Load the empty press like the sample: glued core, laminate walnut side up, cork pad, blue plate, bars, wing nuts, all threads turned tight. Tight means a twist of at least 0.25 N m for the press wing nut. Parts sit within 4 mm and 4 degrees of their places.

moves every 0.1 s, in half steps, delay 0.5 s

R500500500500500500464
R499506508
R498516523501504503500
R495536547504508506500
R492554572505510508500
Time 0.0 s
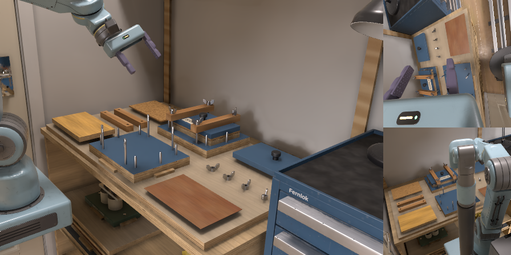C521 R466559497562573472429537440072e360505483

R490566590507512511500
R490572596506516513500
R488576600506516513500
R488574600507514511500
R476572598511512504500
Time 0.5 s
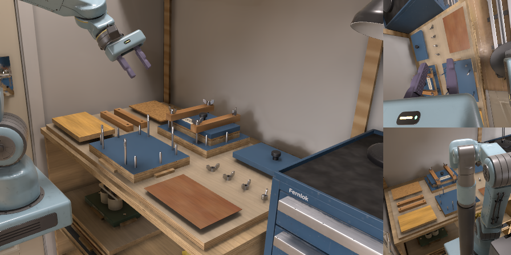C521 R465565504558576471425536444036e363504484

R462566595515510495500
R447558589516508485500
R439558590517506478500
R437556589517504477500
R436554587520504475500
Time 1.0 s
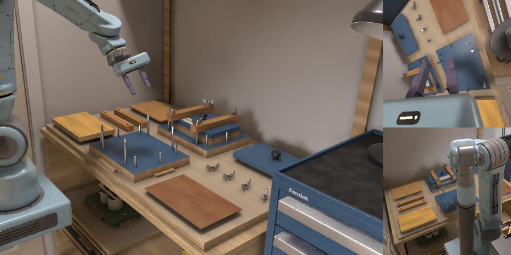C521 R461585531546583468415530457036e386503494

R434554586520504475500
R431554587520504475500
R424554576522492476500
R414550560524476475500
R399550548528464476500
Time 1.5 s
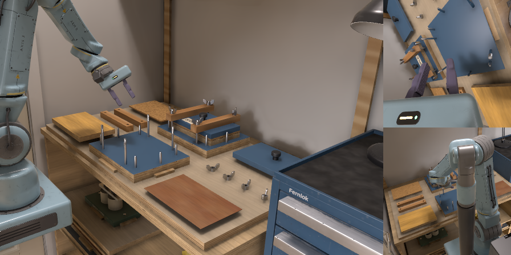C521 R445601556557579478419550468036e397506507

R396548544528460476500
R392548543528456476500e455548596
R392546543528456476500
R391546540528456476500
R395544540527458478500
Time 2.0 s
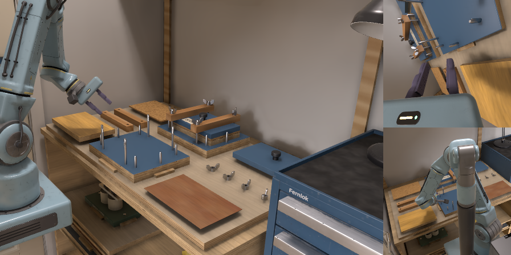C521 R423615575575566500436573474036e401513530

R413536532522466482500
R443522521513478488500
R471510510508488495500
R490504505
R500502500500498500500
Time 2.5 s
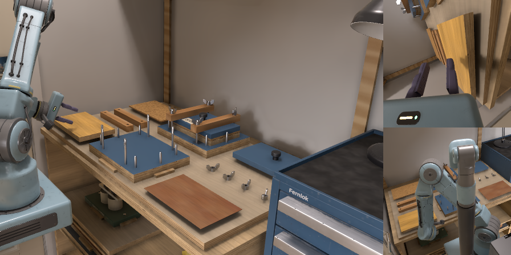C521 R394628586578542546466591476036e385527555

hold
R500500500
hold
hold
R502502501501500498500
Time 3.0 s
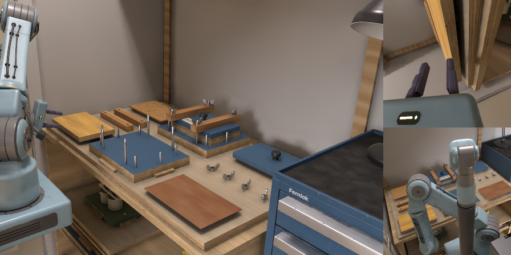C521 R383632590573531561476595481036e369538565

R504512501504502495500
R503524503508502490500
R505534504514500484500
R509538505515500482500
R512530509511502487500
R517516513
R520506516
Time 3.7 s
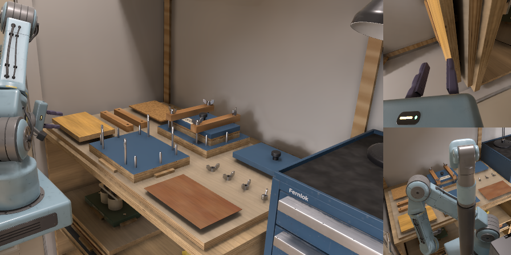C521 R383634590573529561477596481036e367540567

R522502517
R520500516
R517500513
hold
hold
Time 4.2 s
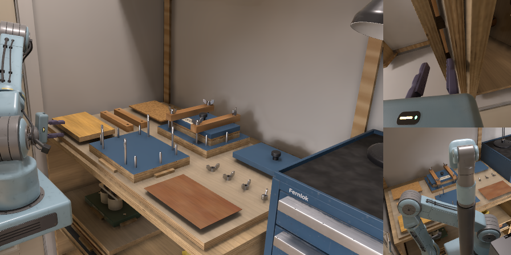C521 R386641592577514563489599492036e358554575

R500500500500500500464
hold
hold
hold
hold
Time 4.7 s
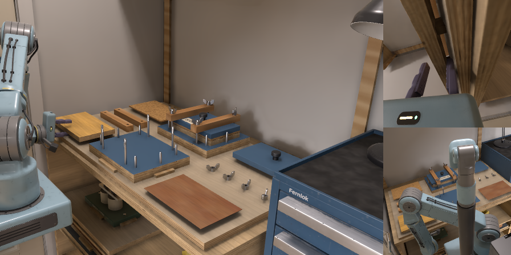C521 R391642596577514563488599492036e362554575

hold
hold
hold
R499488502
R501472503
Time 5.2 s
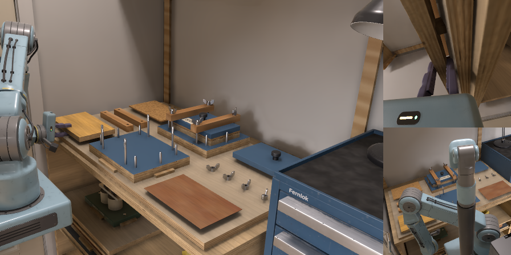C521 R391642596577514563489599492020e362554575

R506450502
R509434503
R521418506500500500500e542420445
R533414508503500499500
R541414509503500497500
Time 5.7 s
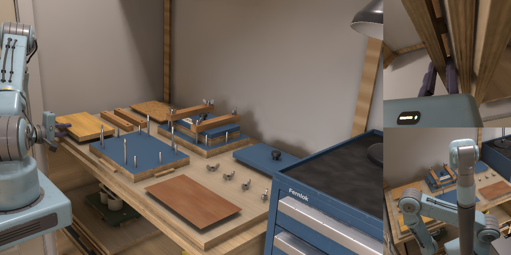C521 R391640596577513563490599493019e361553575

R537420510
R527440508
R516460504
R506480502
hold
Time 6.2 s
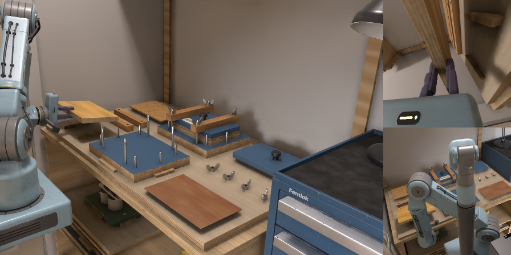C521 R395622598576515563488599491017e371534562

hold
R500500500503500497500
hold
hold
hold
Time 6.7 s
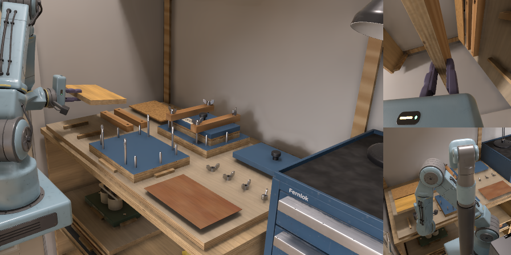C521 R402608599576514563489599492017e377523550

B500494500
B500484500
B500473500
B500463500
B500454500
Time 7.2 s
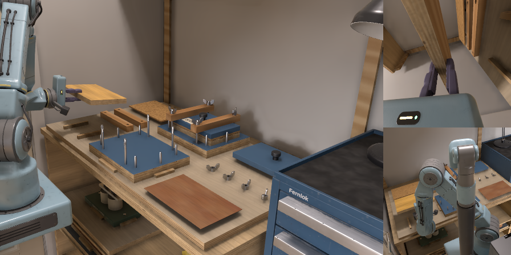C521 R402609599577512563490599493017e376523550

B500445500
B500441500
B500437500
B500436500
B501436501
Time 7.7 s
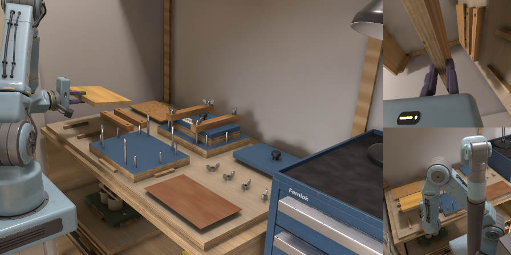C521 R408609592577512563490599493017e383523542

R501498498 B501440501
B500444500
B499452500
B500460500
B501470500
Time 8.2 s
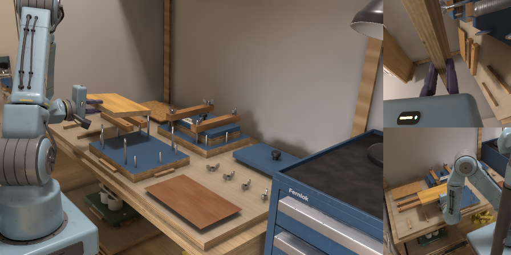C521 R429609566577512563490599493017e404523517

B500480500
B499491500
hold
hold
hold
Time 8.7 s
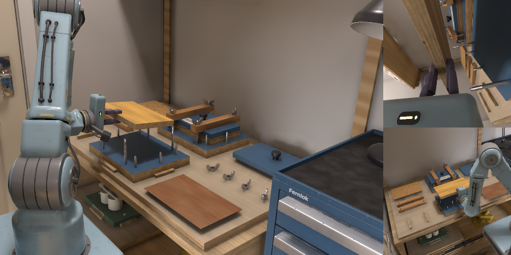C521 R447608544576512563490599493017e422523496

hold
R500510500
R500524500
R497542503
R497554503
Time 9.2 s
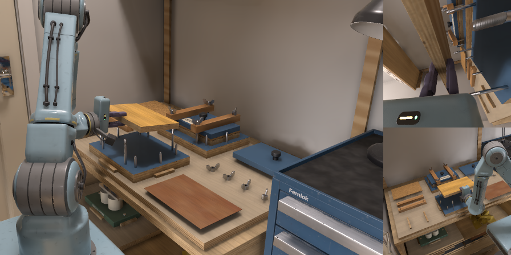C521 R450609540576512563490599493017e425523492

R497546503
R497532501
R500514500
hold
hold
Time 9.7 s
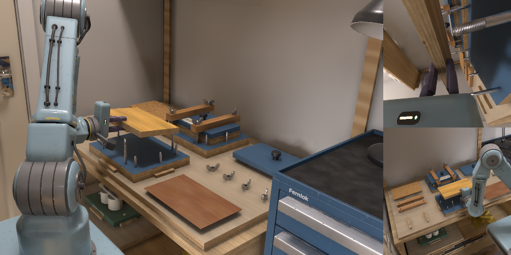C521 R450614540577512563490599493017e424528497

hold
hold
hold
hold
hold
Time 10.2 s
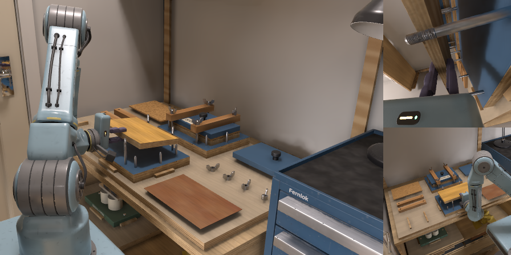C521 R450622541577512563490599493017e422535504

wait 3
R497506501
R496516500
R497528501
R500534500
R500536500
R498532499
R498524499
R500516500
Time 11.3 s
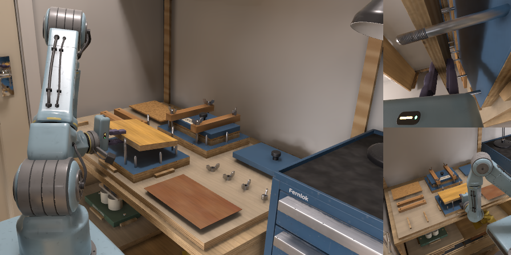C521 R449624541577512563490599493017e422536505

hold
hold
hold
R500502500500500500513
R500504500
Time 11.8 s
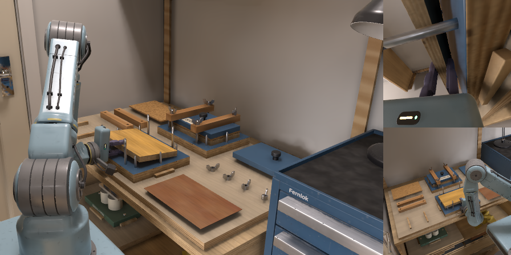C521 R449633541576512563490599493017e420545512

R500504500
R499502497
R490502492
R482500485
R478500483
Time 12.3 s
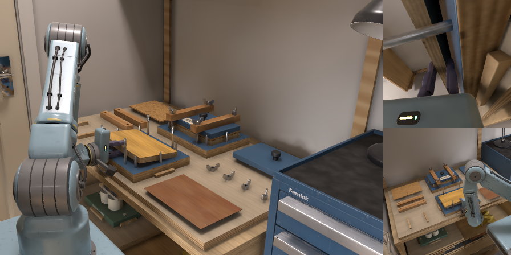C521 R449634541577512563490599493025e419546513

R475498482499500502500
R463498484496500505500
R450496490493500508487
R437496498489500513500
R429496501485500518500
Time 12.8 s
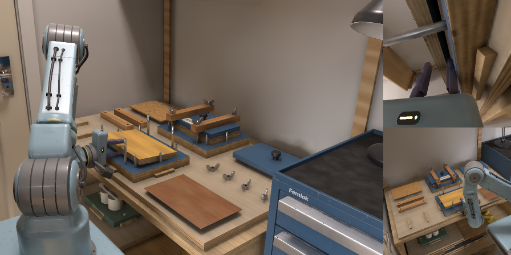C521 R447634539577512563491599493030e418547513

R437496502485500516500
R457496501489500511500
R480498501
hold
hold
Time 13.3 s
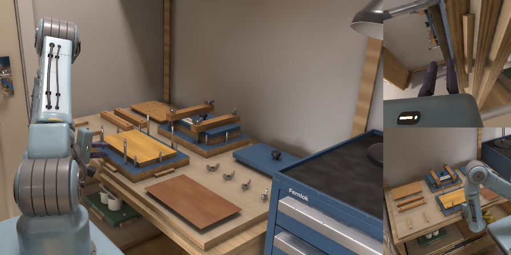C521 R434634536575522562483598486017e414544510

hold
R500500500
hold
B500495500
B500486500
B500475499
B500466499
B501458499
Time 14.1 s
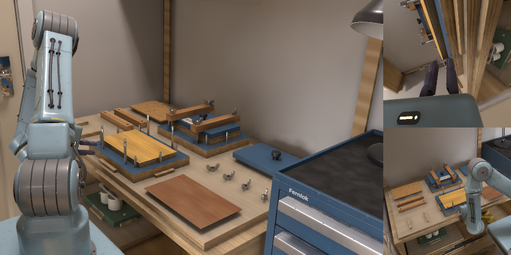C521 R426633536574531560476595480017e414539507

B501450499
B500443499
B500438499
B500436499
B500435499
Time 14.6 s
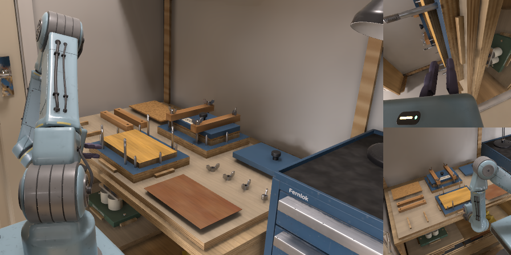C521 R433633529574531560476595480017e421539499

B501434499
B501437499
B500440499
B500446499
B501451499
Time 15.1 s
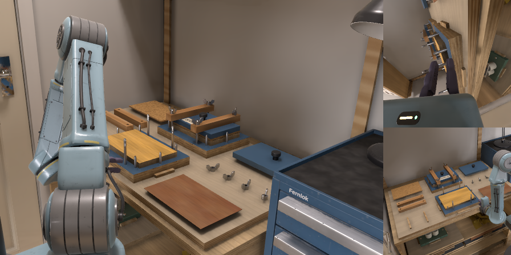C521 R453633505574531560476595481017e441539476

B501458499
B500467499
B500477499
B500487500
hold
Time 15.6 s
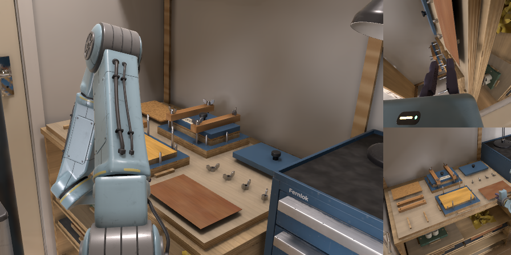C521 R475633479574531560476595481017e463539450

hold
hold
hold
hold
R501514503504500495500
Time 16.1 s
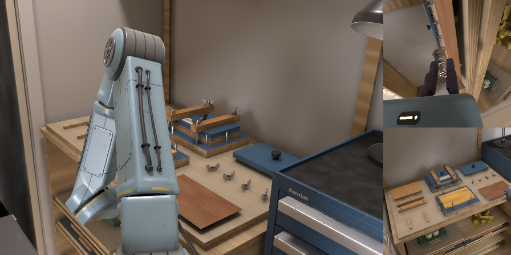C521 R486633466574531559476595481017e473539437

R502528505510498491500
R503540510511498487500
R509538510511500487500
R514528514508500490500
R520512516
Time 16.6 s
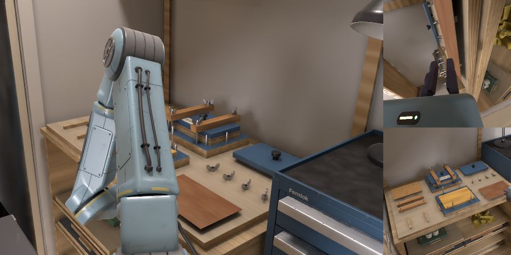C521 R486633467574530560476595481017e473539437

R521502518
R518500515
R512500509
hold
hold
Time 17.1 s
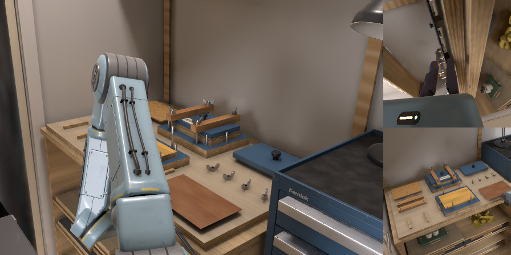C521 R488642470576517562486598489017e465552445

R498500499500500500482
hold
hold
hold
R500502500
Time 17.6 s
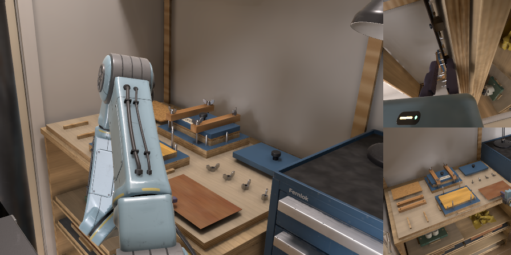C521 R491642472576518562486598489017e468553446

hold
hold
hold
R499488504
R499468508
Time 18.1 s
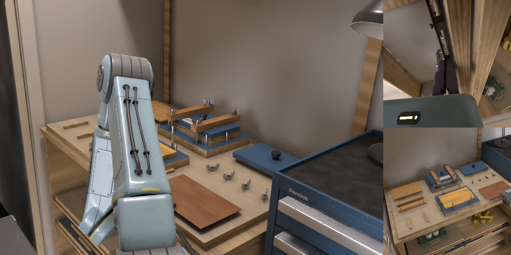C521 R491641472576517562487599490002e467552446

R496446518
R491432531
R483424553503500499500
R472424577504500495500
R465426590504500495500e502474477
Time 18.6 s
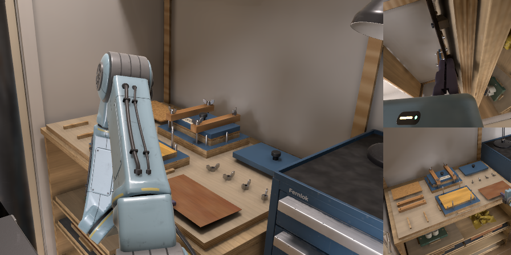C521 R491639473577516562487599490001e467552445

R463430591504500495500
R456440593503498497500
R447454594503498497500
R436476594
R427494595
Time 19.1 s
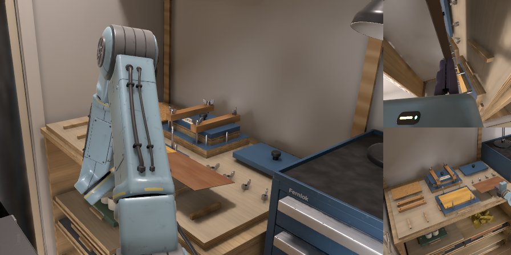C521 R486621487577516562488599490000e471538435

R423502595e458566540
R424504594e458574540
R428510589e454582539
R433522580e454588534
R450542561e459588532
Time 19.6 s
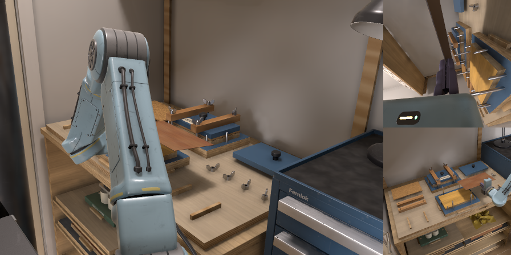C521 R471608512577513563489599492000e467539435

R463558544e467584526
R475554527e477568522
R486542516
R495524507
hold
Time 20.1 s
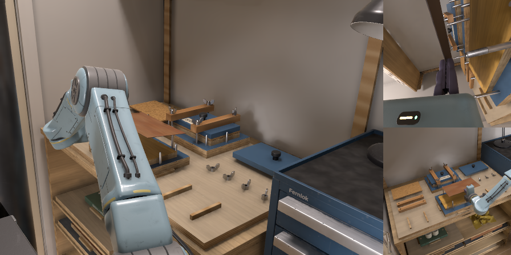C521 R452611535577513563489599492000e455559445

hold
hold
hold
hold
hold
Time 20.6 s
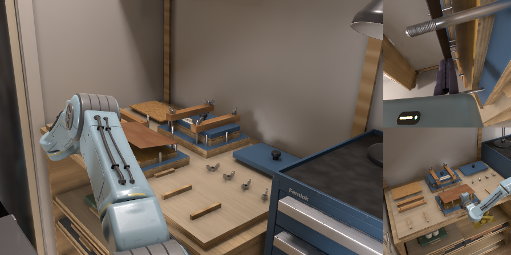C521 R448621540577513563490599492000e449574450

R497508497501500498500
R495516496
R497526497503502499500
R500528500
R500524500
R500516500
R500508500
hold
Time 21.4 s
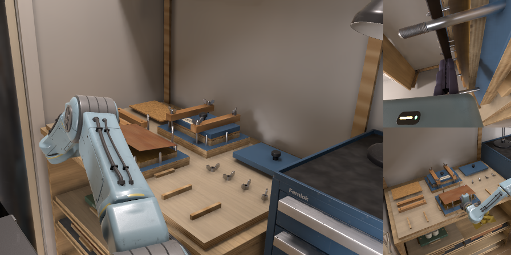C521 R447624540577512563490599493000e449575450

hold
hold
R500500500500500500510
R500502500500500500508
R498504499
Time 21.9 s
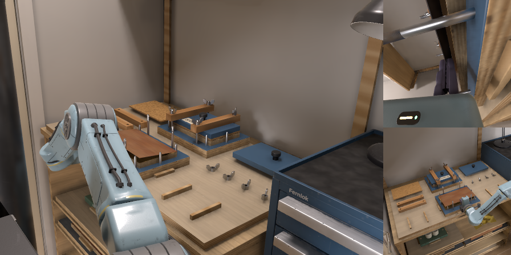C521 R447629540577511563490599494000e448580451

R497504497
R490502492
R482500485
R478494479497498503500
R480482478494498506515
R487458478488500515500
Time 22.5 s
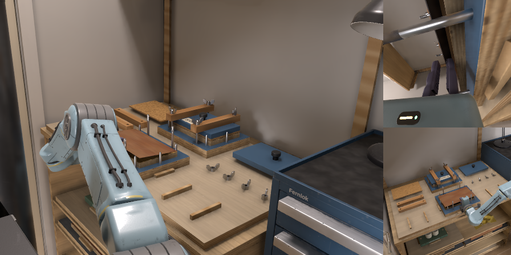C521 R447629540577511563490599494014e447580451

R496442475482500521500
R523434472478500526500e567406486
R550446473475500529500
R580456478473500533500
R598462476473500533500
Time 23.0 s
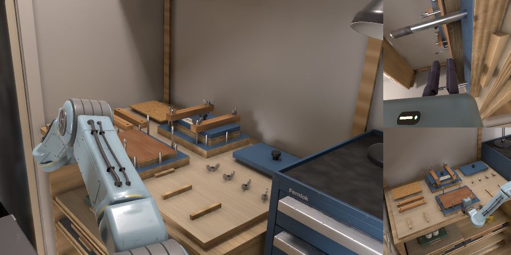C521 R443628535576515563488599491014e446576449

R602468477476500532500
R593470478477500528500
R570478483482500521500
R542488490489500513500
R521494495495500507500
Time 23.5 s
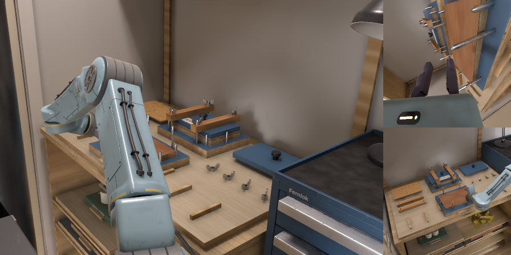C521 R452613529569546557465589471029e465552445

R507498498
hold
hold
hold
hold
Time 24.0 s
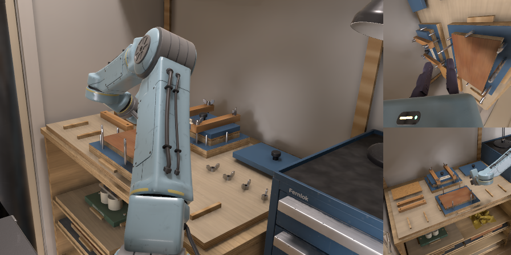C521 R473606524556569546447573456029e488539439

B500502500
B500508500
B500517500
B500526500
B499534501
B499540501
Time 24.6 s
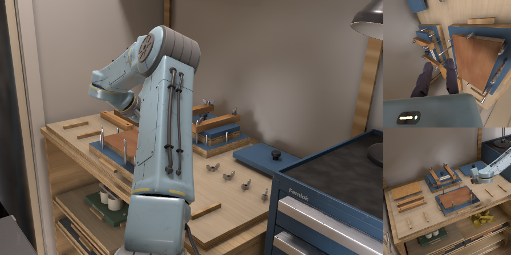C521 R474606524555569546447572456029e489539438

B500548501
B500554500
B499558501
B499562501
B500566501
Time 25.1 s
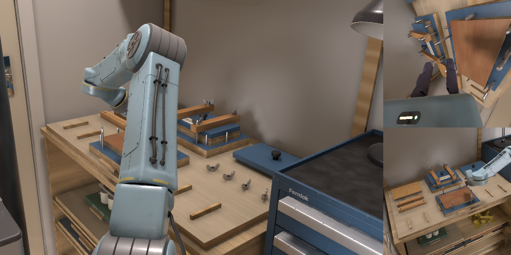C521 R466606533555569546447572456029e483539446

B500567501
B499568501
B499567501
B500565501
B500563500
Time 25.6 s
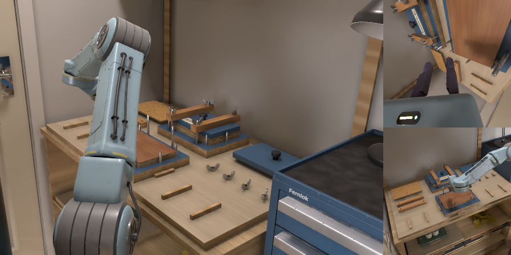C521 R445606558555569546447572455029e463539469

B499560500
B499555501
B500549501
B500543501
B500536500
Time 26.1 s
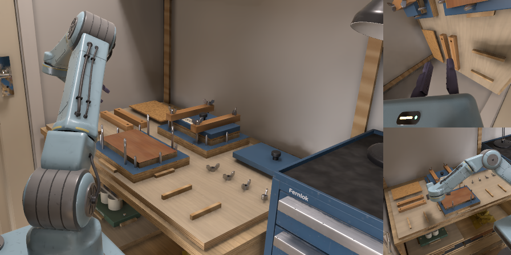C521 R422606586555569547447572455029e440539497

B500529500
B500519500
B500510500
hold
hold
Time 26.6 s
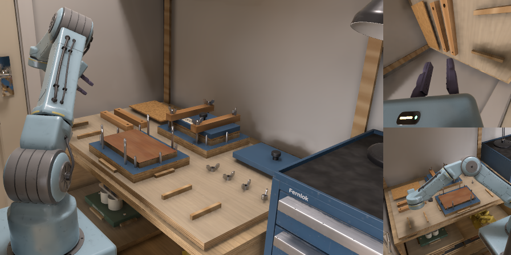C521 R404606607555569547447572455029e421539520

hold
hold
hold
R514508509
R531518520
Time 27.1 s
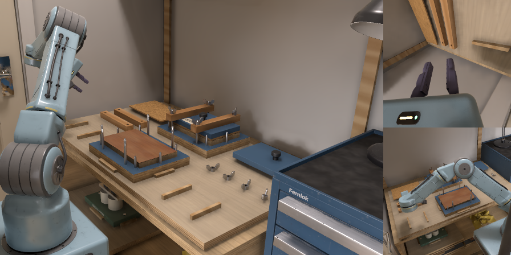C521 R399606612555569547447572455029e415539527

R559534537
R577546552
R592554562500502500500
R596556563e546564536
R597556562
R598558564501500503500
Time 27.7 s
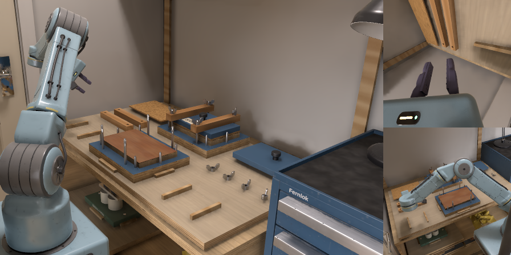C521 R402608614555569547447572455029e417540528

R592554562
R585550557502502501500
R565538543
R541524526
R519508511
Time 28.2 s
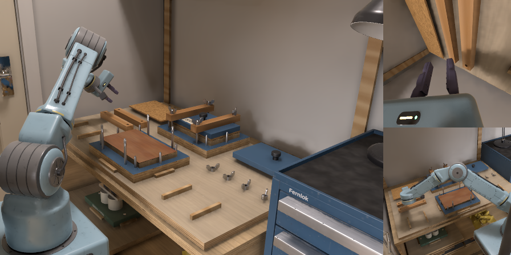C521 R426622631555570546447572455029e427556537

hold
R499500502
hold
hold
hold
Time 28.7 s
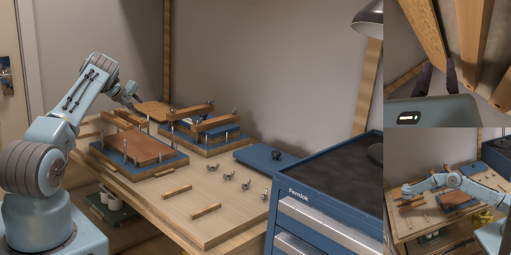C521 R446633644555570546445572456029e433573544

hold
hold
hold
R501500498
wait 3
R508516507
R516530514
R523540519498498499500
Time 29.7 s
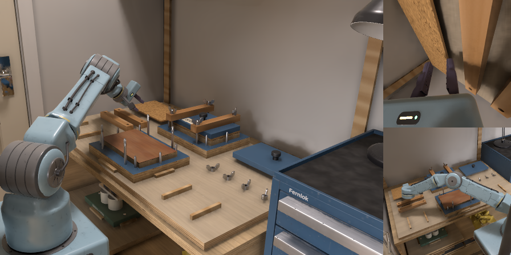C521 R446634644555570546446572457029e433574544

R525538520
R523526519
R516510514
R510502508
hold
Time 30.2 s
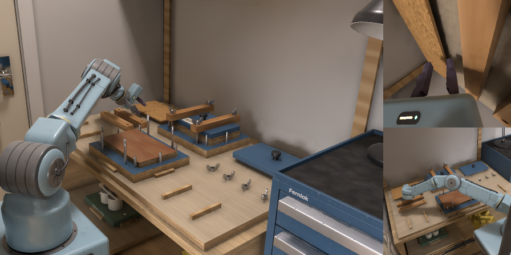C521 R449638646555570546446572456029e433577545

R502502501501500498471
hold
R500502500
hold
hold
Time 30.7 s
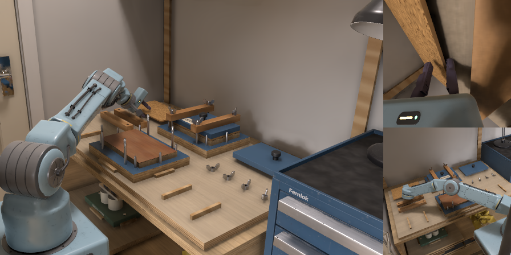C521 R453642650555570546446571456029e433587547

hold
hold
hold
R498492499504500495500e505490498
R497478497512500485500e502472494
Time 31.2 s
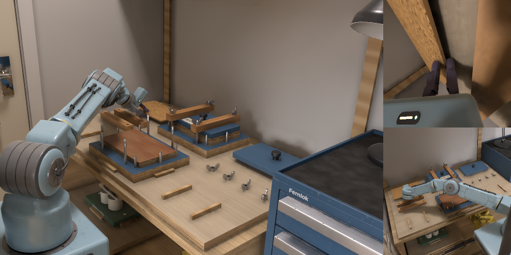C521 R453642650556569546447573456013e433587547

R495460496521500474500
R492446493528500464500
R485438488531500462500
R477432481528500464500
R459420468524500470500
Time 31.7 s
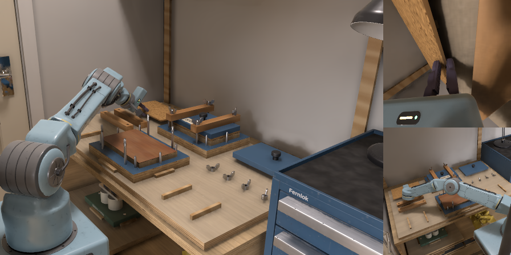C521 R453640650559565549450576459011e433586547

R443408451519500477500e455418472
R444418432513500481500e463412463
R454438417509500486500
R466462396507500492500
R478484381
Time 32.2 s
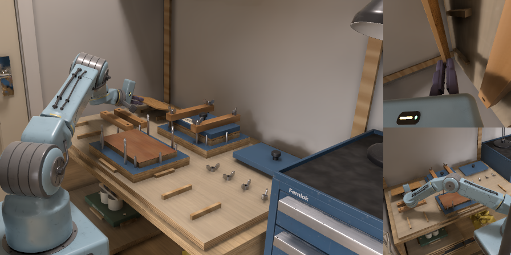C521 R449625647574528561478596482005e425573545

R485496373
R486498371
R487502369
R486502371
R487500369
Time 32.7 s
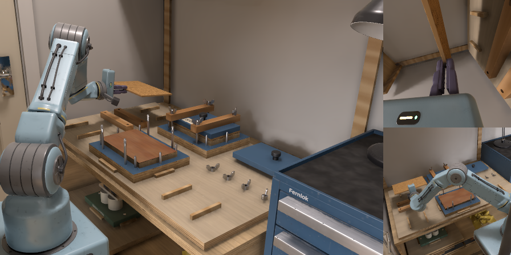C521 R437608624576512564490599493004e415549534

R487500369
R487500374e489466462
R489500381
R492500414
R494502442
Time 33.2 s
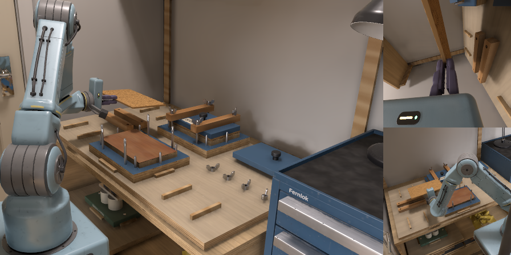C521 R434608590576512564490599493004e411532520

R497502473
R499500491
hold
hold
B500498500
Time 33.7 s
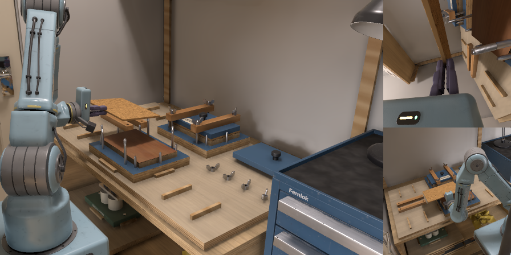C521 R431608561576512564490599493004e408524511

B500490500
B500476500
B500462500
B500454500
B500455500
B500462501
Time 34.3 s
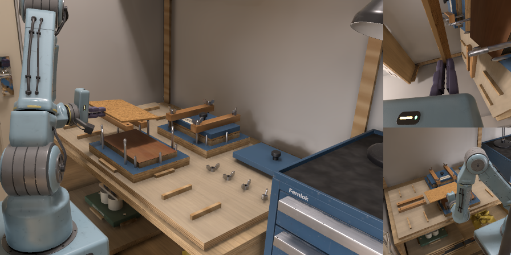C521 R431608559576512563490599492004e407523510

B501478501
hold
hold
hold
hold
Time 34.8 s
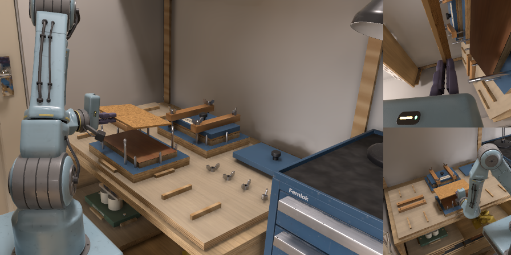C521 R444608544576512563490599493004e420523495

hold
hold
R500512500
R500526500
R499542502
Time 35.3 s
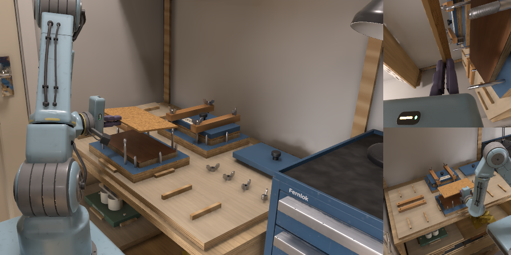C521 R447608540576512564490599492004e423523491

R497554501
R497548501
R499534502
R500516500500502500500
hold
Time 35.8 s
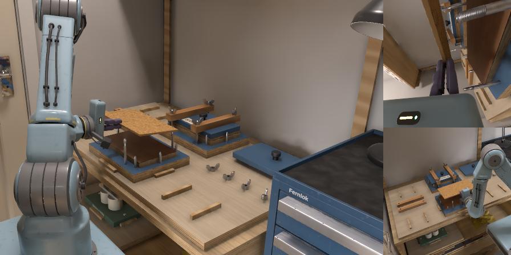C521 R447612540576512564490599493004e423525493

hold
hold
hold
hold
hold
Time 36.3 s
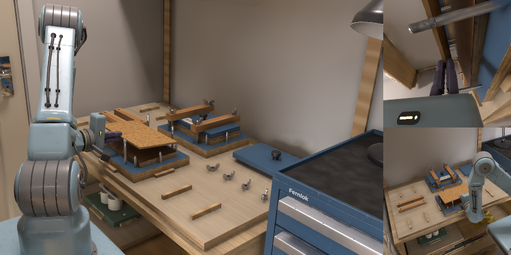C521 R447622540577512563490599493004e420534503

R500508500
R499518502
R499524502
R500526500
R500522500
R500516500
R500506500499500502500
hold
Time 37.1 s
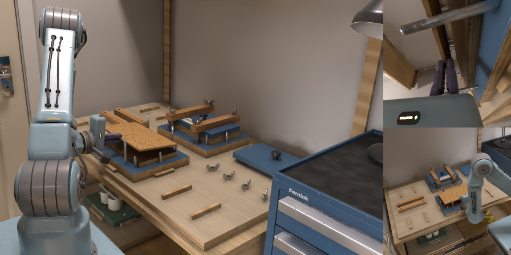C521 R447624540577512563490599493004e420536504

R500500500
hold
hold
hold
R500502500500500500513
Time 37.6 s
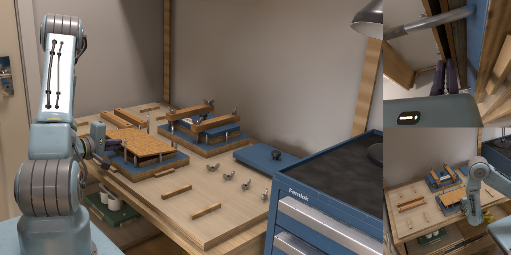C521 R447628540577513563490599492004e419541508

R500504500
R498506499
R497504497
R488502491
R482496485497500501500
R482480485493498506500
R490464488489500511526
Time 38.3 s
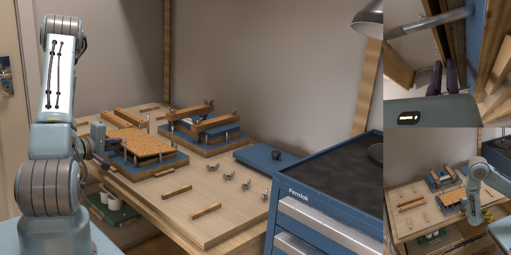C521 R446628540577513563490599492015e418541508

R514452492479504511500
R538446495467508507500
R569450494456512498500
R593456492446516490500
R604460490441518486500
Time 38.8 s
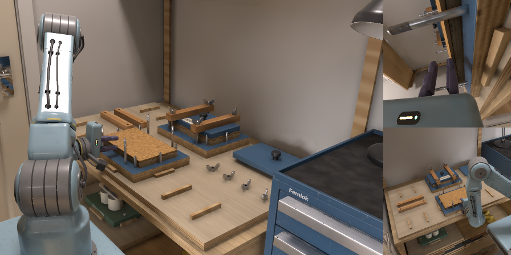C521 R443627537576516563488599490019e418538506

R608460491440518484500
R608464491441514486500
R610472490445510492500
R617484490452502501500
R620496494459496512500
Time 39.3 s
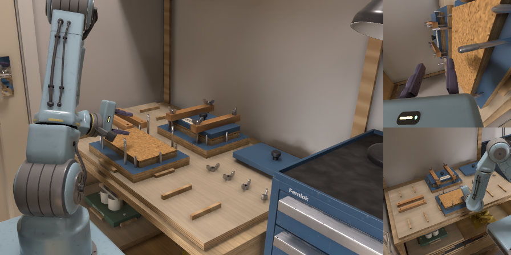C521 R457614536581536546484590459045e432520487

R622502494464494516500
R624504495465492519500
R619506496467492520500e565512492
R617508495470490518500
R619522496473484515500
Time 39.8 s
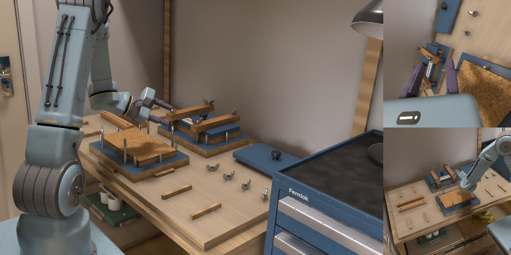C521 R487606534588545516484559421045e442516479

R616534499478480513500
R616542499480478514500
R614544498482476515500
R610542498482476513500
R601538499482478513500
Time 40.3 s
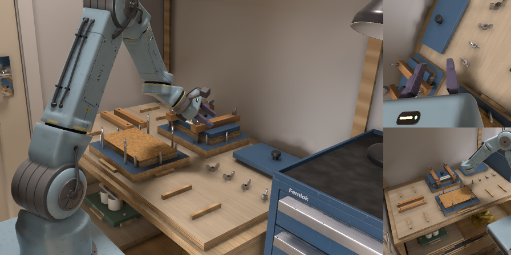C521 R520607533578562504483528405045e458519477

R575528500488484510500
R547518500493490506500
R521508501
hold
R498502499
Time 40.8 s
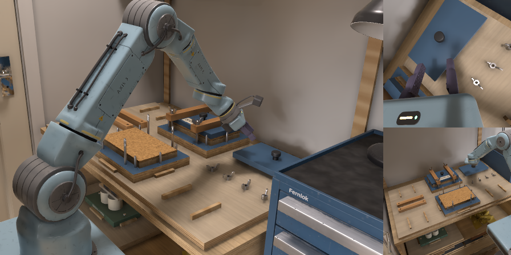C521 R552618533569572506501507400045e479530478

hold
hold
hold
hold
hold
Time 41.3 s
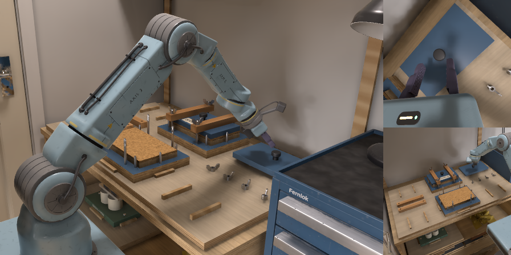C521 R564622533565576506508501400045e489536477

R499500502
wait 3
R509514504
R519530505497500501500
R527542508
R527540508
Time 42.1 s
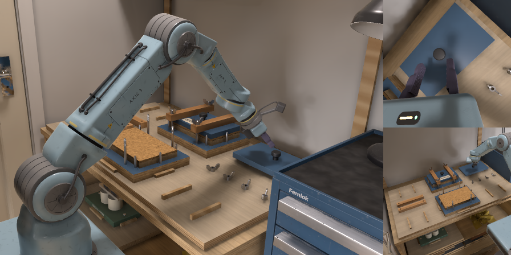C521 R564622533565576506508501400045e489536478

R521532508
R513522505
R507512503
hold
hold
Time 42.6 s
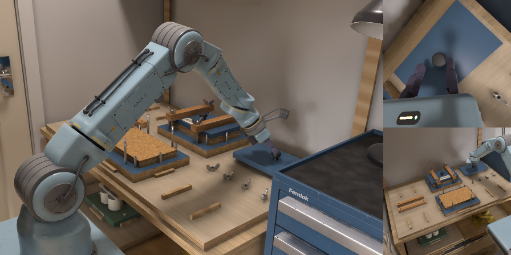C521 R568629534564577505508500400045e492541480

R499500502500498500460
R499500502500498500460
R500500500500500500460
R500500500500500500470
hold
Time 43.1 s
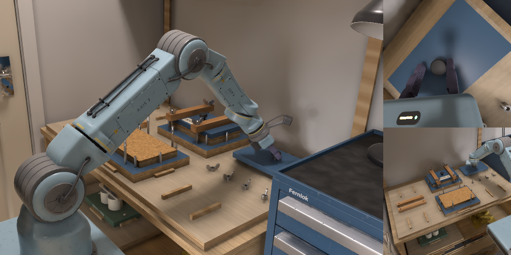C521 R571633535564576505508500400045e495546482

hold
hold
hold
R497482497
R489462494
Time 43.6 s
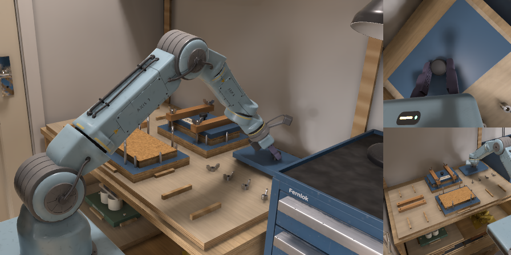C521 R571633535564576506509500400029e495546482

R474440488
R454428481e464440465
R425428472
R404438464
R392446464
R386446463
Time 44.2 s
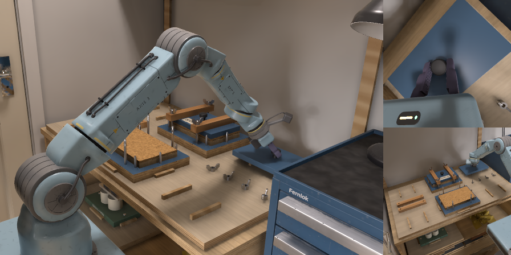C521 R570630535564577506509500400029e494543480

R387450466
R386456474
R386470498
R381484522
R380494536
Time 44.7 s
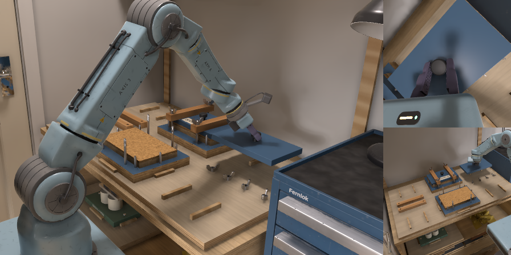C521 R549613527564576506509500400029e478524471

R378498542
R379498544
R376498545
R377498544
R381502543
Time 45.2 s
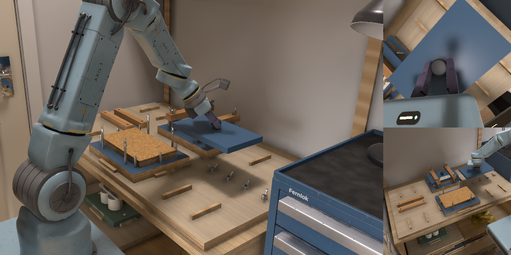C521 R518604523564576506509500400029e458512463

R392510543
R405522541
R432544539
R457558535
R472554528e507534554
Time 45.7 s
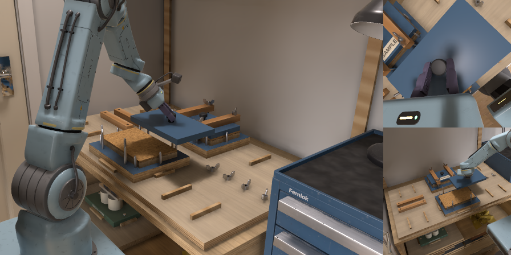C521 R485603534564577505509500400029e447512468

R483538517e508524537
R493518508
hold
hold
hold
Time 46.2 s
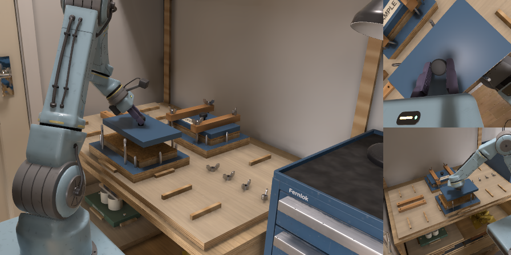C521 R463613544564577505509500400029e443518482

hold
hold
hold
hold
hold
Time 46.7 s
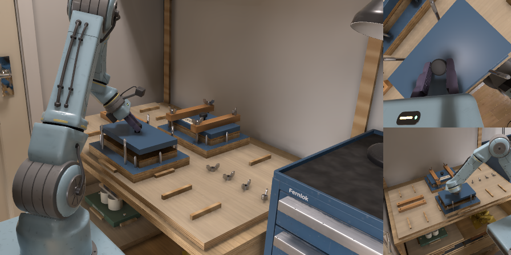C521 R460618547564577505509500400029e443522488

R499504502
R499510502
R499516502
R498518499
R498516499
R500510500
hold
R500500500
hold
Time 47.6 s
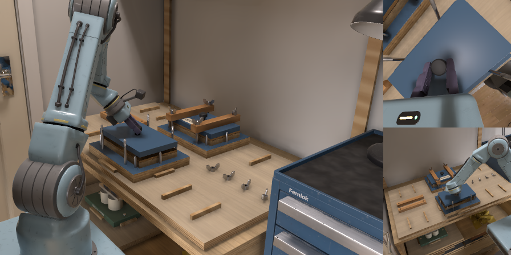C521 R460621547564577505509500400029e444523489

hold
R501502498500500500511
R499496497
R497476497
R493452502502496501500
R489446519506488500500
R485452546513476499500
R482468581522462498500
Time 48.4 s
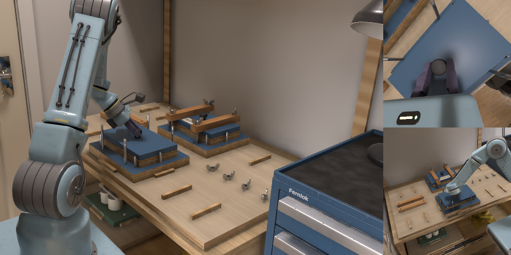C521 R460623547564577506509500400029e444524491

R480482606528450500500
R478494609527440502500
R478498603523434502500
R477498590516432504500
R478500581509430505500
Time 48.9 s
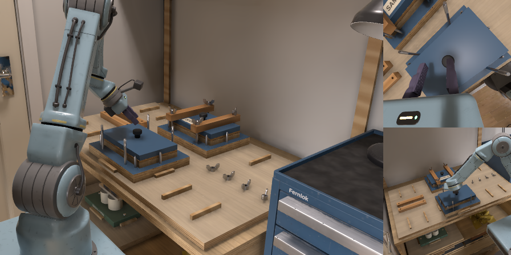C521 R458612552563576516518505402040e442519484

R479502573506430507500
R480502571506430507500
R480506565505434504500
R482510559504438500500
R485524558501438492500
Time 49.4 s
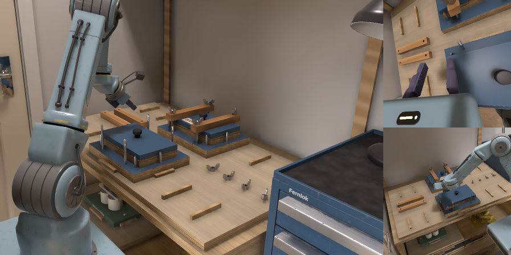C521 R452609578540569560565524428040e446521487

R485540558498436482500
R483548558498436478500
R488552555496436475500
R489550553496436475500
R487548553496438477500
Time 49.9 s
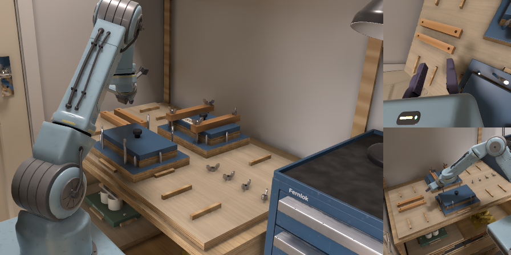C521 R446610597495566575594529481040e458529492

R491542541496450482500
R491530529499464487500
R496514516501480492500
hold
hold
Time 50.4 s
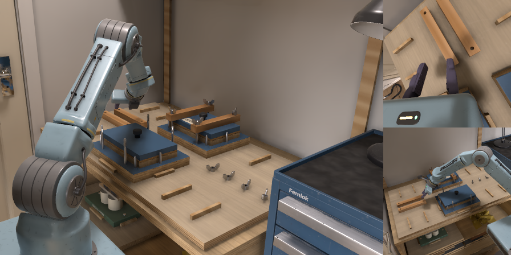C521 R441622612467572561592509539040e453545510

hold
hold
hold
hold
R498510506
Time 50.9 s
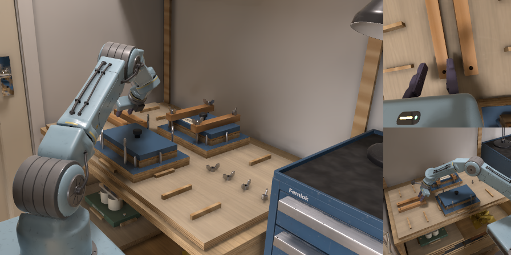C521 R440629619460577549577499564040e452559518

R494522511499500502500
R490534515501498503500
R489538519
R492540516
R494536511
R494524504
R494516500
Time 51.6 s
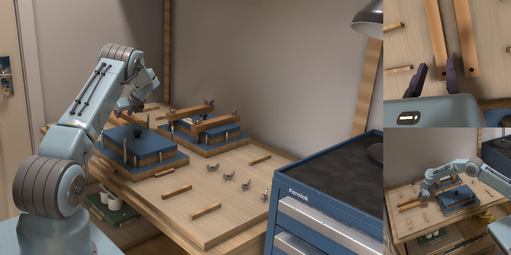C521 R439631620459577549577500563040e452561519

R496508499
hold
hold
R500498500500500500460
hold
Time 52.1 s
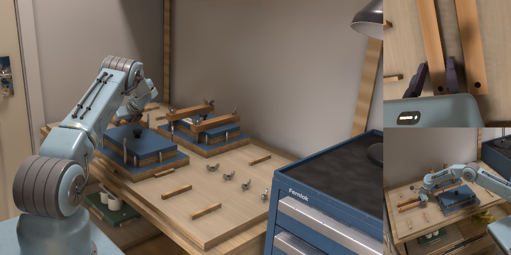C521 R437641623458576550577500564040e451570523

hold
hold
hold
hold
R500500500
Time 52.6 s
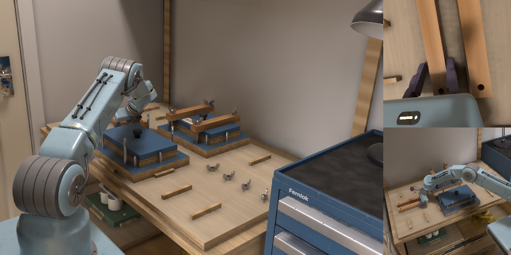C521 R436642623458576550577500564039e451570523

hold
hold
R500482500
R500460500500502500500
R500438496503508503500
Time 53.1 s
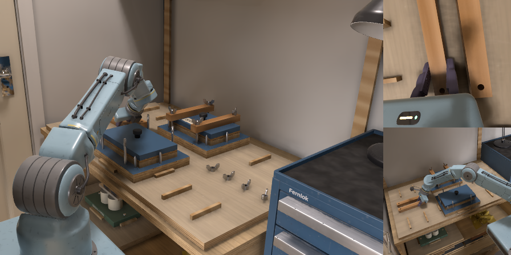C521 R436642623458576550577500564029e451570523

R500428489504518506500e500436470
R500426478508534507500
R502436467509548510500
R505442459510558512500
R505440457512564513500
R504440455515564512500
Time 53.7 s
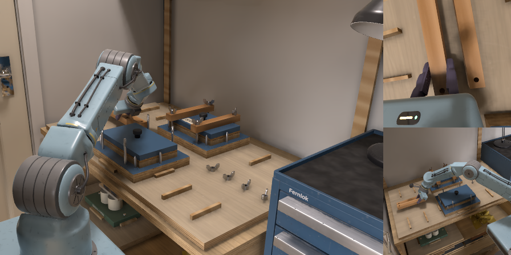C521 R436632623460575552580501560029e450565521

R507442452513564511500
R511450438509564510500
R505462423504562508500e448442446
R503480401496560505500e434444443
R503492379490558503500
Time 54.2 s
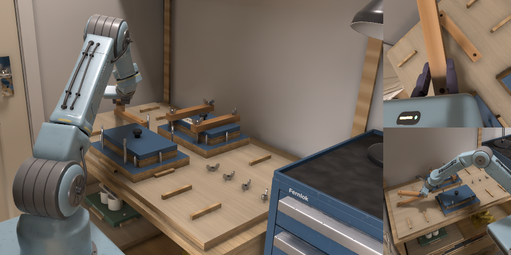C521 R437615613484566574599507515029e447541507

R506504365483554500500
R506512365477550500500
R502518375475544499500
R502520386475538499500
R503520424483524500500
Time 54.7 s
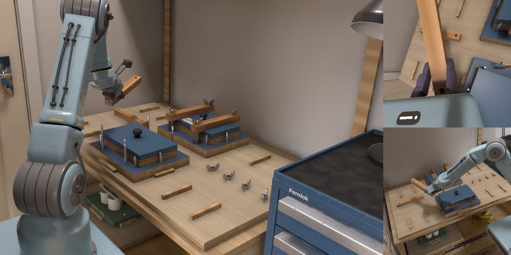C521 R439605591523564573590514459029e438524491

R507520458491512501500
R506516485
hold
hold
hold
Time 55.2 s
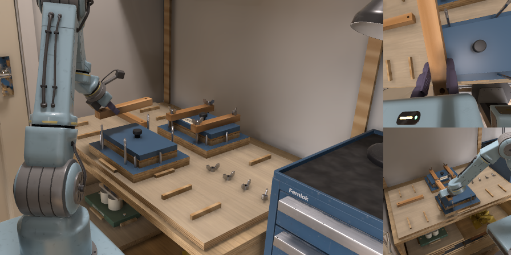C521 R441609558548576544566501425029e430515478

hold
hold
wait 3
R500500500
R500504500
R499508502500502500500
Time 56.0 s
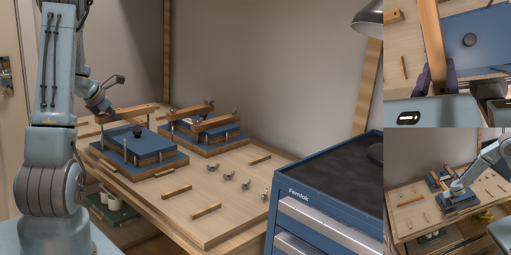C521 R442612554549577541564500423029e430515477

R497510501
R498510499
R501510498
R500510500
R500510500
R500512500
R500512500
R500512500
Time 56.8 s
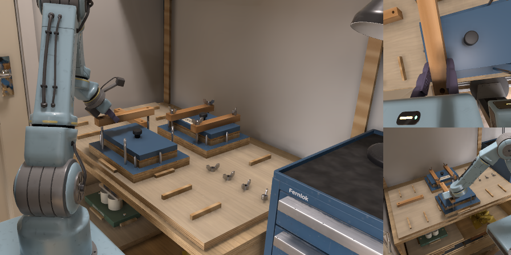C521 R441614555550577540563500423029e430515479

R501510498
R500510500
R500510500
R500510500
R500510500
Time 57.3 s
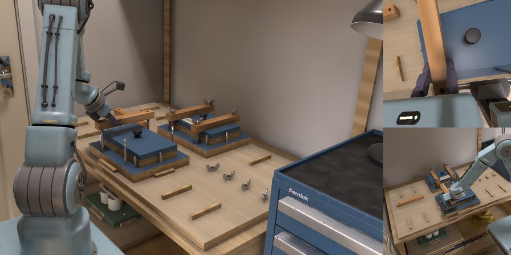C521 R441617555550577541564500423029e430517481

R500512500
R500512500
R500510500
R500510500
R500510500
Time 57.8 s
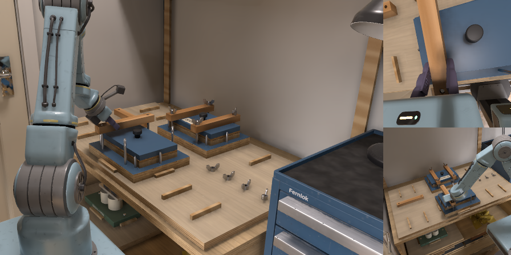C521 R441620555550577540563500423029e429518483

hold
hold
hold
R501502498500500500511
R501498498
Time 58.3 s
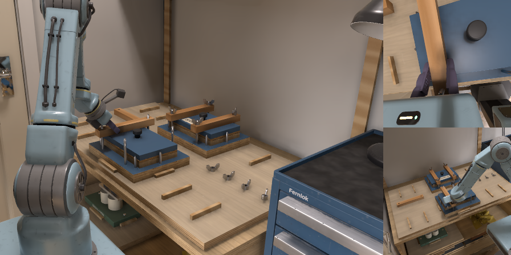C521 R441623555550577541563500423029e429519485

R500480496
R497458497502500501500
R499446508507504503500
R505448527516508508500
R515460557529516513500
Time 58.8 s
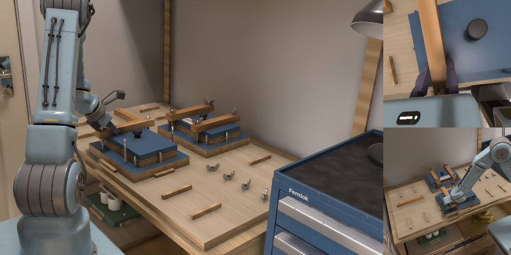C521 R442624554550577541563500423034e429520486

R521474581539520517500
R523486592539512517500
R521490587534500513500
R516494577522482508500
R512498564509466504500
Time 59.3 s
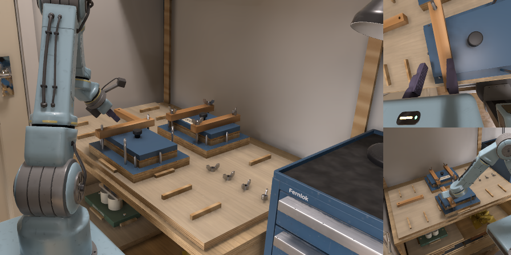C521 R442612558548575545560510421040e430516479

R507500550500450496500
R503500544493440491500
R502502539489436489500
R503502537489436489500
R503502537489434489500
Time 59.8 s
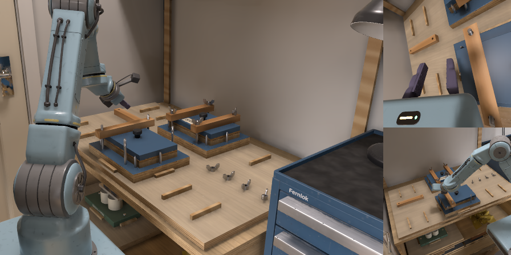C521 R447609580538566565558538428040e434520486

R501502537489436489500
R504502536489438489500
R506504536489436489500
R509510540490438488500
R510518547493442489500
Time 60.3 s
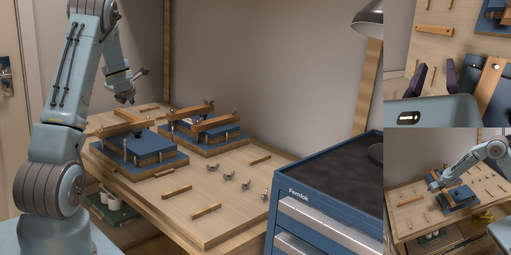C521 R448609592505569572590528467040e443523490

R513538562500448489500
R520556578506454489500
R518562577508460490500
R517552568510468491500
R514544561509474493500
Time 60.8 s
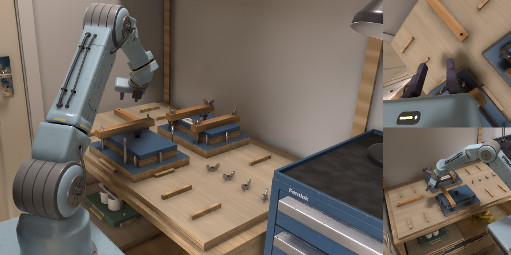C521 R449611603474577559596516522040e449533499

R510534547507482494500
R507524533506486496500
hold
R502502505
hold
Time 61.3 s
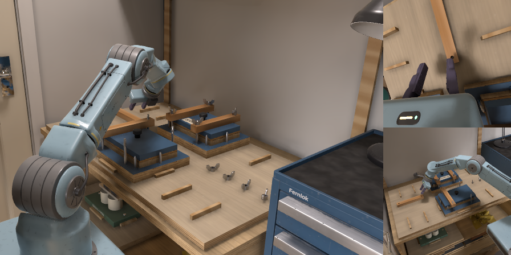C521 R454624621461577550582505557040e458560517

hold
hold
hold
hold
R497512503
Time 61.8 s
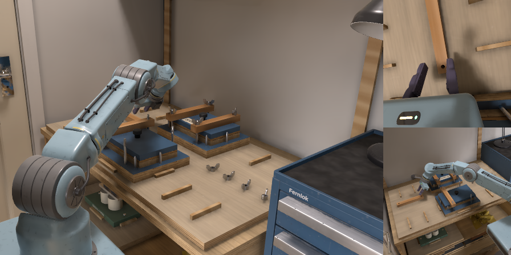C521 R455629627458576549577501564040e459575523

R493524506
R489536511
R489540513503498499500
R491542512
R493534508
R492526504
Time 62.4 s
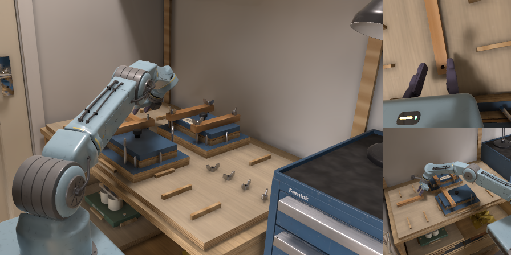C521 R454630627458576549577501564040e459576523

R493516502
R496506500
hold
hold
R500500500500500500460
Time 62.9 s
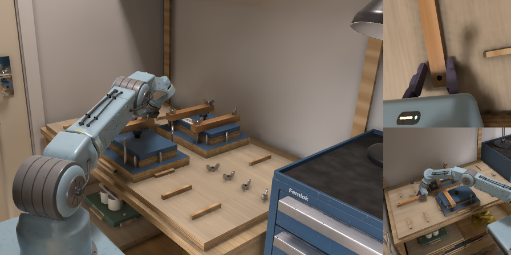C521 R452640630458576550577500564040e457585526

hold
hold
hold
hold
hold
hold
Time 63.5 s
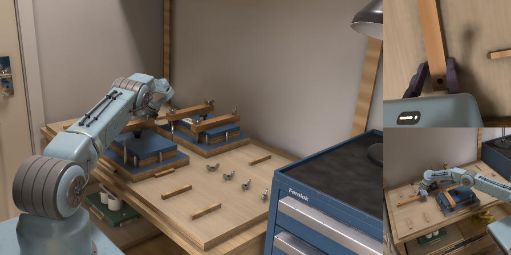C521 R451642630458576550577500564038e457585526

hold
R500482500
R501462498500502500500
R501438492501508503500
R502428484500514506500
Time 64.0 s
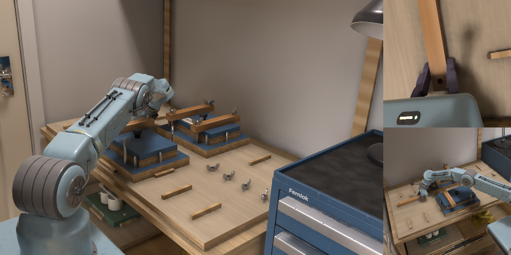C521 R451642630458576550576500564029e457586526

R502434473500524511500e507402464
R501454464501532515500
R500462460501534515500
R503458452500540517500
R502452443499550521500
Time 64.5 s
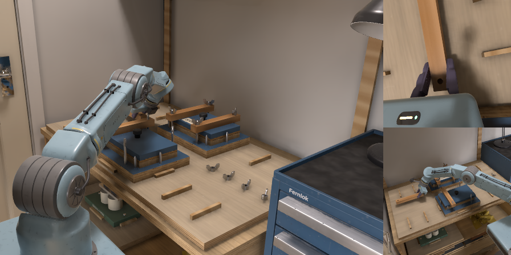C521 R451632629459575552579501561029e456579525

R505448436499556525500
R505446429499560525500
R507452424499556521500
R506458417498552516500
R507474402494546504500
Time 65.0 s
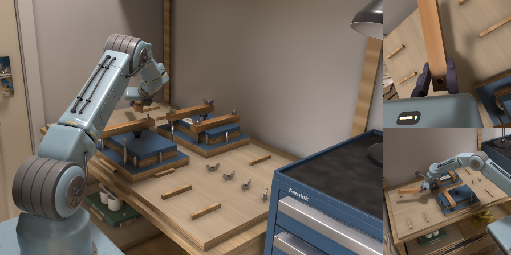C521 R452619618468570564594514532029e457553513

R507488383491538490500
R508498371489532483500
R511502368488530481500
R509504367485530482500
R506506370485530484500
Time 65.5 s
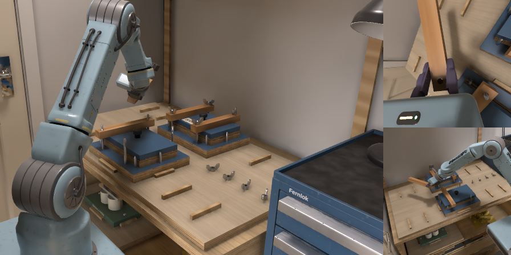C521 R454607597492567574593532481029e453529494

R507510368486534486500
R508510371487536489500
R507512374486534491500
R508514388488530493500
R509518418491522495500
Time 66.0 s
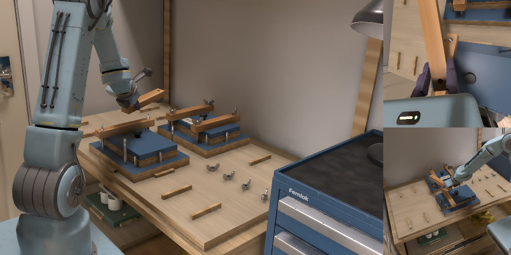C521 R457606562524573563585515450029e441513473

R508520450495512496500
R505516481
R501508496498502499500
hold
R499498502
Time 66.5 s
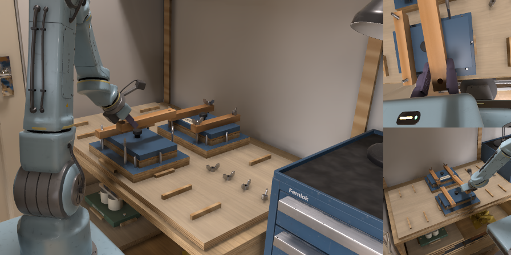C521 R460609529547577544567502426029e433506456

hold
hold
hold
hold
hold
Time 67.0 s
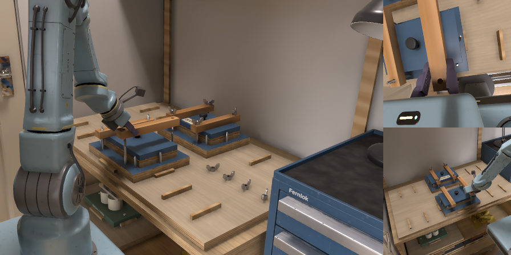C521 R461612525550577540564499423029e433506456

R499502502
R500504504504500500500
R502506505
R501508503
R500510500
R498510499
R500512500
R500512500
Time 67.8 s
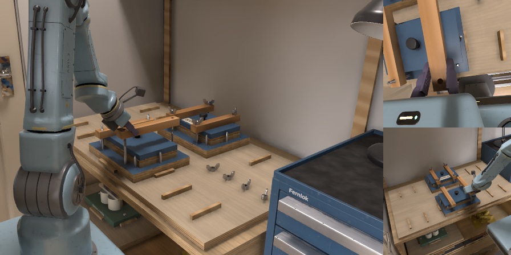C521 R461612525550576541564500423029e433507457

R500510500e495502513
R500510500502500501500e493502512
R500510500
R500512500
R500510500
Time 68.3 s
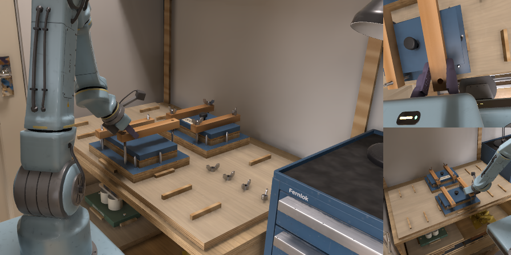C521 R461615525550576542564500423029e434507460

R500510500
R500510500
R500510500
R500510500
R501510498
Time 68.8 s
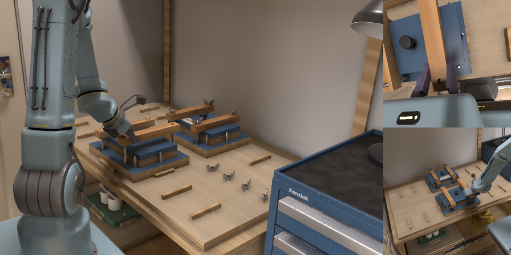C521 R461618525549576542564501423029e433508463

R500512500
R498512499
R498510499
R500506500
hold
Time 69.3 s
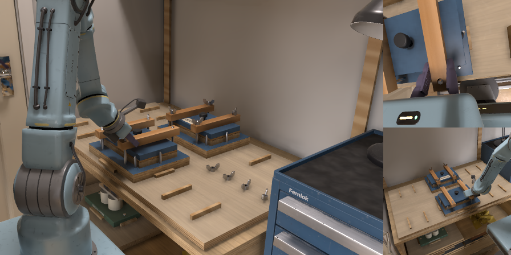C521 R461621525549576542564501423029e434510467

hold
R503502499500500500511
R503498499
R500478496
R498456493500502500500
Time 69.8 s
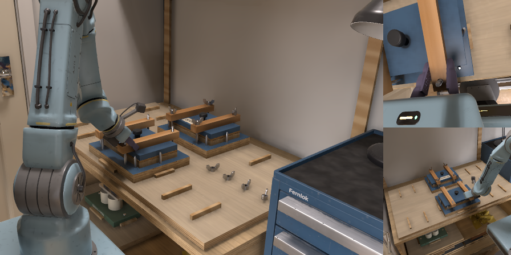C521 R461624525549576542564501423029e434511469

R505446493506512502500
R516448497512526507489
R530460500520546510500
R541476505527564514500
R550486508532574516500
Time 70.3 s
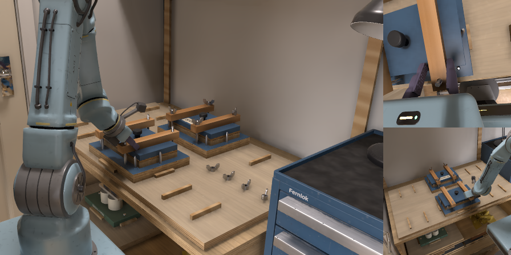C521 R461622525549576542564501423040e434510467

R554486505536578518500
R554488505536578518500
R554490505533578519500
R551494506532578518500
R553496507533580519500
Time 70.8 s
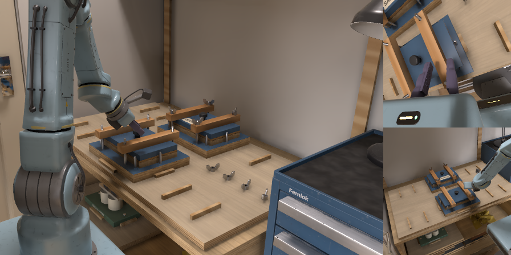C521 R467611524556575535535517408029e433507458

R550500508532578518500
R551502506532580518500
R550502508532580518500
R550502508531580520500
R550508508531580520500
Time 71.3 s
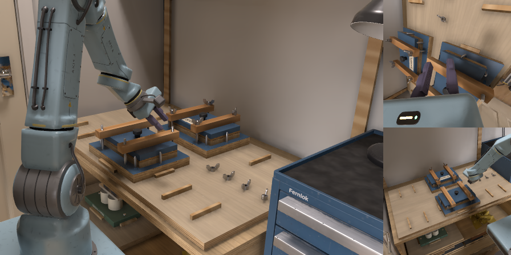C521 R481608526561578515460546421029e437509464

R550516508530580522500
R548536509526580522500
R550558510522580526500
R549568512522580527500
R547566511522580527500
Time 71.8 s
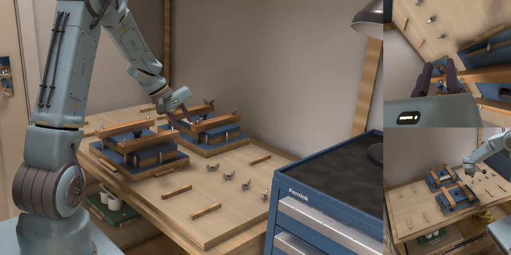C521 R495608529549587497414548486029e445513471

R544564512520574527500
R541558511519566524500
R531542507513550516500
R519526505509530510500
R507510503505514504500
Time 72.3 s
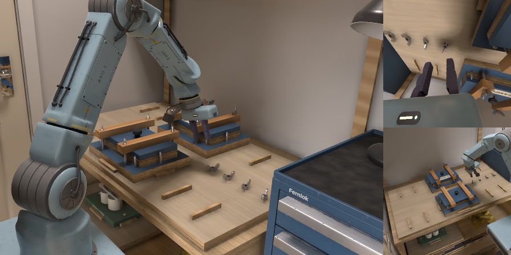C521 R508620532522597490425523562029e460522481

hold
hold
R499500502
hold
hold
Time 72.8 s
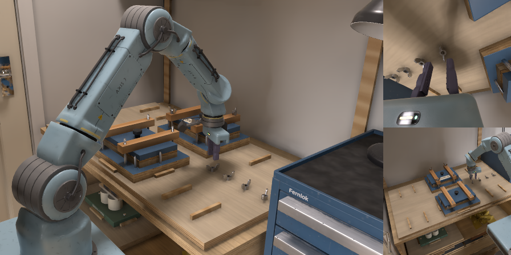C521 R518633534500600499465501594029e475532486

hold
R500516500
R500534500
R498546499502502501500
R498544499
R501534498
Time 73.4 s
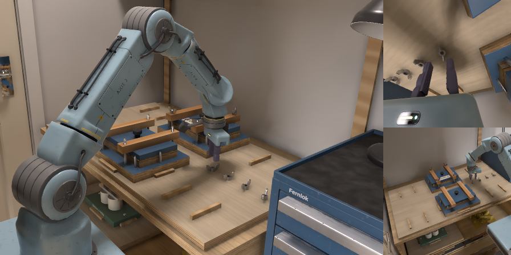C521 R518633535499600500467500594029e475532486

R501522496
R501510496
hold
R500502500500500500471
hold
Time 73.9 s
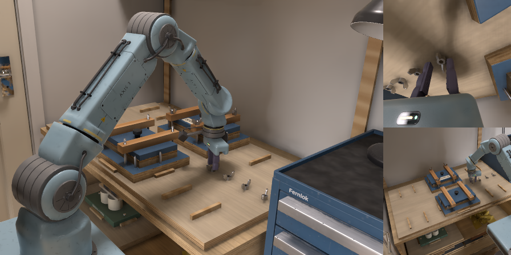C521 R518641534499600500467499595029e478536488

hold
hold
hold
hold
hold
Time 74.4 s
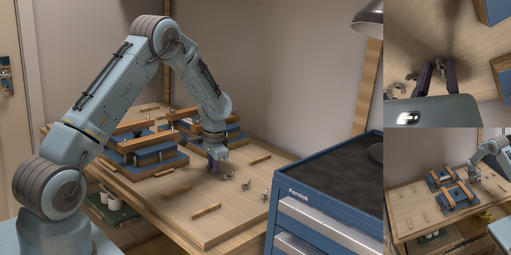C521 R518644534499600500467499595027e479537489

hold
R500486500
R499468502
R493442506500496500500
R481426512499488502500
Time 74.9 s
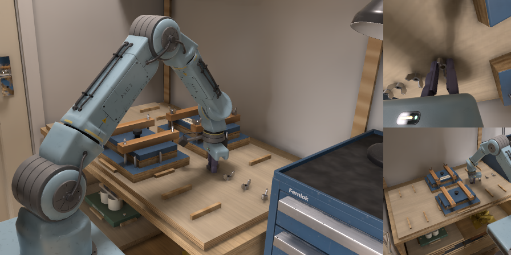C521 R518644534499600500467499595015e479537489

R461416524500476500500
R442416534500466500500
R433418541500462500500
R430422544500460500500
R426442545500460500500
R423470546499464502500
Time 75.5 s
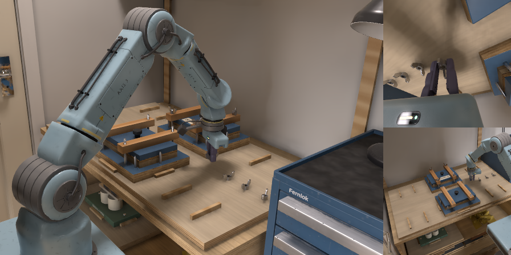C521 R516633535499600500464499593015e475532485

R431492542499470502500
R442506534500476500500
R464512523500486500500
R484512509
R497508503
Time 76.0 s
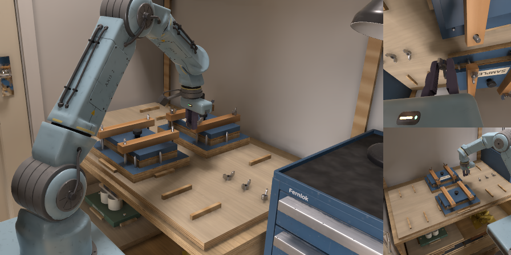C521 R498612545499600500434499575015e463523482

hold
R500500500
hold
hold
hold
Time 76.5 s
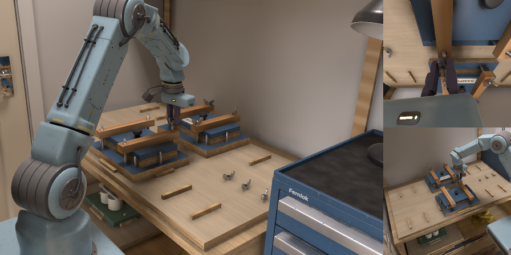C521 R485613553499600499421499562015e459524485

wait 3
R500504500
R498508499501500498500
R496510499
R498510499503500499500
R500510500
R500512500
R500512500
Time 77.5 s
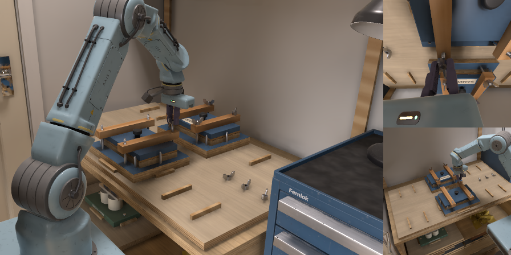C521 R485614553499600500422499562015e459524486

R500516500
R500516500
R500510500
R500506500
hold
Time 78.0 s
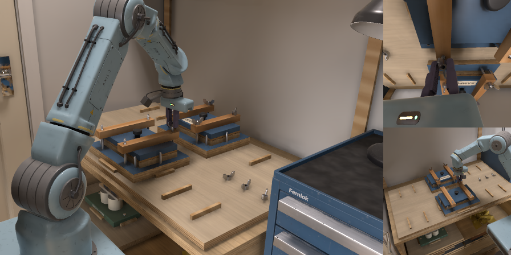C521 R485616553500600501422499562015e459525486

hold
R499498502500500500532
R496496505
R493494506
R496492509
R515494516
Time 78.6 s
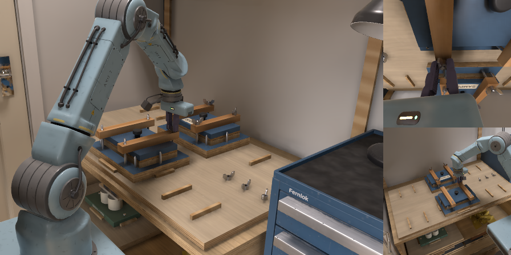C521 R485619553499600501422499562015e460526487

R537500520
R549502501
R544500474
R525498452
R503500441
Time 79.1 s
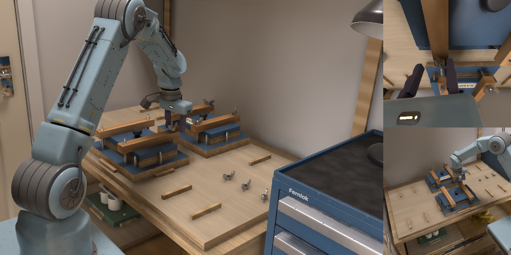C521 R484618554499600501422499562048e459526487

R471500453500498500500
R450500473
R445500503
R451500529
R475500550
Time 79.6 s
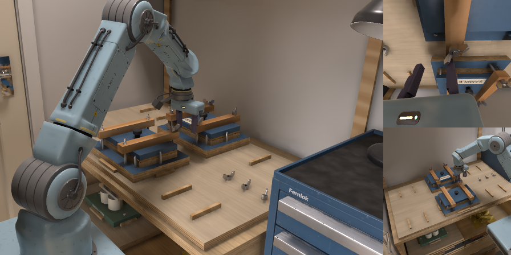C521 R493618551499600501422499562048e464526486

R497500559
R530502545
R550502527
R556500498
R550500470
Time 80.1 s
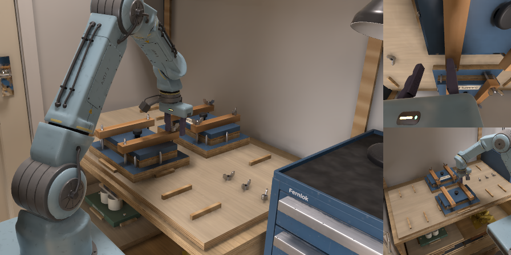C521 R483618547500600501421499562048e458522483

R525500450
R500500442
R471500453
R450500473
R444500502
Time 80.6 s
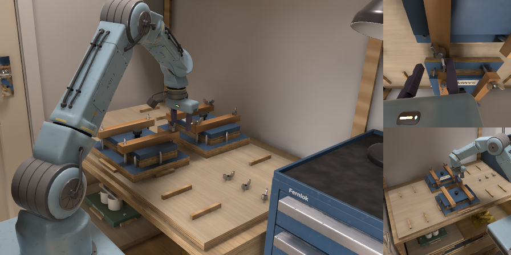C521 R490618556499600500421499561048e463528489

R451500529
R473500550
R500500558
R532502546
R550502527
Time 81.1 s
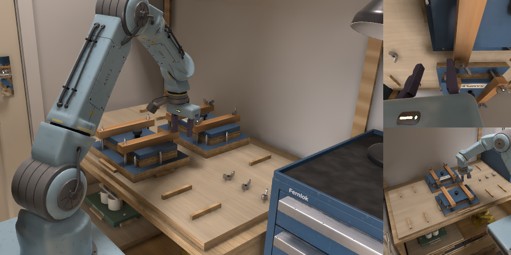C521 R488618545499600501421499562048e461522482

R556500498
R550500470
R527500450
R500500442
R471500453
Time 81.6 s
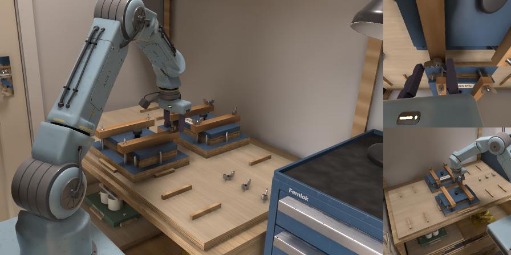C521 R484618556499600501421499561048e460527488

R451500471
R444500502
R451500529
R479500545
R503500550
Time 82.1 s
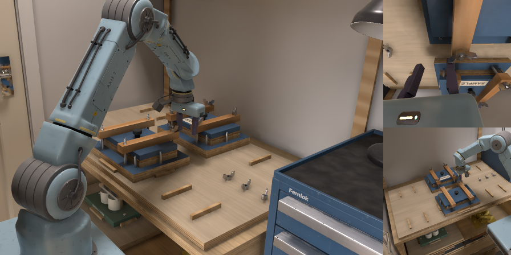C521 R493618548499600501421499561048e464525484

R511502532
hold
hold
R502500501
R502496501
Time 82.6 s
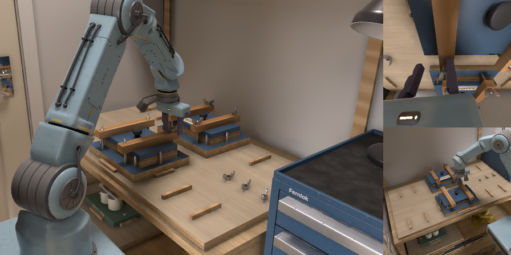C521 R482618550500600501421499561048e458523485

R502482501
R505466498
R518460487500504500500
R536466473500508500481
R560484454500510500500
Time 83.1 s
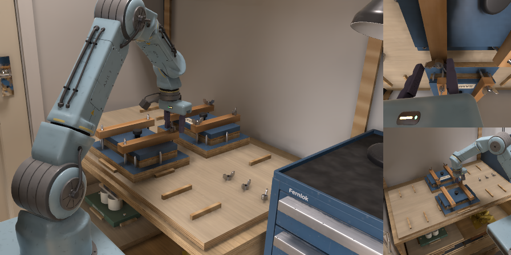C521 R483618554499600501421499561048e459526487

R579508438500514500500
R592532430500518500500
R593550428500518500500
R592558430500516500500
R591558429500518500500
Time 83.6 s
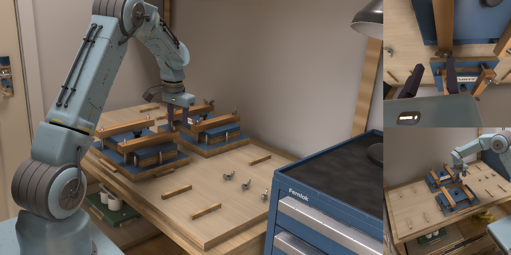C521 R487611551499600501423499564045e459523483

R587556432500518500500
R575552443500514500500
R551542461500510500500
R524528481
R509516493
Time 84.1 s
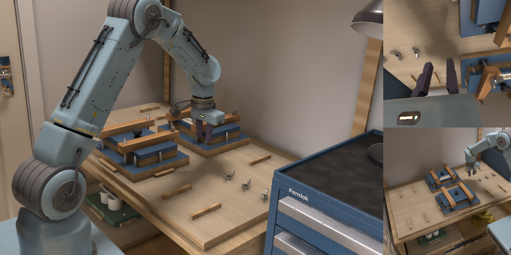C521 R511620534499600501433499574029e471524478

hold
hold
hold
hold
R499516502500502500500
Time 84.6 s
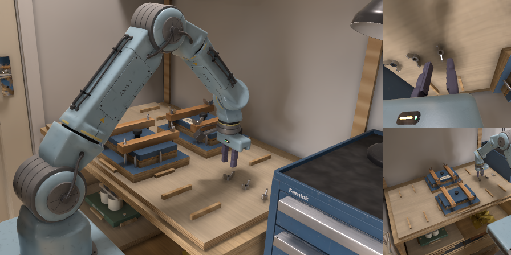C521 R528632521499600501442499581029e482530476

R499534502500504500500
R500546500
R499544497500504500500
R501534496
R501524496
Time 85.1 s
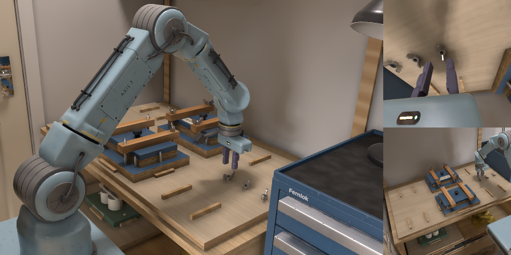C521 R529633521500600501442499582029e483531476

hold
hold
R500502500
R500502500500500500471
hold
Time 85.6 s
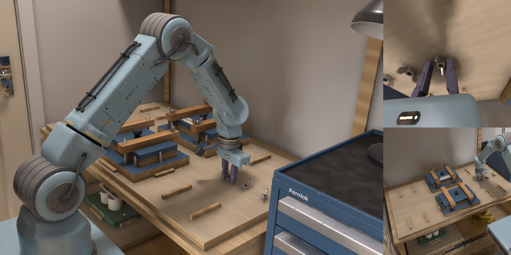C521 R529644521499600501444499583029e486535480

hold
hold
hold
hold
hold
hold
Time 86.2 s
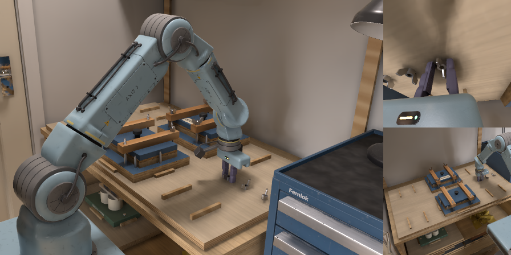C521 R529644520500600501445499583019e486536480

R500484500
R497464501
R485444501500496500500
R465436502500490500500
R435436503500482500500
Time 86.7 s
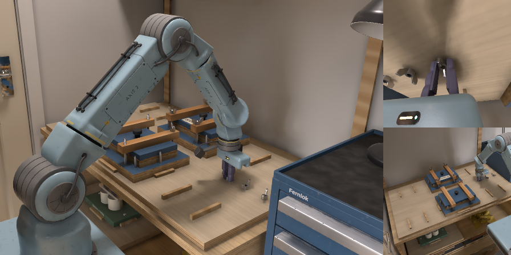C521 R529644520500600501445499583015e486536480

R405442507500474500500
R390448508500470500500
R388450507500468500500
R386450507500468500500
R386452507500470500500
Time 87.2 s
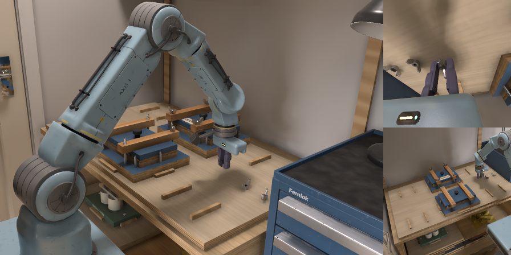C521 R524632520500600501440499580015e481529476

R382452507500468500500
R384456508500468500500
R384476508500470500500
R382494507499470502500
R395506508499474502500
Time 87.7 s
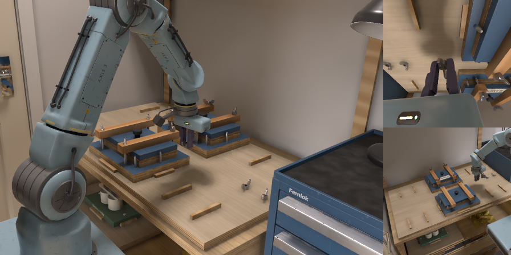C521 R494618522500600501420499560015e462516468

R412510506500478500500
R445512505500486500500
R474512501
R491508501
hold
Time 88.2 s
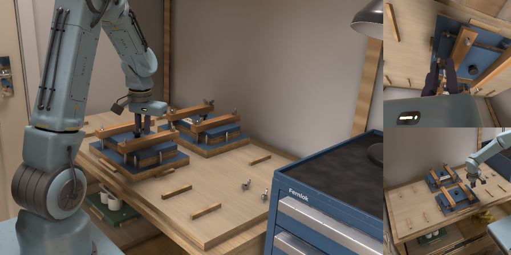C521 R461611523500600501406499535015e447509461

hold
hold
hold
hold
hold
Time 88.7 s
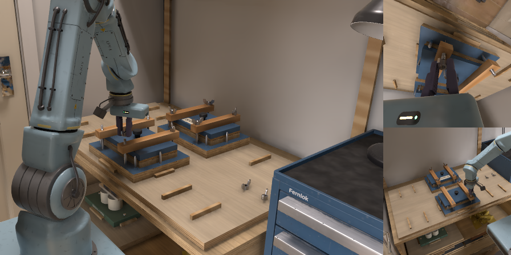C521 R451613524500600501404499527015e443509462

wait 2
R500502500
R500506500498500499500
R500510500
R500512500
R498512499
R498512499
R500512500
R500512500
R500510500
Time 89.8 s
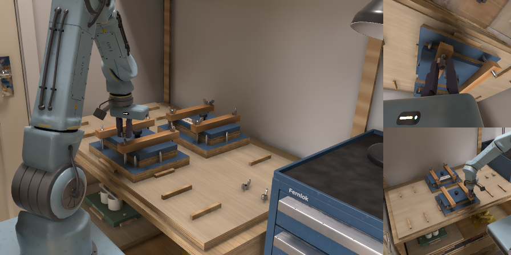C521 R451615524500600500404500527015e443509463

R500508500
hold
R500502500
hold
hold
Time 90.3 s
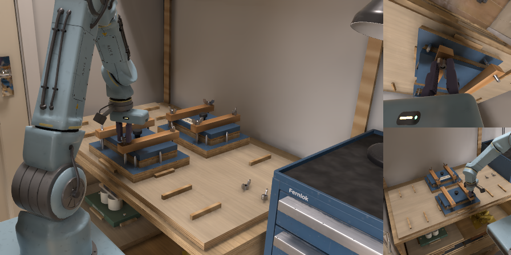C521 R451618524500600500404500527015e444510465

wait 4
R497498503499500502532
R494496504
R492492504
R492492505
R507496522
R525500535
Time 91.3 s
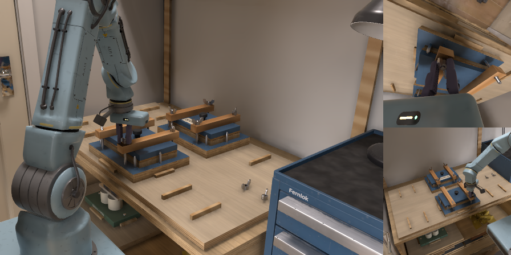C521 R451619524500600500404500527016e444510466

R544500519
R552500492
R541500464
R522500446
R491500443
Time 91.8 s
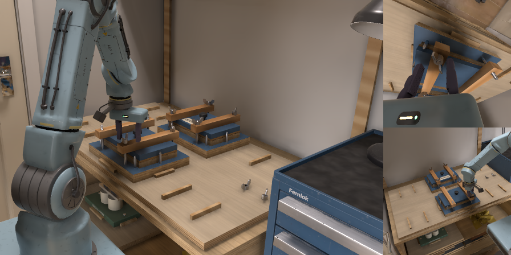C521 R451617527499600500404499527048e445511467

R466500455
R448500480
R445500509
R456500537
R478500554
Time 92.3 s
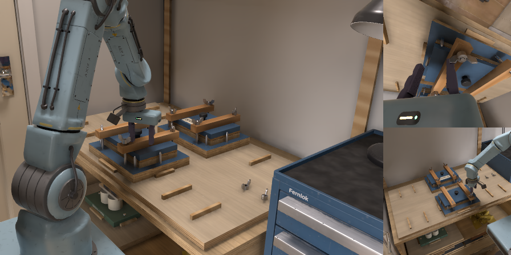C521 R460617521499600500404499527048e448510464

R509502555
R534502545
R551500517
R557500491
R543500465
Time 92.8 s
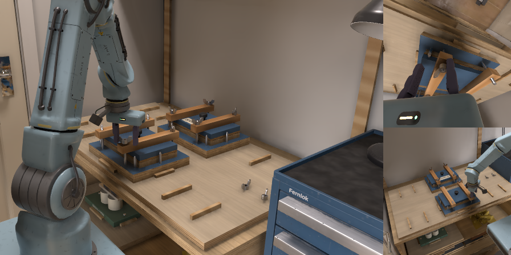C521 R448618522499600500404499527048e443509463

R522500448
R491500445
R466500455
R449500481
R445500509
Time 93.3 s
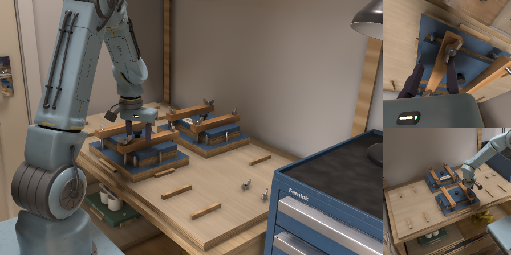C521 R458618527499600500404499527048e448512468

R457502535
R476500553
R509500555
R534500545
R553502518
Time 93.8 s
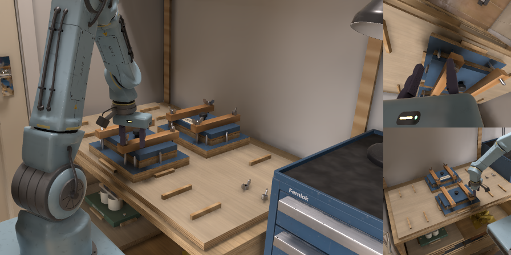C521 R452618518499600500404499528048e445508460

R557502491
R543500465
R522500448
R491500445
R466500455
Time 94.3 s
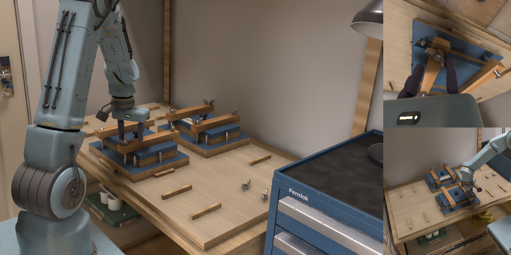C521 R452618529499600500404499527048e446512468

R448500480
R445500509
R461502535
R485502546500498500488
R505504532
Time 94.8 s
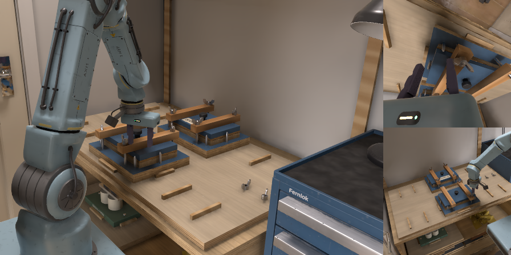C521 R458618519499600500404499528048e447510463

R514504509
R513504499
R507502498
hold
R500500500500500500489
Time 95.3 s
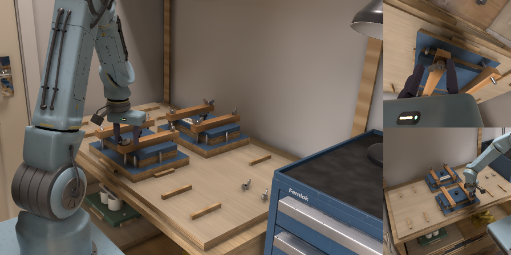C521 R449618524499600500404499527044e444510465

hold
hold
hold
R500500500500500500475
hold
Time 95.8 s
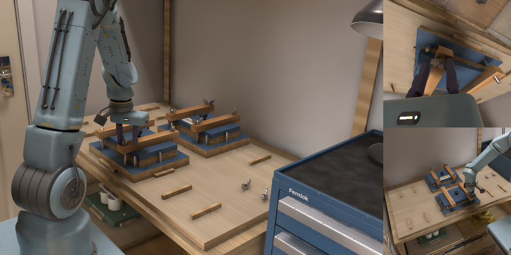C521 R451619524499600500404499527036e445511466

hold
R500500500
hold
hold
hold
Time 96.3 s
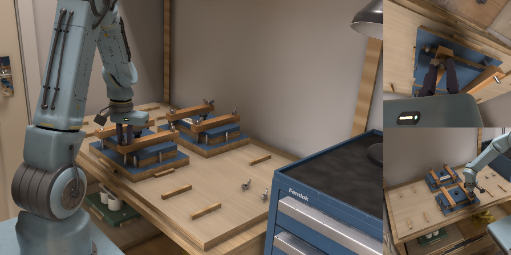C521 R451619524499600500404499527016e445511466

hold
R499500502500518500500
R501500503500534500500
R501500503500538500500
R501500503500540500500
R501500503500540500500
R501500503500540500500
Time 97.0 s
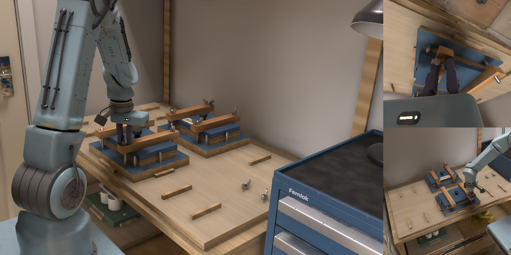C521 R451619524499600500404499527015e445510466

R501500503500540500500
R501500503500538500500
R501500503500538500500
R501500503500540500500
R501500503500540500500
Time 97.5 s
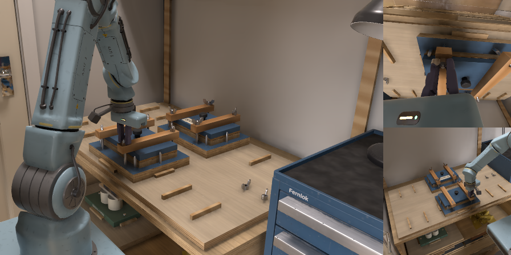C521 R451619525499600500418499558015e444511467

R501500503500540500500
R501500503500538500500
R501500503500540500500
R501500503500530500500
R502500501500520500500
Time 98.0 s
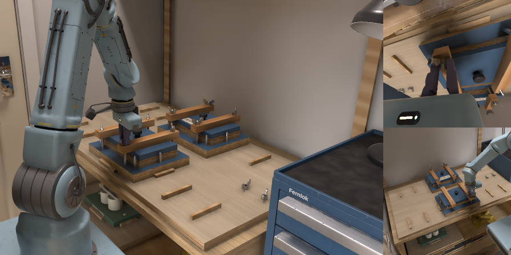C521 R452619525499600501444499583015e442511467

R502500501500516500500
R500500500500516500500
R500500500500496500500
hold
hold
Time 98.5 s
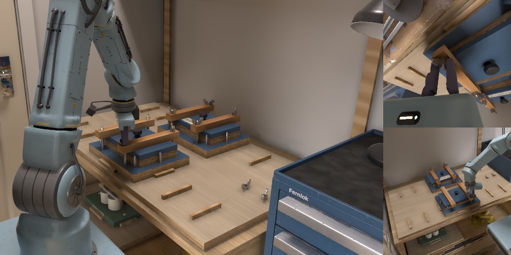C521 R452619525500600501474499597015e440511468

hold
hold
R499500502500500500515
R499496504
R500478506500498500500
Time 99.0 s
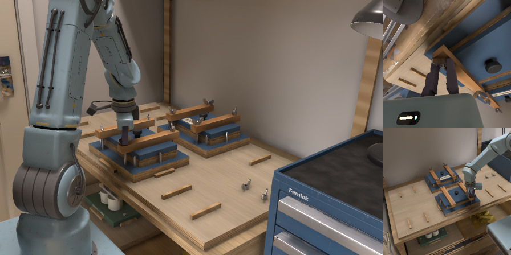C521 R452619525500600501478499598015e440511468

R504460508500494500500
R520454516500480500500
R536462530500462500500
R557478547500440500500
R571494561500422500500
R580502566497414501500
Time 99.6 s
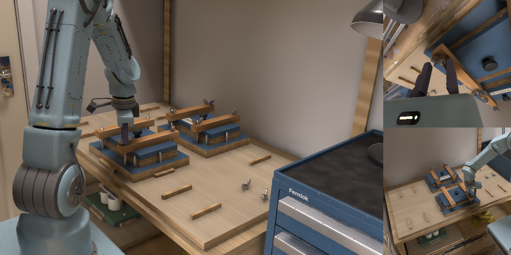C521 R452616526500600501477499597030e440510467

R582504567498412499500
R575510562500418500500
R567518555502428501500
R545530538502450501500
R526542521500472500500
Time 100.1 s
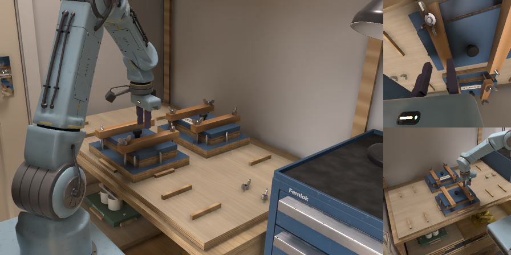C521 R466609538499600500432499574030e446512470

R514540507500488500500
R511526500501496498470
hold
hold
R500500500
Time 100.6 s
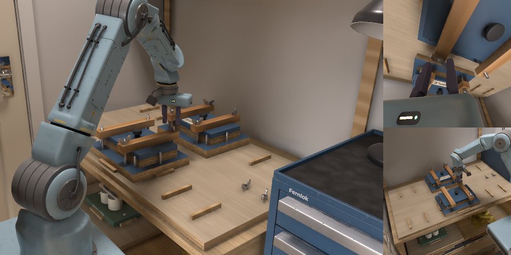C521 R482614552499600499402499520030e461523482

hold
hold
hold
hold
R497500501500518500500
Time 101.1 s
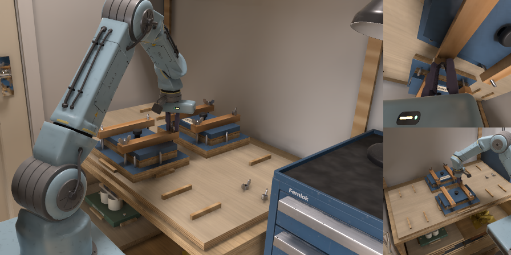C521 R484619552500600499401500517015e464526485

R499500504500534500500
R499500504500540500500
R499500504500540500500
R499500504500540500500
R499500504502540501500
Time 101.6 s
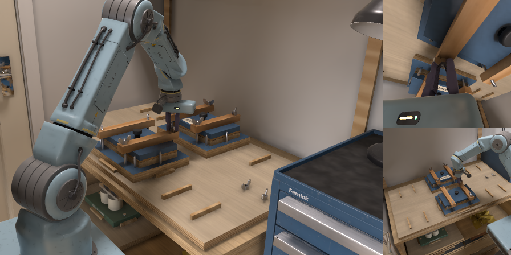C521 R485619552500600499402500519014e464526485

R499500504502540501500
R499500504500540500500
R499500504500542500500
R501500503500540500500
R501500503500540500500
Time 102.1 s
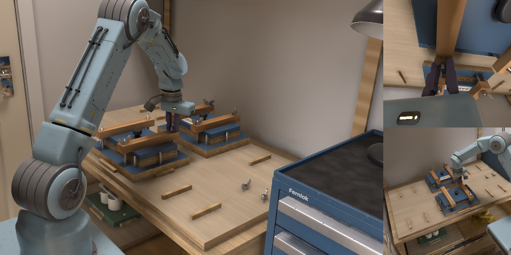C521 R485619553500600499415500552014e461526487

R501500503500540500500
R501500503500542500500
R501500503500540500500
R501500503500530500500
R499500502500520500500
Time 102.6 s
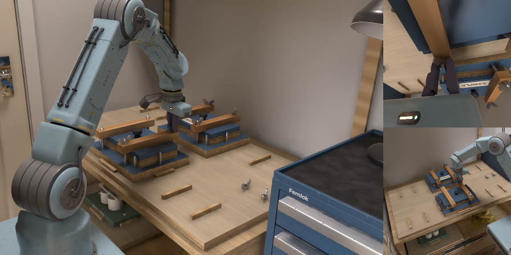C521 R485619553499600500439500579014e459526488

R499500502500516500500
R499500502500516500500
R499500502500514500500
R499500502500514500500
R499500502500516500500
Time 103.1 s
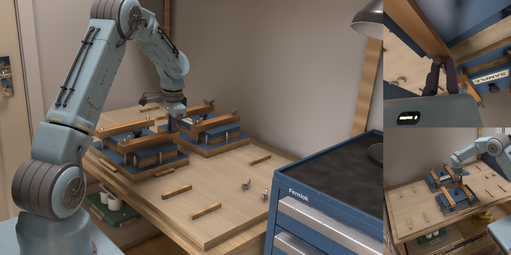C521 R486619553499600500467500594014e457526490

R499500502500516500500
R499500502500516500500
R499500502500514500500
R499500502500514500500
R499500502500516500500
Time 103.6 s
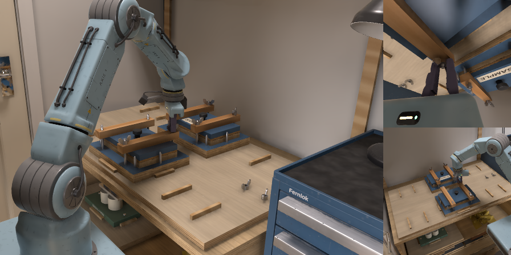C521 R486619554499600500479500598015e456527490

R501500503502516501500
R501500503502516501500
R502500501500516500500
R500500500500516500500
R500500500500516500500
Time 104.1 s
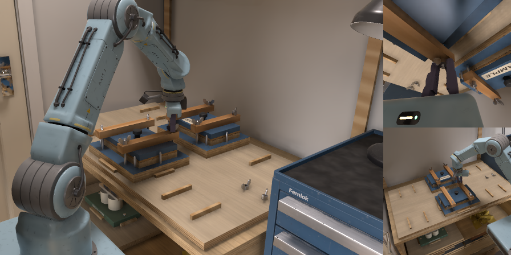C521 R486619554499600500490500600015e455527491

R500500500500518500500
R502500501500526500500
R502500501500534500500
R502500501500530500500
R500500500500488500500
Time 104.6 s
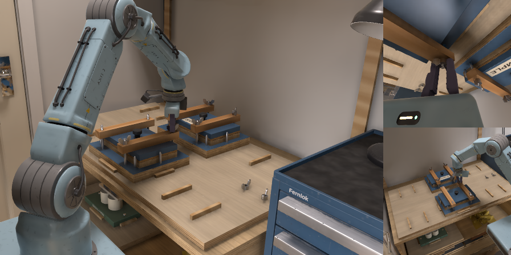C521 R486619554499600500503500600015e454527491

hold
R500500500
hold
hold
R501500503500500500515
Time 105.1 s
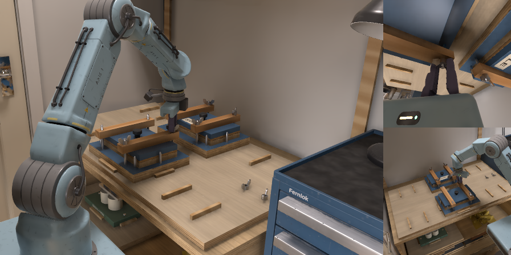C521 R487619554499600500522500597015e453527492

R502496505
R502478505
R505460498500498500500
R516456485500492500500
R535466470500482500500
R556488448500470500500
R573508431500460500500
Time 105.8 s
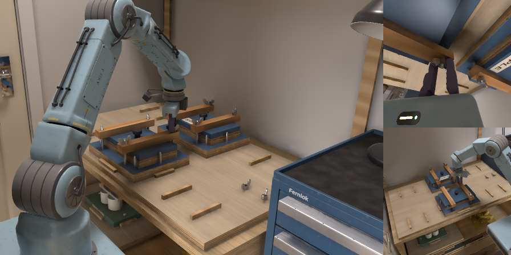C521 R487619554499600501514500599024e453527492

R583528420500454500500
R587540415499450502500
R587542417499450502500
R589542416500448500500
R587542415500450500500
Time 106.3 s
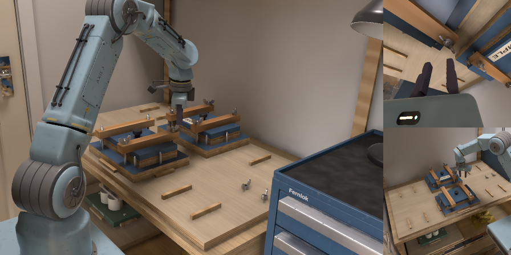C521 R494610548499600500500500600030e456523485

R589544416500450500500
R582542424500454500500
R573540431500458500500
R547532456500472500500
R523524479501486498500
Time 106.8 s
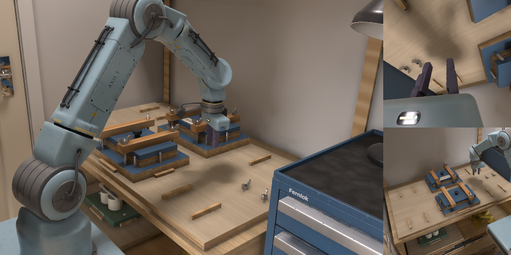C521 R518620526499600500456499590030e472524476

R507514492501494498500
hold
hold
hold
hold
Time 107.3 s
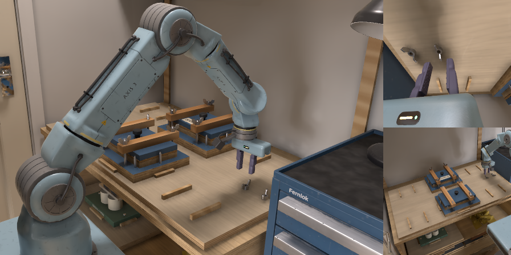C521 R538631508498600500425499566030e488530468

R499516502500502500500
R501534503
R502548501500504500500
R502548501
R503536499
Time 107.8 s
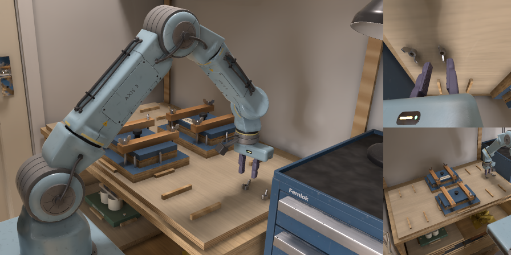C521 R539633507499600500423499564030e489530467

R503522497
R501510496
hold
R500502500502500501470
hold
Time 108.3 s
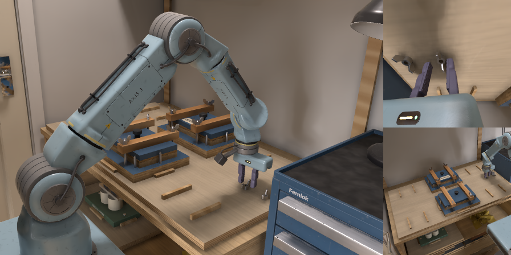C521 R540642507499600500425499566030e493535470

R500504500500500500500
hold
hold
R497502501
hold
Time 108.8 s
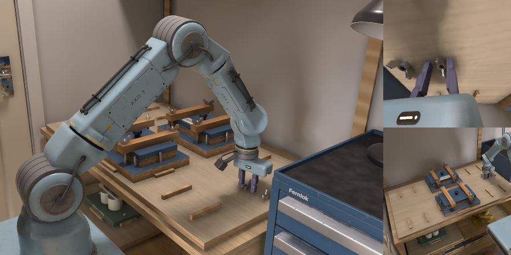C521 R540644506500600500425499566030e494536470

hold
hold
R499486502
R497466503
R488444510
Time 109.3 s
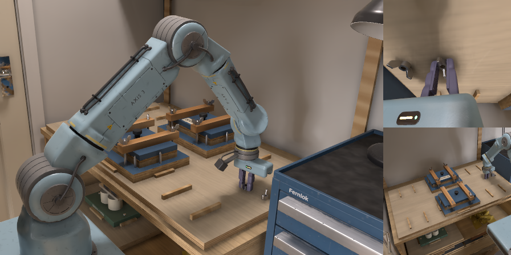C521 R540644506500600500425500566015e494536470

R474434524
R452436548
R435444565
R422446577500498500500
R416446582
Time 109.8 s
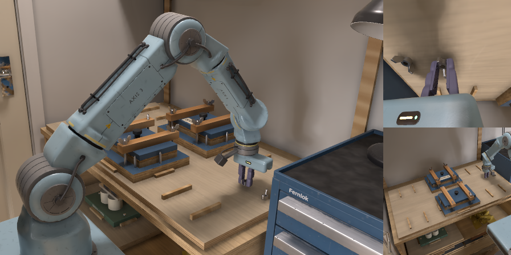C521 R540639507500600501425499566015e493534470

R419450581499498502500
R418450582499498502500
R418452582500498500500
R416458582
R415476585
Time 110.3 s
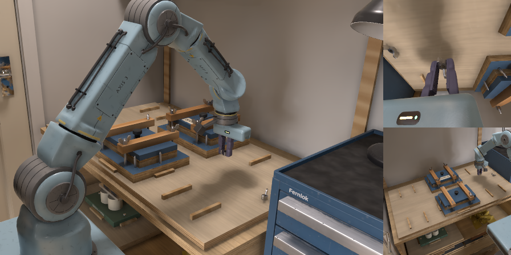C521 R523623522500600501424499565015e479526472

R412494587500498500500
R409504590
R411504589
R412504587500498500500
R412504587
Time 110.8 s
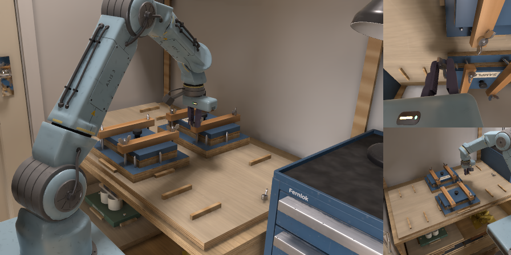C521 R500610545500600500423499564015e466523479

R422506577
R438508562502498501500
R459510540
R480512520
hold
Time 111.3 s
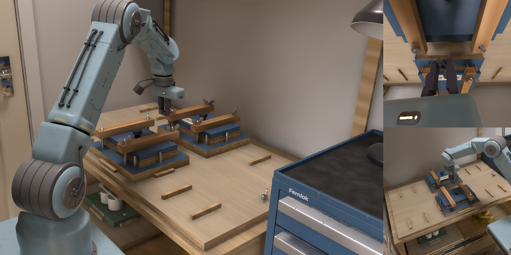C521 R475611568499600500422500563015e456529493

R500502500
hold
hold
hold
hold
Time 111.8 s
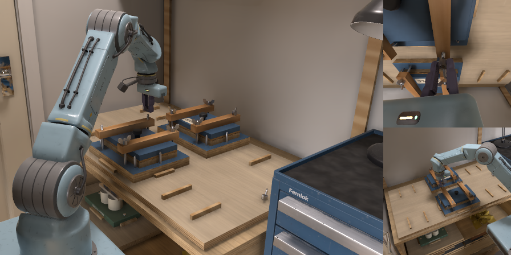C521 R462613580499600500422499562015e450536503

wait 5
R500504500
R498510499
R498512499
R498512499
R500510500
R500512500
R500512500
R500512500
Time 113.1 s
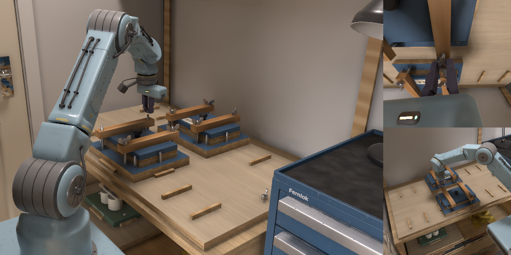C521 R462614580499600500422499562015e450537503

R500510500
R500508500
R500504500
hold
hold
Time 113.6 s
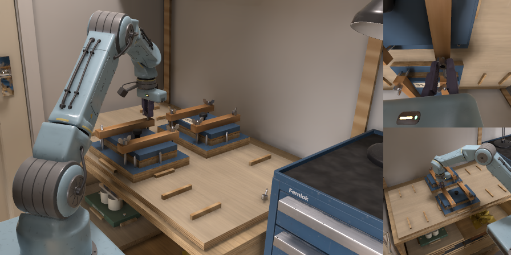C521 R462617580499600500422499562015e450538504

R497498501500500500532
R497496503
R493492506
R495492509
R515496518
R537498522
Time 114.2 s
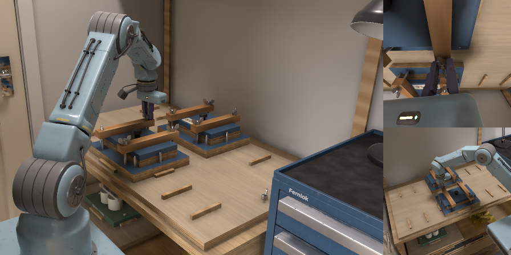C521 R462619580499600500422499562015e450538504

R549502499
R545500472
R523500451
R500500442
R469498452
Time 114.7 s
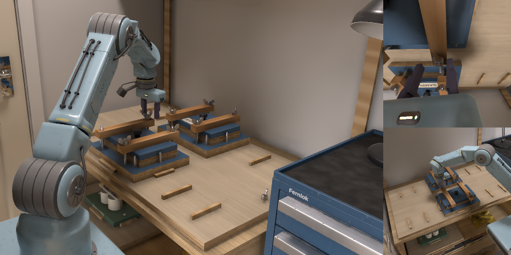C521 R462617582499600500422499562048e450540506

R452500474
R444500502
R450500530
R475500550
R500500558
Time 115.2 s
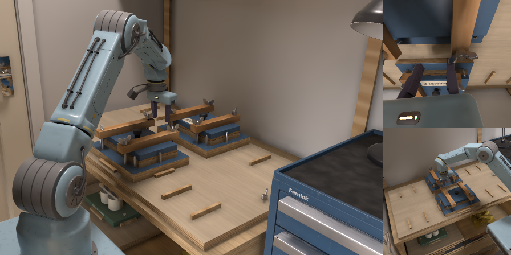C521 R470618575499600501422499562048e454535501

R530502545
R549502529500500500500
R556502498
R550500470
R525500450
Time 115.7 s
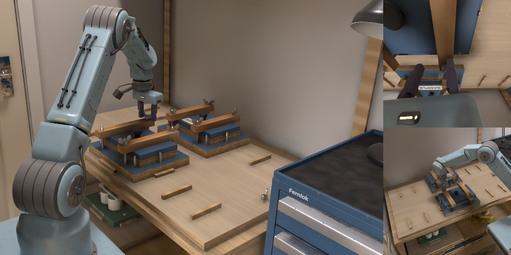C521 R459618577499600500422499562048e448535502

R500500442
R471500453
R451500471
R442500502
R448500530
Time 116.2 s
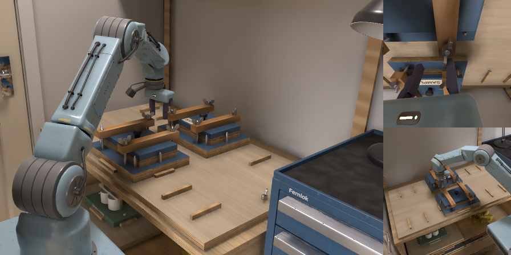C521 R469618581499600500422499562048e454540505

R475500550
R500500558
R530502545
R550502527
R556500498
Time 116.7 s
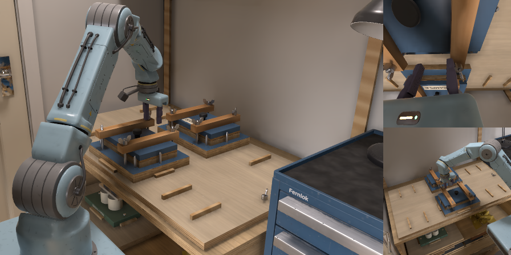C521 R462618572499600500422499563048e450532499

R550500470
R527500450
R502500443
R469500452
R451500471
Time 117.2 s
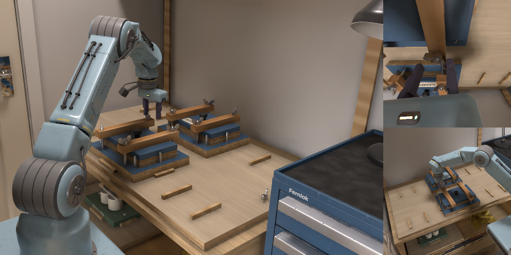C521 R464618584499600500422499562048e451541507

R445500503
R451500529
R476500547
R503500550
R511502534
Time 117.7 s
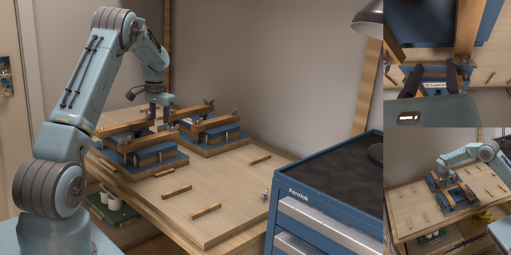C521 R468618573499600501422499563048e453534499

hold
R502500501
hold
hold
hold
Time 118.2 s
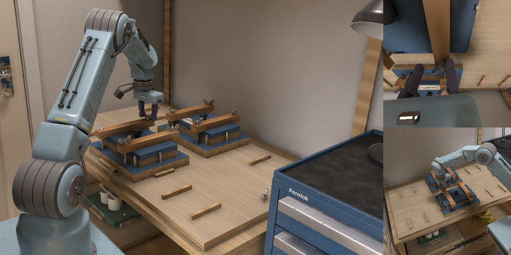C521 R460618579499600500422499563048e449537504

hold
R503500499
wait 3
R503482499
R506466496
R516458485
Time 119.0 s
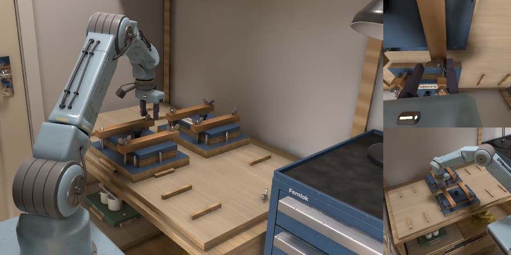C521 R460618581499600500422499562048e449539505

R531462469500498500481
R555476446500496500500
R572490427500494500500
R584498414500494500500
R588500409500494500500
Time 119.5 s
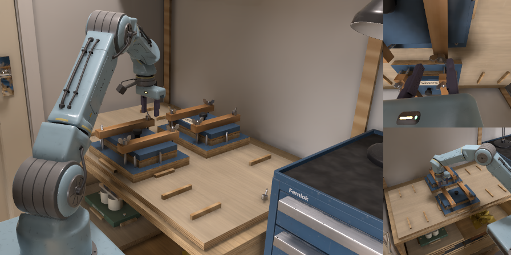C521 R461614580499600500422499562048e449537504

R587502411500494500500
R589504410498492499500
R588512409498492499500
R587522411500494500500
R587528411500494500500
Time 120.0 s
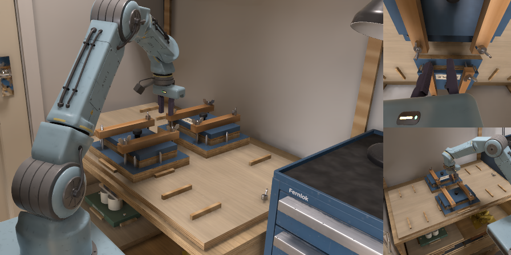C521 R479609562499600501419499559029e456528492

R584530414500494500500
R584532412500494500500
R587534411500494500500
R585532415500492500500
R585534415498492499500
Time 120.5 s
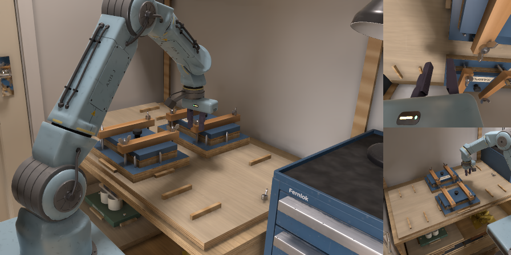C521 R504613538499600500416499554029e466522478

R587534411498494499500
R583532416500494500500
R576532422500494500500
R569532430500494500500
R545526455
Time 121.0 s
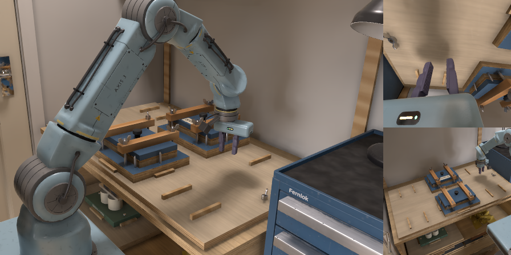C521 R528622515499600500412499548029e478524469

R524522477
R507512494
R501504498
hold
R500500500
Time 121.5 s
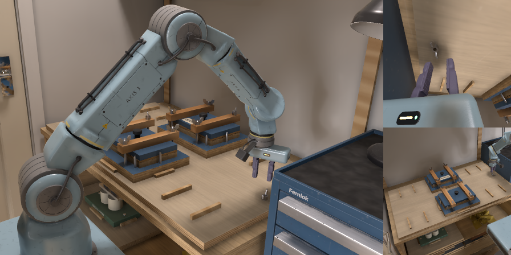C521 R549631494499600500410499543029e493530460

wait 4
R497500501
hold
hold
hold
R500518500
R500536500
R500548500503502499500
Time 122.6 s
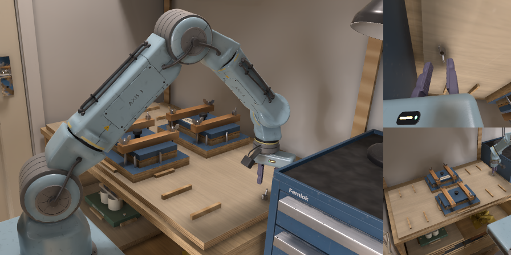C521 R550633493499600500410499543029e495532459

R500544500
R503536499
R504522500
R503510499
hold
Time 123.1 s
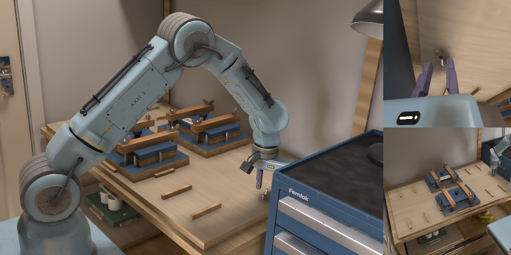C521 R550638493499600500410499543029e497533460

hold
R501506498499500502472
hold
hold
hold
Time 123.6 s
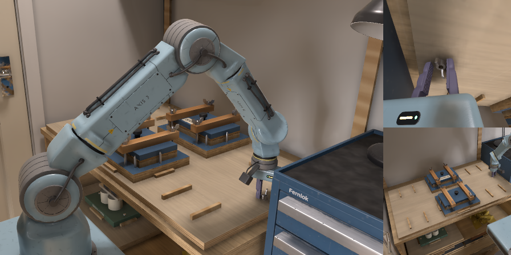C521 R551644493500600501410500544028e500537461

hold
hold
hold
hold
R497488503
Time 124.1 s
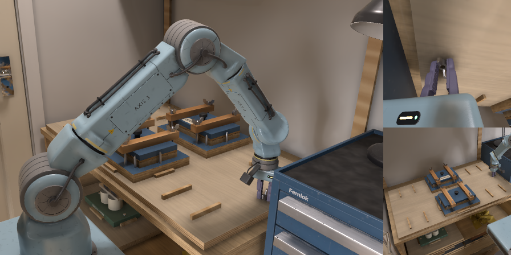C521 R551644492500600501410500544016e500537461

R494468504
R485448507
R467438515500498500500
R437444530500496500500
R413452544500496500500
R397458553500496500500
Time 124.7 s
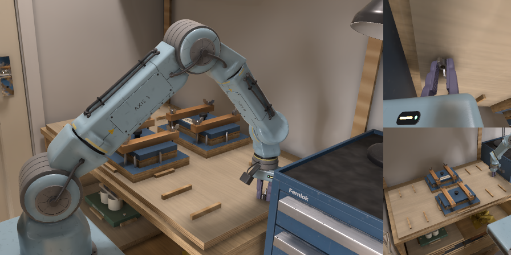C521 R551644493500600501410499544015e500537461

R395462552500496500500
R390462553499494502500
R390462555499494502500
R392462554500494500500
R392462554
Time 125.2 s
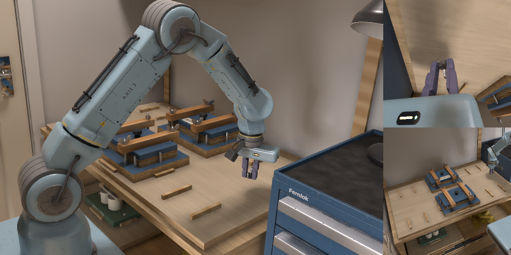C521 R538629499500600501409500542015e487526461

R392462554500496500500
R392464554499494502500
R395472552499494502500
R392482555500494500500
R389492557500496500500
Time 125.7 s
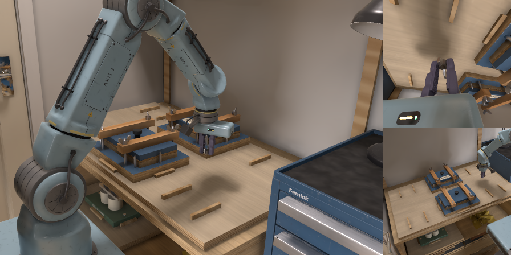C521 R508619513500600501407500537015e468516463

R387500556500496500500
R389504557500494500500
R386504558
R386504558499496502500
R390504555499494502500
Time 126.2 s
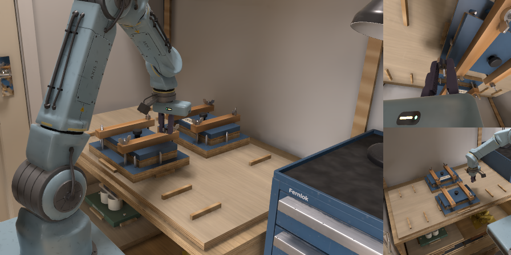C521 R478610527500600501406500533015e454512465

R400504550
R419508540502496501500
R450510524
R476512512
R492508504500500500500
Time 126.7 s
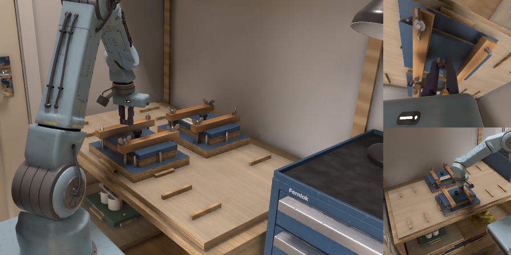C521 R447611542500600500404500529015e444514474

hold
hold
hold
hold
hold
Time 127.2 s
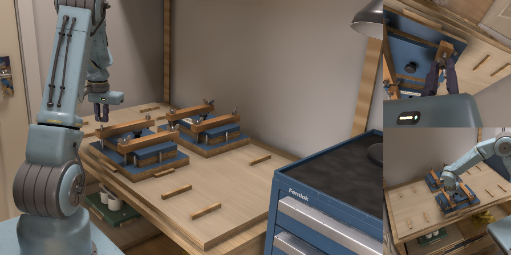C521 R428613550499600500404499526015e439518482

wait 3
R500502500
R498506499
R498510499
R500512500
R500510500
R500510500
R500512500
R499512502
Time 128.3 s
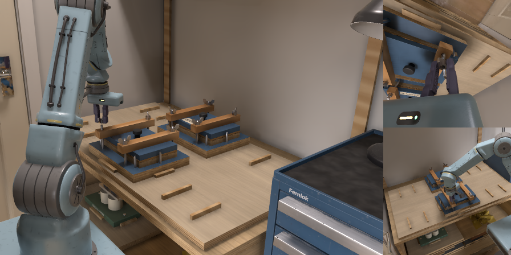C521 R428614550499600500404499526015e438518483

R500512500
R500508500
R500504500
hold
hold
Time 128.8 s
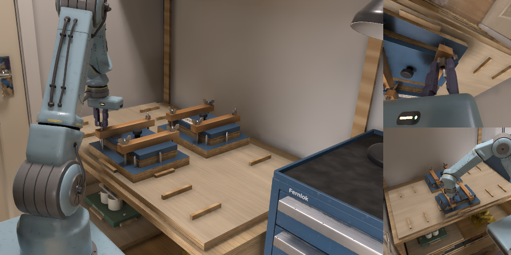C521 R428617550499600500404499526015e439519484

R497498501500500500532
R495496502
R490492505
R493492508
R509494522
R526498533
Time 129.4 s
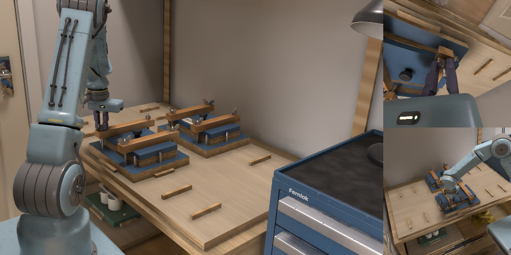C521 R428619550499600500404499526015e439520485

R544502519
R552502492
R541500464
R523500449
R491498445
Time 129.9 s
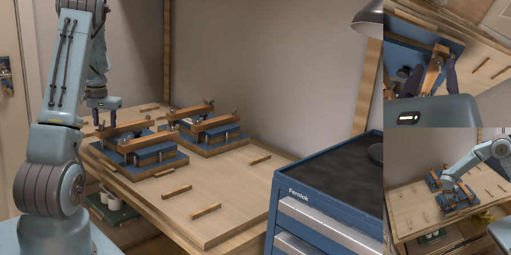C521 R427617553499600500404499526048e438520486

R466500455
R448500478
R444500507
R457500535
R476500553
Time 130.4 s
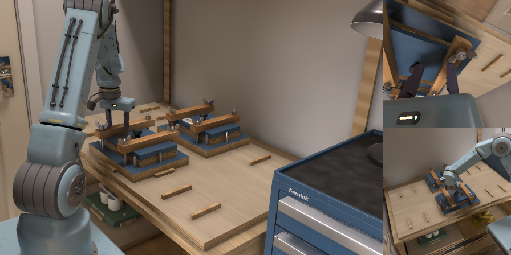C521 R437618550499600500404499526048e442519483

R509502555
R536502548
R552502520
R557500491
R543500465
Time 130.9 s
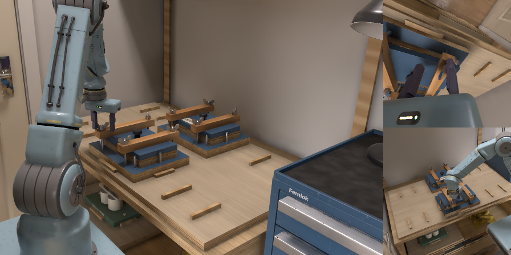C521 R426617547499600500404499527048e438518482

R522500448
R491500445
R466500455
R448500480
R443500509
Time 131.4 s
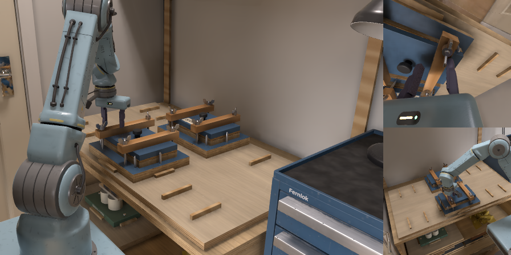C521 R434618555499600500404499526048e442521487

R457500535
R478500552e500524539
R509502555e514526537
R534502545
R552500522
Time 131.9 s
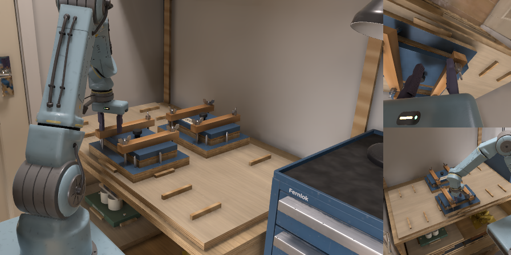C521 R431618544499600500404499527048e440516480

R557500491
R543500465
R524500447
R491500445
R464500454
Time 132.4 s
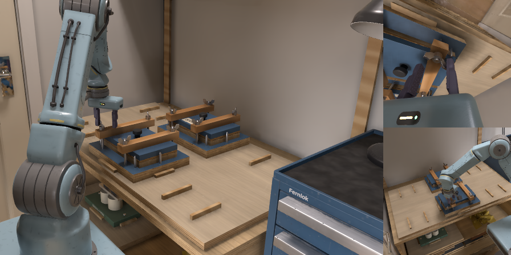C521 R428618555499600500404499526048e440522488

R448500480
R446500508
R464500533
R485500546500500500488
R505504532
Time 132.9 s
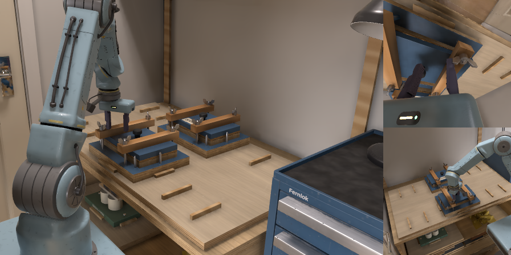C521 R436618547499600500404499527048e443518481

R513506511
R511506500
hold
hold
R503500499500500500489
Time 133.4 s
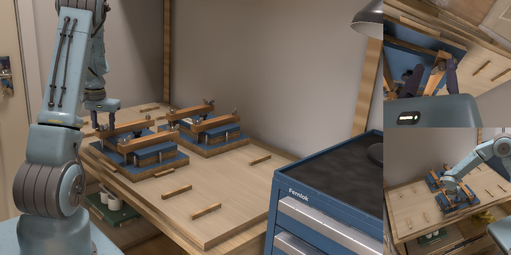C521 R426618549500600500404500527045e439519484

hold
hold
hold
R502500501500500500475
hold
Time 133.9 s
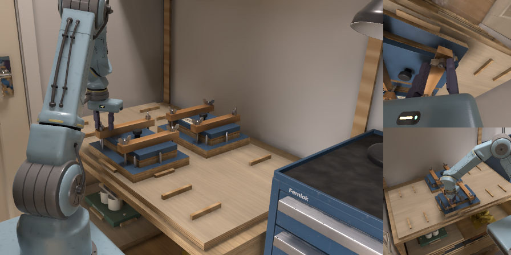C521 R428619551499600500404499527036e439520485

hold
hold
hold
R500500500
hold
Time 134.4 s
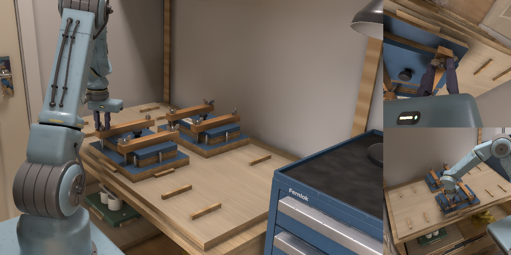C521 R428619551499600500404499526018e440520485

hold
R499500502500516500500
R501500503500534500500
R501500503500540500500
R501500503500540500500
R501500503500538500500
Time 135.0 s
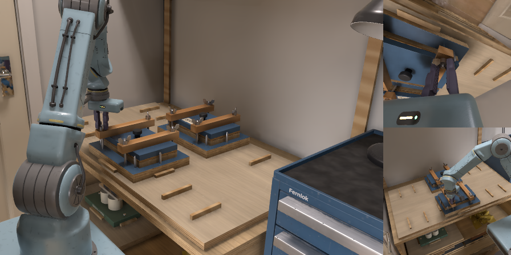C521 R428619551499600500404499526015e440520485

R501500503500538500500
R501500503500540500500
R501500503500540500500
R501500503501538498500
R503500503501540498500
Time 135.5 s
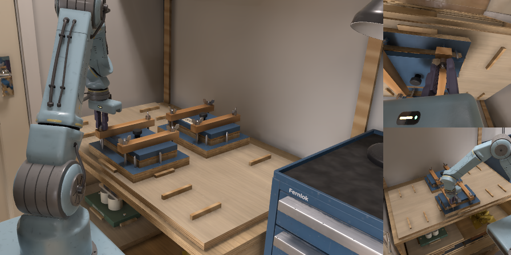C521 R428619551499600500416499554015e438520485

R504500501500540500500
R504500501500538500500
R504500501500538500500
R502500501500538500500
R502500501500530500500
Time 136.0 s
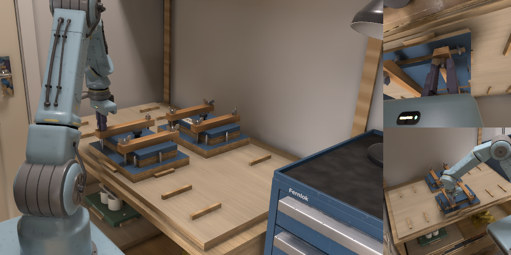C521 R429619552500600500441499581015e435520486

R502500501500522500500
R502500501500516500500
R502500501500516500500
R502500501500516500500
R500500500500498500500
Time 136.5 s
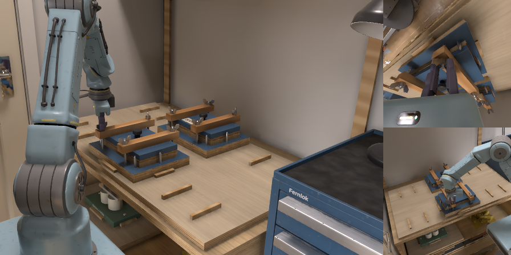C521 R429619552500600500472499596015e432520486

hold
hold
hold
hold
R499500502500500500515
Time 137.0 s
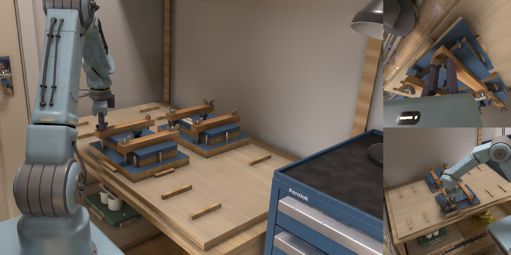C521 R430619552500600500484500599015e431520486

R500496504
R500478504500498500500
R504458506500494500500
R518454515500478500500
R537464531500460500500
R556480549500438500500
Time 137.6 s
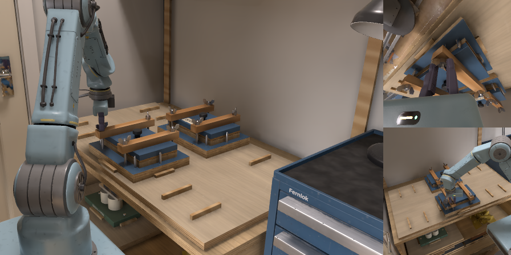C521 R429619552500600500481499598023e431520486

R567494559499422502500
R576502565497416501500
R577504563500416500500
R572508559500420500500
R567514555500426500500
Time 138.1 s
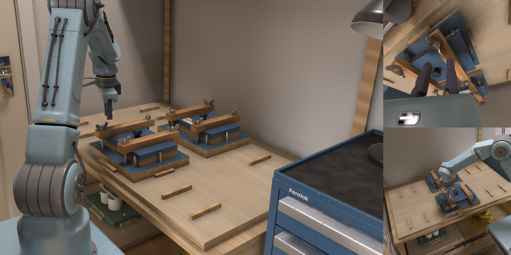C521 R435609558500600501460499592030e434519485

R545528538500446500500
R528544521502468501500
R516542508502486501500
R512526502500496500470
R507512498
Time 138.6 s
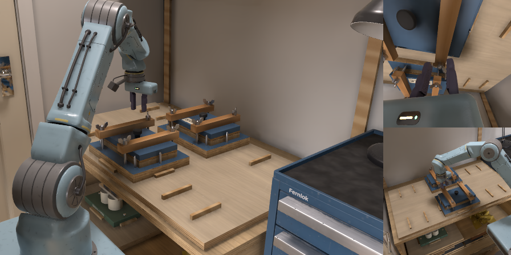C521 R455610574499600499408500539030e449530497

hold
hold
hold
hold
hold
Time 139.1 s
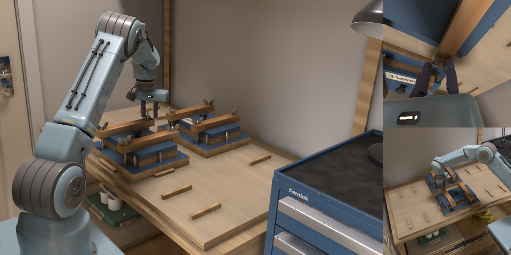C521 R461619579499600499402499518028e455538503

hold
R497498501500516500500
R499498502501534498500
R499498504501540498500
R499498504500540500500
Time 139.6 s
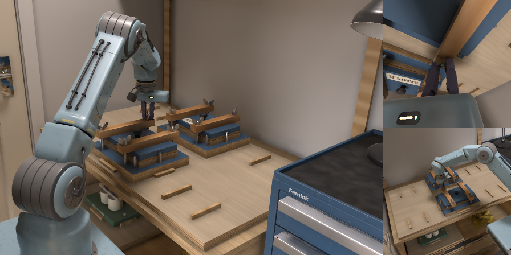C521 R462619579499600499402499518014e455539503

R499498504500538500500
R499498504500540500500
R500498504500542500500
R501498503500540500500
R501498503502540501500
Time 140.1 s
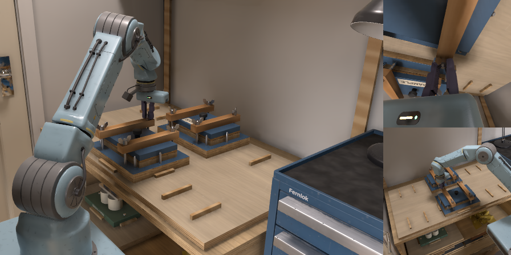C521 R462619579500600499408500540014e454538504

R501498503501540498500
R501498503501540498500
R501498503500540500500
R501498503500540500500
R501498503500540500500
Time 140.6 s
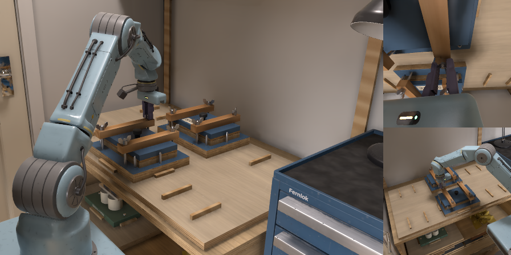C521 R462619580499600499429500570014e451539504

R501498503500540500500
R501498503500540500500
R501498503500540500500
R502498501500538500500
R502498501500530500500
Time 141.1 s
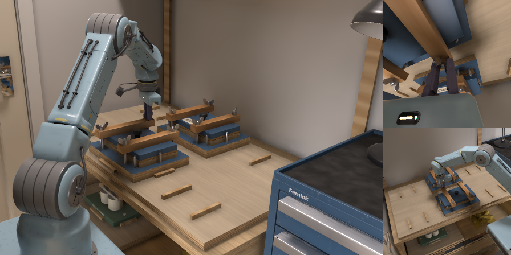C521 R463619580499600500459500591014e449539505

R502498501500522500500
R501498503501518498500
R502498501501516498500
R500498500500514500500
R500498500500516500500
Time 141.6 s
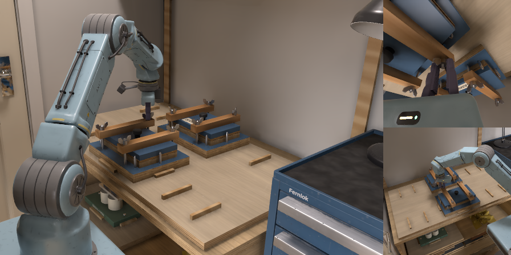C521 R463619580499600500492500600015e446539506

R502498501500516500500
R502498501500516500500
R502498501500516500500
R500500500500496500500
hold
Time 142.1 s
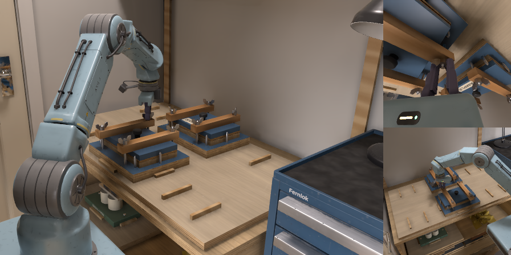C521 R464619580500600500506500600015e445539506

hold
hold
hold
R499500502500500500515
R500496504
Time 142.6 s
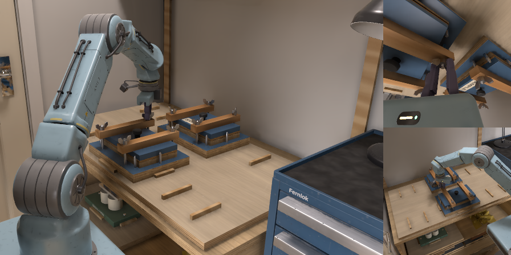C521 R464619580499600500511500599015e444539506

R502480505
R502460501501500498500
R508440484505500493500
R515430465511498487527
R527426440518500479500
R534426421524500471500
R534432415525500469500
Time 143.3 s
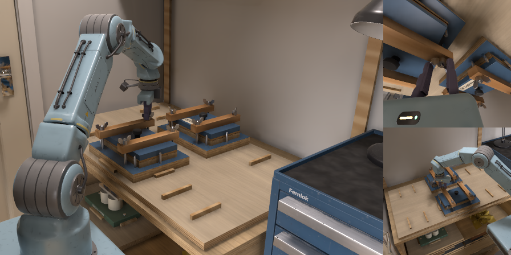C521 R464618581499600500511500599030e445539506

R532438420524500471500
R524454441517500478500
R516470463509500486500
R508488484505500493500
R503496493501500496500
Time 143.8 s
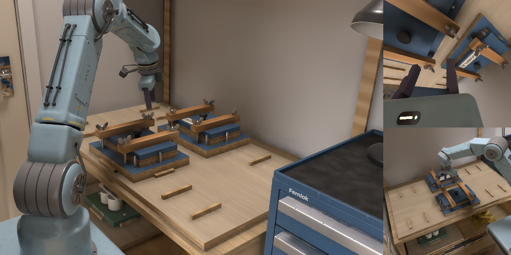C521 R470599569515598514509485598057e439522488

hold
hold
hold
hold
hold
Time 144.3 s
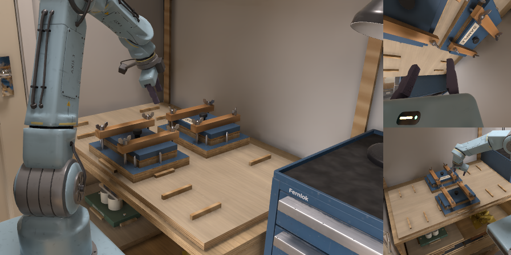C521 R476588555531591528505469595057e435511470

hold
hold
hold
hold
hold
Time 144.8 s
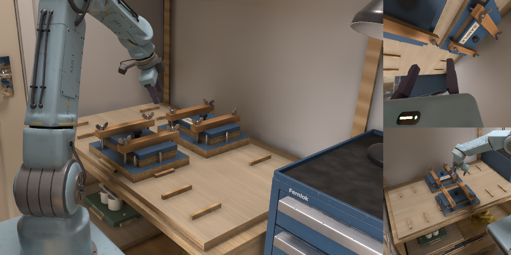C521 R476588555532591527505469595057e435511470

hold
hold
hold
hold
hold
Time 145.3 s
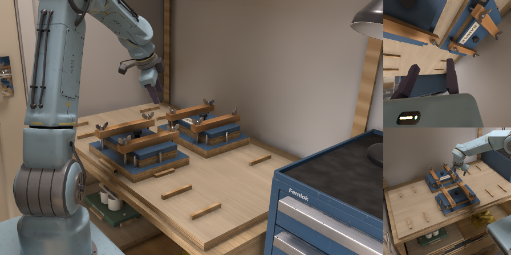C521 R476588555532591527505469595057e435511470

done
